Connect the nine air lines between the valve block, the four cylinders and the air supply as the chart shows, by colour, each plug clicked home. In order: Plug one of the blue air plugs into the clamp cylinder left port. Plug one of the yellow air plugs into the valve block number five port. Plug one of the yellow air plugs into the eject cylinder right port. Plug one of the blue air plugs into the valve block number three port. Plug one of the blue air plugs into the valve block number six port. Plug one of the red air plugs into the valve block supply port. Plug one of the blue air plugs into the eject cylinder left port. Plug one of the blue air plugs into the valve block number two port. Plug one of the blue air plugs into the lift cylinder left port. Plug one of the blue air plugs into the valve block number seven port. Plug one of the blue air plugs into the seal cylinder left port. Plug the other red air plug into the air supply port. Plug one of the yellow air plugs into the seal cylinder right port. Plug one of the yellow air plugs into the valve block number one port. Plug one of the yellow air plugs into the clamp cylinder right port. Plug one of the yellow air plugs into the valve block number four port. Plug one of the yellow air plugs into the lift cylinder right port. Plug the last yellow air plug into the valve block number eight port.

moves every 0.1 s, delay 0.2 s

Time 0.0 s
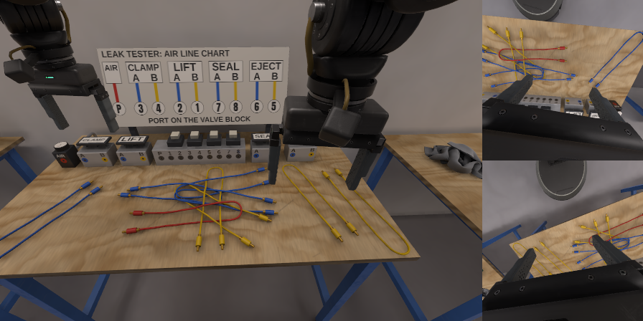C538 R527557308500600500400500509110e587489291 L415557349500600500400500509110e393488290 E506538

hold
E497510
E489533
E480557
E476568
E480556
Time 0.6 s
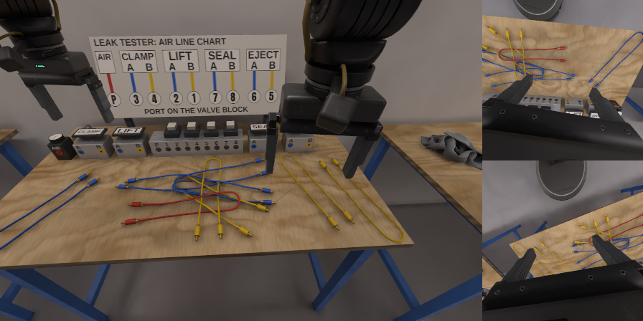C542 R525556309500600500400500507110e586488294 L412555348500600500400500507110e391487289 E505542

hold
hold
hold
hold
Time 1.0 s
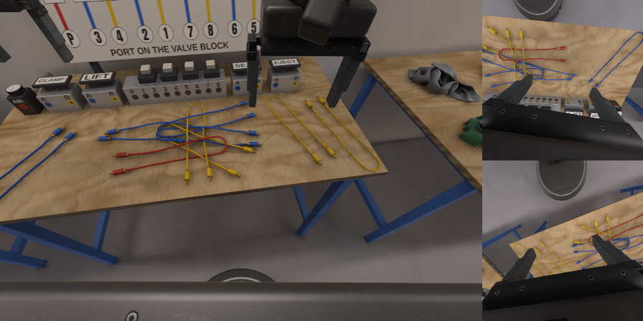C555 R518551314500600500400500499110e580484304 L402551343500600500400500499110e387483282 E500555

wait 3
R500499500 L500498500
R500495500e500495500 L500495500e500495500
R500490500e500490500 L500490500e500490500
R500485499e500484501 L500485500e499485500
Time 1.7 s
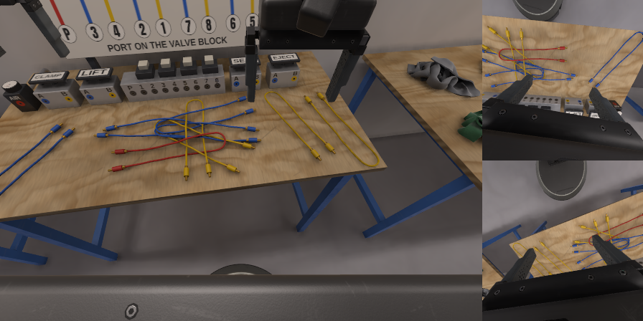C555 R518551314500600500400500499110e580483304 L402550343500600500400500499110e387482282 E500556

R500481499e500481501 L500481499e499481500
R500476500e500477499 L500476499e501477500
R500472500e500475497 L500472500e504475499
R501474500e500476498 L501473500e503476500
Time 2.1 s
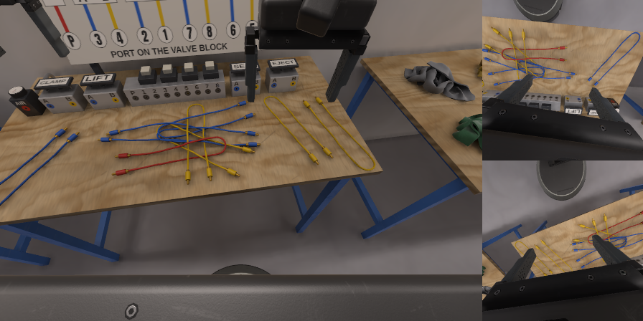C555 R518551314500600500400500499110e580484304 L402550343500600500400500499110e387483282 E500556

R501476500e500477499 L501475500e501477500
R500478500e500478500 L500478499e500478500
R499478500e500478500 L499480500e500478500
R500479500e500479500 L500480500e500479500
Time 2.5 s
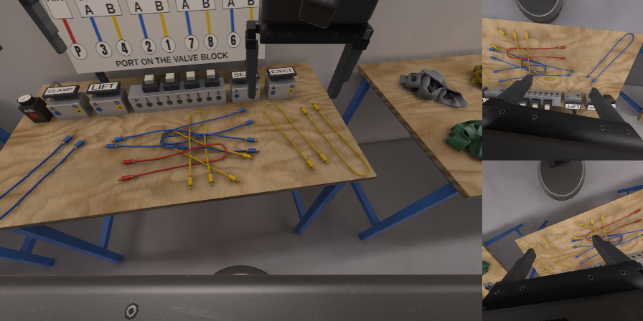C555 R518549314500600500400500499110e579484303 L402549343500600500400500499110e388483282 E500556

R500479500e500479500 L500479500e499479500
R500478500e500478500 L501477500e500478500
R500478499e500478501 L500478500e499478500
R500478499e500478500 L500478500e500478500
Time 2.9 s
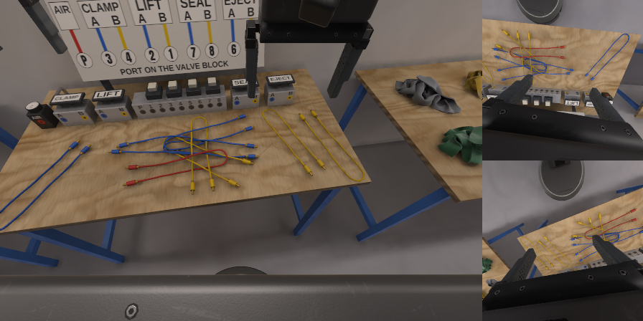C555 R518549314500600500400500499110e580483303 L402549343500600500400500499110e388483282 E500556

R500479500e500478500 L500479499e499479500
R500478500e500478500 L500478499e500478500
R501477500e500478500 L500477500e500477500
R501476500e500477500 L500476500e501477500
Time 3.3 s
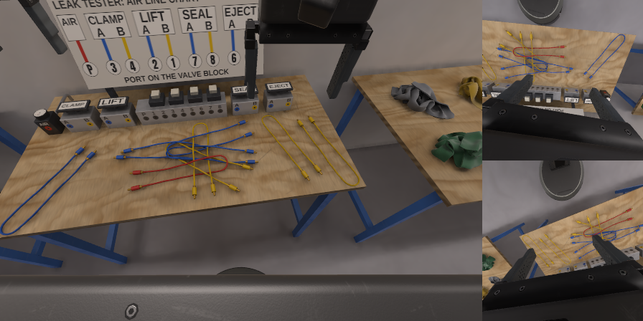C555 R518550314500600500400500499110e579483303 L402549343500600500400500499110e388483282 E500556

R500479500e500478500 L501478500e500478500
R500480500e500479501 L501480500e499479500
R500478500e500478501 L500479500e499478500
R500476500e500477500 L499476500e500477500
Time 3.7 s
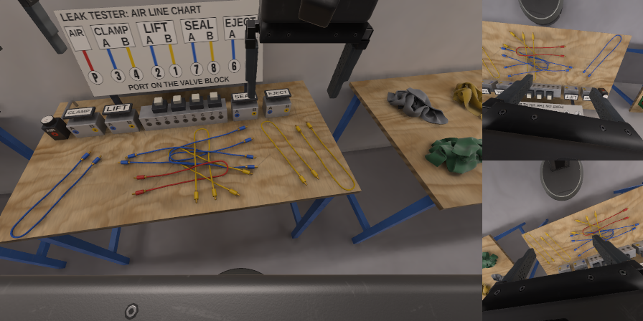C555 R518550314500600500400500499110e579483303 L402549343500600500400500499110e388482282 E500556

R500478499e500478500 L500477500e500478500
R500478499e500478500 L501477500e500478500
R500478500e500478500 L501478499e500478500
R500480500e500479501 L500481499e498479500
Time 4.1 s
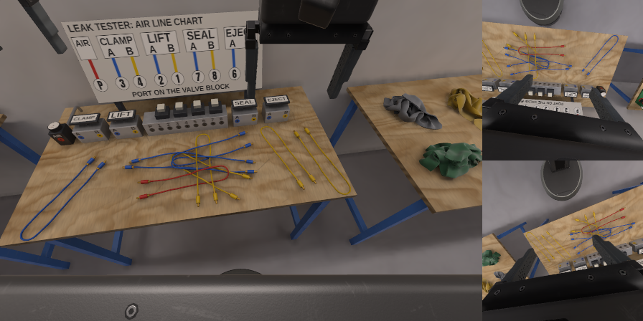C555 R518550314500600500400500499110e580484303 L402549343500600500400500499110e388483282 E500556

R500485500e501482503 L500485500e496481501
R500490500e501488503 L500490500e497487501
hold
hold
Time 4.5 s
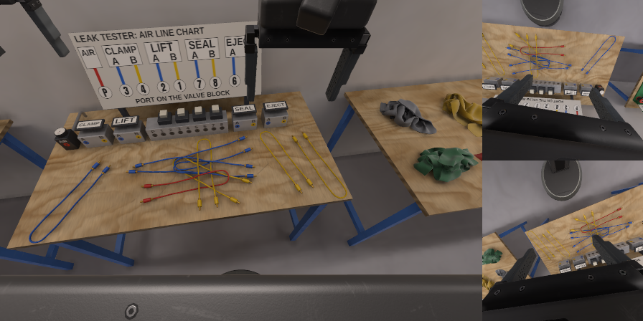C555 R518551314500600500400500499110e579484304 L402551343500600500400500499110e387483282 E500556

hold
L500498500
hold
hold
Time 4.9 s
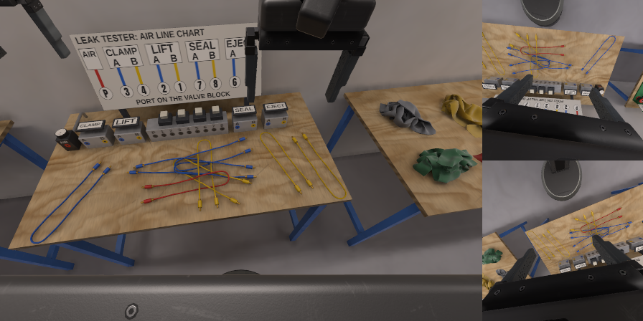C555 R518551314500600500400500499110e580483304 L402551343500600500400500499110e387482282 E500556

L500500500
L499501500
L496503499501501498500
L493505498501501497500
L490508497501501495500
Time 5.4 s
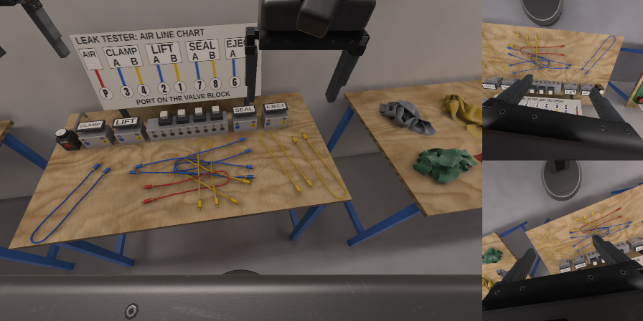C555 R518551314500600500400500499110e580483304 L402551343500600500400500499110e387482282 E500556

L487511496502502494500
L486515496503502493500e475512486
L486518495503502492500e472515483
L486520493504503490500e469520482
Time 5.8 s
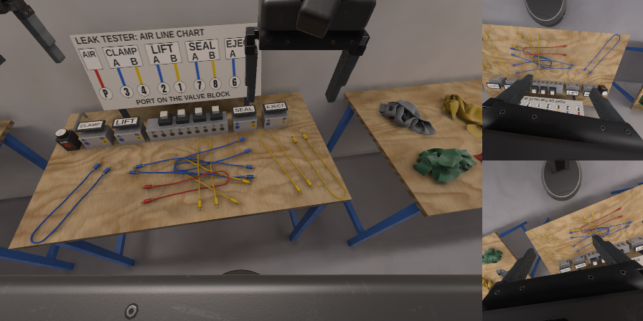C555 R518551314500600500400500499110e579483304 L398554342506600502400506501110e380486279 E500556

L487523492505504488500e465525479
L489526491506504487500e463530476
L492528490507504486500e462535475
L497529490508504484500e463540473
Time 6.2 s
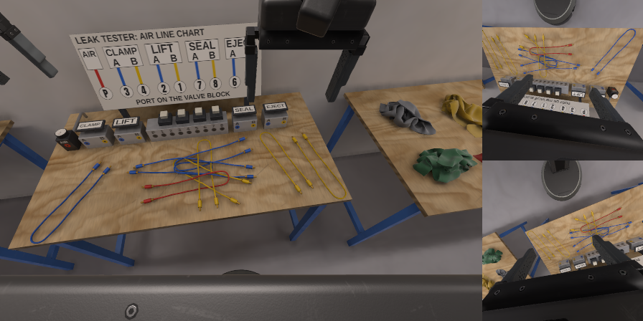C555 R518551314500600500400500499110e580483304 L393562340520598507402519506110e367493272 E500556

L502531490509504482500e464546471
L508531489510504481500e467552470
L514529489511504480500e471556470
L520527490512504480500e474560469
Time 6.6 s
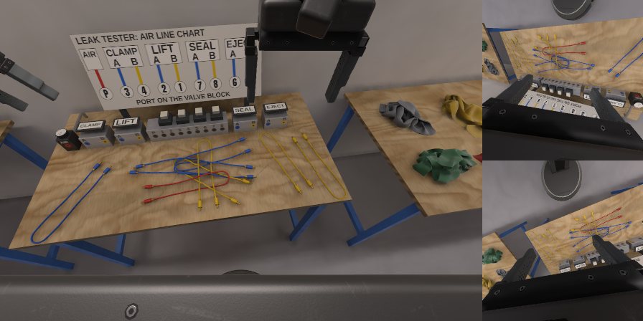C555 R518551314500600500400500499110e580484304 L391574336541590515409539514110e353509261 E500556

L524524492515503480500e480562469
L526525495517502481500
L525527501521501483500
L521532507524498486500
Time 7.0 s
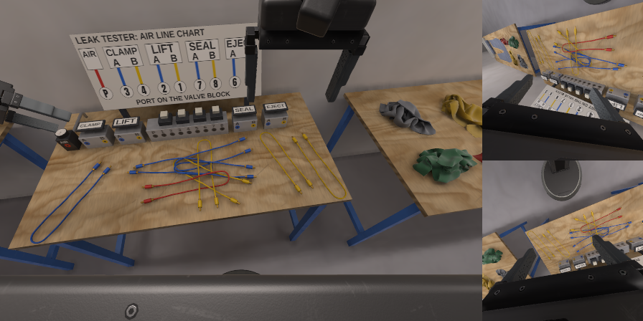C555 R518551314500600500400500499110e580483304 L399585332565571527424558528110e343533249 E500556

L515538512527493491500
L509544514528488498500
L502551513527483504500
L496556510522480509500e522568467
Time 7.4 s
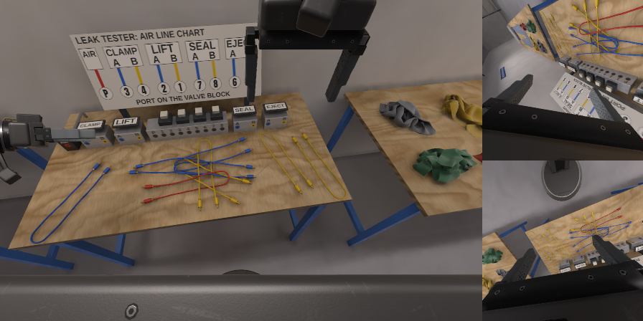C555 R518551314500600500400500499110e580483304 L407598334575546548435560546110e341560238 E500556

L493560503516478513500e525559467
L492561496510477516500e528551467
L492561488504478517500e531548467
L494559481499480516500e532542468
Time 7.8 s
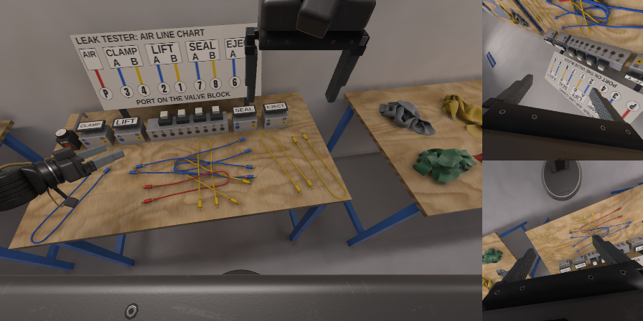C555 R518551314500600500400500499110e580483304 L407620338555532577418537543110e349588226 E500556

L497557475495482515500e533537470
L500552471492485514500e532530473
L503547470489488512500e531525476
L506541470488490510500e528522480
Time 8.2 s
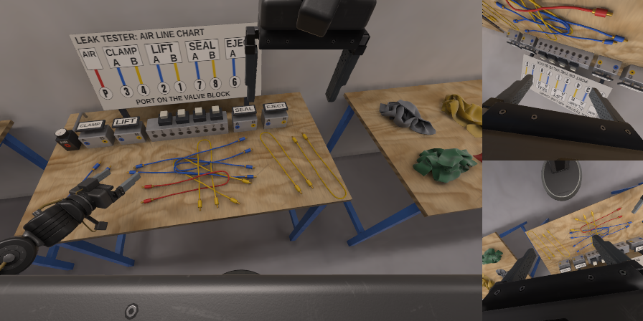C555 R518551314500600500400500499110e580483304 L405643332524540589403517518110e362605213 E500556

L507534472489493508500e524517483
L508528475490495506500e521513486
L507520481492496504500e516510490
L505514486494497503500
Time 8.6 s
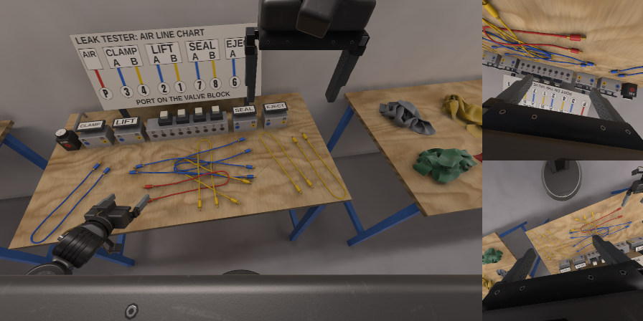C555 R518551314500600500400500499110e580483304 L407660320505555584400505503110e373614204 E500556

L503508492496499502500
L501503497
hold
hold
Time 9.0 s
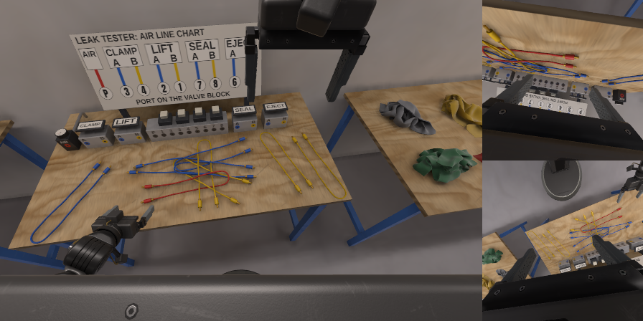C555 R518551314500600500400500499110e580483304 L409666314499562578400500499110e378617201 E500556

L500500500
hold
R499501500500501501500
R496503500499502502500
R494505500499503503500
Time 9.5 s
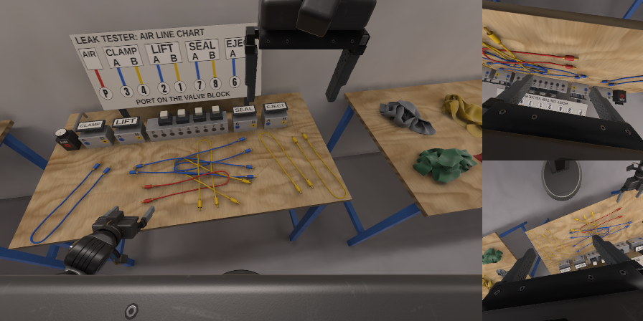C555 R518551314500600500400500499110e580483304 L409667314499562578400500499110e379617201 E500556

R491507501498505504500
R487509500498506505500
R484511500497508506500
R481512499496509507500
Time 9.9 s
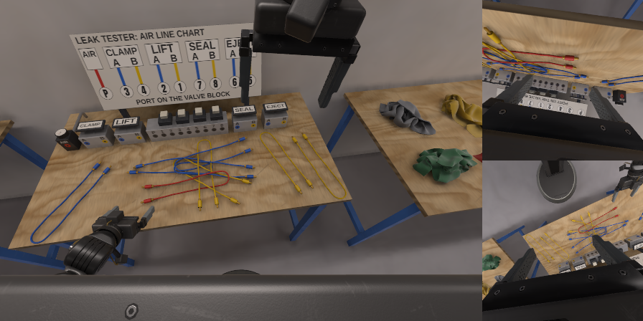C555 R515553314495600498400495504110e580486306 L409667314499562578400500499110e379617201 E500556

R479513498495511509500
R476514497493513510500
R473514496491515511500e504524517
R471514495489516512500e503526517
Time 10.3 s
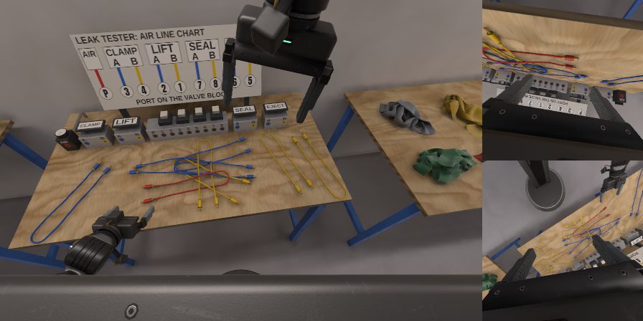C555 R507558314484599494403486519110e580492312 L409667314499562578400500499110e379617201 E500556

R468512493488518513500
R467510491485520513500
R465507489482522514500
R464503489479523514500e505541517
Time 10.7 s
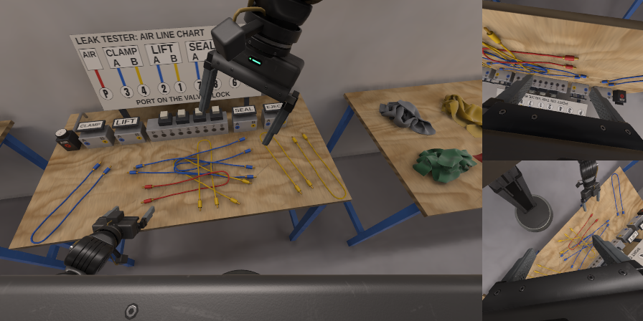C555 R495564311466593484413476544110e581503319 L409667314499562578400500499110e379618201 E500556

R464499489476524514500e506542515
R465495489472525514500e506547514
R466491489468526514500e507549512
R468486491464526514500e506551509
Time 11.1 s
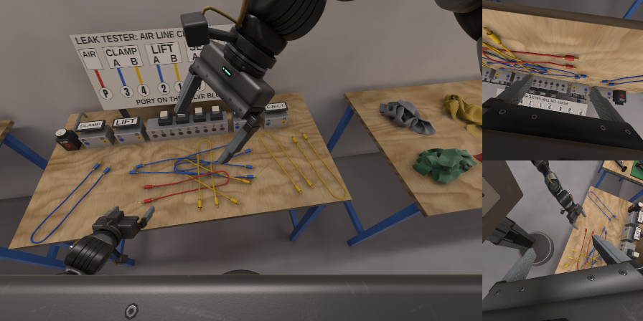C555 R480565306443577472438481576110e582519326 L409667314499562578400500499110e379618201 E500556

R471481494459526514500e507557507
R474476500455526515500e508562505
R480473509453525517500e510567499
R489474520455524520500e513571493
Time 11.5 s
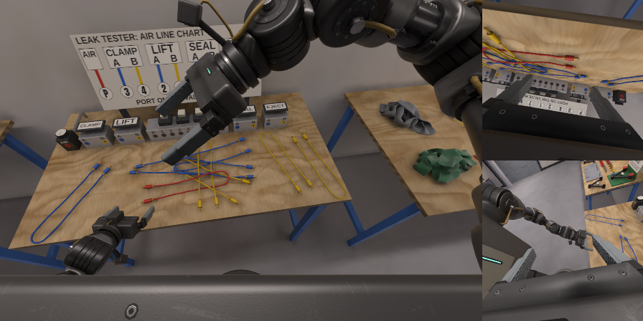C555 R467559303420548464470519593110e584539330 L409667314499562578400500499110e379618201 E500556

R499478531459524521500
R509485540461524521500
R518491546462524521500
R526499550461524521500
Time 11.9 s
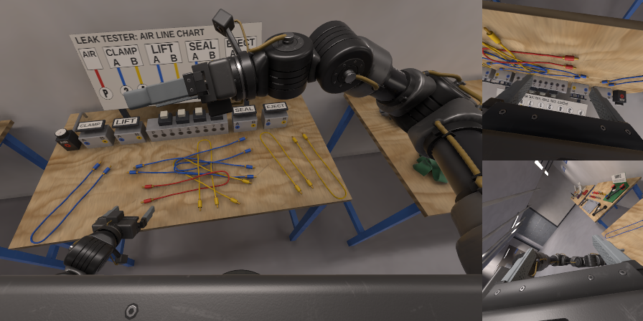C555 R463549312402505479488568573110e589566328 L409667314499562578400500499110e379617201 E500556

R534507553460524521500
R542517555459524520500
R549526553459523520500
R555536550459524520500
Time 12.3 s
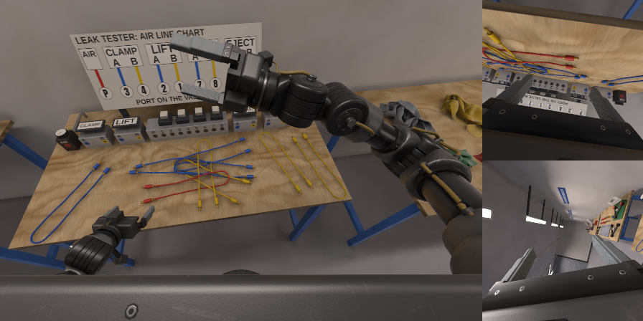C555 R474549333404477517483594531110e596593316 L409667314499562578400500499110e379617201 E500556

R560545543460523520500
R562552536462523519500
R564558528463523519500e515532449
R565562519464523518500e514526449
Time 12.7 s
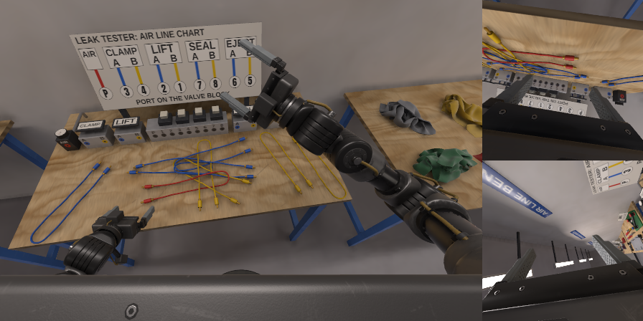C555 R496565352423476559460590485110e602612298 L409667314499562578400500499110e378617201 E500556

R565566511465522517500e513523448
R563566502467522517500e511520449
R561566494469522516500e510516451
R557564487472521515500
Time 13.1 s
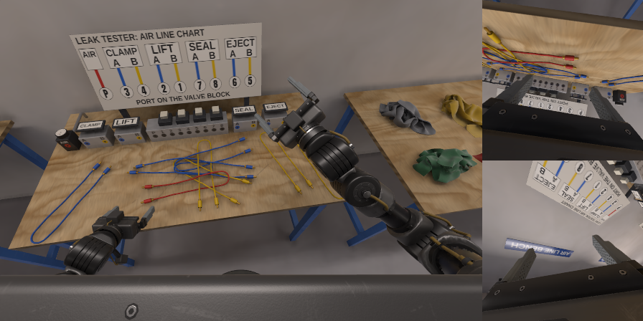C555 R522590359449497586432563462110e609623278 L409667314499562578400500499110e379617201 E500556

R554560482474520514500
R550556477476519513500
R545550474478518511500
R540545473480517510500
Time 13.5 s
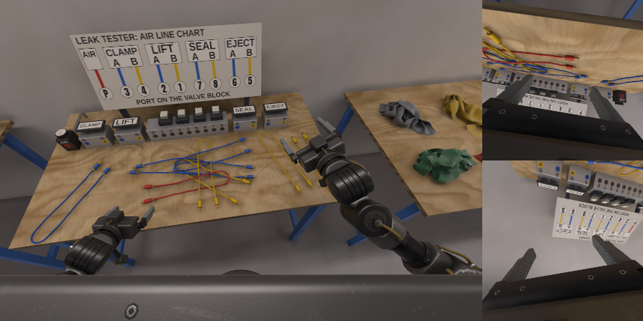C555 R545615354473525593411531466110e614628259 L409667314499562578400500499110e379618201 E500556

R536540472482516509500
R532535472484515507500
R527530474486513506500
R522525477488511505500
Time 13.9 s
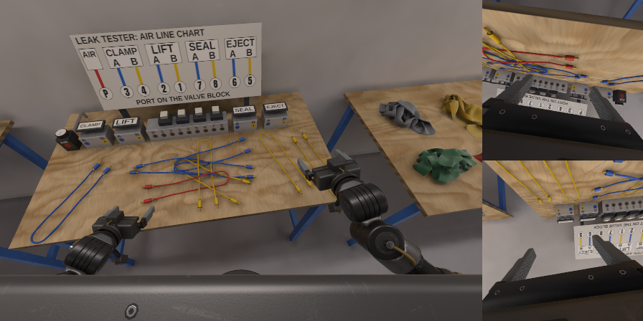C555 R561632343488547588402511481110e618628244 L409667314499562578400500499110e379618201 E500556

R519520480491509504500
R514515484493507503500
R510510489495505502500
R506506493497503501500
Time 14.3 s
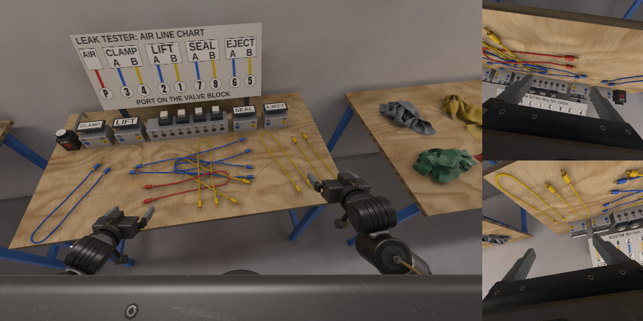C555 R569642333497559581400502495110e619627236 L409667314499562578400500499110e379618201 E500556

hold
R501501499499501500500
hold
hold
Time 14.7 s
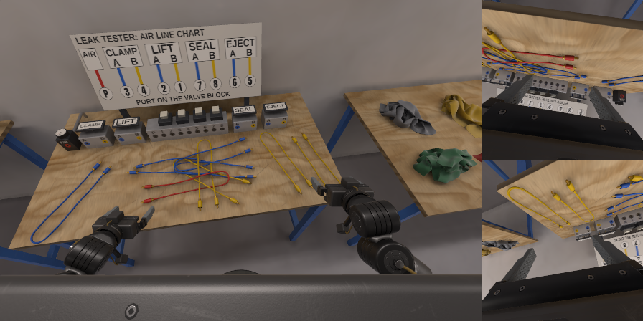C555 R571644331499562579400500498110e619627233 L409667314499562578400500499110e379618201 E500556

hold
B500500502
B500500510
B500500523
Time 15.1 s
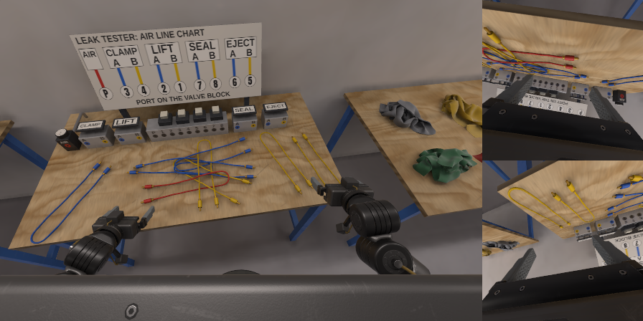C555 R571644331499562578400500499110e618628232 L409667314499562578400500499110e379618201 E500556

R499500501 L499500499 B500500538
B500500550
R498500501500499500500 B500500560
B500500567
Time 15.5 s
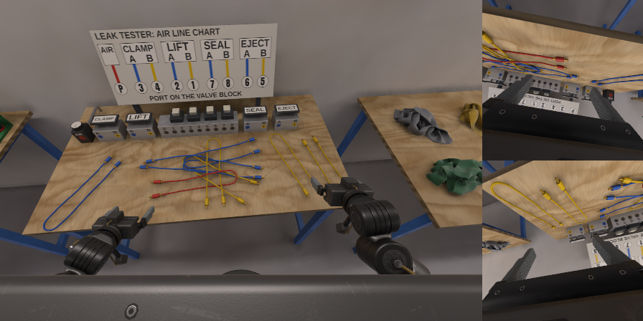C555 R571644331499562578400500499110e618628230 L409667314499562578400500499110e378618204 E500556

L500500500 B500500574
L500500499 B500500575
L499500499 B500500576
B500500573
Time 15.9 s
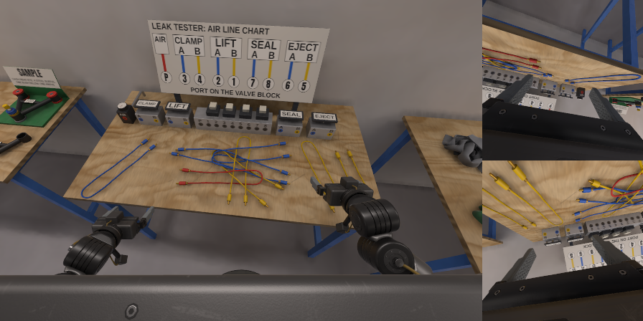C555 R571644331499562578400500498110e620627230 L409667314499562578400500499110e378617205 E500556

B500500567
B500500559
B500500549
L501500501 B500500536
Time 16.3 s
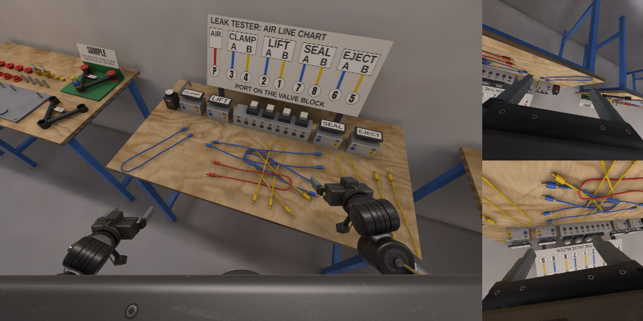C555 R571644331499562578400500498110e621627231 L409667313499562578400500499110e378617204 E500556

R501500499 L501500501 B500500523
B501500510
R501500499 L501500501 B507500501
B518500499
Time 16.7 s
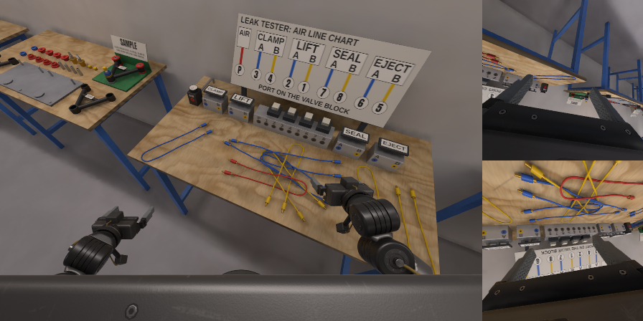C555 R571644331499562578400500498110e620627233 L409667314499562578400500499110e378617202 E500556

B531500499
L500502504 B542500499
R500502506 B552500499
B559500499
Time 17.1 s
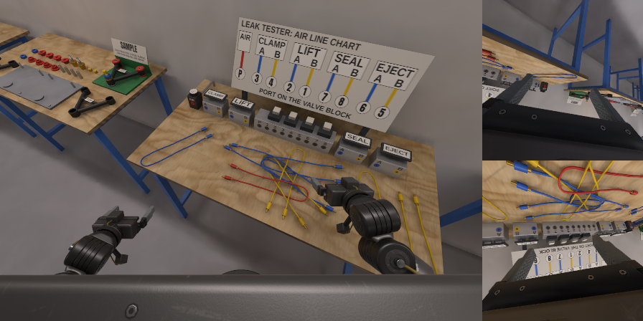C555 R571644332499562579400500498110e620627233 L409667315499562578400500499110e378618201 E500556

R500500501500501500500 B563500499
B565500499
B563500499
B558500499
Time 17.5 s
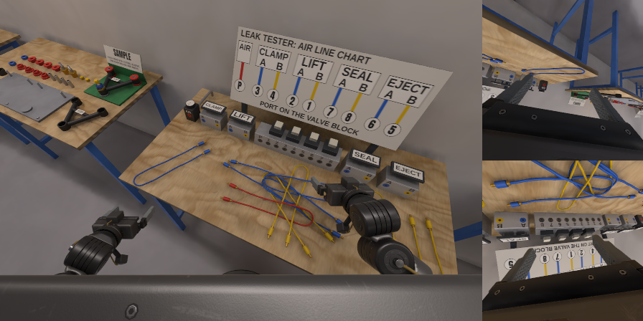C555 R571644331499562578400500499110e619627230 L409667314499562578400500499110e378618198 E500556

B550500499
B540500499
B529500500
B515500500
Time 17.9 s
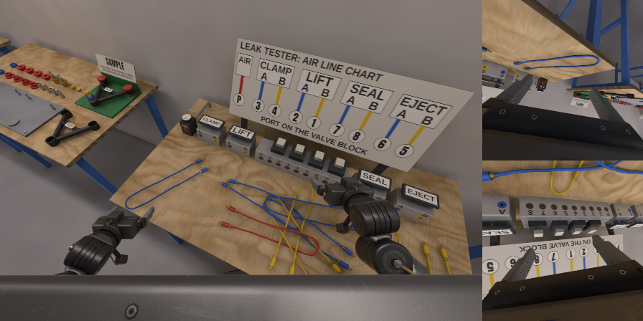C556 R571644331499562578400500499110e618628229 L409667313499563578400500499110e379617198 E500555

B505500496
B500500485
R501499497 B499500470
L501499501 B499500455
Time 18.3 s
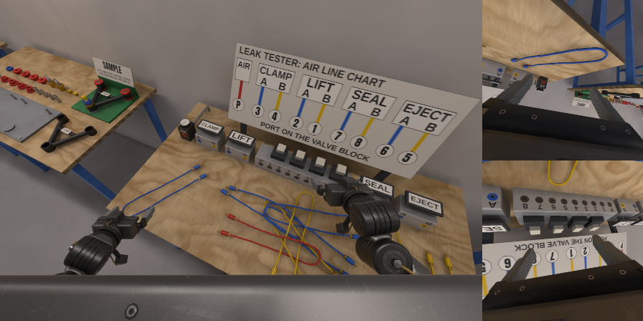C555 R571644331499562578400500499110e618628233 L409667314499563578400500499110e379618200 E500555

R502501501 L502500503 B500500442
B500500433
B500500428
B500500429
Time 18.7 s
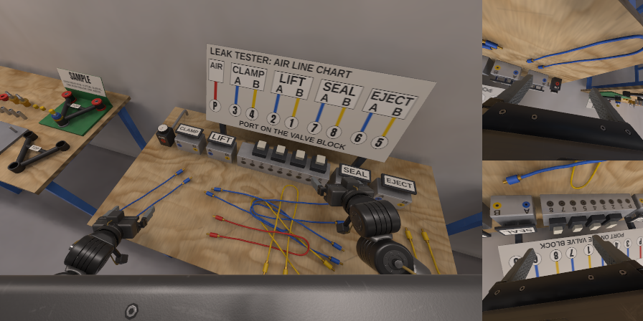C555 R572644331499562578400500499110e618628235 L409667314499562578400500499110e379618198 E500556

B500500432
B500500440
B500500451
B500500465
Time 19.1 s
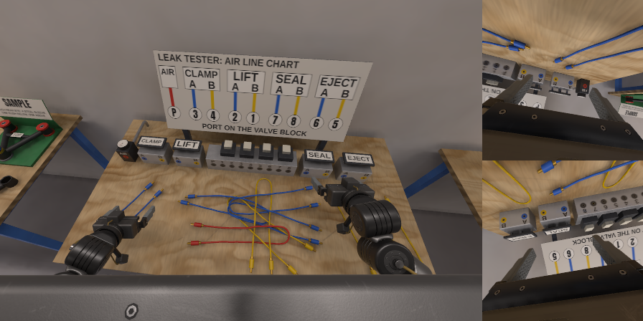C555 R571644331499562578400500499110e619627235 L409667314499562578400500499110e379618199 E500556

B500500481
R499500500 L499500499
L498500498
hold
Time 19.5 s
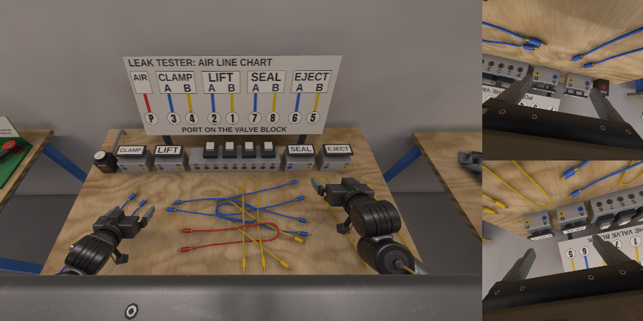C555 R571644331499562578400500499110e619627233 L409667314499562578400500499110e379618201 E500556

L500500500
hold
hold
hold
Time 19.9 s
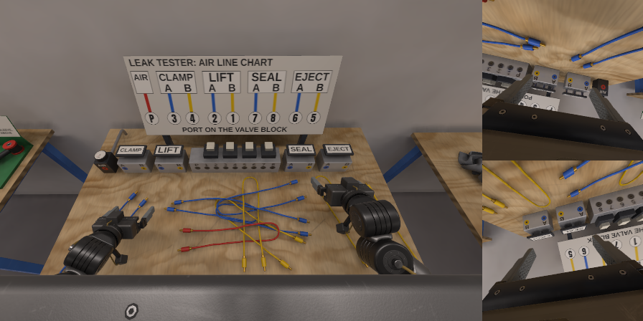C555 R571644331499562578400500499110e619628232 L409667314499562578400500499110e379617201 E500556

hold
R507506502499498500460e540469518 L493504506497504501460
R516513503497497500460e570440534 L487508511493509502460
R527520504494497499460e573425539 L481511517490512503460
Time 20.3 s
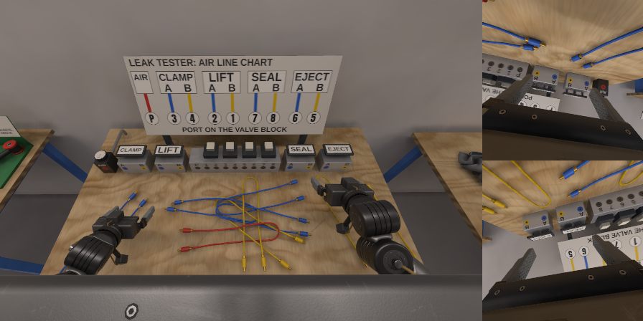C555 R571644331499562578400500499110e618628232 L409667314499563578400500499110e379618201 E500556

R534527505492496500460 L476516521486516503460
R541531504491495499460 L469519523483519504460
R544534502490495499468 L463520523482520505467
R545534501489495500500 L463519522481520505500
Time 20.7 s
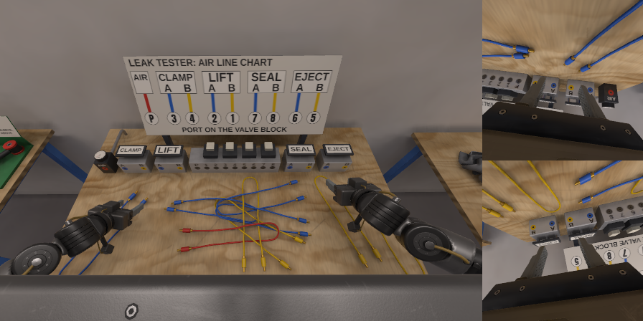C555 R582653333496567574400501494055e642604245 L401672321510574567402497518057e362608217 E500556

R545533503490494500500 L468515520483519504500
R547533504490494499500 L474511517486516503500
R546534505490494499500 L486507510491509501500
R543531505491495499500
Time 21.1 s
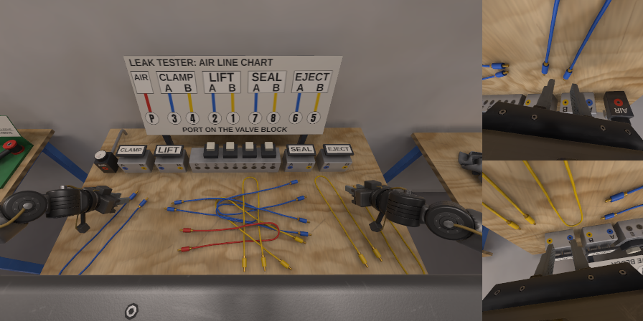C555 R601666335492577564401501486031e651589249 L387680330520588544410498544031e355600241 E500556

R539528503492496499500
R531522502493496499500
R519513501
hold
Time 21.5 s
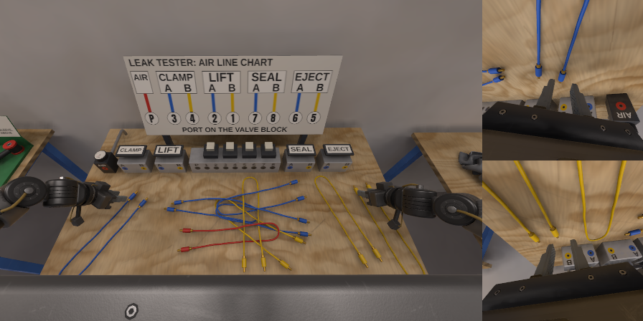C555 R617679337489584553402500480031e651587252 L385681331522590538413501549031e355600248 E500556

R500501500
L499500500
hold
hold
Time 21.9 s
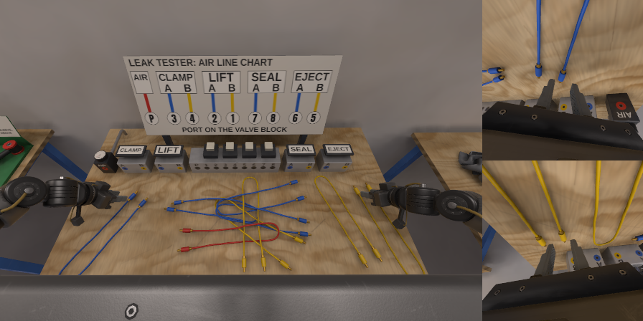C555 R620681337489585551402500478031e650588253 L385681331521590538413501548031e355600247 E500556

R499513507500499500500 L504513505
R498526514 L507527510500501500500
R497531517500498500500 L509532512
R498524515500498500500 L506526511500501501500
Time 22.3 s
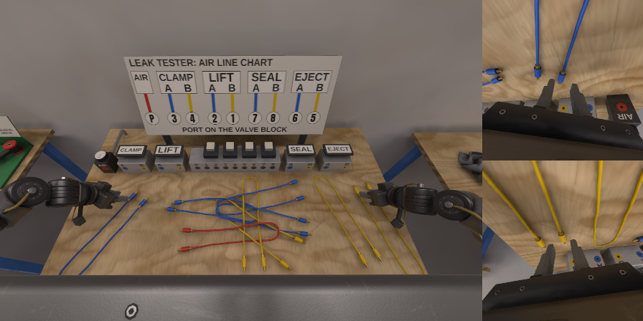C555 R620684339488585551403500477031e650589254 L385684333522590538413500549031e356601249 E500556

R498514509 L504515506
R499506503500500500469 L502507501500500500469
hold
hold
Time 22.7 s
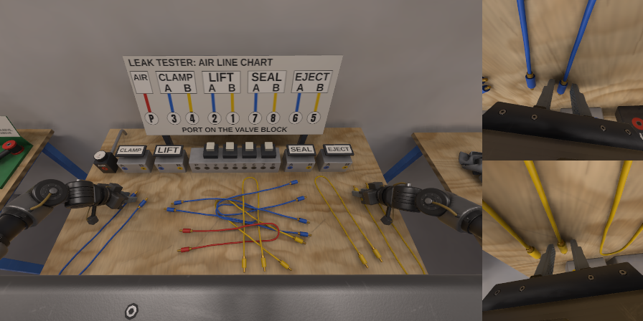C555 R619693344487585551403500475031e644598258 L388693336522590538413500550031e362608252 E500556

hold
hold
hold
hold
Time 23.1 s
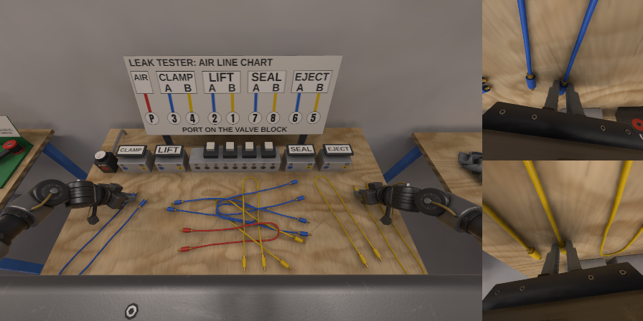C555 R619693344487585551403500475014e643599258 L388693336522590538413500550014e363608253 E500556

hold
R499497500 L499497501
R491486500 L495487506500496500500
R480476501500501501500 L490477513500490500500
R464479502500502501500e501497505 L482479523500479500500
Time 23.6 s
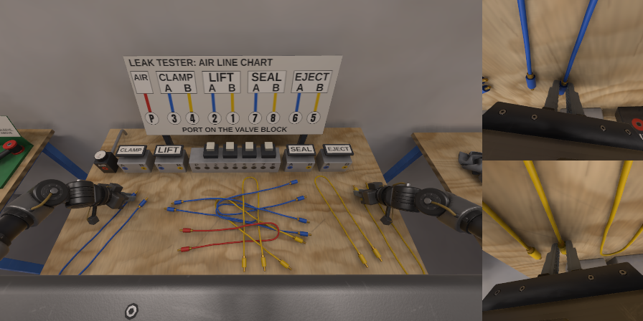C555 R619693344487585551403500476014e644599258 L388693336522590538413500549014e362608253 E500556

R450490503500503502500 L475489532500469500500
R441497504500503502500 L473496534500467500500
R440499504499503502500 L477498530500472501500
R441499504499503502500 L487499517500484501500
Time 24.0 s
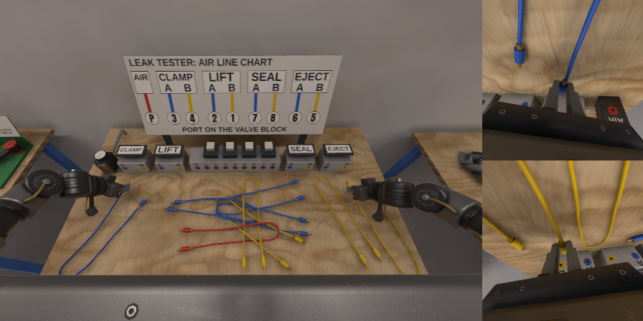C555 R606685345487585551402499478014e644598260 L381686345511590542403501525014e363608256 E500556

R441499503500503502500 L495499506500493501500
R442498502500504502500
R442499502500504502500e470524516 L500500499500500500500
R441499503500503502500e467523518
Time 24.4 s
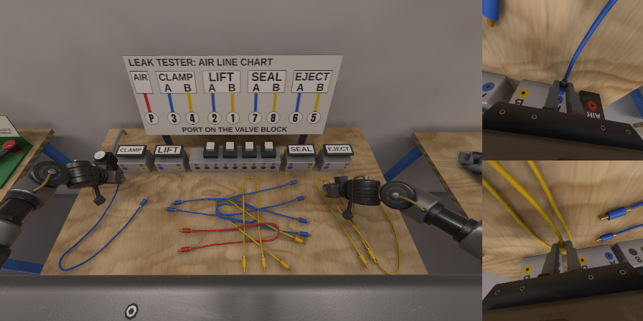C555 R582685345487585551402496482014e634608265 L374685352499590543400500499014e366610260 E500556

R441499504500503502500e464523517
R442499503500503502500e461523516 L500500501
R441499503500504503500e459522515
R442499503500504502500e457520515
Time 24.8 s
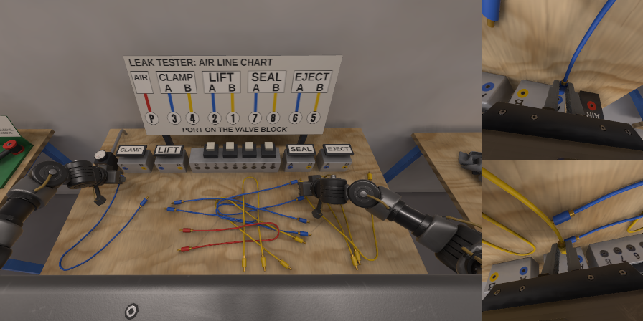C555 R558685346488585552401493487014e621618271 L375686352499590543400500499014e366610261 E500556

R441498503500503502500e455517516
R441499503500503502500e455514516
R442499503500503502500e455510517
R441499503500503502500e453507518
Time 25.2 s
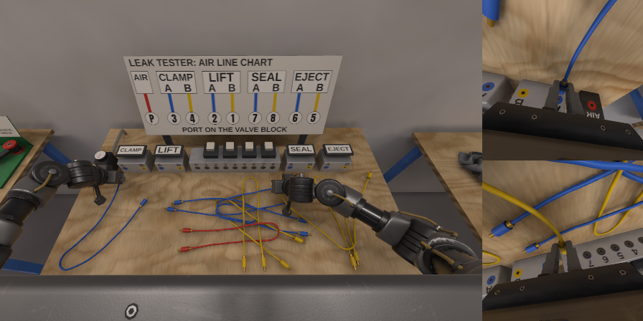C555 R534685348487585552401490492014e604626278 L374685352499590543400500499014e366610261 E500556

R443499504500503502500e454503518
R454500512500503502500e459500518
R469502518500502502500e468497516
R485502515
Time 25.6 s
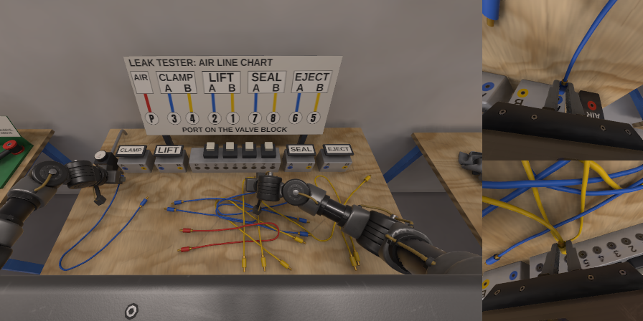C555 R510685349488584552401487497014e585630284 L374685352499590543400500499014e366610261 E500556

R496501506
R501500500500500500500
hold
hold
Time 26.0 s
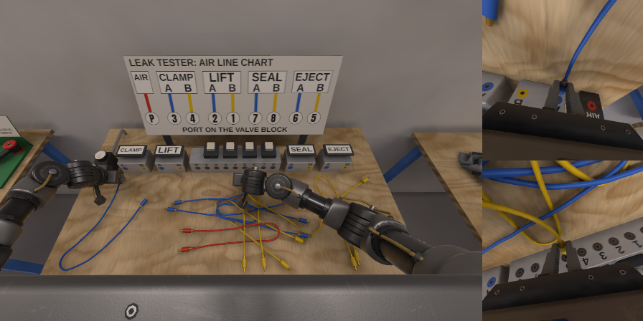C555 R502685354487584552401486498014e577629288 L375686352500590543400500499014e367610261 E500556

hold
hold
hold
hold
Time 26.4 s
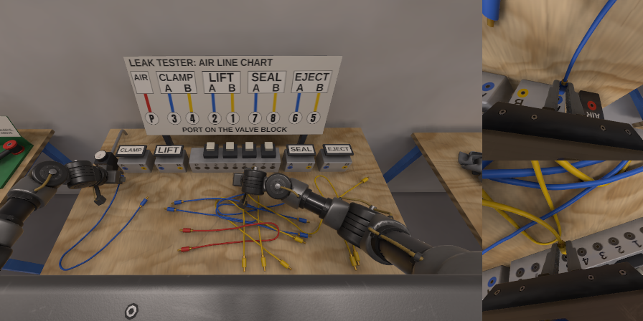C555 R502685354487584552401486498014e576629289 L375686352499590543400500499014e367610261 E500556

hold
hold
hold
hold
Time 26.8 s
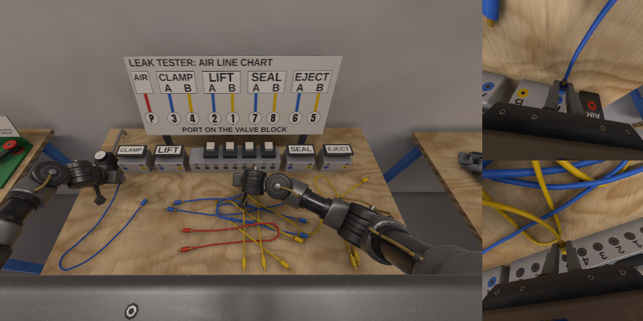C555 R502685354487584552401486498014e576629289 L374685352499590543400500499014e366610261 E500556

hold
hold
R501499507499500500500 L500499507499500500500
R501499512 L501498514498499500500
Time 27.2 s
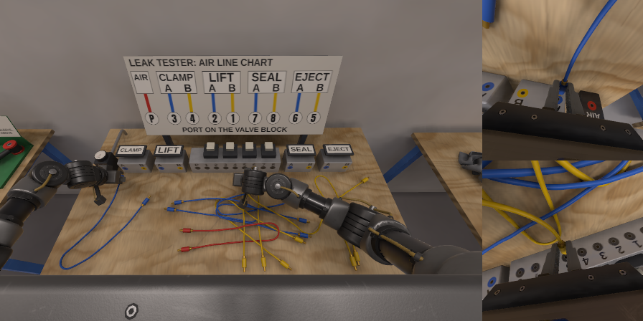C555 R502685354487584552401486498014e576629288 L375686352499590543400500499014e367610261 E500556

R501499511499501500500 L501499513
L501500506499500500500
hold
hold
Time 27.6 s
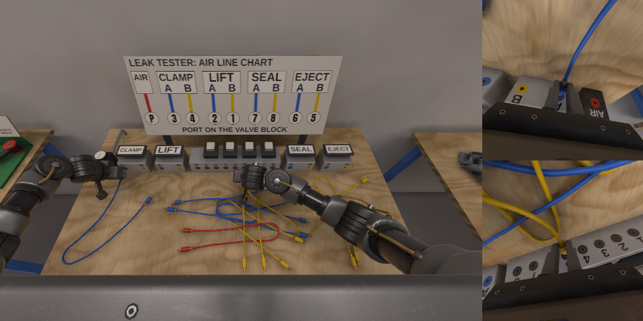C555 R502685357488585551401486499014e574628289 L375685356499591541400500498014e368610265 E500556

R500499499
hold
hold
R500500501
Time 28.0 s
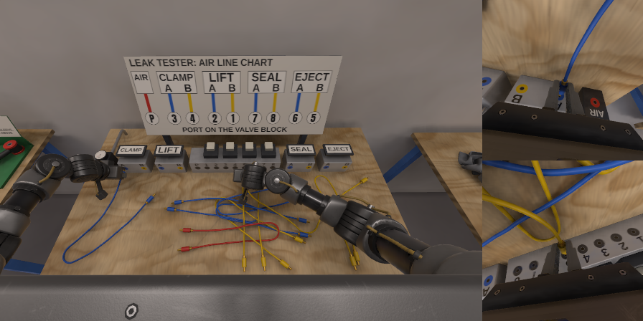C555 R502685357488585551401486499014e574628290 L375685357499591542400500498014e369610266 E500556

hold
hold
hold
hold
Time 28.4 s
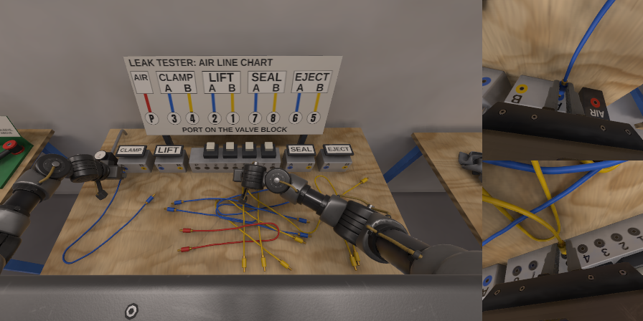C555 R502685358488585551401486499014e574628289 L375685356499591542400500498014e369610266 E500556

R501500501
hold
R501500500 L501500499
R500500502 L501500502
R500500507 L500500508
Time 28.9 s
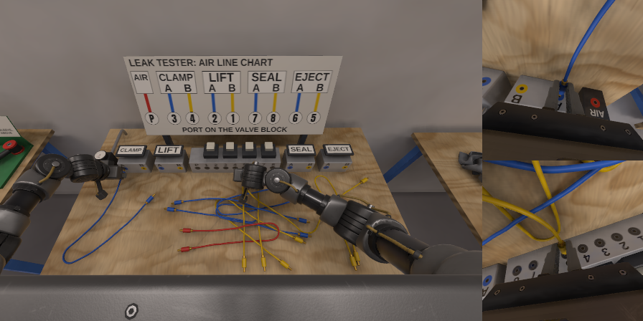C555 R502685358488585551401486499014e574628289 L375685356499591542400500498014e369610266 E500556

R500499514 L500500515
R500500520 L501500519
R501499519 L500500519
R500499514
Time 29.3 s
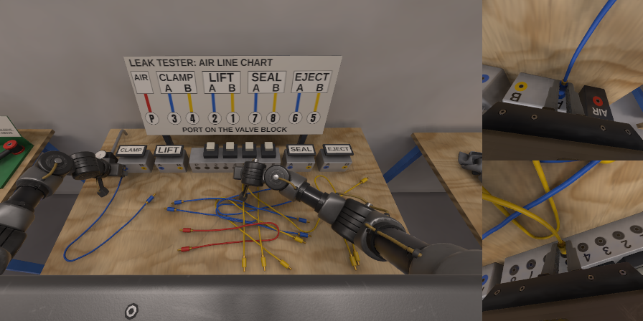C555 R502685361488585551401486499014e573628291 L375685360500591541400500499014e370610269 E500556

R500500507 L500501508
R501500500 L500501501
R501500497 L501501498
hold
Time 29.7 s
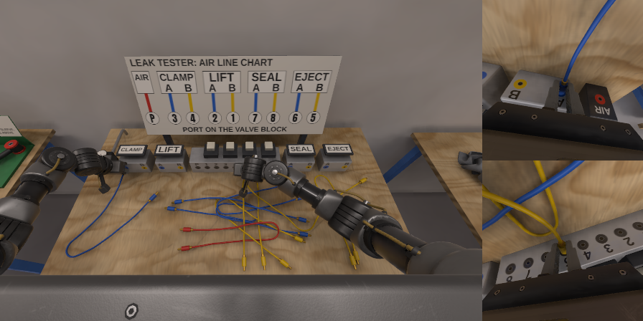C555 R502685364488585551401486499014e571627293 L375685362499591541400500499014e372610273 E500556

R501500497500500500500 L500501498
hold
hold
R501500499499501500514 L501501500499500500515
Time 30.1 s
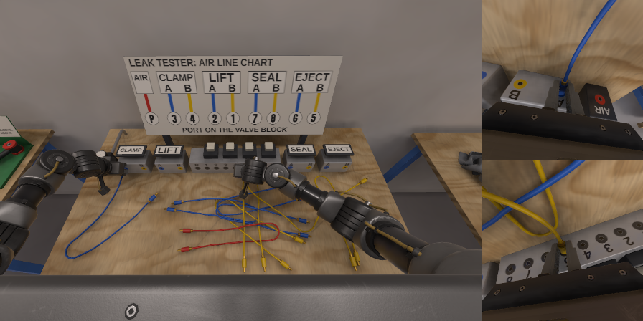C555 R502685362487585552401486499014e572627291 L375685361499591542400500498014e371610270 E500556

R501500500499501500513 L501501501499500500513
hold
R500499499500500499500 L500499501
R500498498 L500497499
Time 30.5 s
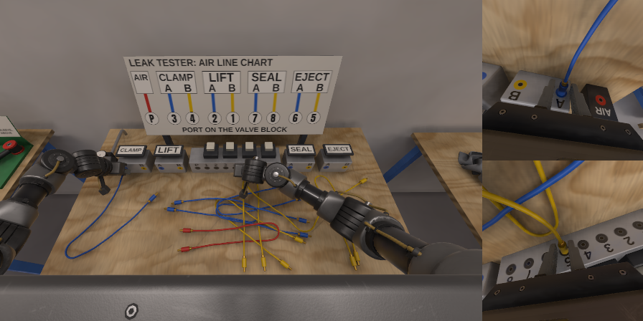C555 R502685363487585551401486499028e572627291 L375686361499591541400500498029e371610271 E500556

R502495497500500500504 L500494497500500500504
R511488492500502500500 L503487490500502500500
R521482487499505501500 L509481483499505500500
R538485486498509501500e523509481 L521485474499512500500
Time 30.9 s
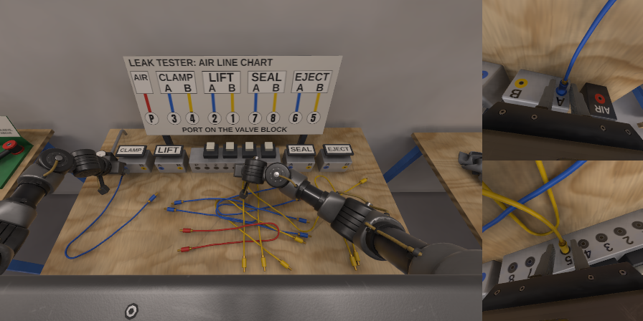C555 R503684361488585551401486499031e573628291 L375684360499591541400500499030e371610270 E500556

R552493489498512501500e527509477 L532494468498518501500
R559498492498514500500e526509474 L538501465497521501500
R560500492497515500500e521510471 L538502467497521501500
R560499493497515500500e517509470 L539503466497522500500
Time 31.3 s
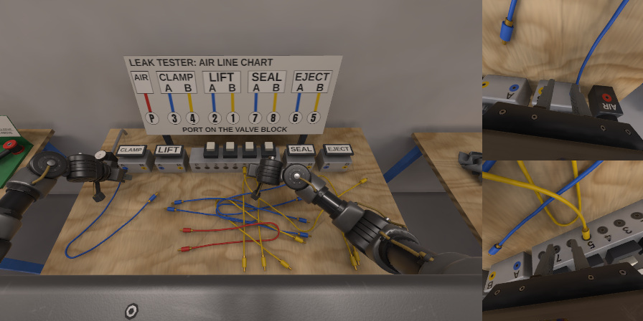C555 R519679357493586551402485513031e581631284 L384679350506592539401499517031e366608264 E500556

R559499493497515501500e513509471 L537502466497521500500
R560499492497515501500 L534501468497520500500
R560499492497515500500 L528501474498516500500
R560500494497514500500 L517501485499510500500
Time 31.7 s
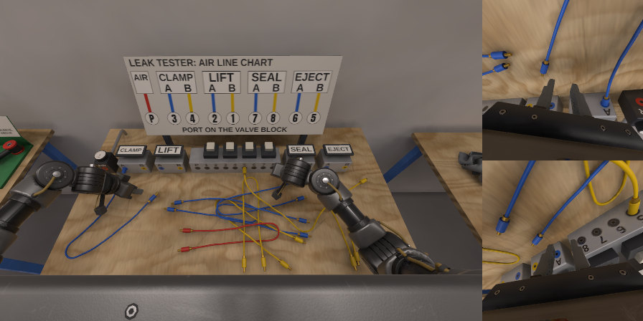C555 R543678354502588547407485533031e589635271 L400680336515593532411499545031e364608258 E500556

R559500496498515500500 L507501494499504500500
R559501497497515500500
R558501499497515500500
R558502499497515500500
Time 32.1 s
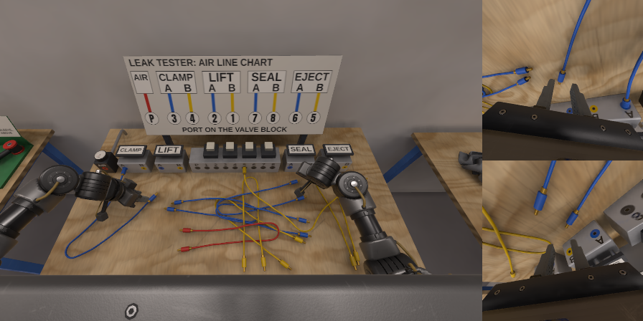C555 R568678352511590542416486552031e589638261 L406680331519594529417500555031e364609257 E500556

R559501500498515500500 L500500500
R559501501498514501500e510495507
R559501502497515501500
R558502501497515500500
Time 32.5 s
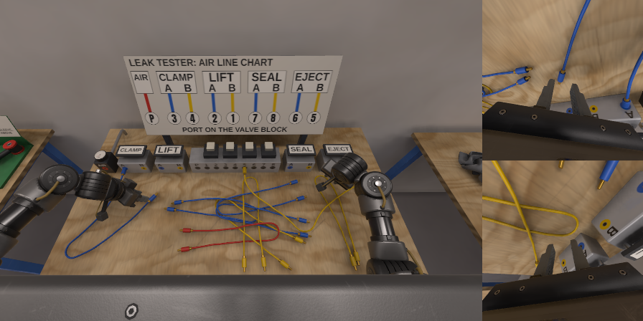C555 R592679352518592536428487569031e589639259 L406681331519594528417500555031e364609257 E500556

R558502501497515500500
R552502500498513500500
R545501500498511500500
R527500500
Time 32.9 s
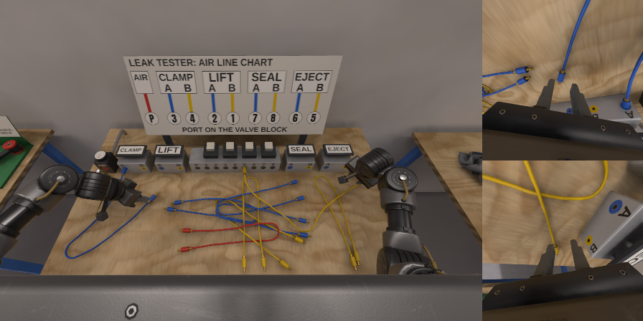C555 R615680353524593528444490582031e595636264 L406681331519594528417500555031e364609257 E500556

R511499500500503500500
hold
hold
hold
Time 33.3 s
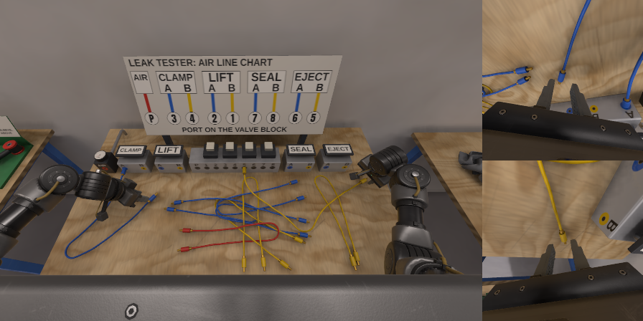C555 R625680353525594524451491587031e599633266 L405681331519594528417500555031e364609257 E500556

hold
hold
hold
hold
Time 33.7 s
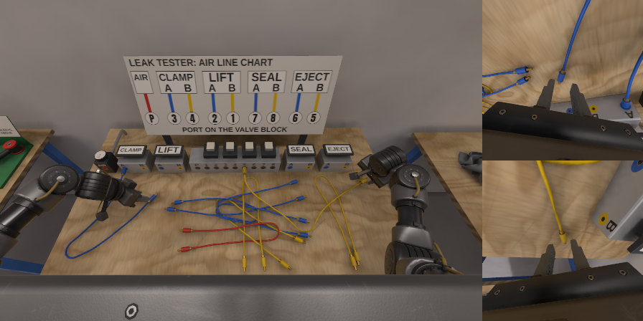C555 R625680353526593525451491587031e599633266 L406681331519594528417500555031e364609257 E500556

R503514504500499500491 L503514504
R507528507 L507528507
R510534508 L508533508500501500500
R509529507 L507527508
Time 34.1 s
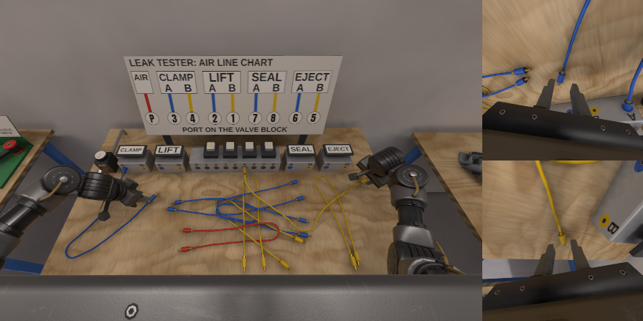C555 R626684354526593525450491586029e601633267 L407684332519594528417500555031e365610258 E500556

R505518504500499500500 L504517505
R502507501500499500478 L501507501500500500469
R500500500
hold
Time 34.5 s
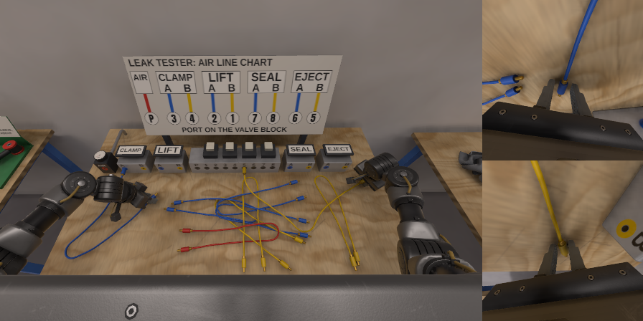C555 R628694356525594524450491586016e606629268 L408694335519594528417500556031e370615259 E500556

L500500500
hold
hold
hold
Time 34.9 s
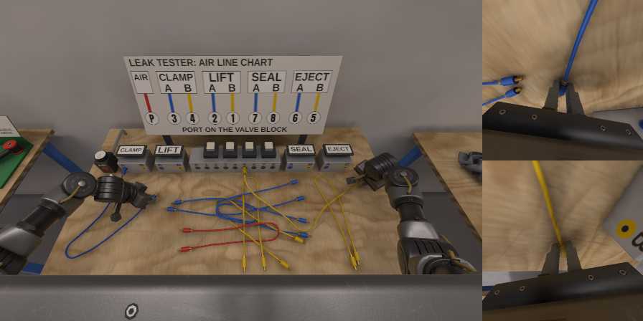C555 R628693356525594525450491586014e606629269 L408694335519594528417500556014e371615259 E500556

hold
R499497499 L500497500
R494487497 L500484500
R488477495500498500500 L502469501500499500500
R485478495499489499500e495505493 L513465503500497500500
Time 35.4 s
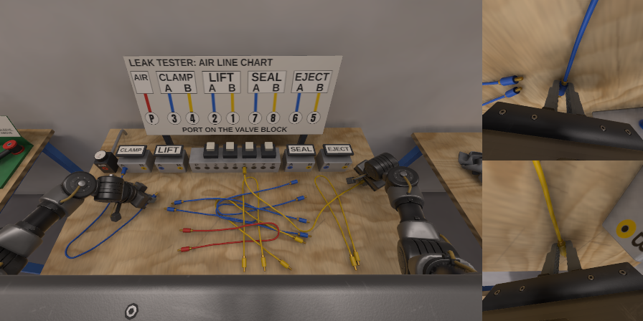C555 R628693356525594525450491586014e606629268 L409693335519594528417500556014e371615259 E500556

R485486497499478498500 L527470506500494500500
R486494500498470497500 L542483509500491500500
R486499501498468498500 L550493511499488500500
R486500502498467498500 L553499512499488499500
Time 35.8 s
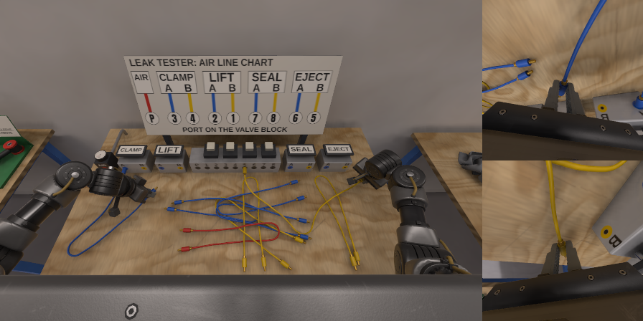C555 R623685355523593528437492578014e605631266 L414681336518594529415500552014e371613263 E500556

R484500501498467498500 L553500512500488499500e533510530
R482500501498467498500 L553500511500488499500e533507532
R482501500498468498500 L552499510500487500500e535503534
R485501501499471498500 L553499510500487499500e541505531
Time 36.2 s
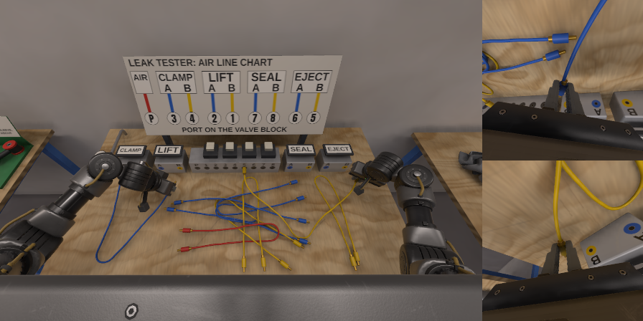C555 R616685355512593534409497542014e606630265 L434680340514594531407501538014e383620273 E500556

R488501501499477499500 L553499511500488500500
R494501500499487500500 L553500511500488499500
R498500499500495500500 L552500511500488499500
L551500511500487499500
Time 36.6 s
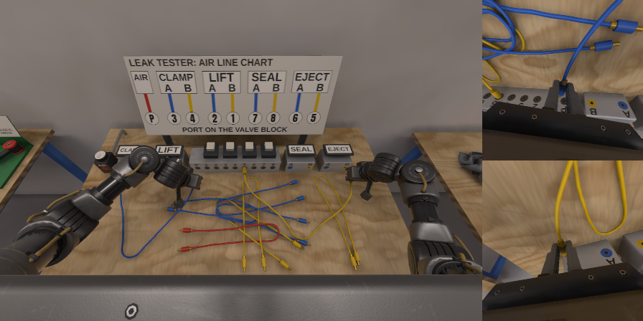C555 R610685355501594535400500503014e610627267 L455680345509594533402502521014e399622286 E500556

L550503510500488500500
L538512511500491500500
L523519512500495500500
L508515509
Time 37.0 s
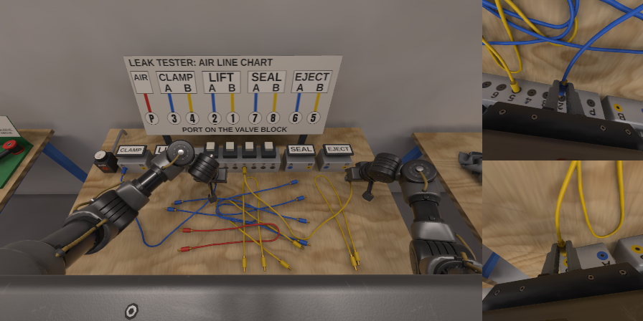C555 R610685355500594535400500499014e611627267 L476680350504594534400503503014e420624293 E500556

hold
R499499500
hold
hold
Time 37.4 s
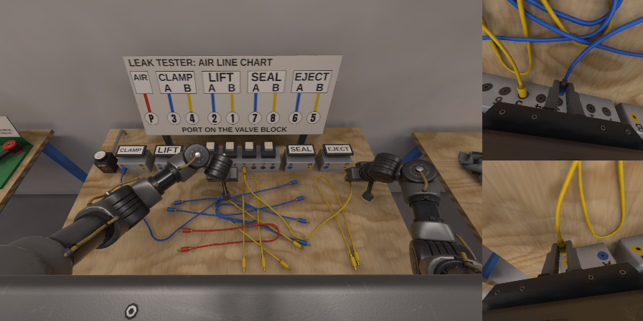C555 R610685355500594535400500499014e611627267 L482686354502594534400503499014e425623295 E500556

hold
hold
hold
hold
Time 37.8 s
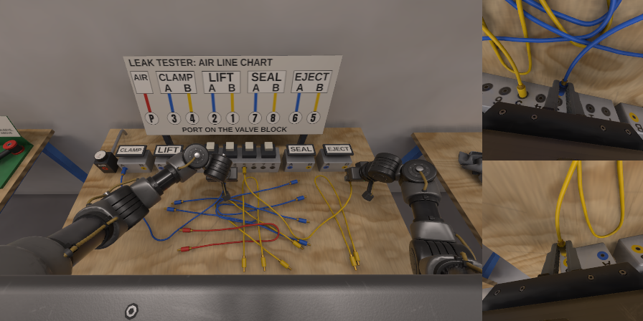C555 R610685355500594535400500499014e611627267 L482686354502594534400503499014e424623295 E500556

hold
hold
hold
hold
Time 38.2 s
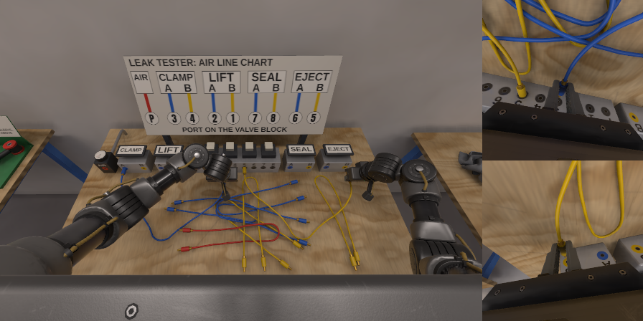C555 R610685355500594535400500499014e611627267 L482686354502594534400503499014e424623295 E500556

R500499509 L499500507499500500500
R500499517 L499499515498499500500
R500499520 L500499519
R500500517 L501499517
R500500517 L500500517
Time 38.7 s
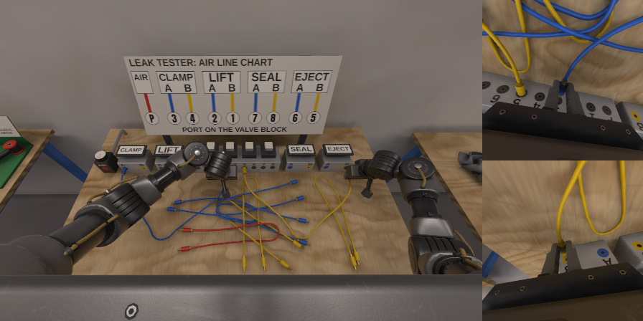C555 R610685359500594535400500499014e611626271 L482686357502594533400503498014e426621297 E500556

R501498519 L499499518
R501499515 L499499515
R501499511 L500500511
R501499503 L500500504
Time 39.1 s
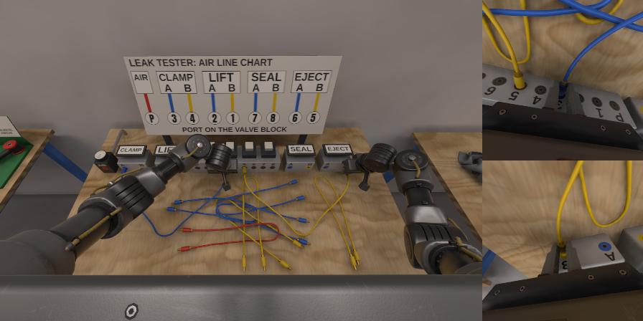C555 R609686365499594533400500498014e609624278 L482686363502595532400503498014e428618302 E500556

R501499497 L500500497
R501499496 L499500496
hold
hold
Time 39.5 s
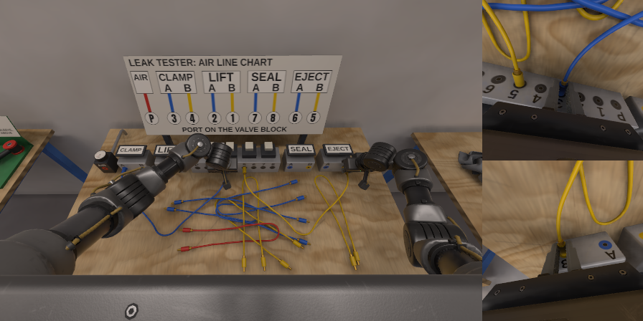C555 R609685365499594534400500498014e609624276 L482686363502595532400503498014e428618300 E500556

R501499498500500500515 L499500498500500500515
R500499499500500500513 L499500499499500500513
hold
L500499499
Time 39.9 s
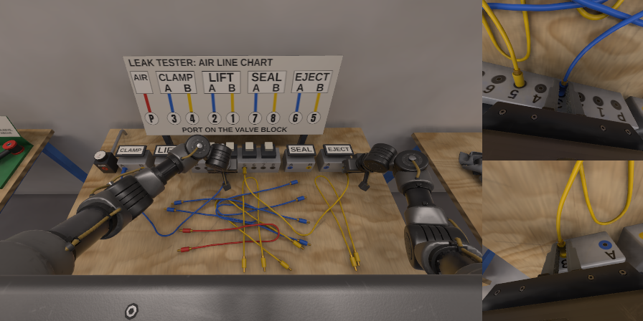C555 R609686364499594535400500498014e609624275 L482686362502594533400503498014e427619300 E500556

R500498499 L500498499
R499495498500501500504 L500494498500500500504
R495486494500503500500 L500486494
R487480489500507500500 L499479488502500500500
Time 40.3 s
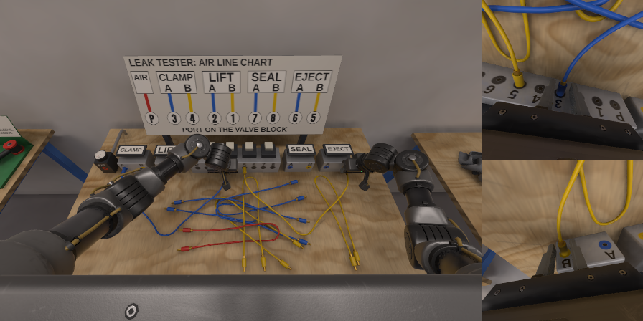C555 R610685364499594535400500498027e610624276 L482685362502595532400503498027e428619300 E500556

R474483486500516500500 L499476479506500501500
R460492485500524501500 L499477472510500502500
R452498486501529501500 L499481471511500503500e501525468
R451499487501531501500 L499484476510499502500e503524467
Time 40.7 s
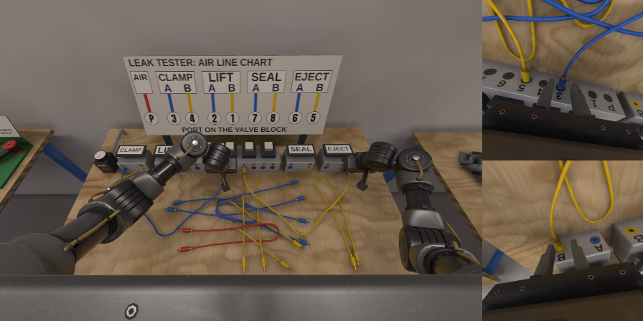C555 R605679361503594535400500509031e605627274 L482678358502593536400503498031e427622297 E500556

R451500488501532501500 L499491486506499502500e503515478
R451500490501531502500 L500496495e501505492
R450502494501530502500 Le500501499
R451503496500529501500 L501501500500500500500
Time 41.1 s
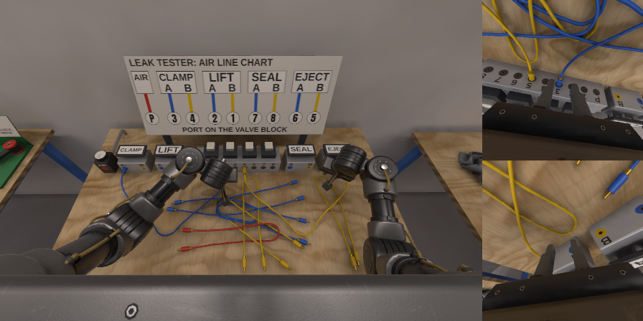C555 R586678355516593532413498549031e588636270 L482672349500588547400501498031e428630286 E500556

R450504497500529501500
R450503499501528501500
R454503499501526501500
R462503500501522501500
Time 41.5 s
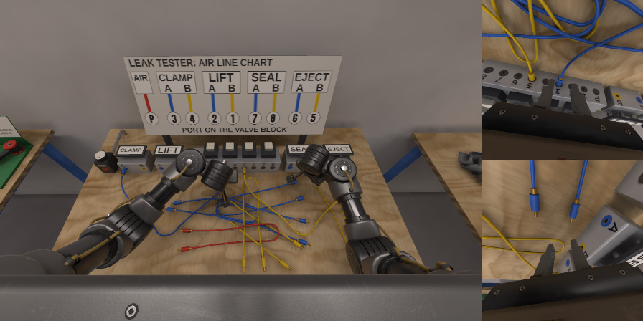C555 R565679353526594524441496581031e579637272 L482672348499588548400500498031e427630285 E500556

R478502500501513501500
hold
hold
hold
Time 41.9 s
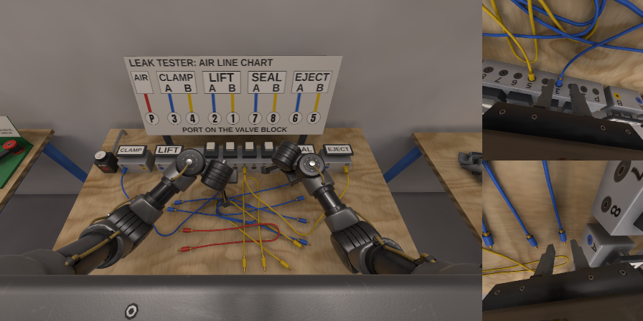C555 R550681352531594516468494595031e572635279 L482672348499588548400500498031e428630285 E500556

hold
L499500500500499499500
R499500500 L500499498500496497500
L502498495500489494500
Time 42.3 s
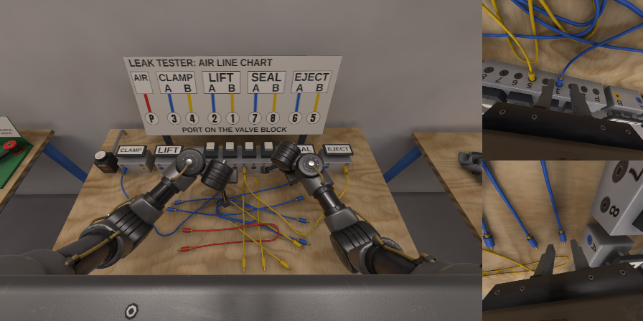C555 R550681352531594517468494595031e572635279 L482672348499588548400500498031e427630285 E500556

L501497490499480490500e512516473
L495498485498471487500e514521461
L485501478496464485500e514522452
L473505471493458485500e515520447
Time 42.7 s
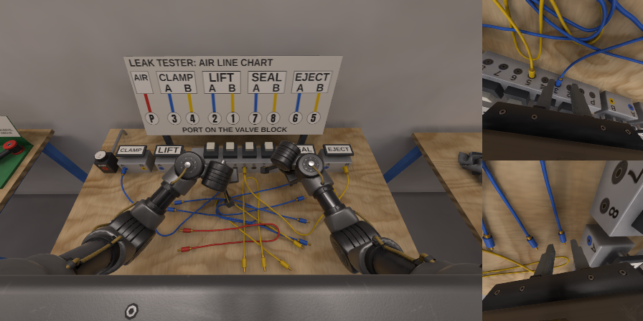C555 R550681352531594517468494595031e572635278 L482671346499588547402508483031e430633280 E500556

L461510461489453487500e516518440
L454515451486451489500
L451518442484453492500
L454517439484457494500
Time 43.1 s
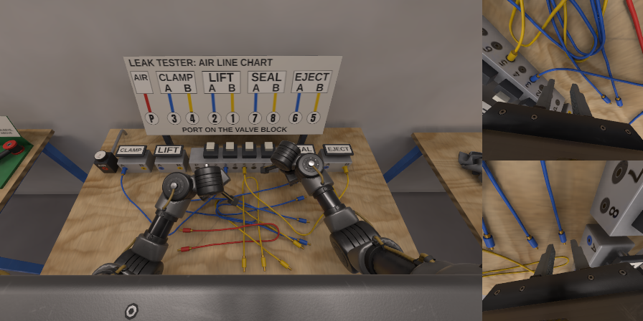C555 R550681352531594517468494594031e572635278 L473673335494593536430522433031e437642258 E500556

L460515441484463497500
L471510453487473498500
L482506469491483500500
L492503485496492500500
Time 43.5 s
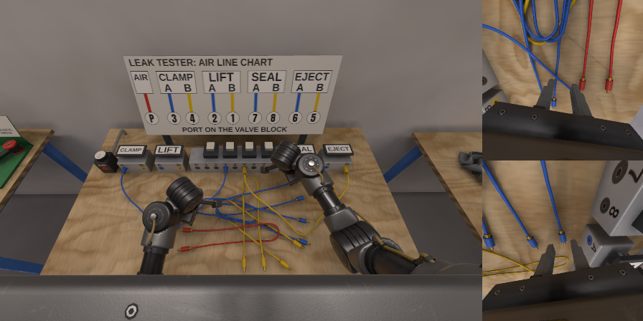C555 R550680352531594517468494594031e572635279 L455679312490599509483508402031e444644236 E500556

hold
hold
hold
hold
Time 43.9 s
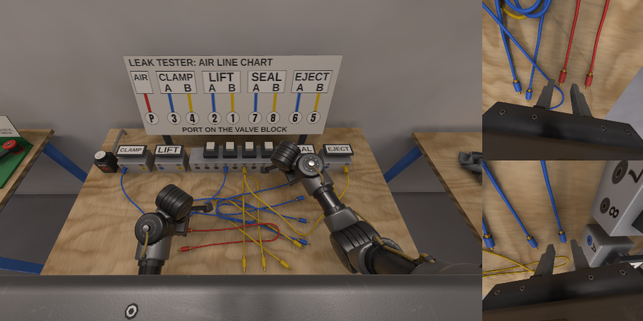C555 R550680352531594517468494594031e572635278 L450681303491600500499500400031e446644230 E500556

R505514502500501500491 L502513500500500509500
R509528504 L503527500500500516500
R511533505 L498532500500500513500
R508527505 L495527500500500505500
R505517503 L497517499
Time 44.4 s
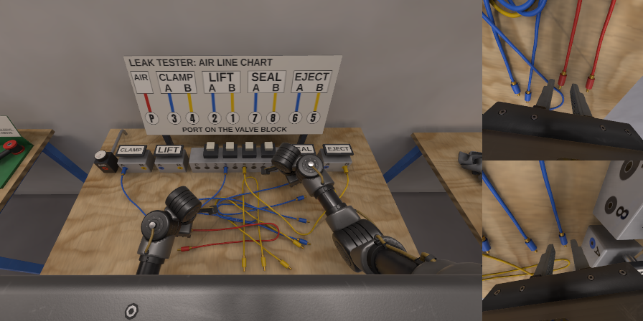C555 R552686353531594516469494595027e574634280 L451686304479598500498500400031e437644235 E500556

R502507500500500500478 L499507499501500500469
R501501499
hold
hold
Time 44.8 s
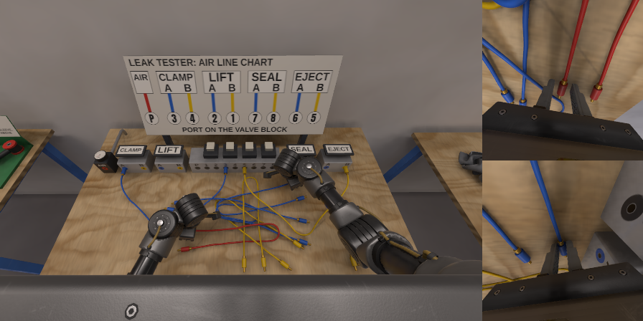C555 R554693354531594516469494595015e577633282 L450694303474597500498500400026e430644237 E500556

hold
hold
R499497499 L500498501500501499500
R494483497 L500488506500504499500
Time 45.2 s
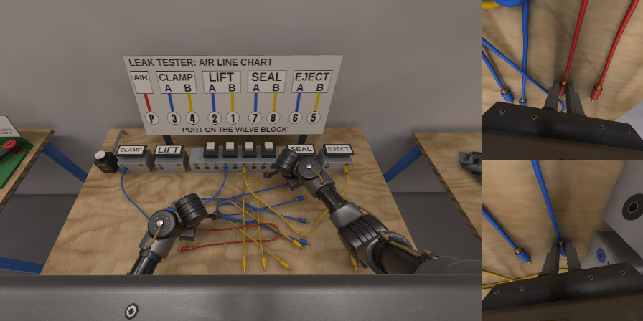C555 R554693354531594516469494595014e577633282 L450694303475597501498500400014e429644237 E500556

R488470495500499500500 L501478513500510499500
R481466495500492500500e481504494 L501480523500522500500
R474470496500484500500 L501487532500533501500
R468483498499474500500 L501495537500538501500
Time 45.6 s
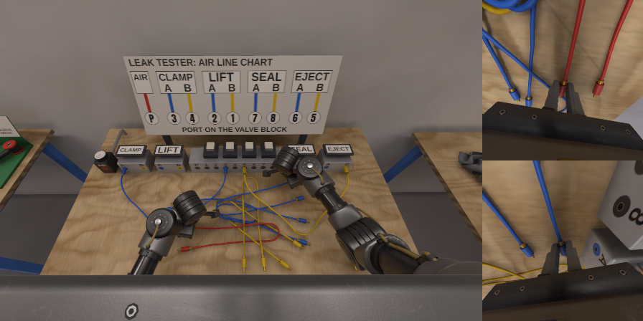C555 R552687353531594516468494595014e575634280 L450689306476597502492500400014e432644237 E500556

R463494500499467499500 L501498540500538500500
R461499501500463500500 L502498540500538499500
R461499501500462500500 L503498540500539500500
R460500500500462501500 L504498539500540500500
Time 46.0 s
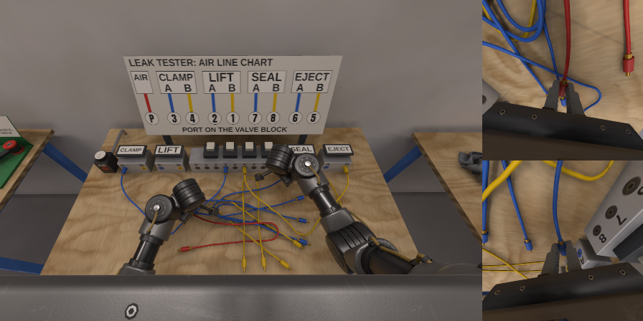C555 R540680352524594525439495579014e569635278 L450686320479597513446500416014e433644246 E500556

R461501499499462500500 L503498539500539500500
R462502500499462500500 L503498539500539499500
R464504501499464501500e501490518 L503499540500538500500e497488540
R473512504499474501500 L503501537500528500500e488486541
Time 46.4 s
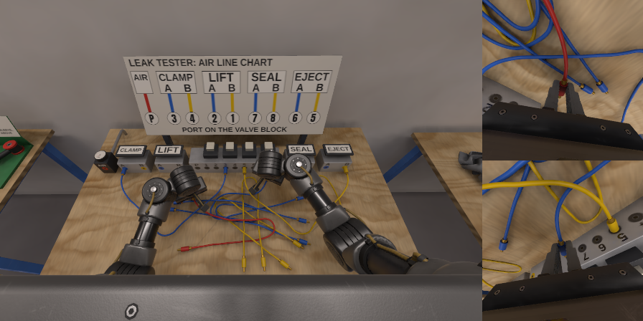C555 R524680352509594534407495537014e567634280 L451685336489597522410499457014e432642257 E500556

R483519507499485501500 L501502533500517500500e483485537
R492515506500494501500 L500502521500508499500
hold
R500500499
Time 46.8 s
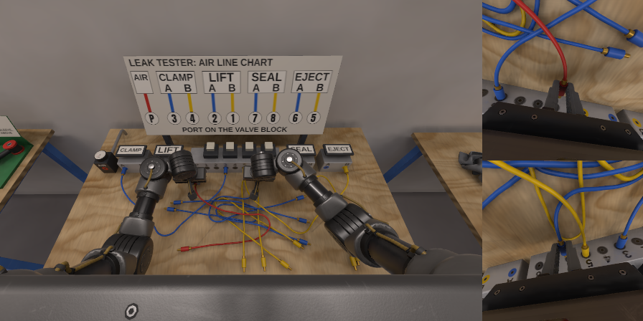C555 R513684353495594534400495500014e569629288 L452686351498597524400499496014e428637273 E500556

hold
hold
hold
R500499509499500500500 L500499509
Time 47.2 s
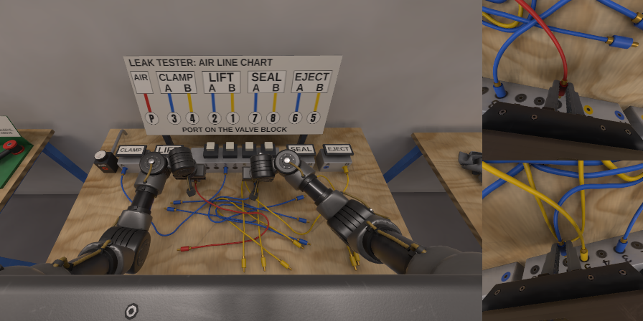C555 R512686354494594534400494498014e570629290 L452686353500597525400500499014e427636275 E500556

R501498516498501500500 L500498516499500500500
R500498518 L500498519
R500500516 L500499517
R500500518 L500499518
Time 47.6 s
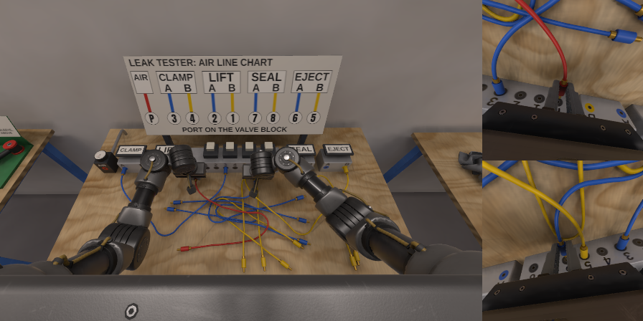C555 R512685357494594533400494499014e569627292 L452685356499597524400500498014e427634278 E500556

R501499519 L499499520
R500500515 L499499516
L499500511
R500500504 L500500503
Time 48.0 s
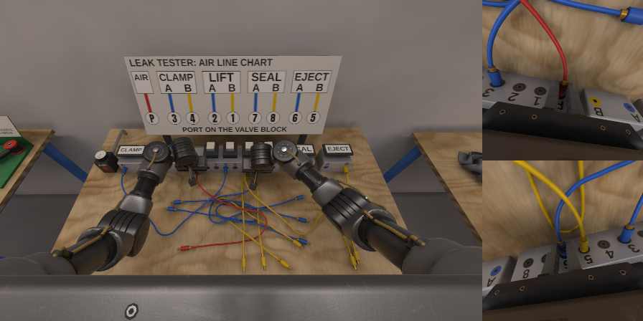C555 R512685364494595531400495499014e566624298 L452686363499597523400500499014e426630286 E500556

R501500498 L500500498
R501500497501500500500 L499500497
hold
hold
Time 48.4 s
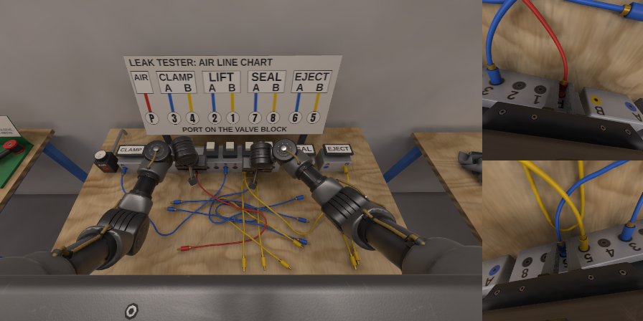C555 R512685363494595532400494499014e567624296 L452685362500597523400500498014e426631284 E500556

R501500499500500500514 L499500499500500501514
R500500500500500500513 L499500500500500501513
hold
L500499500
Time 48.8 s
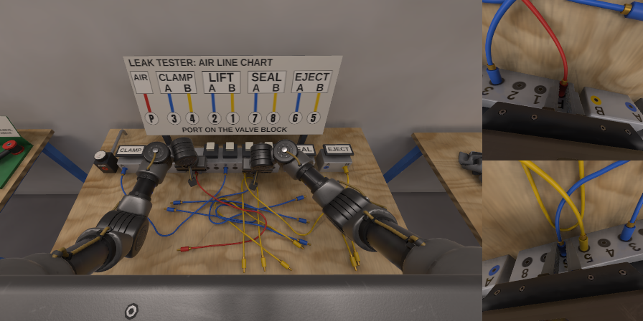C555 R512685363494594533400494499014e568624295 L452686362500597524400500499014e426631283 E500556

R500498499 L501497499
R501494497500501500504 L501494498500499500504
R505486491500504500500 L499487494500495500500
R511480484500509499500 L497481488500489500500
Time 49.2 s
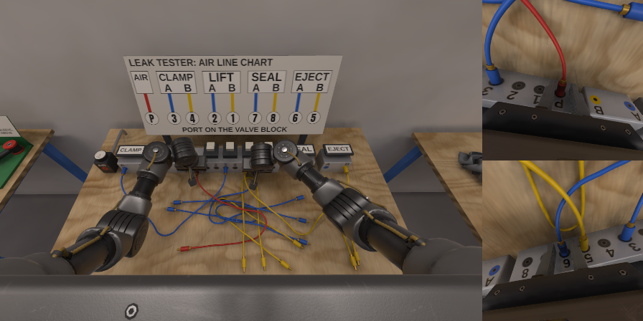C555 R512685363494594533400494499027e568624296 L452685362499597524400499499027e426631284 E500556

R523483476500520499500 L493486482500478500500
R534492470499530499500 L489496478500468500500
R540498469499536498500 L487502477500462500500
R539500471499537498500 L487502477500461501500
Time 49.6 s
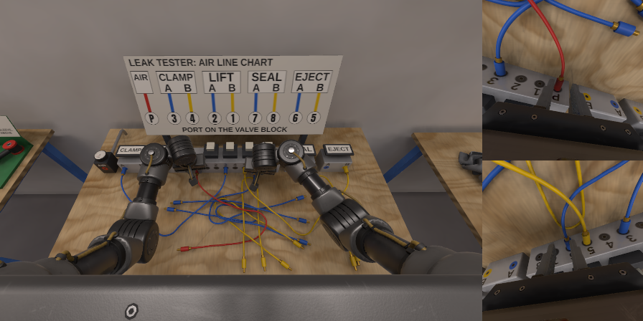C555 R517679357499594533401494512027e565630288 L451680358496597524401500483031e433634278 E500556

R539501474499537498500e498512471 L487503476500461501500e499507483
R539503476499537498500e501509476 L488504476500462501500e499506484
R540503478500537498500e505507480 L489503476501462500500e498506484
R541504478500536499500 L488503476501462500500e498505484
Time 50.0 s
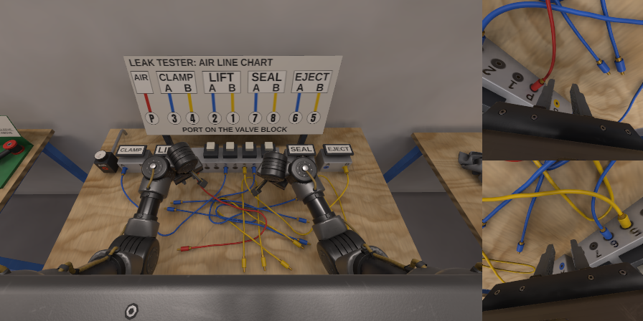C555 R532678346515595528419496558031e563638272 L446680349484597518424500435031e434638270 E500556

R539504480499533499500 L488503475501462500500
R533504484499528499500 L489503476500462500500
R520502491500517499500 L491503478500465500500
R507501497500506499500 L493502482500471500500
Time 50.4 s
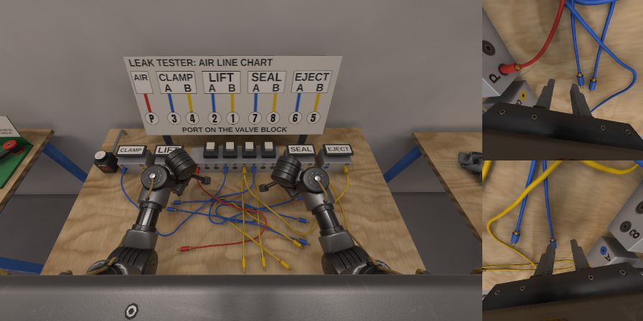C555 R548680337528595516456497590031e565640265 L441682339477597509468501405031e433640264 E500556

R501501499 L495502488500483500500
L498500496500494500500
L499500499
hold
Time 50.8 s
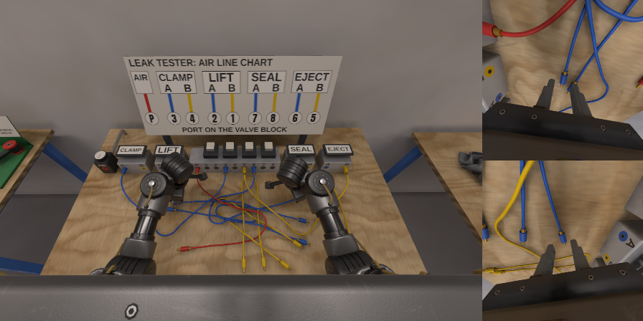C555 R553681335531594511470498595031e567641263 L438683331476597499508501400031e432641259 E500556

hold
R505514502 L498513500
R510527504499500499500 L496524499499499501500
R512532504499500498500 L495528499
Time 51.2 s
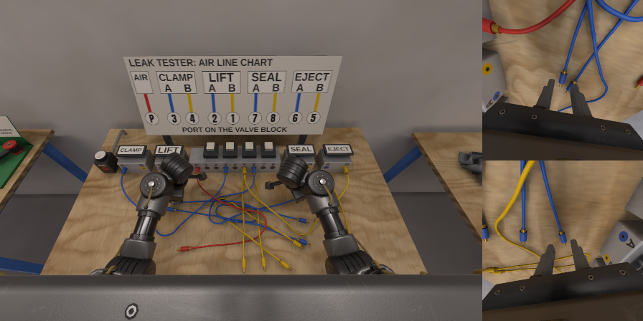C555 R553681335531594512470498595031e567641263 L438683331476597499509501400031e432641259 E500556

R510527504 L497523500
R507517501 L498514500
R503507500500500500469 L499506499500500500469
hold
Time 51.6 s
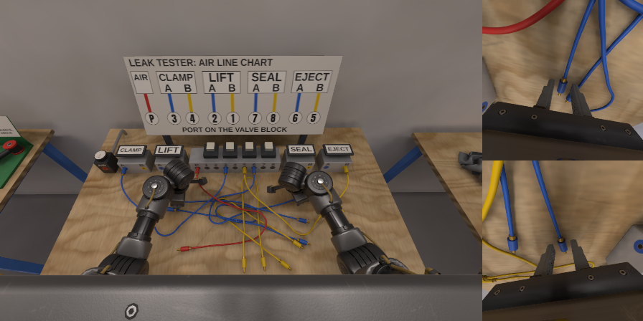C555 R557692336533594511470500595031e576639267 L436692330475597497510500400031e427641259 E500556

hold
hold
hold
R500500500
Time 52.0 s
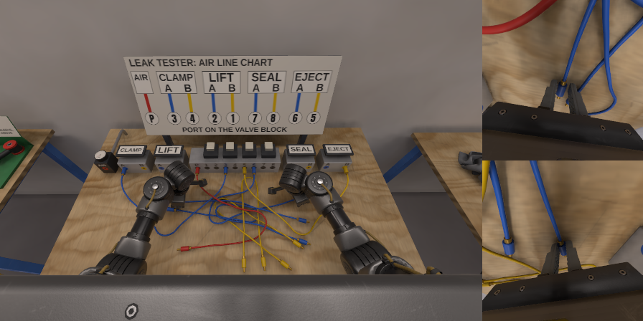C555 R558694337533594511470500595015e577639268 L436694331475597497510500401016e427641260 E500556

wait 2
R501497500500499500500 L500497500
R504483503502493499500 L500481500501500499500
R506467506505486499500 L502466501501502499500
R509454508507480498500e495505485 L508464504501511499500e520501501
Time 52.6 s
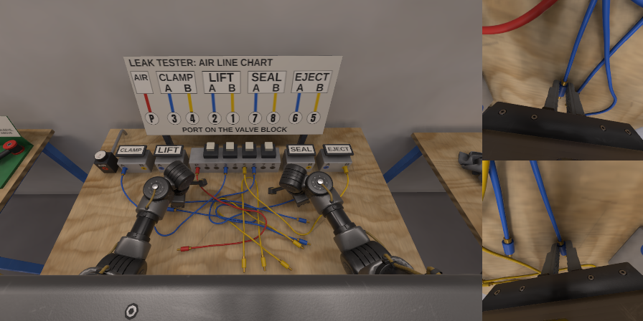C555 R558693337533594511469500595014e577639267 L436694330475597497510500400014e427641260 E500556

R512448508508476498500e491506483 L516472508500522500500
R518450511509473497500e493505483 L523485513500531501500
R523458513509470497500 L527495517500536501500
R526478511503467496500 L529500518500538500500
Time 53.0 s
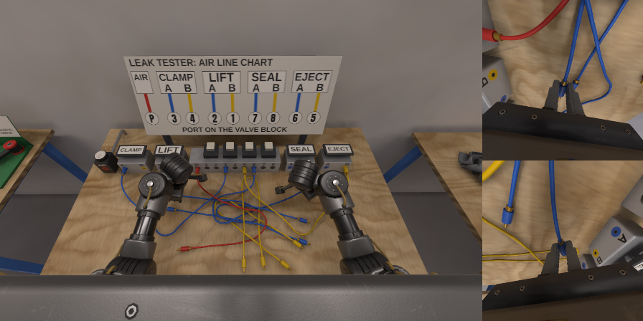C555 R561677340529592527446492584014e575641262 L439681332476597503495501400014e434641260 E500556

R530496510498464494500 L531500517499540500500
R535514510495464494500 L531500517500540500500
R540524512494465494500 L531500517500539500500
R541530515491466496500e505494525 L532500516499539500500
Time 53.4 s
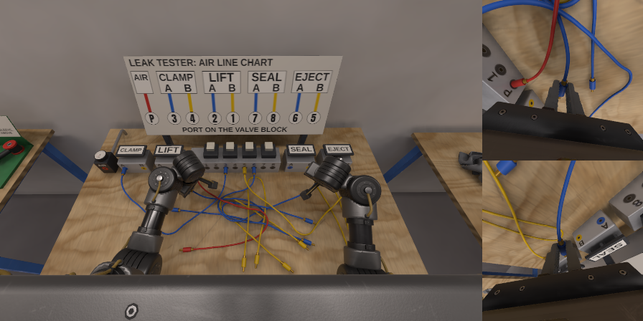C555 R571667344517589542415492551015e572642256 L450680339479597514445500416014e436640264 E500556

R536530518490469498500e507491533 L532500516499539500500
R522531520492479500500e525490522 L530502516500540499500
R512528518497491499500 L527504516500537499500
R505518510 L521511515500527499500
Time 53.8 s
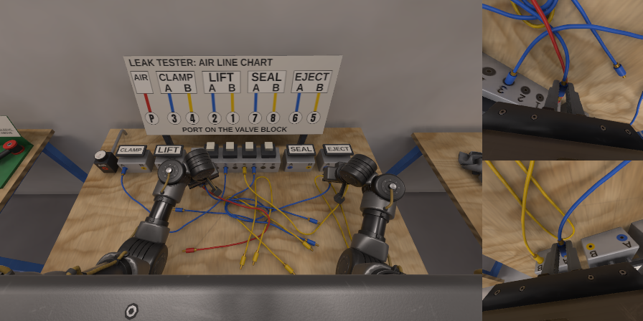C555 R586678350502593537400499507015e573640265 L463680346489597522409499458014e439638270 E500556

R502506502 L515517513500516500500
L506515508
L501507504
Le498498503
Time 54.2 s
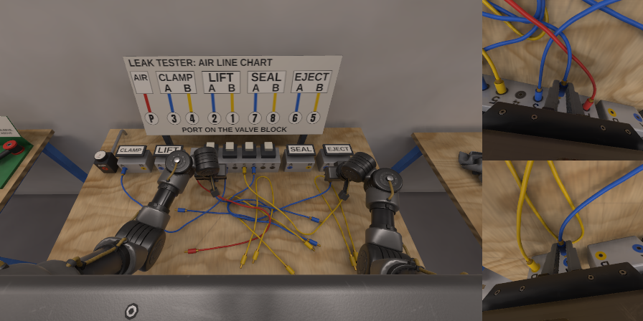C555 R589686355499594534400500499015e585638266 L471684352498597525400499497014e435634279 E500556

hold
L500500500500500500500
hold
hold
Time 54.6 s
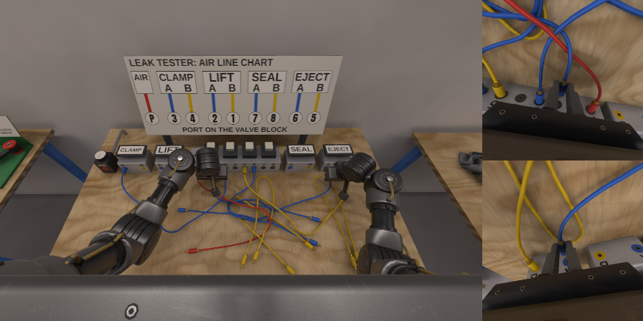C555 R590685355500594535400500499015e585638266 L472686353499597525400499498014e433633281 E500556

hold
hold
hold
hold
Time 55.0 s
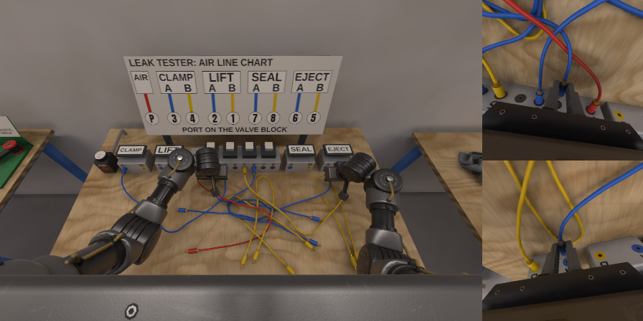C555 R590685355500594535400500499015e585638266 L472686353499597525400500499014e433633281 E500556

hold
hold
hold
hold
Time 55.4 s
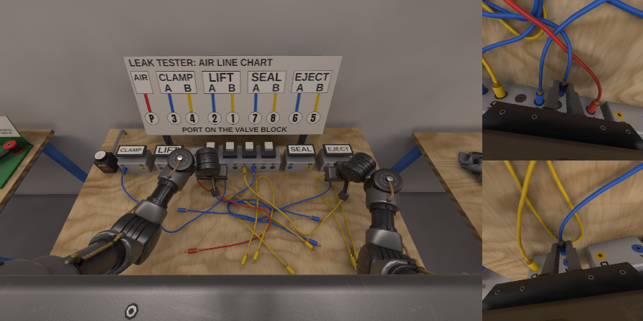C555 R590685355500594535400500499015e585638266 L472686353499597525400499499014e433633281 E500556

hold
hold
R501500508498500500500 L500499508499500500500
R501499517 L500498515
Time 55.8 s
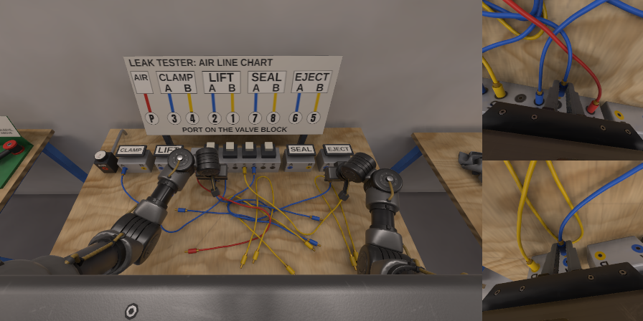C555 R590685355500594535400500499015e585638266 L472686353499597525400499499014e433633281 E500556

R501498520 L500498519
R500500518 L501500517
R500499517 L500500518
R501499518 L499499518
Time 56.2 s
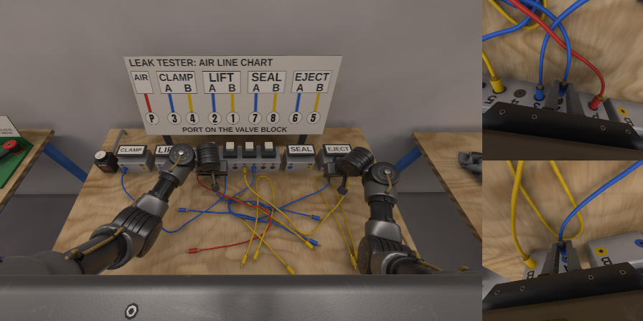C555 R590685360500595533400500499015e586636271 L472686358499597524400499499014e434630286 E500556

R501499516 L500499515
R501499511501500500500
R501500504 L500500504
R501500497 L500500498
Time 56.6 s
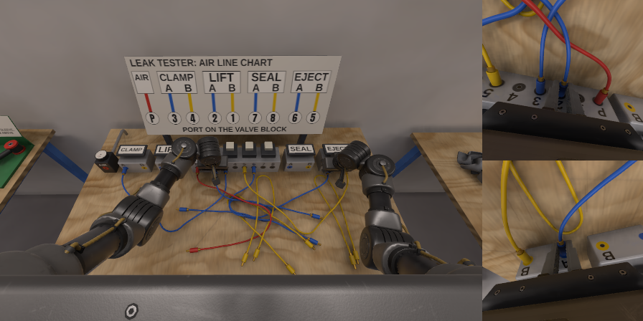C555 R589686366500595531400500499015e588633278 L472686364499597523400499499014e434627293 E500556

R501500496 L500500497
hold
hold
R500499503 L499500499499500500514
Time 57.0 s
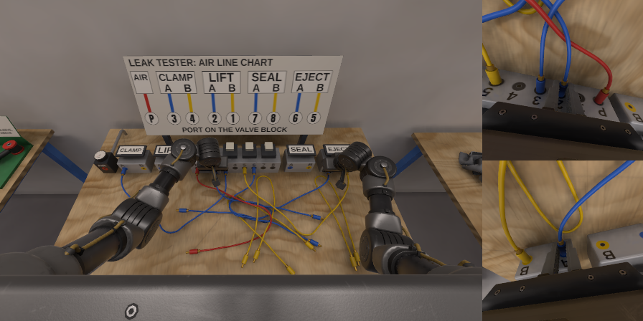C555 R590686364500595533400500499015e588634274 L472686362499597524400500498014e433628288 E500556

R500499508 L499500500499500500513
R500499509
R501500508501500500515 L500499500
R501500504501500500512 L501499501
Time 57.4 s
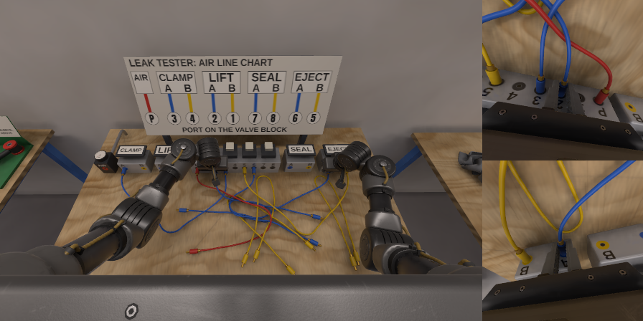C555 R590686365500595532400500499015e588633276 L472686363499597524400500499021e433628290 E500556

R501501499 L501496500500499500504
R500501494 L499487494500496500500
R500498495 L494479486500491500500
R500496497 L486484478500480500500
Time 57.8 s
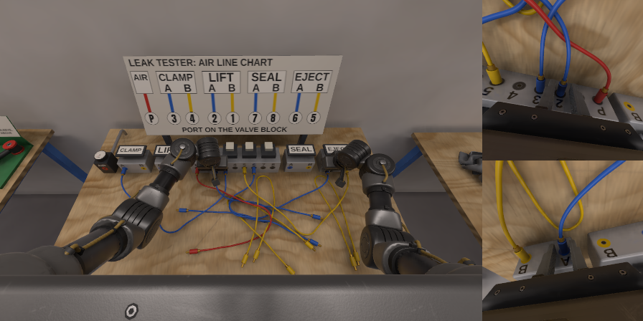C556 R590686365500595532400500499027e588633275 L472685361499597523400500498027e434628288 E500556

R499494497501500500505 L480496473500470500500
R497487493500504500500 L476503470499465500500
R495482486500510501500 L475504469499464499500e503515468
R491486478499521501500 L476503468499464499500
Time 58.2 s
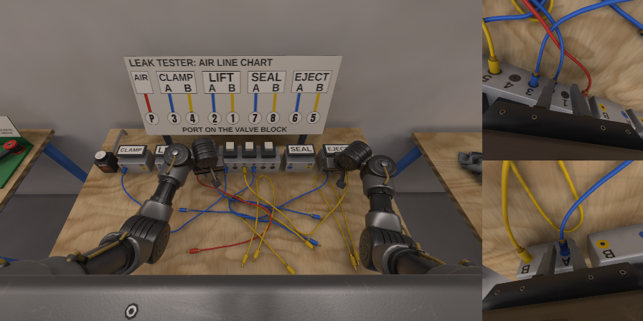C555 R590684365500595533400500499027e587634275 L467679355494597523404500474031e439634279 E500556

R488496471499531501500 L476503468500464500500
R486501469499536501500 L477502468500464500500
R485503469499536502500 L477503468500465499500
R485503469499537502500 L477503468499464499500
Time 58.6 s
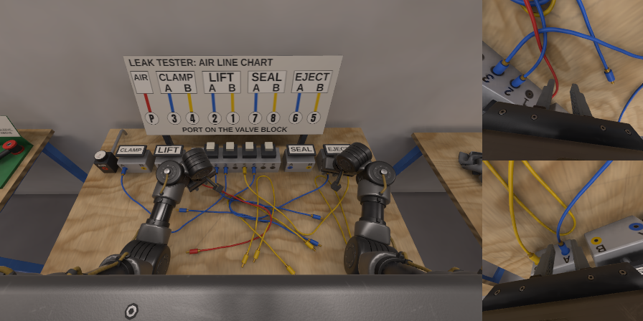C555 R587679357507595531403499525032e578638268 L458681342486598517429501430031e440639266 E500556

R485503469499537502500 L478503469499465499500e499506475
R484503468499536502500 L480503472499468499500e500504478
R484503468500536502500e500503485 L484502476499473499500e500503481
R484503469500536503500e498503486 L491501486500484500500e498502489
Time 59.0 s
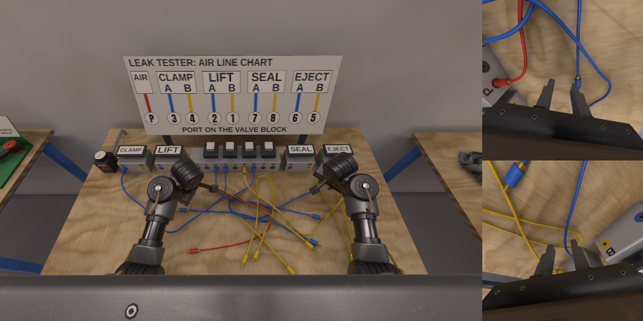C555 R581680344519596523428497570032e579641258 L449682329481598508471502404031e439642255 E500556

R484503468500536503500e496503486
R483503468500536503500
R483503469500536503500
R485503472499533504500 L499500500
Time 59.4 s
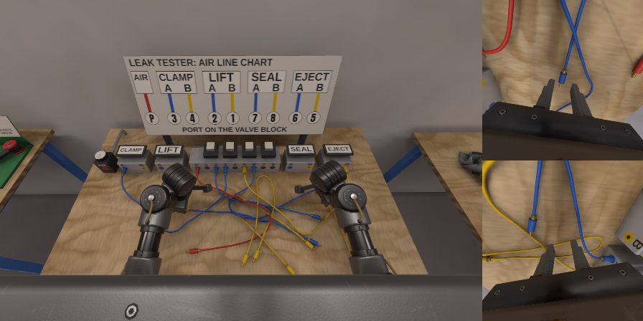C555 R575682331524596512472495596032e579642251 L444682323481598503497502400031e438643250 E500556

R487502476499527503500
R492501485499517502500
hold
R500500500500501500500
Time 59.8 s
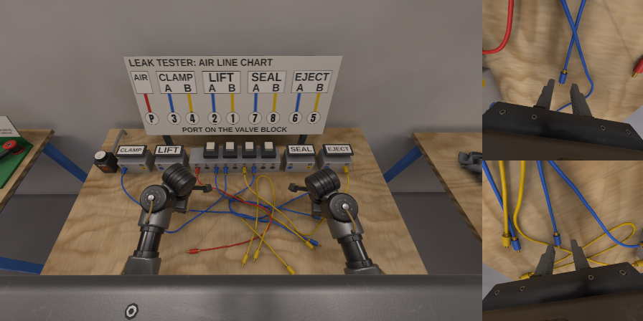C555 R568683319522597500518496598032e576643246 L444682323481598502496502400031e438643250 E500556

hold
R500500500
hold
R502507499499500500500 L501505500499500505500
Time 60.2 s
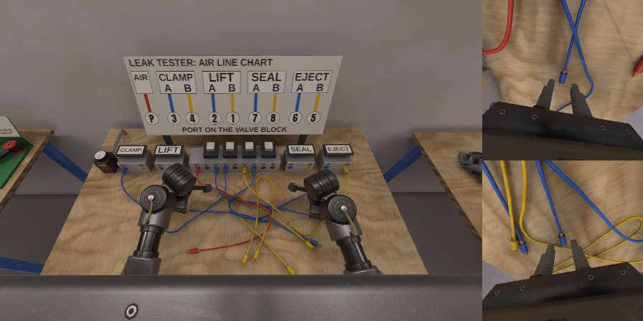C555 R568683318522598499523496597032e576643245 L444682322481598502496502400031e438643250 E500556

R505518499498501499500 L503516500499499513500
R507526498497501499500 L500524500499499515500
R507526499497501498500 L495527500500499509500
R505519499498501499500 L493521500
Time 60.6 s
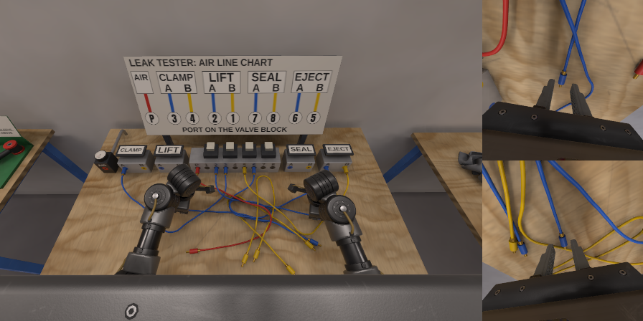C555 R568686318523597497524497597032e577643246 L445685323473596501497500400031e434643253 E500556

R502509499 L496512499
R501502498500500500469 L499504500500500499469
L500500500500500500500
hold
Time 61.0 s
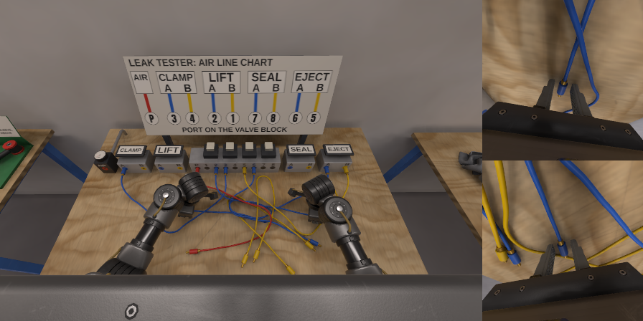C555 R571694317524597494525500597032e579643246 L443694322465594501498500400031e427642256 E500556

R500501501
hold
hold
R500500500
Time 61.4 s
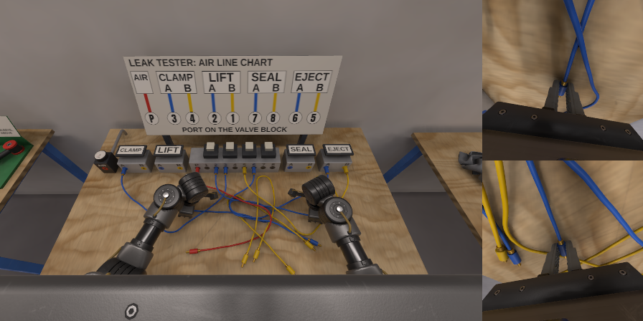C555 R571694317524597494525500597014e579643246 L443694322465594501498500400014e427642256 E500556

hold
R500490500501500501500 L498490502502504500500
R500474500503499502500 L496474506505512501500
R495465503504494502500 L493458509507519501500e498502489
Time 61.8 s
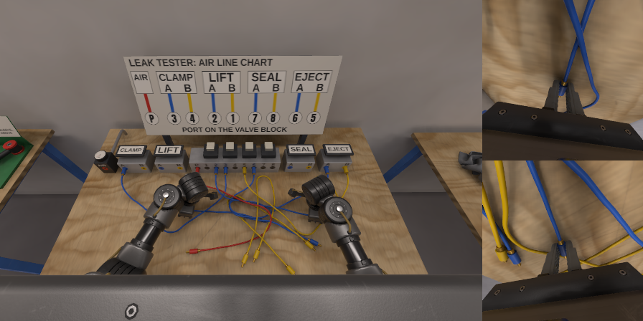C555 R571694317524597494525500597014e579643246 L443693322465594501497500400014e427642256 E500556

R487467509503485501500 L491448511509523502500e500503488
R478478517502475499500 L490444513510525503500e501502489
R472490523501468498500 L488444515510527504500
R467498526500464498500 L485453518508530504500
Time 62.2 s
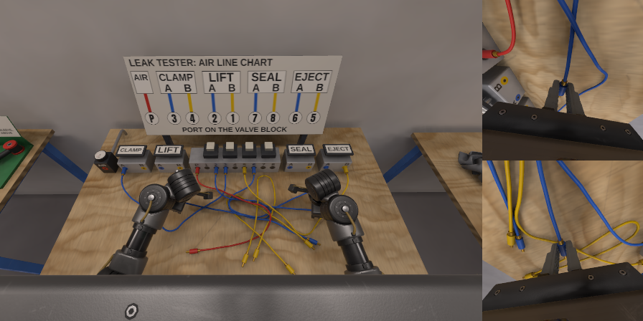C555 R567681320522597502511496599014e577643245 L440676327467592521471511405014e426642252 E500556

R466500527499463499500 L480471518504533505500
R465499526499462499500 L475491519500535506500
R464499525499462498500e482497522 L472509520497537507500
R464500526499462498500e481496522 L469521521495537507500
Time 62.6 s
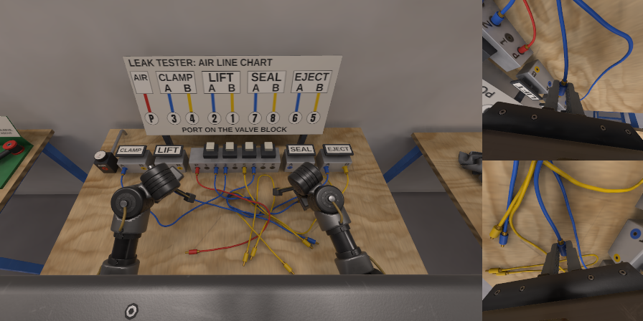C555 R554680329521597513462496592014e573643253 L434660333475588541433515427014e426643248 E500556

R464500526498463499500e482496522 L468528522494537508500
R465500526498463500500e483495522 L469533524492535506500
R465500525499463500500e483493522 L472537526489533503500
R465501525500462500500 L479538526489525501500
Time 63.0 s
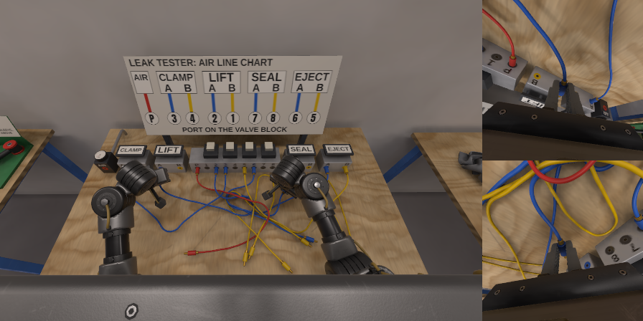C555 R540680340515597520420500560014e567641262 L421669342489589544405503470014e430643248 E500556

R466502524500462500500 L488535524493514500500
R471507522500469501500 L492526516
R479515519500481501500 L496513506500501500500
R491517513500491500500
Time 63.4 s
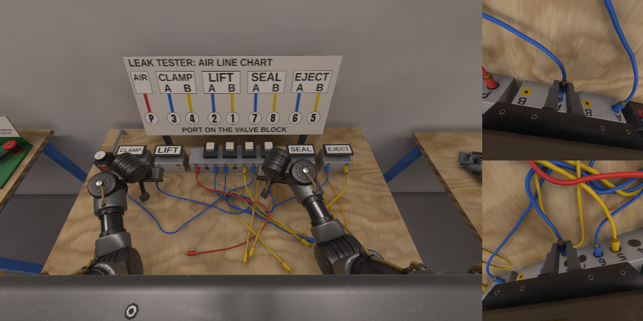C555 R526681349503597525401500511014e561638271 L414684351499594534400500498014e425640261 E500556

R499510506
R501503502500500501500
hold
hold
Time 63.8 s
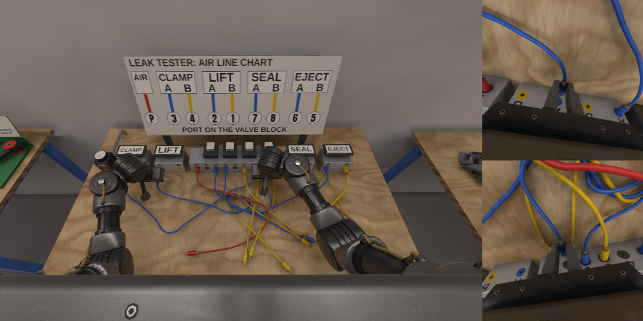C555 R522686354500597525400500498014e562635279 L413685353499594534400500498014e419639262 E500556

hold
hold
R501499508 L501499508
R501499515 L501499515499500500500
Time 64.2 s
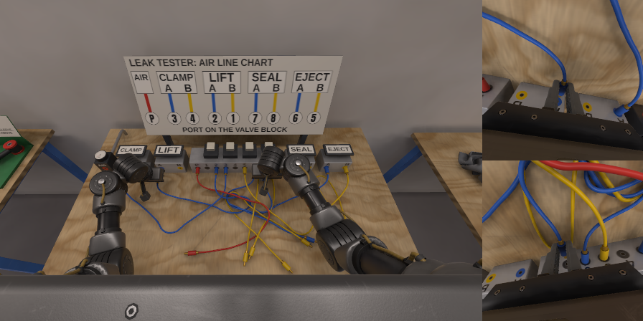C555 R522686354500597525400500498014e563635279 L413685353499594534400500498014e420639262 E500556

R500499519 L500499518
R499500517 L499500516
R499499518 L499499517
R500499518 L500498519
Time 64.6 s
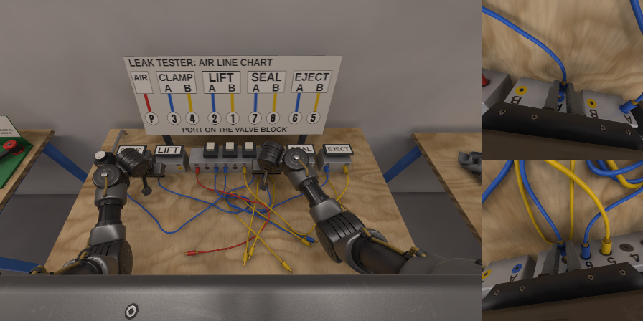C555 R522686360500597524400500498014e562632284 L413685358499594533400500498014e418638266 E500556

R500499515 L499499516
R500500511 L499499512
R500500503 L499499504
R500500497 L499499498
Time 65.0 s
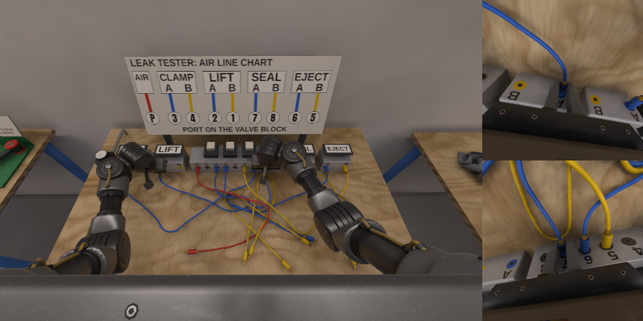C555 R522686365500597523400500498014e561629291 L413685363499595532400500498014e416635274 E500556

R500500496 L499499497
L500499497
hold
hold
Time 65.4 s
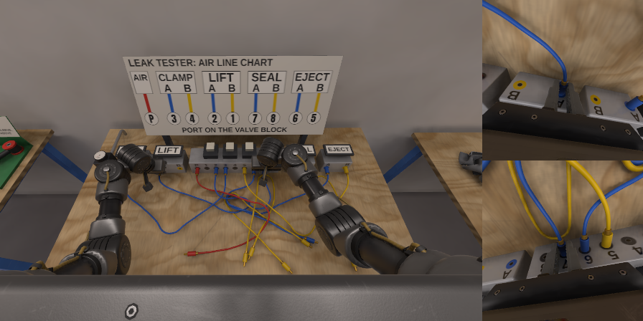C555 R522686363499597525400500498014e562630286 L413685361499594533400500498014e417636269 E500556

R501499498500500500514 L500499499500501500515
R501499499500500500513 L500499500500501500513
hold
hold
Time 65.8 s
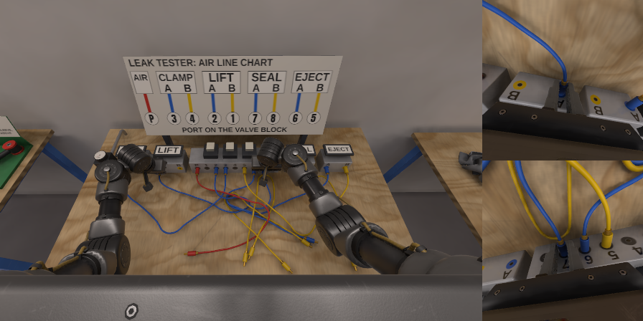C555 R522686363499597525400500498026e563630287 L413685361499594533400500498016e416636269 E500556

R500498500 L500498499
R500495498499501500504 L501495497500499500504
R503486491499505500500 L505487488499495500500
R507480481500511501500 L510481477498490499500
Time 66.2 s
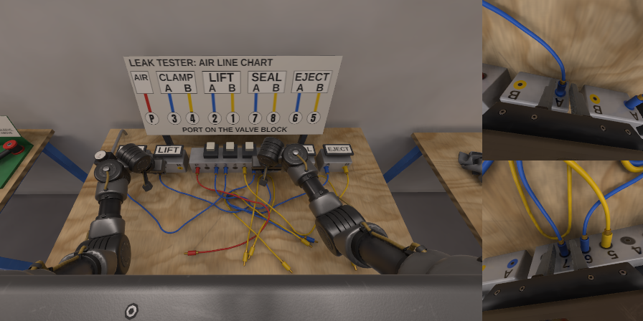C555 R522685363500597525400500499027e563630287 L413685361500594533400500499027e417636270 E500556

R515485469499522501500 L518486462497481497500
R523496459498532502500 L524495452496472496500
R527502455498538503500 L529502447496468496500
R527503454498539503500e506516457 L529503447496467496500e516510456
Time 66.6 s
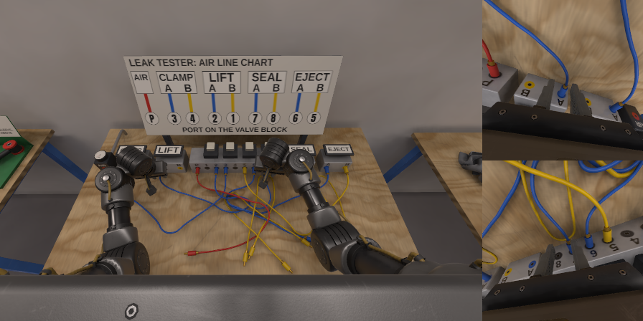C555 R527679354503597523402499520031e559635279 L418679350496595530402503480031e428639265 E500556

R527503453498539502500e506513459 L530504446495467495500e514507457
R526503454498539502500e507510461 L529503448495467495500e511505460
R526503454498539502500e510508461 L530503447495467495500e509503460
R526503454497539503500 L530503447495468496500e507501461
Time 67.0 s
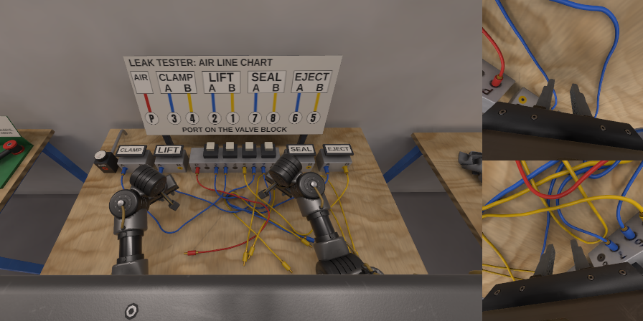C555 R537680336510598517426496567031e561641261 L430680329490597522422506438031e436644247 E500556

R526502453497539503500 L531503447495468495500e507499462
R525502453498539502500 L531503447496467495500e507497462
R524502454498538502500 L530503448496468495500
R525503455498538502500 L530503448495468495500
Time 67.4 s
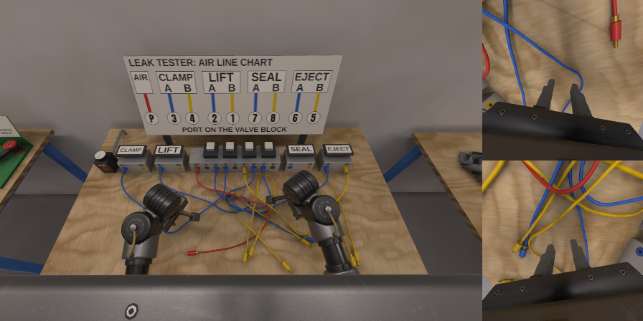C555 R548681317512599507473496596031e564644245 L443681308490599511457506410031e439644231 E500556

R522503459498535502500 L528502453495471496500
R519502465498530502500 L525502459496475496500
R511501479498518501500 L515501475498485498500
L505501491499494499500
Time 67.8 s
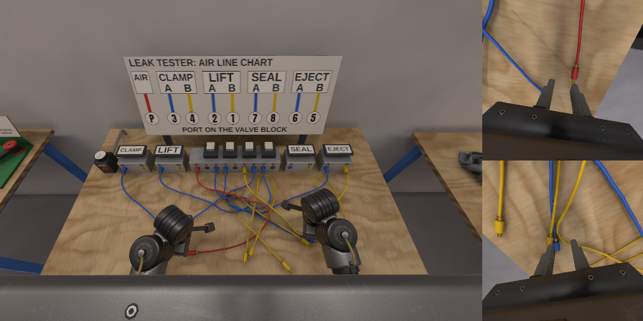C555 R558682300511599499524499597031e567644229 L455682288493600501499501400031e442642217 E500556

R500500500
hold
R500500500
R505504497499500497478
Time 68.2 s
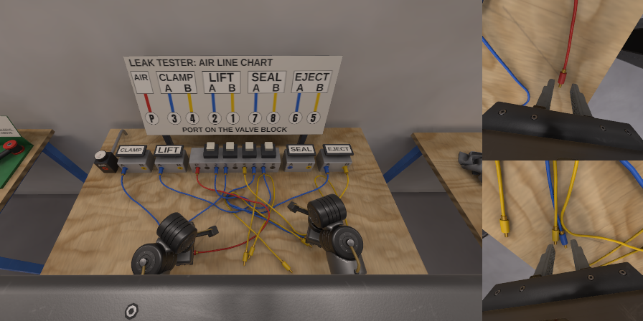C555 R560682296510599496534500594031e568643224 L457683284494600500509500400031e442641212 E500556

R515511494497499492500
R520516494496499489500
R519519495497499491500
R513519496498499495500
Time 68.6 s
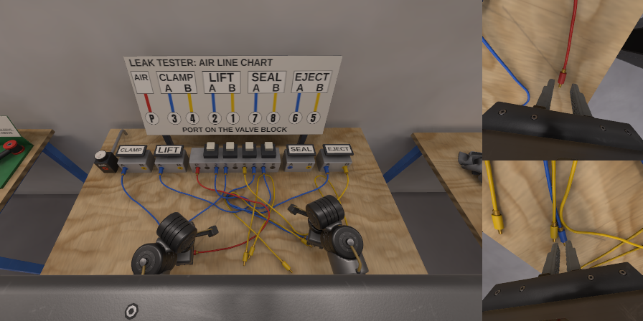C555 R563685295517598494533500594009e572643225 L457683284495600500508500400031e442641212 E500556

R508518497
R503514498
R501508499
R501503500500500500539
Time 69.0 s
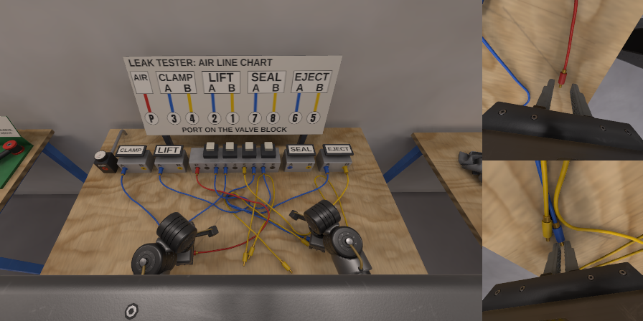C555 R568693294523597492532500595009e580642225 L457683284494600500508500400031e442641212 E500556

hold
R500500500
hold
hold
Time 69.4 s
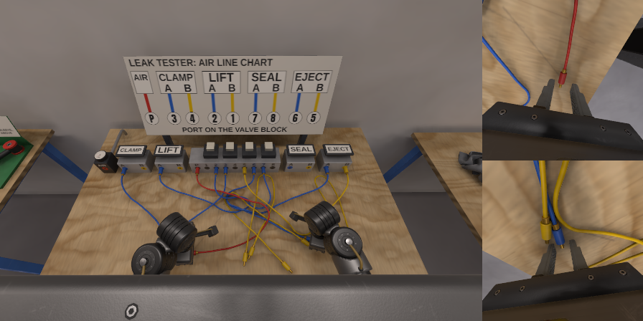C555 R569694294524597492532500595035e581642225 L457683284494600500508500400031e442641212 E500556

hold
hold
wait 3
R497500501500500500484 L501506500500500503500
R492500503 L503518501499500508500
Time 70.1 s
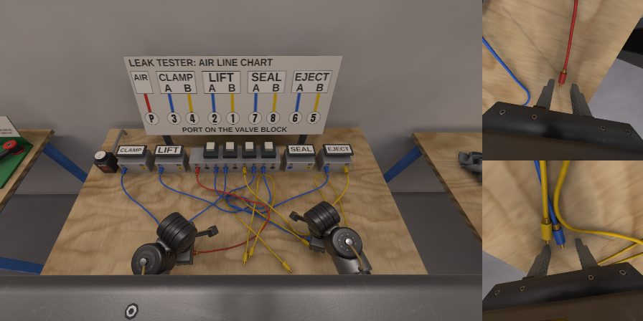C555 R568694294523597492532500595048e581642225 L457683284494600500508500400031e442641212 E500556

R485500505 L502526502499500509500
R480500508 L499527502
R483500507 L498520500500500501500
R491499503 L498510499
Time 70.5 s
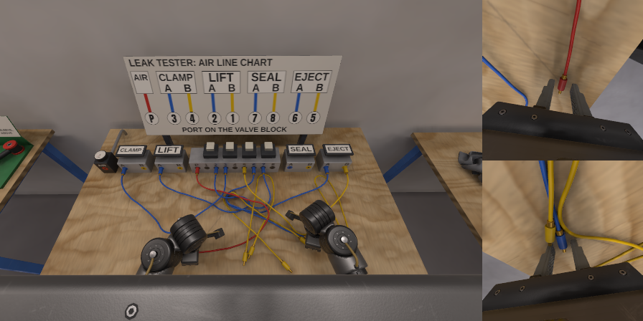C555 R564694295524597492532500595032e580643227 L458690284485599499508500400031e434643217 E500556

R497500500500500500468 L500503499500500500469
hold
hold
hold
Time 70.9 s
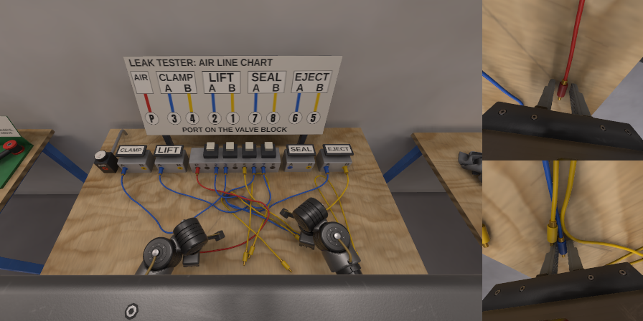C555 R561694296524597492532500595015e579643230 L458694284485599499508500400021e430643219 E500556

hold
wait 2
R500499500 L500499500
R500490503503496501500 L495491504502504500500e503500497
R499475508508487501500e504499492 L487477509504511501500
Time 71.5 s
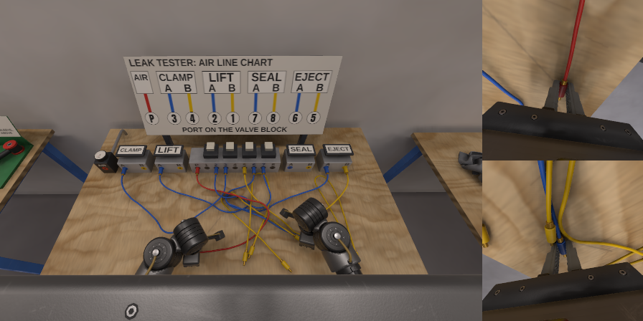C555 R561694296524597492532500595015e579643230 L458694284485599498508500400014e430643219 E500556

R499472509509485501500e505499493 L486474510505512501500
R499483505e503499496 L492485505503507501500
hold
L499500501
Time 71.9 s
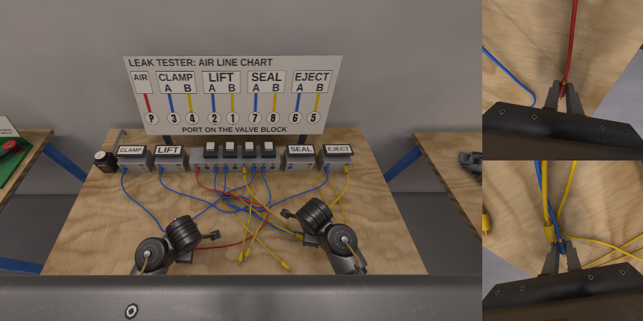C555 R561686299523597503519493598015e580643228 L454687287484599505497504400014e431642217 E500556

hold
hold
R500499499
hold
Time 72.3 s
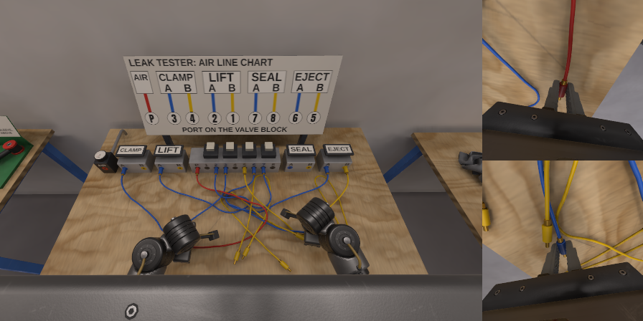C555 R561685299523597504518492598015e580643228 L453686287484599506495505400014e431642217 E500556

hold
L500500500
hold
R500488504503493500500 L494490504502506501500
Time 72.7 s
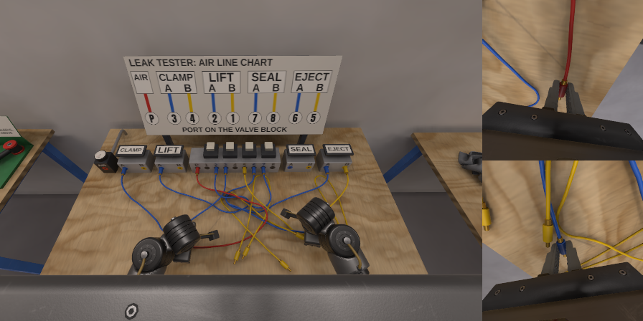C555 R561685299523597504518492598015e580643228 L453686287484599506495505400014e431642217 E500556

R499472511507485499500 L484476511504513503500
R498456516510477497500 L475462518506520504500
R498448519511473495500 L472456521507524504500
R497446522512470495500 L469455523507526505500
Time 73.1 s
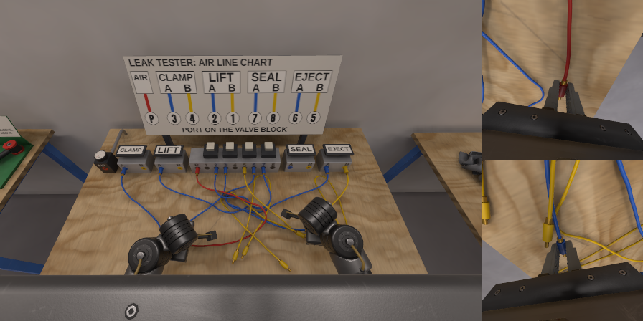C555 R561680301523597510508488599015e581642228 L450682289483598510487507401014e430642217 E500556

R496446525512469494500 L466456525508527506500
R495458529509467494500 L461464527506527507500
R494475532505466493500 L455476528503525507500
R492495536500465492500 L451491529499522507500
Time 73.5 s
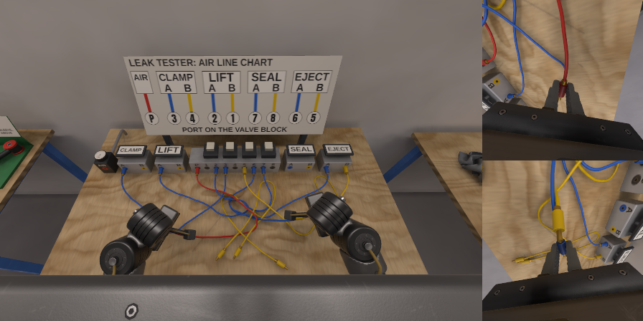C555 R559659309520592535468473591015e584642232 L438664298483595525453515413014e432642217 E500556

R492510539497464490500 L449503529497520507500
R492522542494464489500 L448510529496519507500
R491529543494464489500 L448513528496517506500
R491533543492466490500 L448513528495517506500
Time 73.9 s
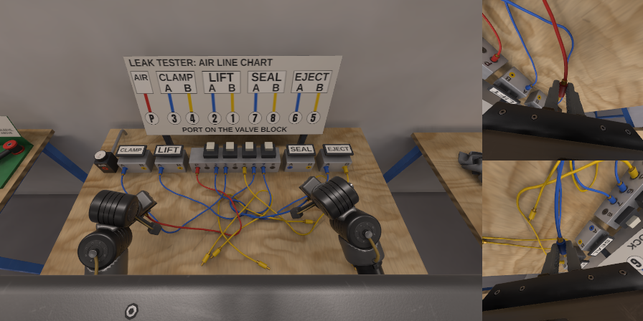C555 R556655324510589544426477564015e581643239 L419659309484594531427510433014e430644224 E500556

R492536541491468492500 L449514528495517507500
R493538539489472494500 L448514528495517507500
R493540537488475495500 L448514528496516507500
R495539532490483497500 L449514529495516506500
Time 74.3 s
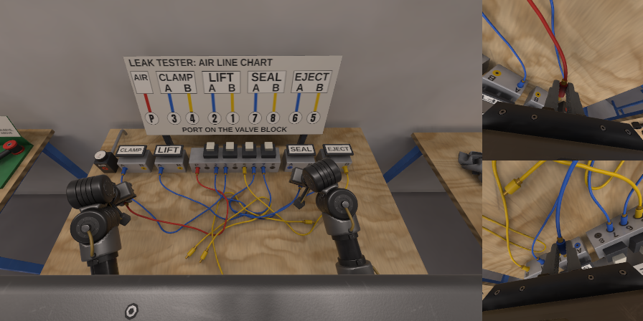C555 R553667341503593537403494523015e569643251 L398664320484594529412500452014e430644237 E500556

R498536526495491499500 L451514529495516505500
R500525515 L452515529494515503500
L452516529493514501500
L454517530492513500500
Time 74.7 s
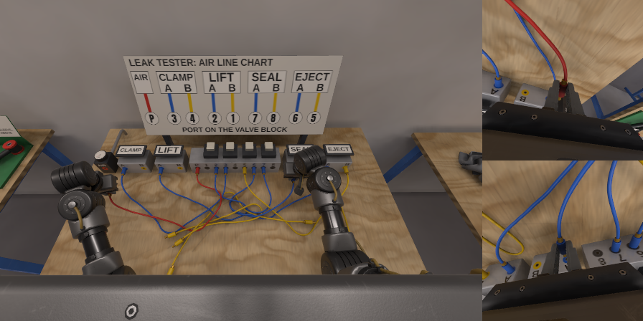C555 R551683354499597525400500499015e564640265 L378670331483595526404490473014e424642253 E500556

R500500500500500499500 L455518531492513499500
L465522530494510499500
L479526526496506499500
L493521516
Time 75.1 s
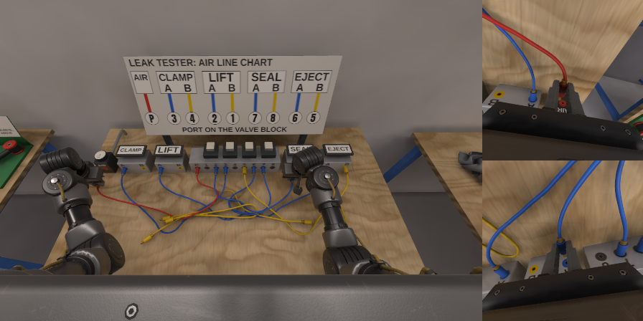C555 R551686356499597525400500498015e566640267 L359677344488598518401489493014e410634271 E500556

L498509507
hold
hold
hold
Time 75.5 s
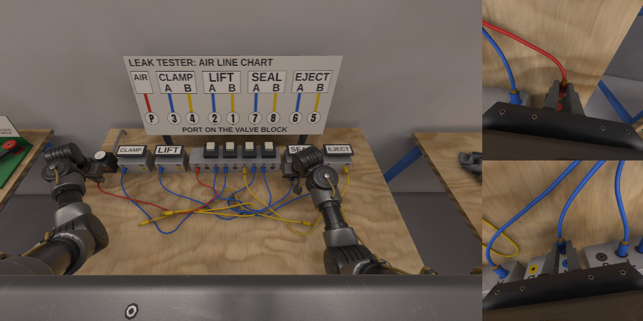C555 R551686356500597525400500498015e566640267 L353685351490598514401490498014e402628278 E500556

hold
R500500500
R500500500
R499500500
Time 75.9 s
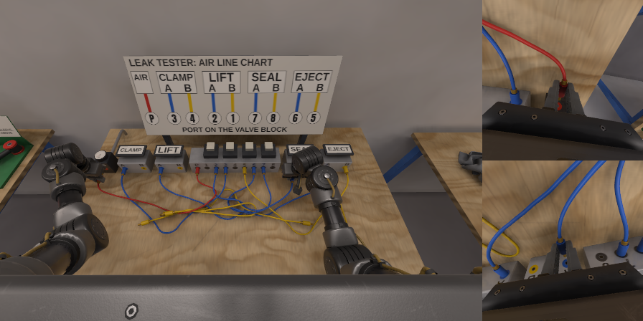C555 R551686356500597525400500498015e566640267 L353685351490598515401490498014e402628278 E500556

hold
hold
hold
R501499509498500500500 L500500509498500500500
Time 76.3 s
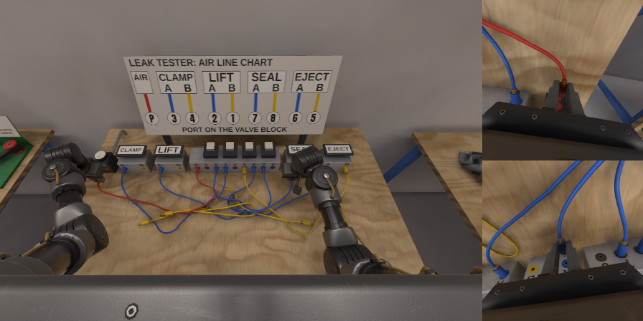C555 R550686356500597525400500498015e566640267 L353685351490598515401490498014e402628278 E500556

R502499517497501500500 L499500517497500500500
R501499520 L499500520
R500500518499500500500 L499501517
R500499518 L500499517500501501500
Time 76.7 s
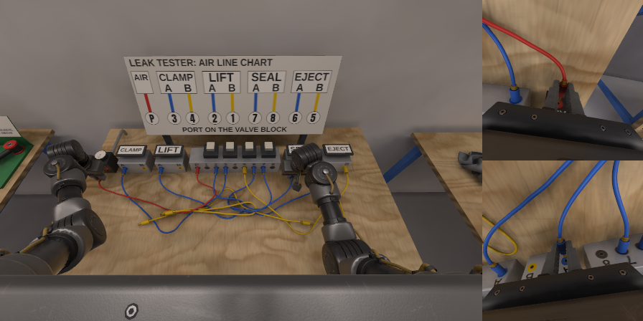C555 R551686360500597523400500499015e565638272 L353685355490599513401490498014e400625283 E500556

R500499519 L500498520
R500499516 L499499517
L499499513
R500500506 L499499505
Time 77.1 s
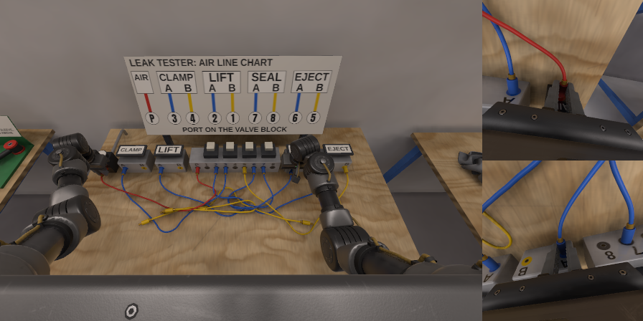C555 R551686366500598520400500499015e565635280 L353686361489599510401490498014e398619290 E500556

R500499499 L499499498
R500499497 L499499497
hold
hold
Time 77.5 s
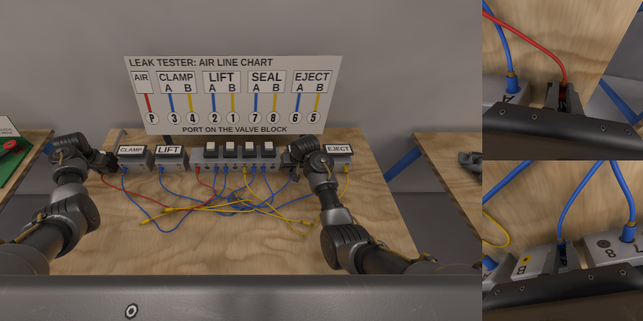C555 R551686365500598521400500499015e565635278 L353686360489599511401490499014e398620288 E500556

R500500499500500500514 L500499500500500500514
R500500500500500500512 L500499501500500500513
hold
R500499500
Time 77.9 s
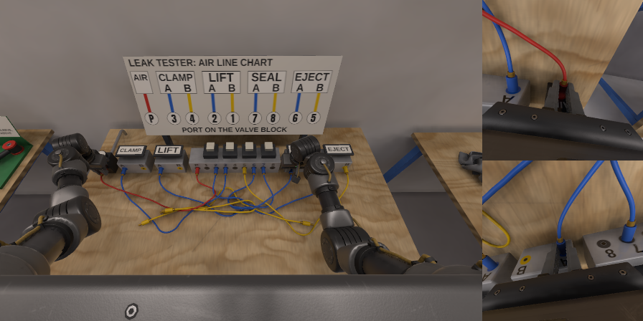C555 R551686365500598522400500499015e565636277 L353686360489599512401489498014e398620287 E500556

R501498499 L501498500
R501494498500500500505 L501494498500500500504
R503486492500505500500 L502484492499500498500
R506478485500511500500 L503475483498500496500
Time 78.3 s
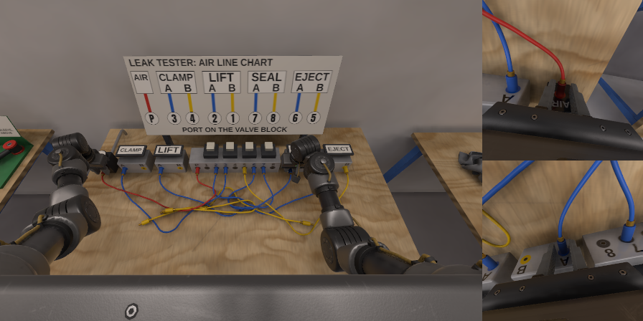C555 R551685365500598522400500499027e565636277 L353685360489599512401489499027e398620287 E500556

R512482474500523501500 L502477472496500494500
R517491467500533501500 L501485465494500492500
R520498463500539501500 L500493474495499494500
R520498464500539502500
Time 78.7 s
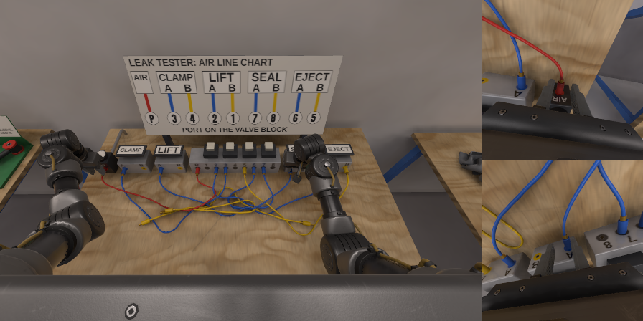C555 R553679360503598522401499515032e565638272 L354677354494599509400494499031e400623284 E500556

R521499464501539502500e522506474 L501501499499500499500
R520498464501539502500
R520498463501539502500
R520498462501540502500
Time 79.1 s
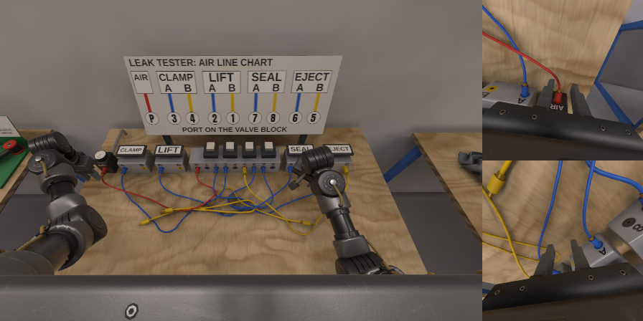C555 R561678345511598519423497564032e574641261 L354676348499600505400499498031e401625283 E500556

R520498462502539502500
R519498462502539503500
R519498462503539503500
R519498462503539503500
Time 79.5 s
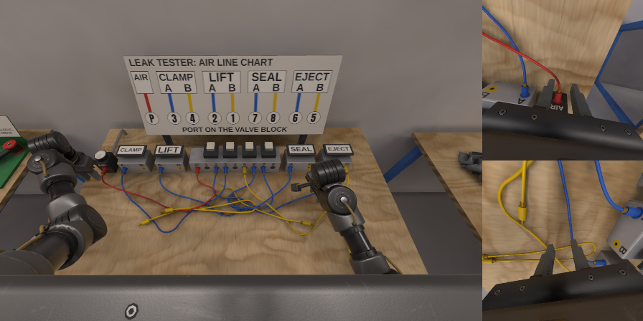C555 R570677330518598513469493595032e584641251 L354676348500600505400500498031e401624283 E500556

R518498462503538503500 L500499500
R518498463504539504500
R518498463504539504500
R518498463503539503500
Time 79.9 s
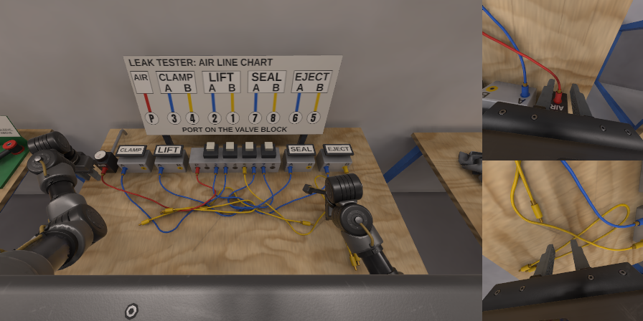C555 R577676315518598507523489597032e593640240 L354676348500600505400500498031e401624283 E500556

R518498462503539504500
R517498463503538505500
R517498463503539505500
R516498464502538504500
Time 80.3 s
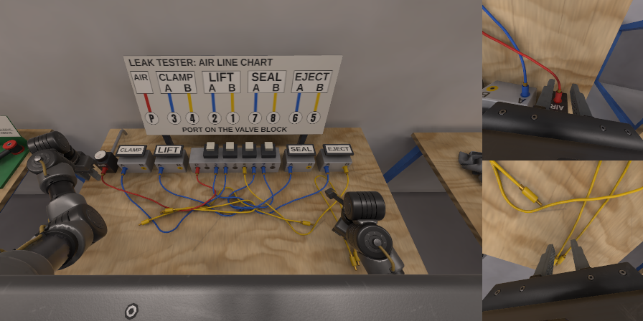C555 R585675299515599503571487569032e598638226 L354676348500600505400500498031e401624283 E500556

R515498467502536503500
R513498473501530502500
R508499484500518501500
R503500494500507500500
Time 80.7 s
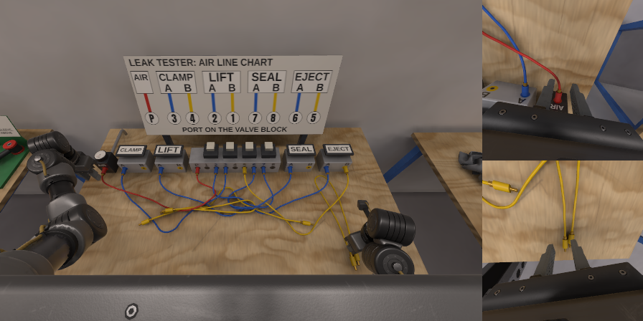C555 R592674285509600500597491523032e598635212 L354675348500600505400500498031e401624283 E500556

hold
hold
hold
L515501495503491502500
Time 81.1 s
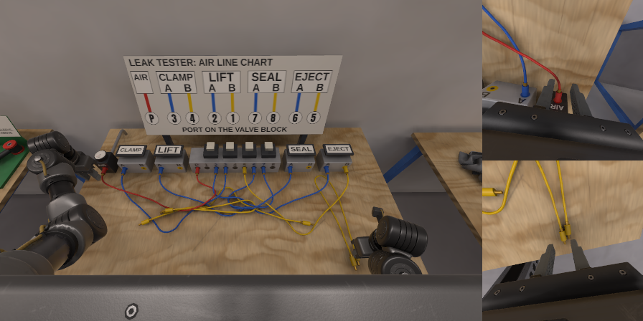C555 R594674281508600500599492506032e597634208 L354676348500600505400500498031e401624283 E500556

L531502490506481504500
R501500499 L545503485506474505500
L550501483506470504500
L553502482505468503500
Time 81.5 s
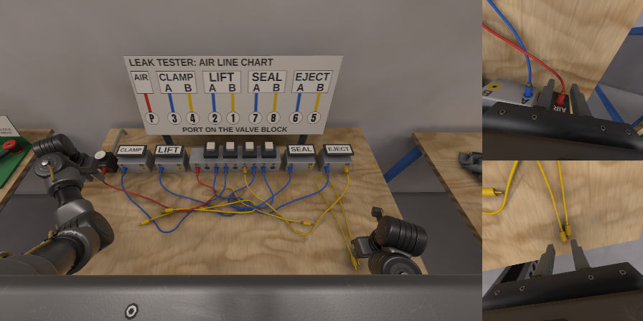C555 R594674281509600499599491507032e598634208 L360676346496600509401497486031e407629278 E500556

L552503483504468503500
L551504483503469502500
L552504482503468502500
L553503482503468501500
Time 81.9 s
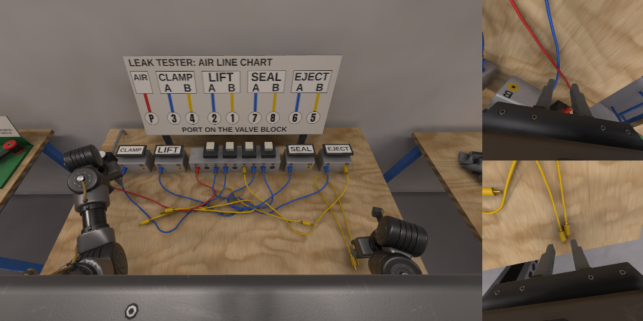C555 R594674281509600499599491507032e597634208 L379676340486598512416495447031e415638262 E500556

L553503482504469500500
L554503482505469500500
L553503481506469501500
L553503481507469501500
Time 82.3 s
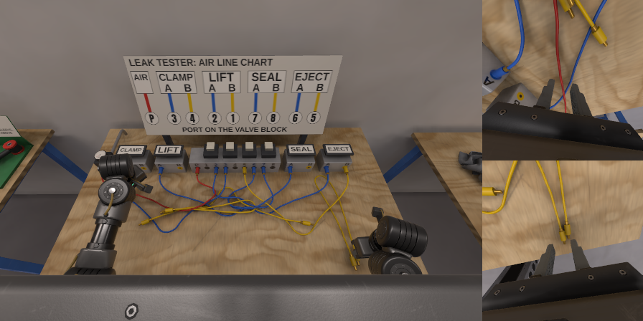C555 R594674281509600499599491507032e597634208 L401678333479597509447497415031e410640252 E500556

L552503481507470501500
L547502482505472500500
L540502485504476500500
L524501491502485500500
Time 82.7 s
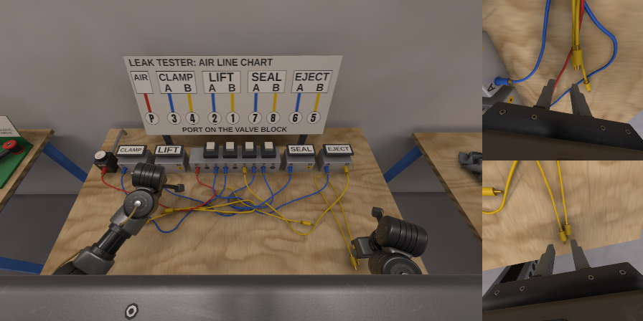C555 R594674281509600499599491507032e597634208 L422679326474596508486505401031e403637254 E500556

hold
L501500499
hold
hold
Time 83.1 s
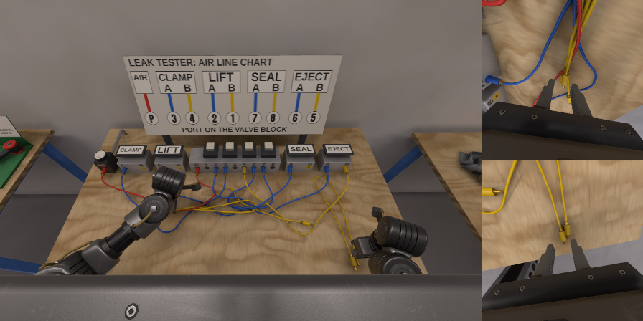C555 R594674281509600499599491507032e597634208 L433679322471596506509509401031e403636258 E500556

R500510508497500502479
R501520516494500503500
R500527522492500504500
R500529523491500505500
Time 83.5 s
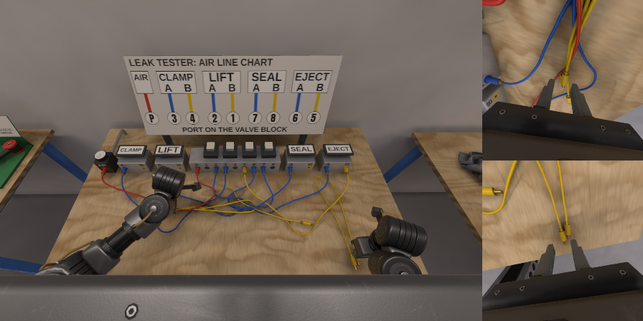C555 R594675282508600498599492507032e596635210 L433679322472596506509508401031e403636258 E500556

R500528517493500504500
R500524509496500502500
R501521502
R501518499
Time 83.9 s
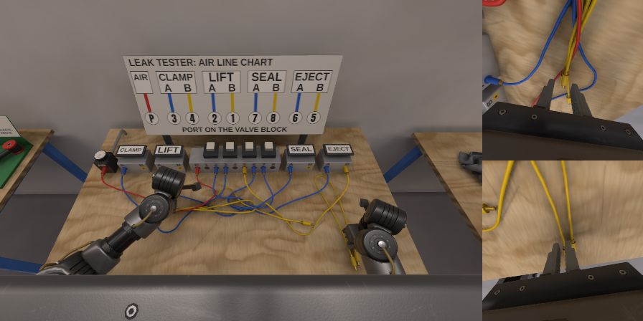C555 R594686290502599487600499507011e589640223 L433679322472596505509508401031e403636258 E500556

R501511498500500500500
R500505499500500500540
R500501500500499500540
R500500500500499500540
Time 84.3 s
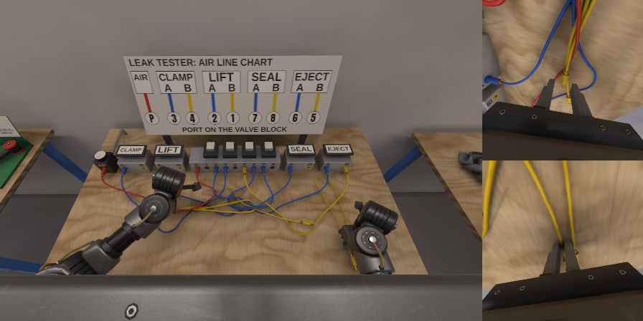C555 R594694290501599485600500507011e585641225 L433679322472596506509508401031e403636258 E500556

R500500500500500500538
hold
hold
hold
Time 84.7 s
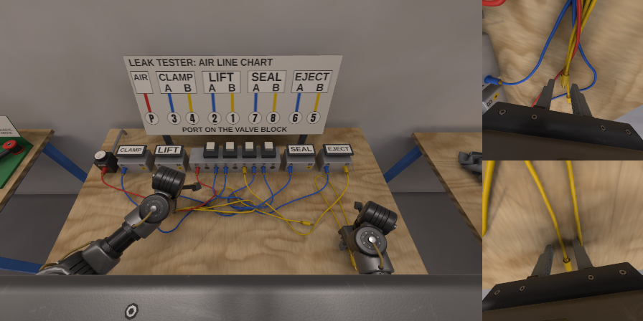C555 R594694290501599485600500508045e585641225 L433679322472596506509508401031e403636258 E500556

hold
hold
hold
R500500499500500500472
R500500495
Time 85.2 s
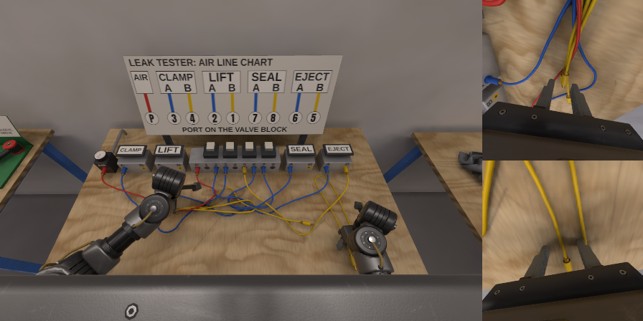C555 R594694290501599485600500508054e584641225 L433679322472596506509508401031e403636258 E500556

R501500489 L500502500499499500500
R501500482 L498510498496495498500
R501500477 L497520497493491496500
R501500478 L496524496494493497500
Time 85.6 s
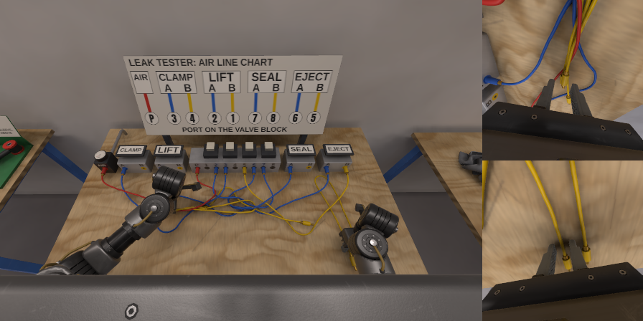C555 R594694287501599485600500508026e584641223 L433680322472596504510507401031e404636258 E500556

R502500481 L495522498497497499500
R501500490 L496515499
hold
hold
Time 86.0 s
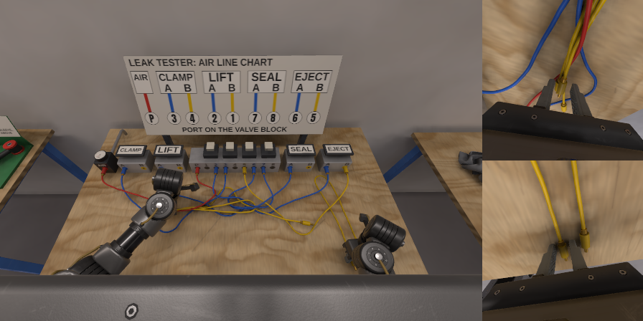C555 R595694279501599485600500508026e583640215 L431689321475597495518500402031e410639256 E500556

L500500501
hold
R500500500500500500474 L500500500500500500469
hold
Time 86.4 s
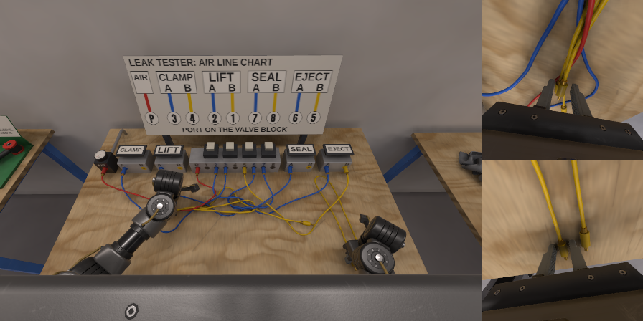C555 R595694279501599485600500508026e583640214 L431690321475597496518500402031e411639255 E500556

hold
hold
hold
hold
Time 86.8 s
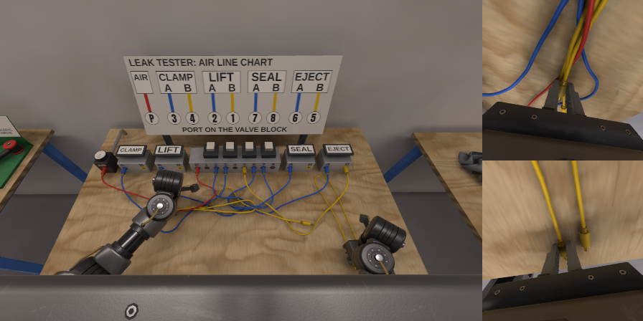C555 R595694279501599485600500508014e583640214 L431690321475597495518500402014e411639255 E500556

hold
R500499500
R500490500502500499500 L501490501502500500500
R500475499506499497500 L503474502505502500500
R500471499507499497500 L503470503506502499500
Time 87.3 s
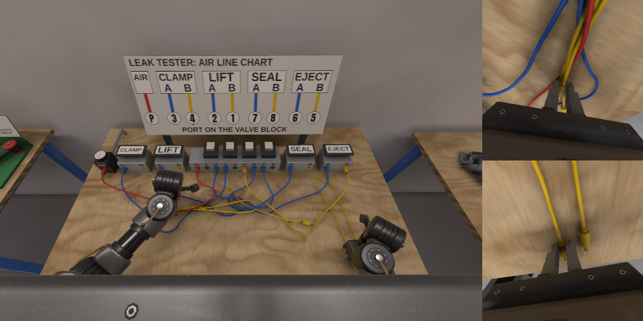C555 R595694279501599485600500508014e583640214 L431690321475597496518500402014e411639255 E500556

R499482499504499498500 L502482500
hold
hold
hold
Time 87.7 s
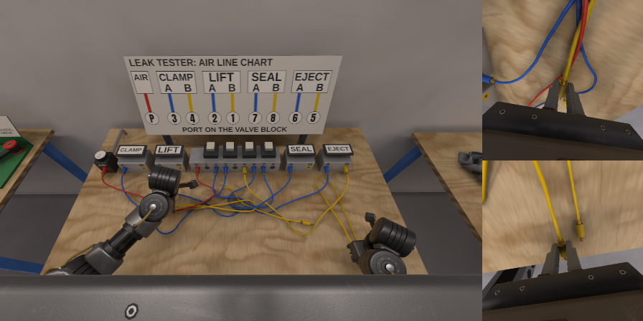C555 R595685279505600492600496509014e589637210 L432681322476597502516506401014e406638257 E500556

hold
hold
R501499498
hold
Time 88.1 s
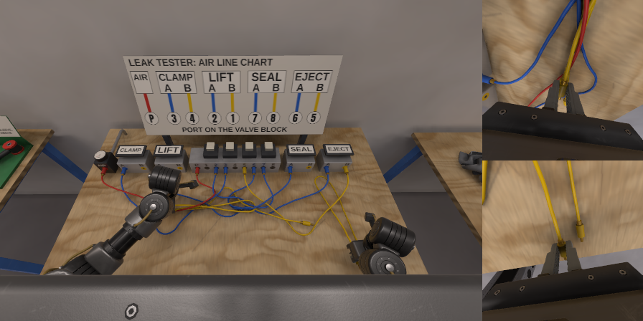C555 R595685279505600492600496509014e589637209 L432681321476597502516506401014e406638256 E500556

hold
hold
R498490505500495499500 L504498506500510500500
R497482511501488499500 L510496512500520501500
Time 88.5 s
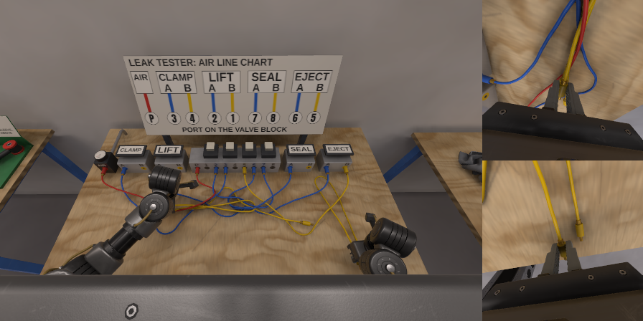C555 R595685279505600492600496509014e589637209 L432681321476597502516506401014e406638256 E500556

R495485520500477499500 L517496518499529501500
R493494526499468499500 L522498521499533500500
R492498531499463499500 L523500522499535500500
R491499532499462499500 L523500522499536500500
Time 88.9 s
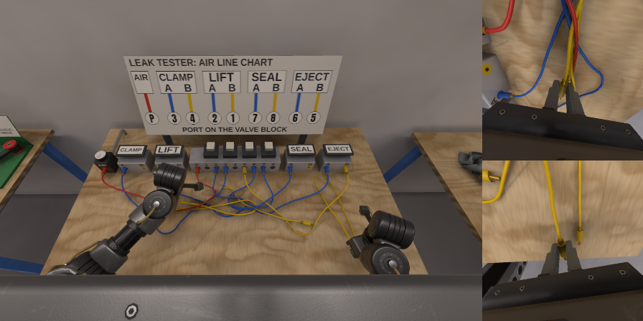C555 R593680285508599493595494531014e593637213 L437680327476597508487505401014e408638258 E500556

R490500531499463499500 L521500521499536501500
R490500531500463499500 L522499520499535501500
R491499531500463500500 L522500520499535500500
R491499532500462499500 L523500520499535500500
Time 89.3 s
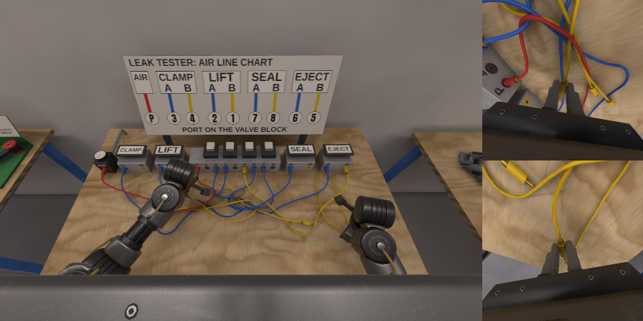C555 R590680297513599497566494575014e594639223 L445680336481597517440502420014e416639260 E500556

R491500532499463499500 L523500520499535500500
R490500532499463499500 L522500520499535501500
R490500532500463499500 L520502519499535501500
R490500532500462499500 L519505518499534501500
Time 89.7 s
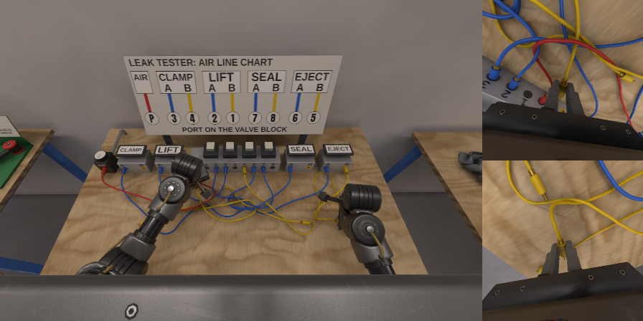C555 R586680310514599503519495598014e590641233 L455680344491597522409501458014e427640262 E500556

R489500532500463499500 L515512517499524500500
R489499532500463499500 L510517516500512500500
R490500531500463498500 L504513510500504500500
R489500531500462498500 L501505504
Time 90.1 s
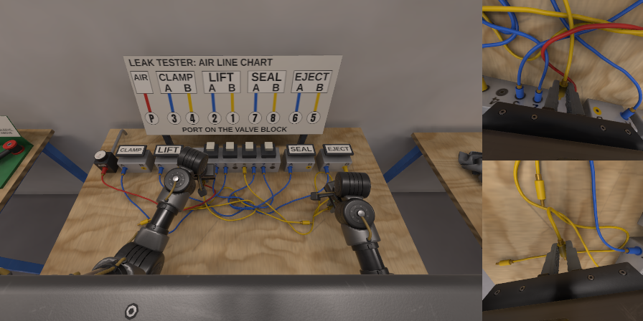C555 R581680323512599509467495594014e583643242 L461684351499597523400499496014e436640265 E500556

R489500531500462498500
R489499531499463499500
R489500531499462499500
R489500531500462499500
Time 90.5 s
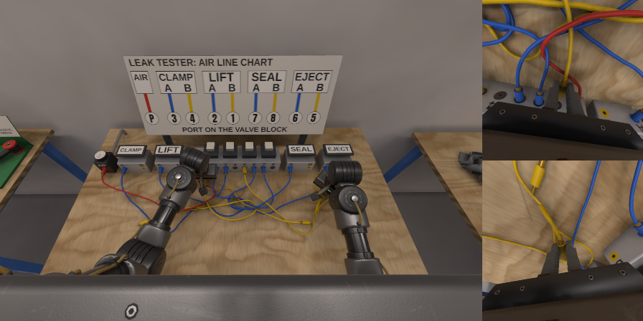C555 R577680335508599514424497565014e575643251 L462686353499597523400499498014e437639267 E500556

R490502530500463498500
R491504528500465498500
R493512524500475499500
R495518521500486500500
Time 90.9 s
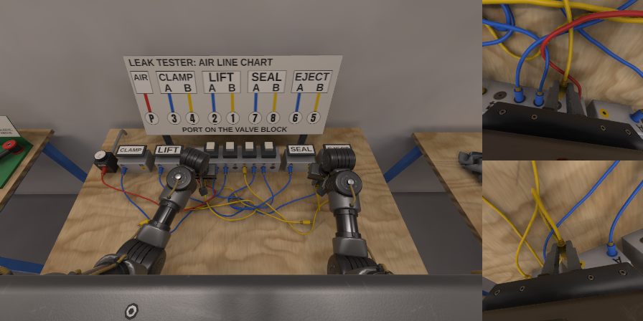C555 R573681348502599515402500517014e567641262 L462686353499597523400499498014e437639267 E500556

R498514512
R499506505
R500501500
hold
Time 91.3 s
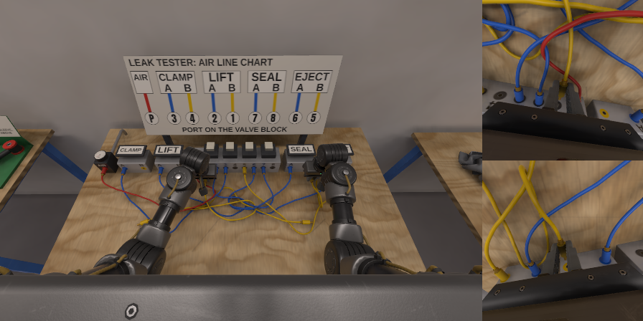C555 R571686355500599515400500499014e566639269 L462686353499597523400499498014e437639267 E500556

R500499499500500500500
R500500500
hold
R500500502 L500500501
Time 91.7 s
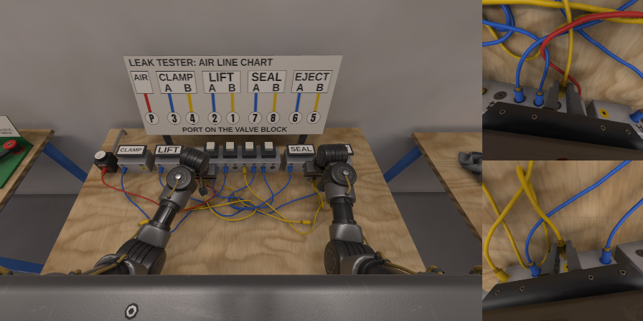C555 R571686355500599515400500499014e566639269 L462686353499597523400499498014e437639267 E500556

R500499509 L500499505496500500500
R500499517 L500498509492500500500
R501499521 L501498511493500500500
R501500519 L501499510
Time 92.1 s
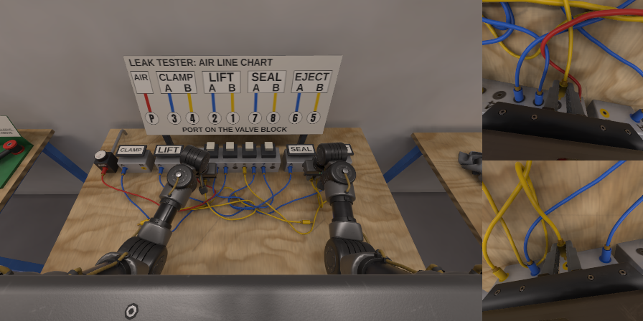C555 R571686357500599515400500499014e567639271 L462686355499598520400499498014e438639269 E500556

R500500518 L500500510
R500498519502500500500 L499499512
R500499515 L499499517
R500499511 L500500520
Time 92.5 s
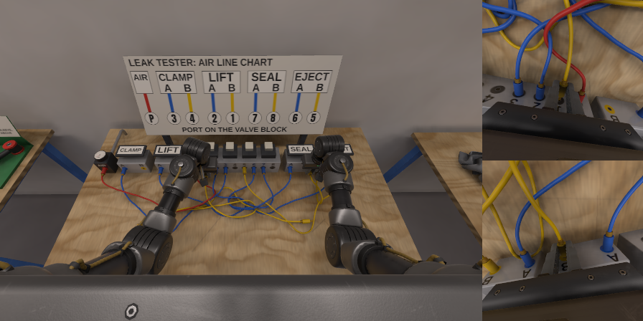C555 R571686364500599513400500499014e567635278 L462686359499599515400499498014e441636275 E500556

R500499503 L500499519
R500499498 L500500512
R500499497 L499500504
L499500498
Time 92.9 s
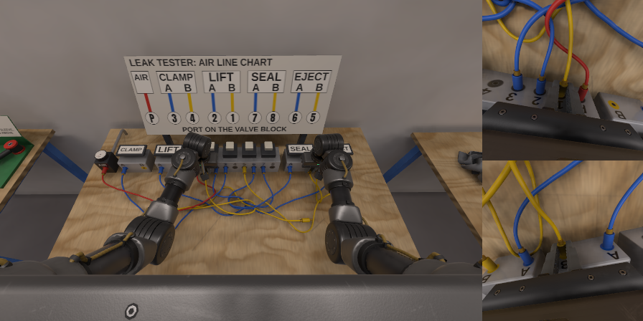C555 R571686365500599515400500498014e567634281 L462686363499599513400499498014e442633281 E500556

L499499497
R500499498 L500499497
R500499498 L499499497
hold
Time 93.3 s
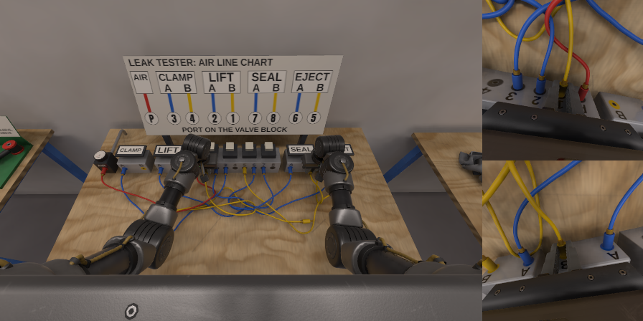C555 R571686364500599516400500498014e568635277 L462686362499599515400499498014e442634278 E500556

hold
R500499499499500500514 L500499498499500500514
R500499500499500500513 L500499499499500500513
R500499500500500500500
hold
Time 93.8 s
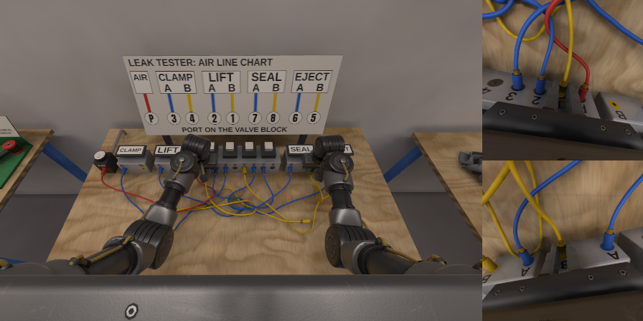C555 R571686364500599515400500498014e567635278 L462686362499599515400500498014e442634278 E500556

R500498500 L500498500
R500494499500501500504 L499494499500499500504
R499485494500503500500 L497485495501496500500
R497478487500508500500 L492478490501492500500
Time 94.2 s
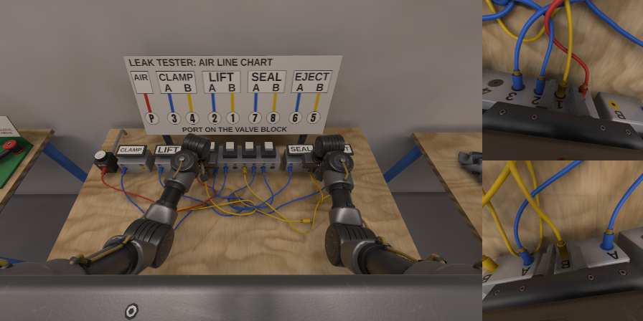C555 R571686364500599515400500498027e567635279 L462685362499599515400499498027e442634279 E500556

R493483475501519499500 L482482481501481501500
R491494464501529499500 L473490475501471502500
R489502458501535499500 L468496471501466502500
R488504458500536500500 L467497471502464502500
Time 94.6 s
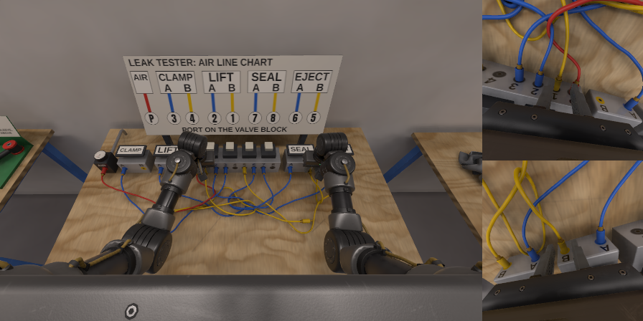C555 R570679359502599516401500511031e567637274 L458679358497599516401499485031e440636275 E500556

R489504458501536500500 L467498471502464501500
R489504459501536500500 L468498471503465501500
R489504457501536499500 L468497470503465501500e469502480
R489503457501537500500 L468497470504465501500
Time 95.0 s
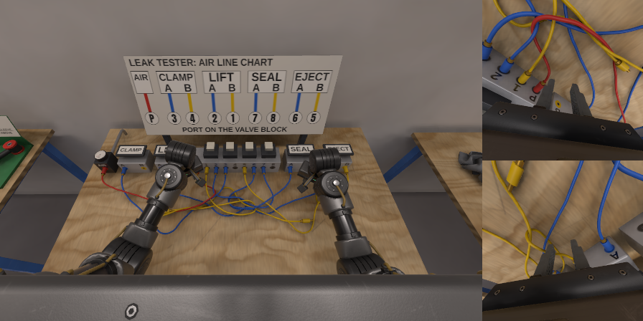C555 R565680343510598514418500557031e575641260 L446677346487598515420499440031e427639267 E500556

R489503457501536500500e520498484 L468497470504466501500
R489503459500535500500 L469497470505466500500
R489503462500532500500 L469497470505466500500
R491502469500528500500 L469497470506466499500
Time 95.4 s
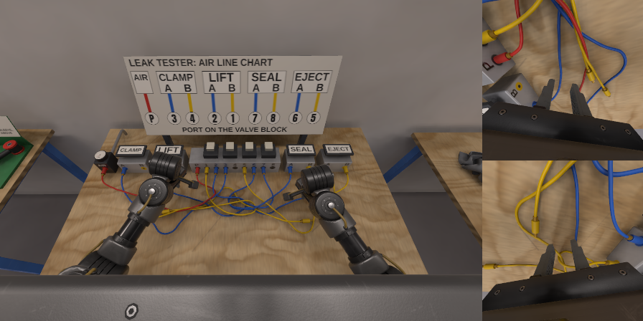C555 R561681325517598509456499590031e586641252 L433676334480597512457502410031e414639258 E500556

R495502481500517500500 L469497470506466499500
L470497470506466499500
R500500499 L473497474505469498500
L477498478504474498500
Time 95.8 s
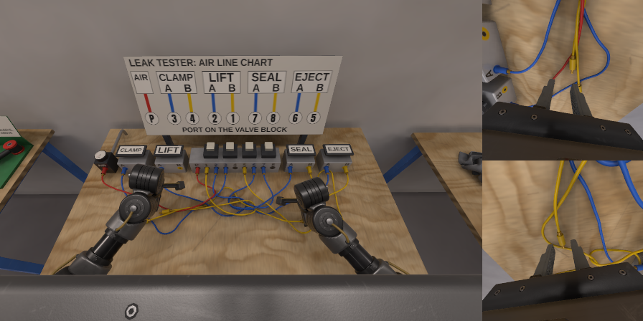C555 R558682313520598503492499600031e591640249 L421675322476597510504511401031e401637249 E500556

L486499486502485499500
L495500495500494500500
hold
hold
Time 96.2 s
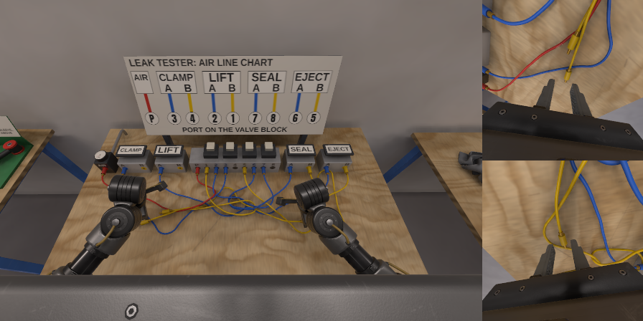C555 R558682312520598502493499600031e591640249 L412674313476597507539516409031e394635241 E500556

hold
hold
L490514495495501500478
L481528490490501499500
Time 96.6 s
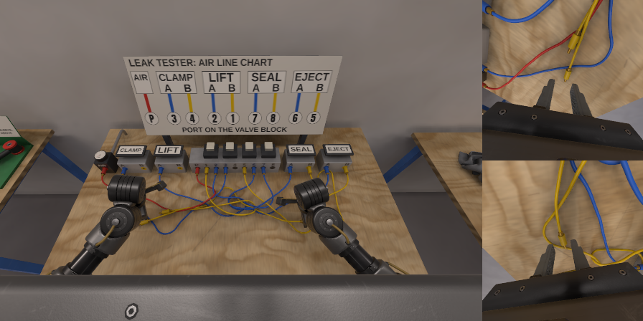C555 R558682312520598502493499600031e591640249 L411674312475597506540516410031e394635241 E500556

L479536488488501499500
L481534490490501499500
L486530493494501500500
L491525495
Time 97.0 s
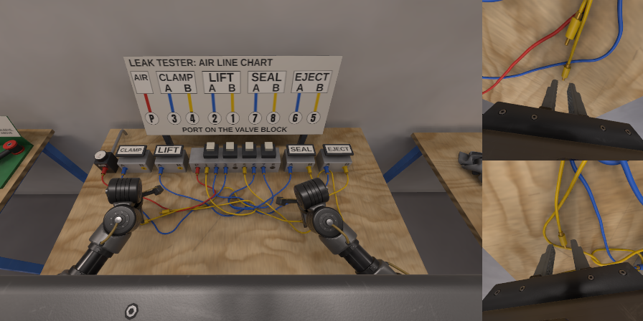C555 R558682312520598502493499600031e591640249 L406683310477597496539505408013e399637239 E500556

L496515498
L498507499500500500539
hold
hold
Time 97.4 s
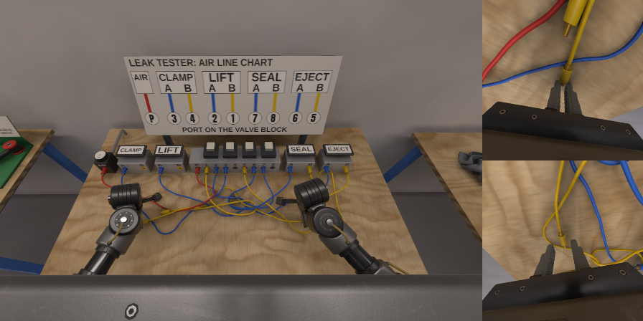C555 R558682312520598502493499600031e591640249 L402693307477597490538500407009e404639238 E500556

hold
hold
hold
hold
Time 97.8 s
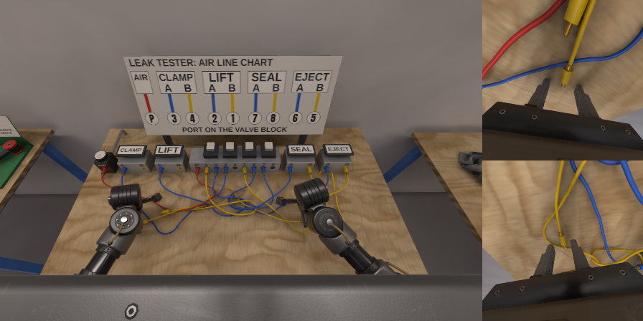C555 R558682312520598502493499600031e591640249 L401694307477597490538500407048e404639238 E500556

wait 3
R500502500500500499500 L501500500500500500484
R501511500500499492500 L506500502
R504521499500498485500 L512500504
R508526500500498487500 L517500507
R509524500 L519500508
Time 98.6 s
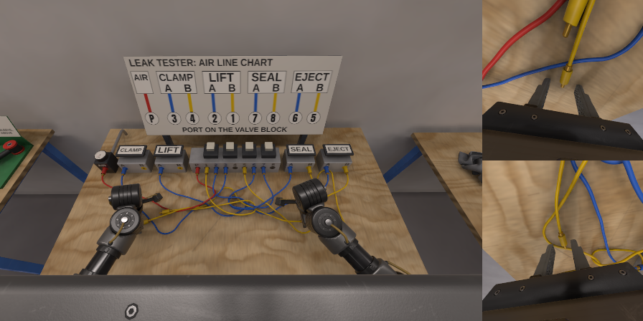C555 R558684312523597503492499600031e592640251 L402694308477597490538500407043e404639238 E500556

R506516500 L513500506
R502507499500500501469 L505500501500500500468
R500501500
hold
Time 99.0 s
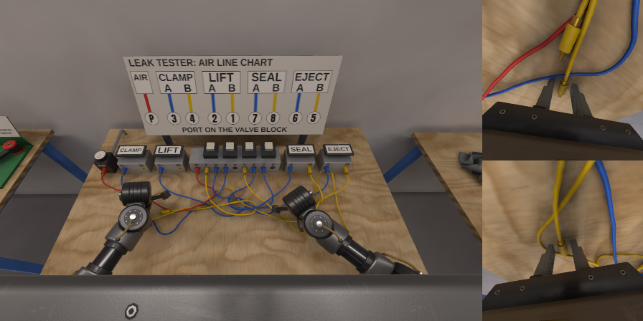C555 R561693312535594503490501600031e594638254 L409694310477597490538500407032e405639241 E500556

L500500501
R500500500
L500499500
R500497499 L500496500
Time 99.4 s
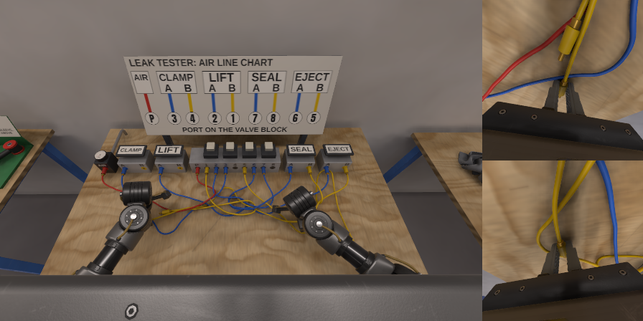C555 R561694312534594503490500600015e594638253 L409694310477597490538500407014e405639242 E500556

R500484500502499501500 L500481500501500500500
R500472500503499501500 L500468500502500500500
R500476500502499501500 L499473500
L500489499
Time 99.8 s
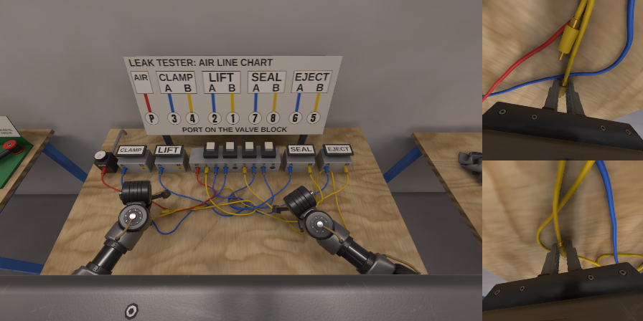C555 R561691312533594504490499599014e595638253 L409691310477597491538500407014e404639242 E500556

hold
hold
L500500500
hold
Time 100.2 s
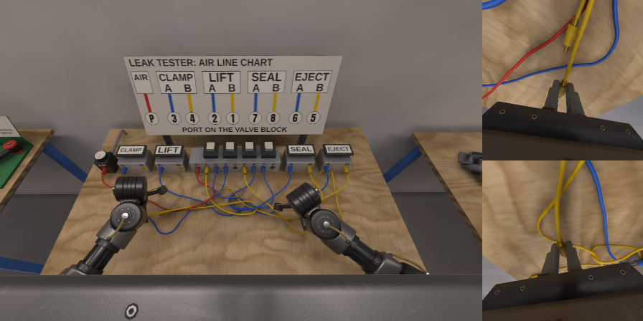C555 R561685312533594506489497599014e597637254 L409684310477597492538502407014e400637243 E500556

R499498501501499500500 L500498501500501500500
R492490505501494501500 L498493505501507501500
R482483512502488502500 L495488511502515502500
R467486521502480503500 L492489518502524502500
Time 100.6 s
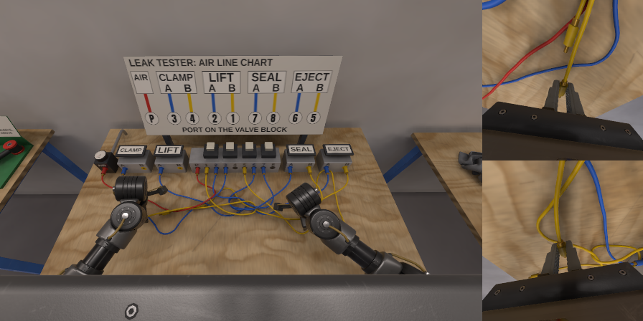C555 R560685312533594506489497599014e597637254 L409684310477597492538501407014e400637243 E500556

R456494527503473503500 L490494523501531502500
R450499530503470503500 L489499525501535503500
R449500532504469503500 L489500526501537503500
R449500531504469503500 L490500526501536503500
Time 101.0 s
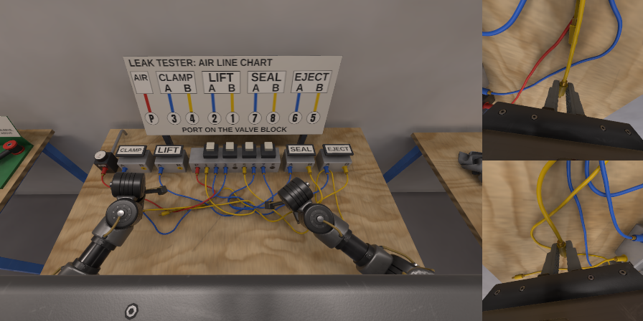C555 R549681320527595516464494593014e592638259 L406680317473596502508504400014e399637244 E500556

R449500530504468504500 L491499526502536503500
R449500529503469504500 L491499526502536503500
R449500529503469504500 L491499526502536503500
R449499529504469504500 L491500526502536503500
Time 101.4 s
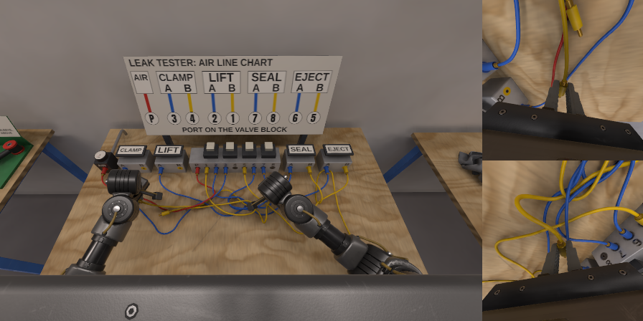C555 R528681332512595530428488568014e579639265 L402680328474595517458504409014e405639243 E500556

R449500529504469504500 L491500526502535503500
R449501529504469504500 L492499525501536503500
R452504528503470503500 L492499525501536504500
R465511524503478503500 L493502523502536504500
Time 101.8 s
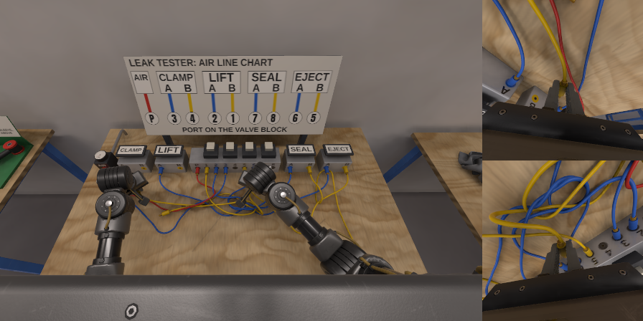C555 R507681344493593535407482531014e563640268 L398680338483594530419504441014e422643246 E500556

R479518519502488502500 L494506522502535503500
R492515511501496501500 L496512520501524502500
R498507504 L496516517500512501500
R500501500500500500500 L496513510500504501500
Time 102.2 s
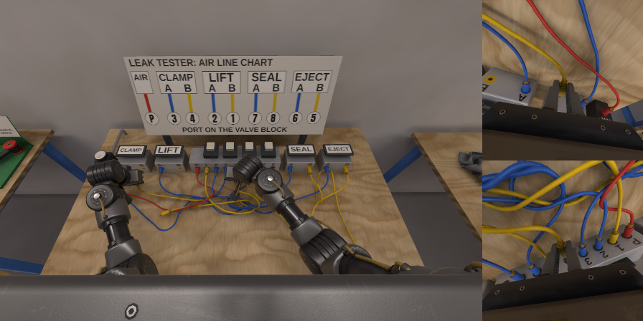C555 R492685353479592534402478499014e552636274 L396681348496593538401501487014e436641260 E500556

L496505503
hold
hold
hold
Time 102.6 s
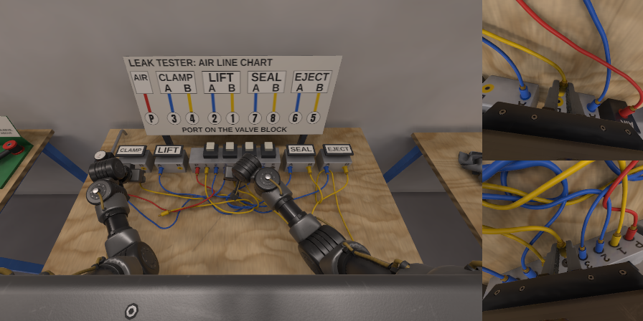C555 R491686354478592534403478498014e551635275 L395686353499593538400500498014e433640265 E500556

hold
R500500500
R499500500
hold
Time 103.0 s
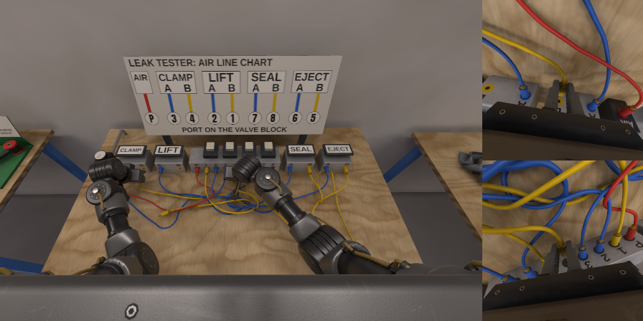C555 R491686354478592534403478498014e551635275 L395686352499592538400500498014e433640264 E500556

R499500501
hold
R500500500
hold
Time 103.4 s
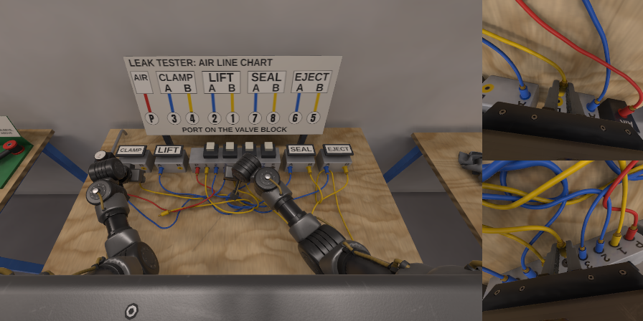C555 R491686355478592534403478498014e551635275 L395686353499592538400500498014e433640265 E500556

R500500504 L498499502498500501500
R501500512 L498498506495501501500
R501499518 L497498509494500500500
R500500518 L496499509496500500500
R499500517 L497500509
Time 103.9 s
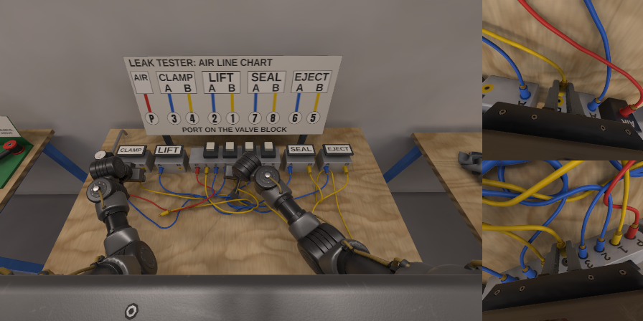C555 R491686357478592534403478498014e550635277 L395686354499593536400500499014e431639266 E500556

R499499519e497490518 L498499510
R499499518 L498499514
R499499514 L498500520
R499499507 L498500521
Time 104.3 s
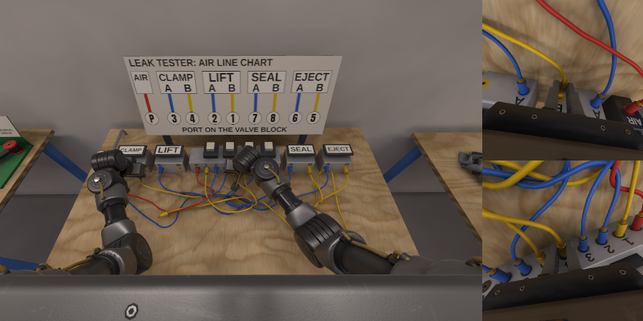C555 R492687363479592533402478498014e548631283 L394685358500595533400500499014e428638271 E500556

R499499500 L498499515
R499499497 L498499506
R499499496 L498499499
L498499497
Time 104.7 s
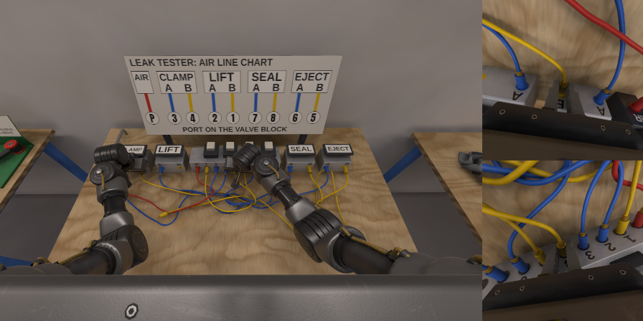C555 R492687365479592533402478498014e548631285 L394685362500595530400500499014e425636275 E500556

R500499497
R500499497 L498499497
hold
hold
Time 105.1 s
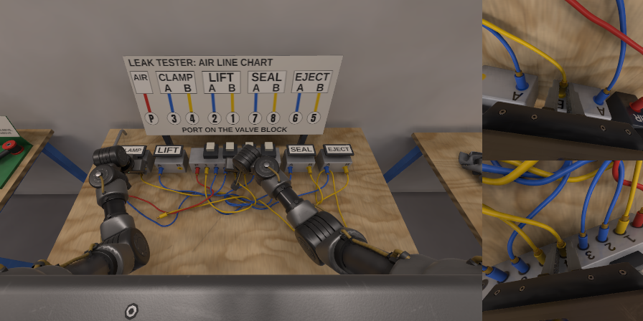C555 R492687363478592534403478498014e549631282 L394686361500595532400500499014e427637272 E500556

R500499498500501500515 L499499499499500501514
R500499499500501500513 L499499500499500500512
hold
hold
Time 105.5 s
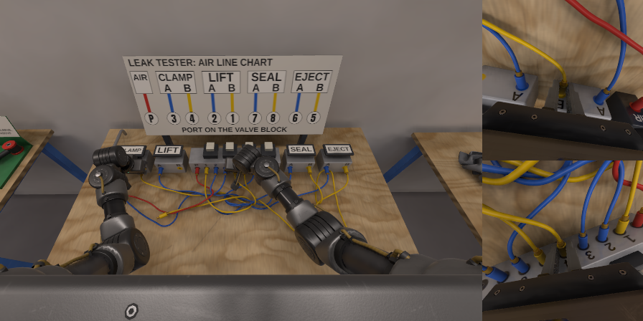C555 R491687363478591534403478498014e549631282 L394686361499595532400500499014e426636272 E500556

R501499500 L500498499
R503495498500500500504 L501494497500499501505
R509485491499503500500 L503486492500496500500
R517477484499509501500 L505481487500491500500
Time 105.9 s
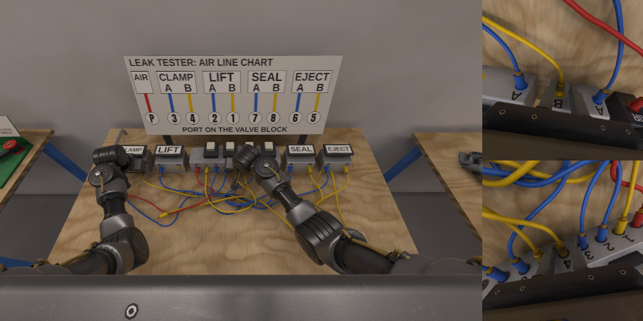C555 R492686364479591534403478499027e549631283 L394685361500595532400500499026e426636273 E500556

R531481477498520501500 L510486482500481500500
R544491471496531501500 L515495478499471499500
R550497468495537501500 L518501476499466499500
R552498467496540502500 L518502477500464499500
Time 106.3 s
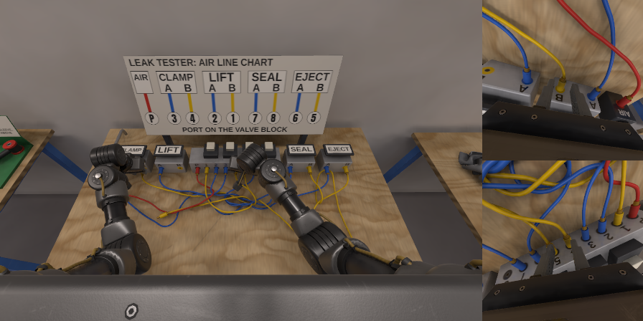C555 R499679358482592535404477512031e553635276 L396679356495595532401500485031e428638268 E500556

R551499467496540502500 L519503476500465498500
R551499466496539502500 L519502476500465498500
R552499465496539502500 L520502475500465498500
R551498466496539502500 L519503475500465498500
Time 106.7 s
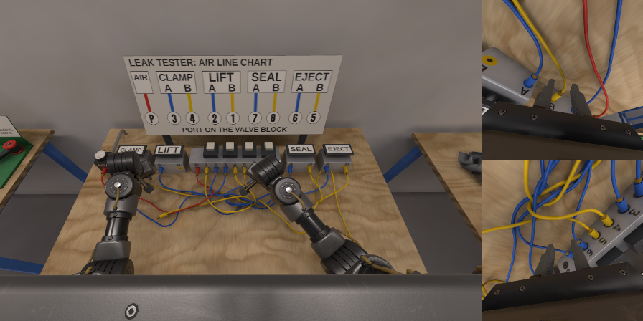C555 R519678346499594535424476560031e567640267 L403680347483595526419501441031e419641257 E500556

R552499465496539502500e538497485 L520503475501465498500
R551498465497539502500e536496482 L520502476502465498500
R551498465498539503500e537495480 L520502475502466497500
R551498465499539503500e537494478 L521501475503465496500
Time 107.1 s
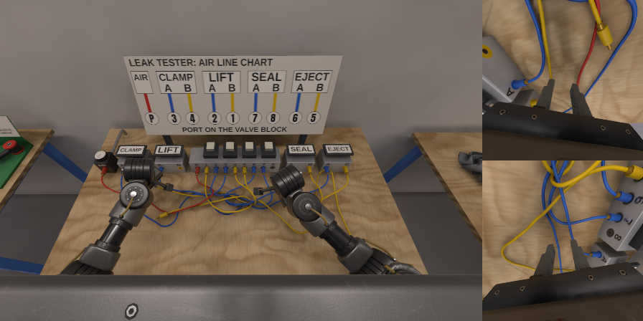C555 R539677332512596527467478592031e584639261 L412681337475595516457504410031e407638255 E500556

R550499464500538503500 L521501475503466496500
R550498463500539503500 L521501476503466496500
R549497464501538503500 L520502478503469496500
R548497464502538503500 L517502481502474497500
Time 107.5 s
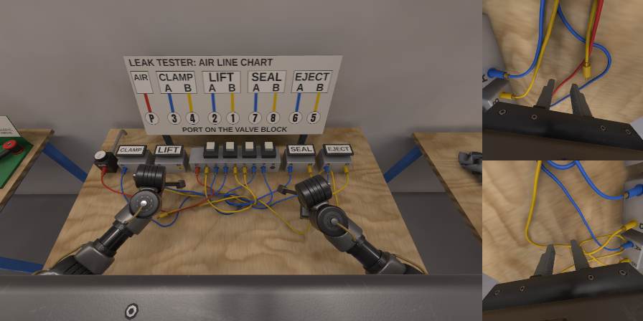C555 R559676318519597517519479596031e598637252 L420682327473596508504509400031e401636256 E500556

R548498465503538502500 L510501488500484498500
R546498465502537501500
R546498465502538501500
R545497466501537502500 L500500500500500500500
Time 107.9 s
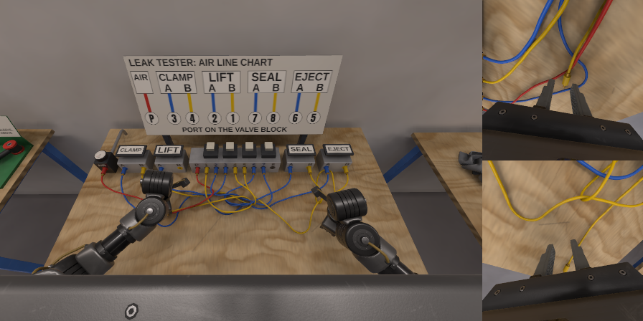C555 R579675304521597509566479572031e610633239 L427683319476597501539511409031e401636256 E500556

R542497469502534503500 L500500500
R536498474503529503500
R522499483502518501500
R508500494
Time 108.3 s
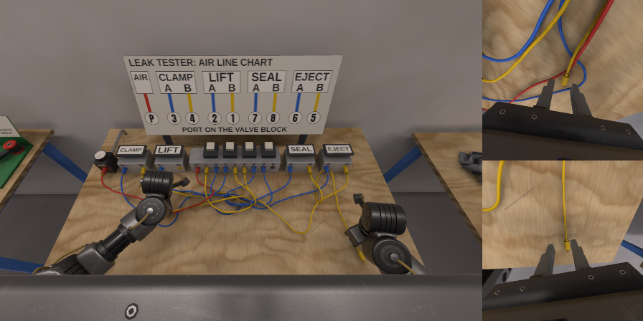C555 R597674291519598500593481530031e617628225 L427683319476597501540511409031e401636256 E500556

hold
hold
R501500500500500500500
hold
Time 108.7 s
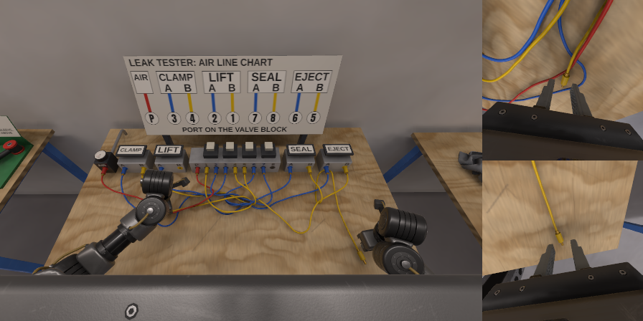C555 R603674287518598499597482514031e617627220 L427683319476597501540511409031e401636256 E500556

hold
hold
L490506495496500500478
L481511489492500499500
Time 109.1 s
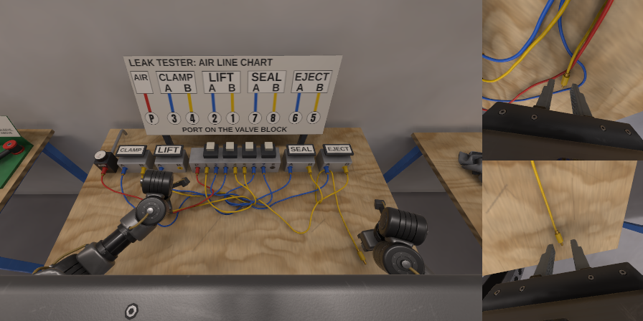C555 R603674287518598499597482514031e617627220 L427682319476597501540511409031e401636256 E500556

L479516488491500499500
L484518491494500500500
L489519494
L494516497
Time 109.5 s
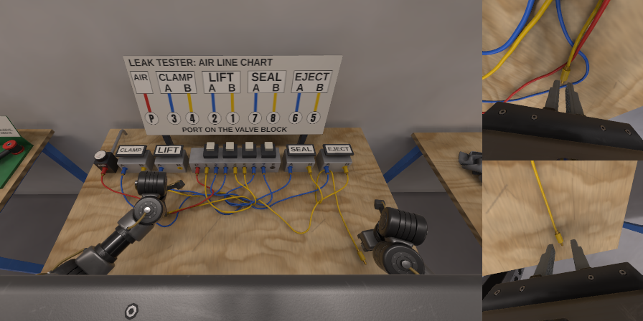C555 R603674286518598499597482514031e617627220 L421686316477597493540503408009e402637253 E500556

L497511499500500500500
L499505499500500500539
hold
L500500500
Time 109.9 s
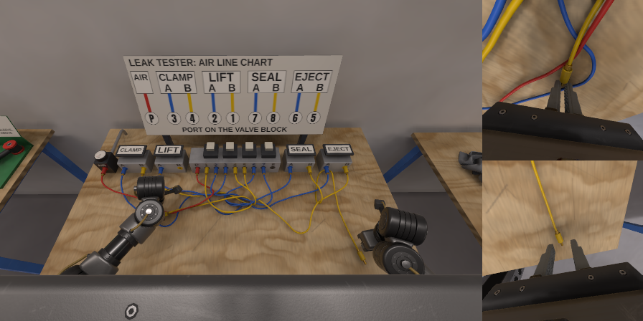C555 R603674286518598499597482514031e617627220 L418693314477597490540500408009e405638250 E500556

hold
hold
hold
hold
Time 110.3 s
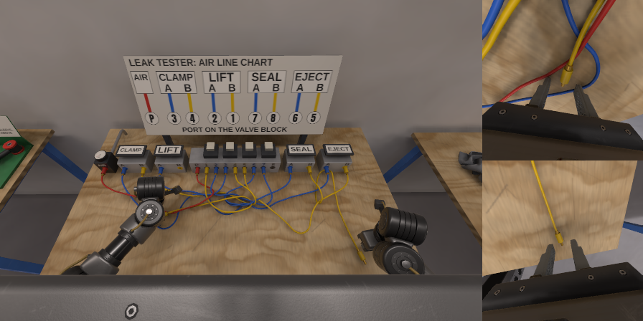C555 R603674286518598499597482514031e617627220 L418693314477597490540501408048e405638250 E500556

hold
R500502500499500501500
R500513499493497504500
R500526498487494507500 L501500500500500500484
R500536496483493509500e457525511 L505501502
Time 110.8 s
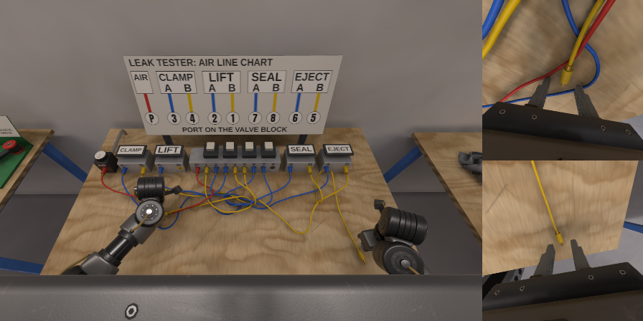C555 R603674287517598498597483515031e617627220 L418693314477597490540501408048e405638250 E500556

R500539495484493508500e449526509 L511501505
R499534493489496506500e459518504 L517500508
R500524494e478509500 L519500508
R502514496 L514500506
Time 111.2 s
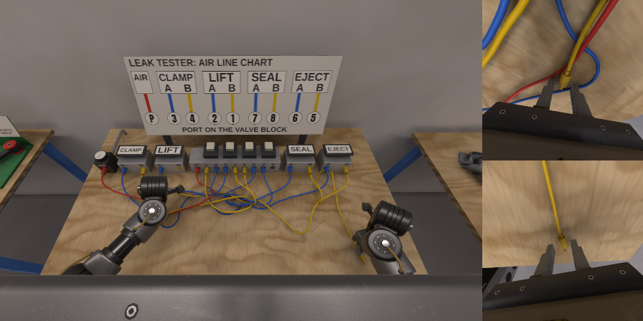C555 R603689285507597478597499526031e602636224 L421693315477597490540500408032e406638252 E500556

R502507498
L501500500
hold
hold
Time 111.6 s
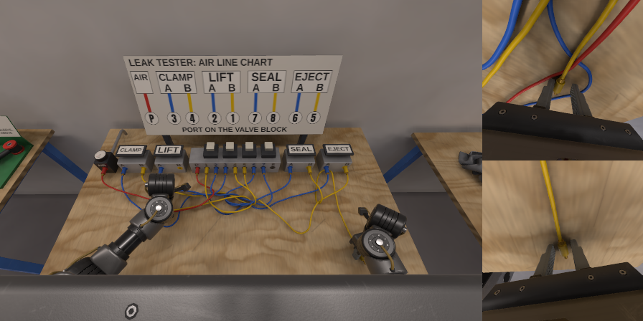C555 R603694284506597476596500526031e595638224 L425693317476597490540501408032e408639255 E500556

R500500500500500500469 L500500500500500500468
R500500500
hold
hold
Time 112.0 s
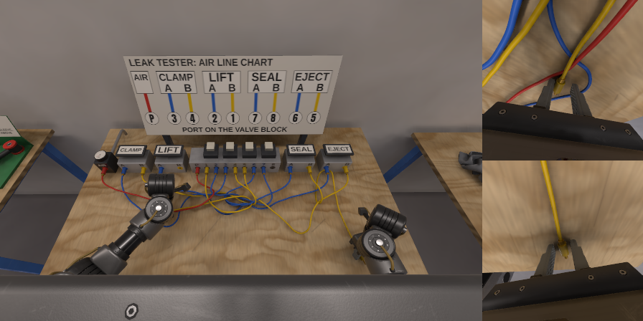C555 R603694283506597476596500526023e595638223 L425693317477597490540501408032e408639255 E500556

hold
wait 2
R500499500
R500496500501499499500 L500497500
R500482500506498497500 L500484501504501500500
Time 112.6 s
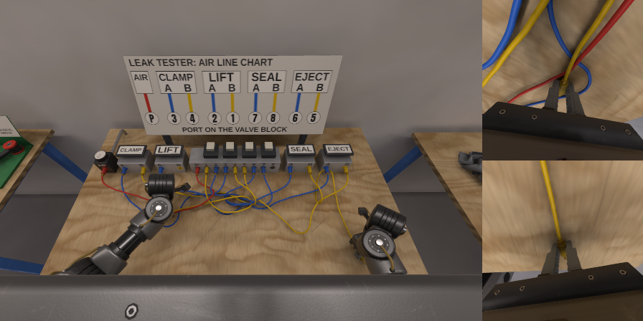C555 R603694284506597476596500526014e595638223 L425693317476597490540501408014e408639255 E500556

R500470500511498496500 L500471501507502500500
R500475499509499497500 L500476499506501500500
L500490499
R500499500 L501499500
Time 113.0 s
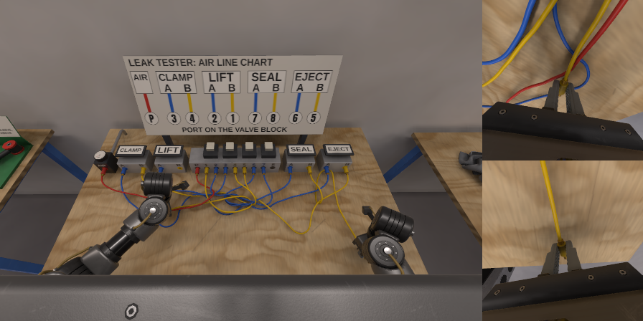C555 R603686284511598486596494528014e599636219 L425686317476597497539506408014e403637254 E500556

hold
hold
hold
hold
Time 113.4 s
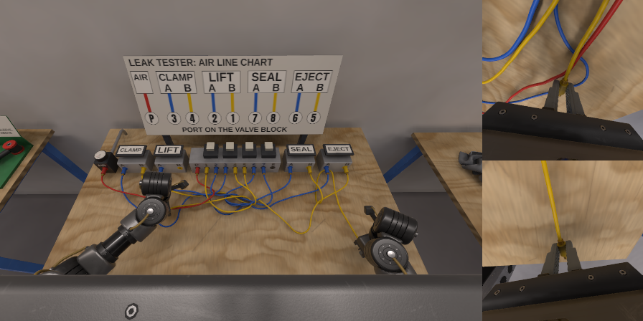C555 R603685283511599487596493528014e601635217 L425685317476597497539507408014e401636254 E500556

R500499499 L500499499
hold
L500500500
hold
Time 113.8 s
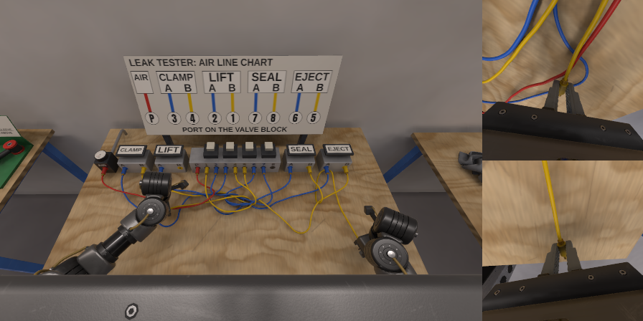C555 R603685283511599487596493528014e601635218 L425685317476597497539507408014e402636255 E500556

hold
hold
R495490505502493499500 L501491504502506501500
R489482511504485497500 L502484509504514502500
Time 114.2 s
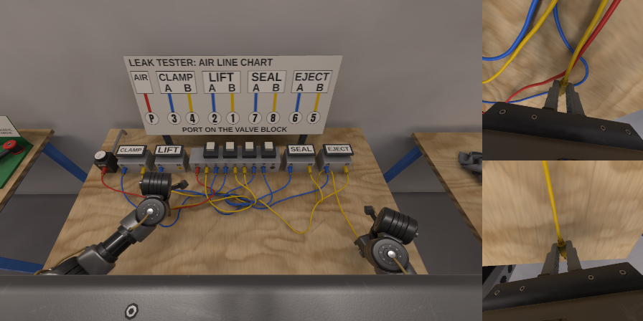C555 R603685283511599487596493528014e601635217 L425685317476597497539507408014e401636255 E500556

R480485520503475497500 L502485515503524503500
R473493527500467498500 L503493518501531504500
R470499532498463498500 L504497522500535505500
R469500534497462498500 L505499524500536505500
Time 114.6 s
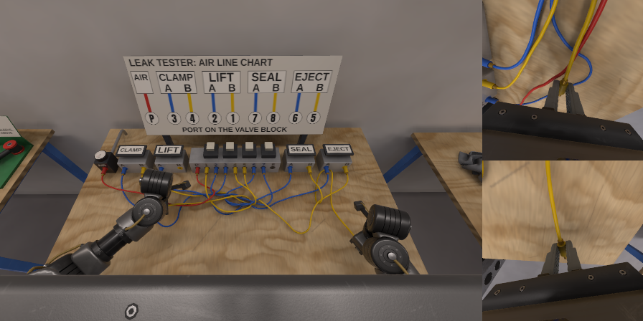C555 R597680289517598494586488551014e606633219 L426680321473596506516511402014e399635256 E500556

R468500534497462498500 L505499524500536504500
R468500533498462499500 L506500522500536504500
R468500532498463499500 L506499521501536504500
R468500532498462499500 L507500522501536504500
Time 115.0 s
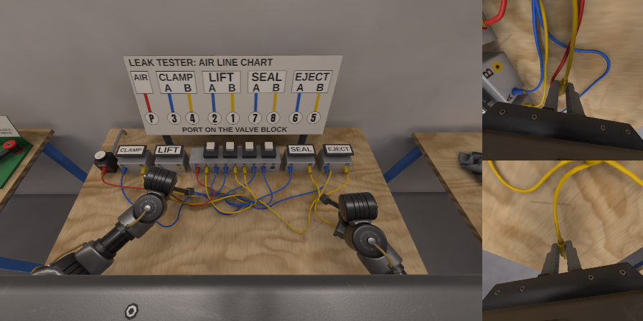C555 R585680302523597500547489588014e605636232 L427680331473594520466510406014e400635256 E500556

R467499533498462498500 L506500522501536504500
R467500533498462498500 L506500522501536505500
R467500533499462498500 L506500521501536505500
R467500533499462499500 L506500521501537505500
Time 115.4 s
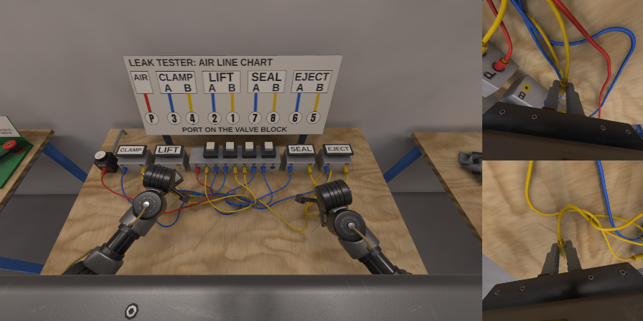C555 R571680315523597509496492600014e598638243 L430680340481593532424507435014e408639253 E500556

R467499532499462499500 L506502519501537504500
R466499532499462499500 L505505518501535504500
R466500532499462498500 L504513517501524503500
R466500532499462498500 L503518517501513502500
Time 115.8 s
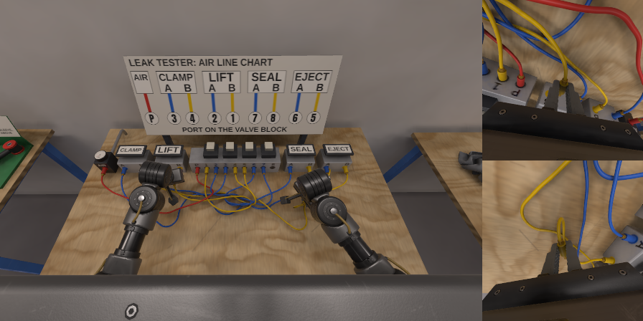C555 R558680328518597518445495583014e588640252 L432680348494592540402502481014e424643250 E500556

R465500532499462498500 L501514512
R465499531499462499500
R466500531499462499500
R470503528500464499500
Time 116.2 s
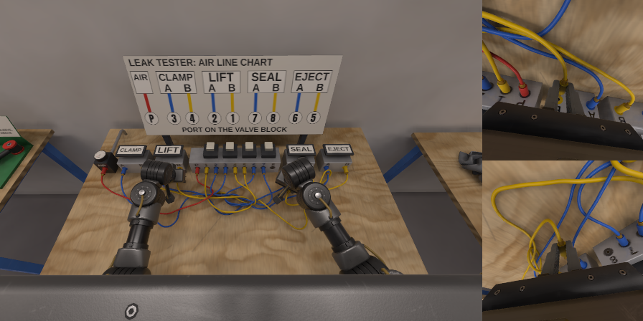C555 R544680341509597524410498543014e576641259 L433686354499591541400500498014e431643253 E500556

R477512525500473499500
R486518520500486499500
R494515512500495500500
R498506505
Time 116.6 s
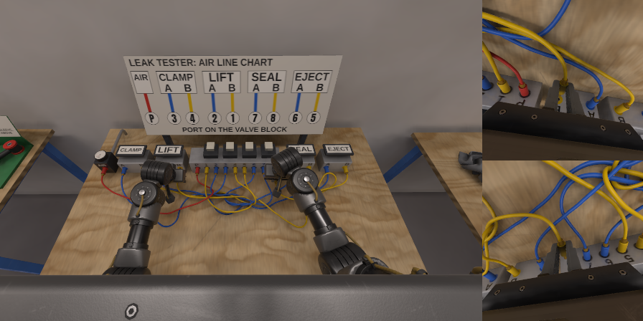C555 R533683352500597525400500501014e563640267 L433685354499591541400500498014e431643254 E500556

hold
hold
hold
R500500500500500500500
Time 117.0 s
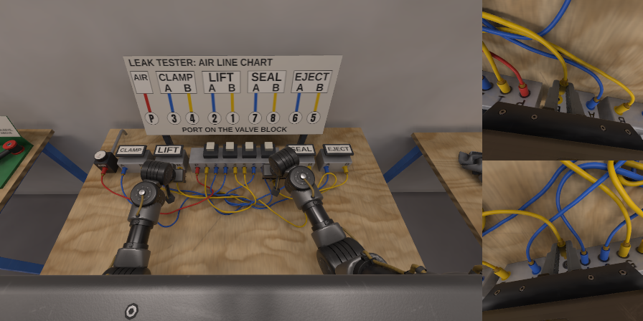C555 R532686354499597525400500498014e562639269 L433685354499591541400500498014e431643254 E500556

hold
R500500501 L499500501
L499500501
hold
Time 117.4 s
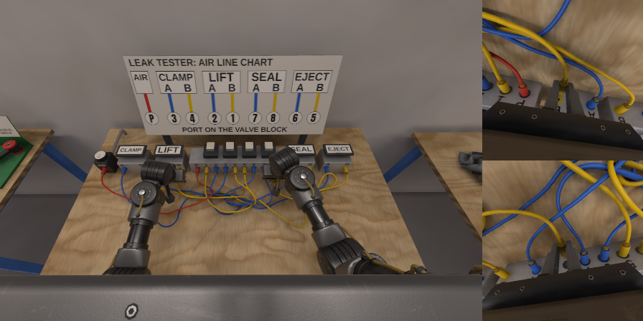C555 R532686354500597525400500498014e562639269 L433685354499591541400500498014e431643254 E500556

hold
hold
R500500509498500500500 L500499505497501500500
R500500518496501500500 L500499509494501500500
R500500520 L500499511495500500500
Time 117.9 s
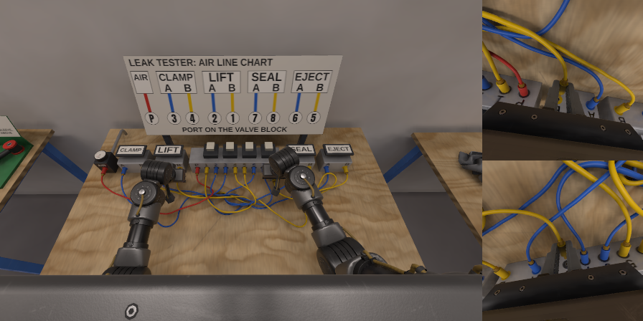C555 R532686354500597525400500498014e562639270 L433686354499591541400500498014e431643254 E500556

R500500518 L500500510497500500500
R500500517500500500500 L499500510
R500499520 L500498512
R500499516 L500500516
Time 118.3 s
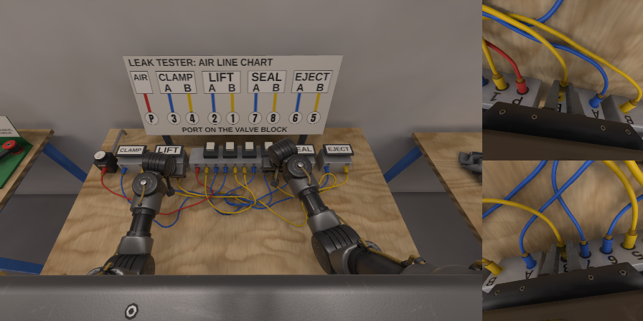C555 R532686361500598520400500499015e559636277 L433685358499593536400500498014e432641260 E500556

R500499511 L500500521
R500500504 L499500520
R500500499 L499500512
R499499498 L499500504
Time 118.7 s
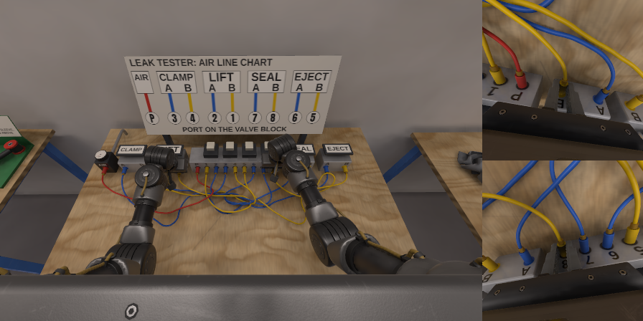C555 R532686365500598519400500499014e558633283 L433685364499594534400500498014e432639268 E500556

R499499498 L498500499
R499499498 L498500498
hold
hold
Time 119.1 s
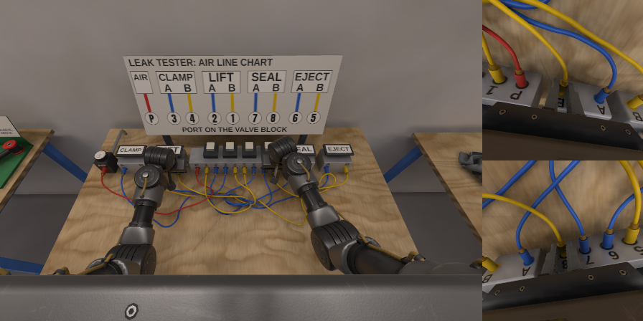C555 R532686363500598521400500499014e559634279 L433685362499594535400500498014e432639265 E500556

R500499500500500500515 L499500500500500501514
R500499500500500500513 L499500501500500501513
hold
hold
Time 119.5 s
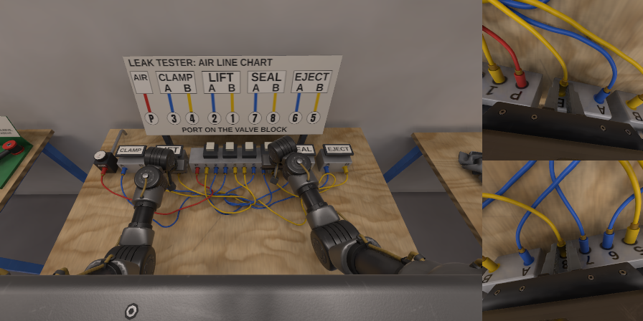C555 R532686364500598521400500499017e559634279 L433685363499593535400499498014e432640265 E500556

R500499500 L499497500
R500494498500500500504 L501494497500500500505
R500484490501500500500 L503486490
R500477479504500500500 L507480482501500500500
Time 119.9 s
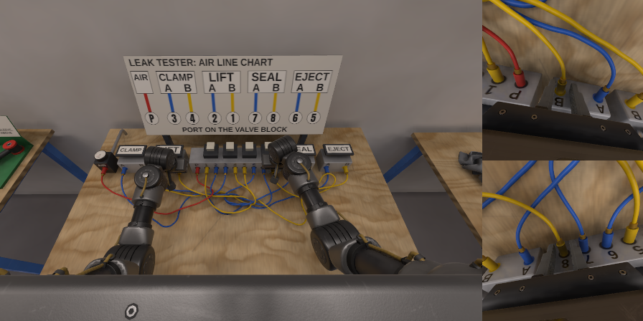C555 R532685364500598521400500499027e559634279 L433685363499593535400499498027e432639266 E500556

R501480465508500500500 L514482470503500500500
R501488452511500500500 L521489461504500500500
R501493445513500500500 L524494456505500500500
R500494445513500500500 L525495458505500500500
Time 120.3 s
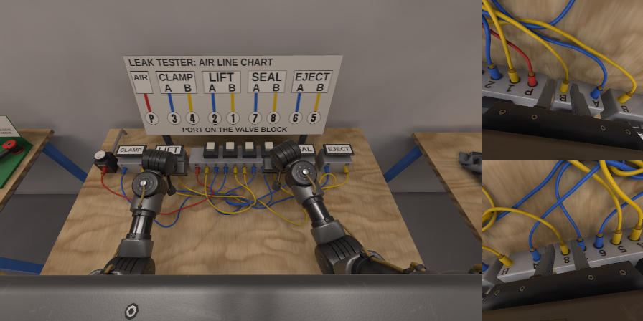C555 R532678353500596528400500499031e562638270 L437678354499593538400499498031e433641259 E500556

R500495450512500500500 L525496459505500500500
R500496457510500500500 L525496460505500500500
R501499473 L523497463504501500500
L518497468503501499500
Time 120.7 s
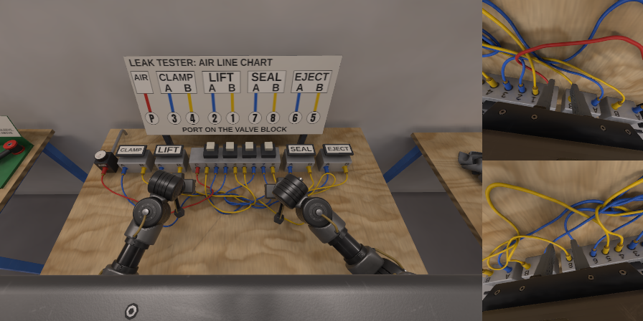C555 R532675333500589545400501499031e586640257 L447676337498589545400499498031e421643244 E500556

R498501498500500501500 L510499480
hold
L502500499500500500500
L502500500
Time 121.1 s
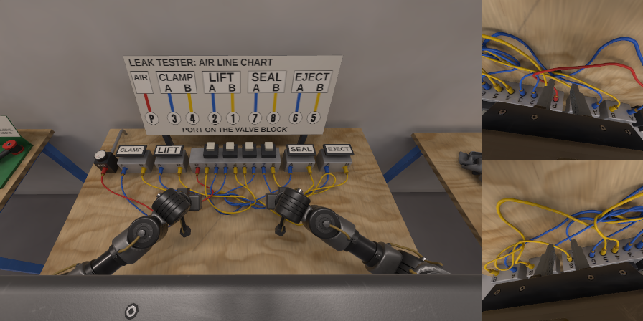C555 R533675328500588548400500499031e599635261 L454675326499588548400500499031e399637246 E500556

hold
hold
hold
hold
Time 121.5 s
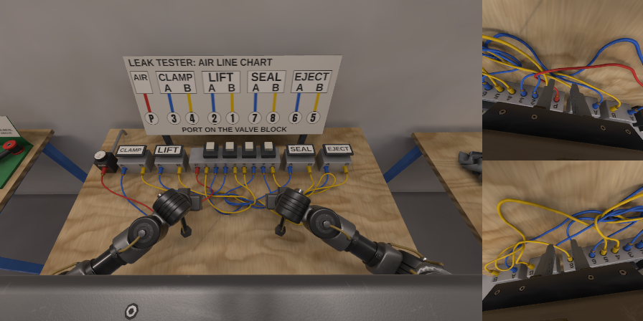C555 R532675328499588548400500499031e598635261 L454675326499588548400499498031e398636247 E500556

L500500499
hold
hold
hold
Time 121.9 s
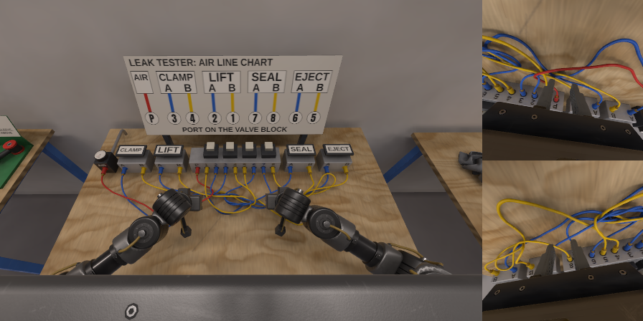C555 R533675328500588548400500499031e598635261 L454675326499588548400499499031e398636247 E500556

hold
hold
hold
hold
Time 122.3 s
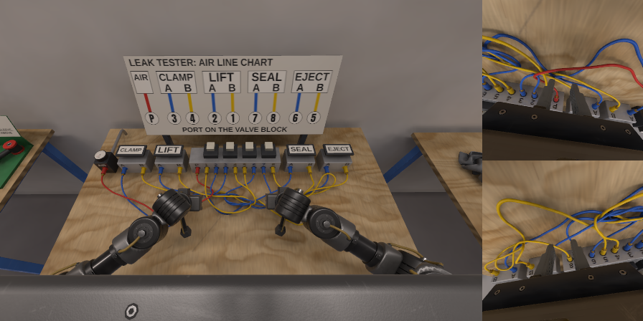C555 R533675328500588548400500499031e599635261 L454675326499588548400499499031e398636247 E500556

hold
hold
hold
hold
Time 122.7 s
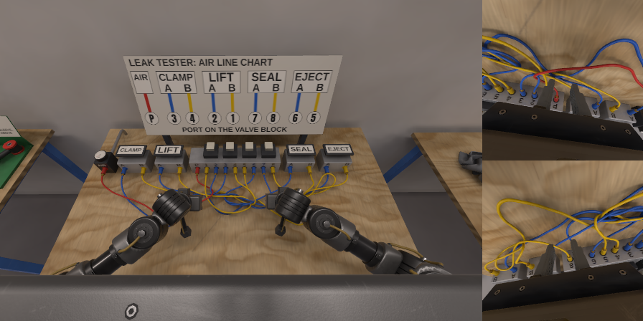C555 R533675328500588548400500499031e599635261 L454675326499588548400499499031e398636247 E500556

hold
hold
hold
hold
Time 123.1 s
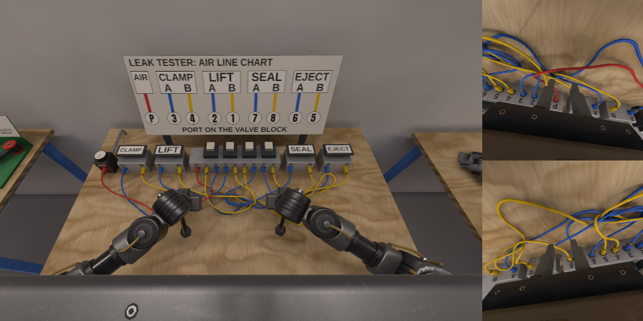C555 R533675328500588548400500499031e599635261 L454675326499588548400499499031e398636247 E500556

done
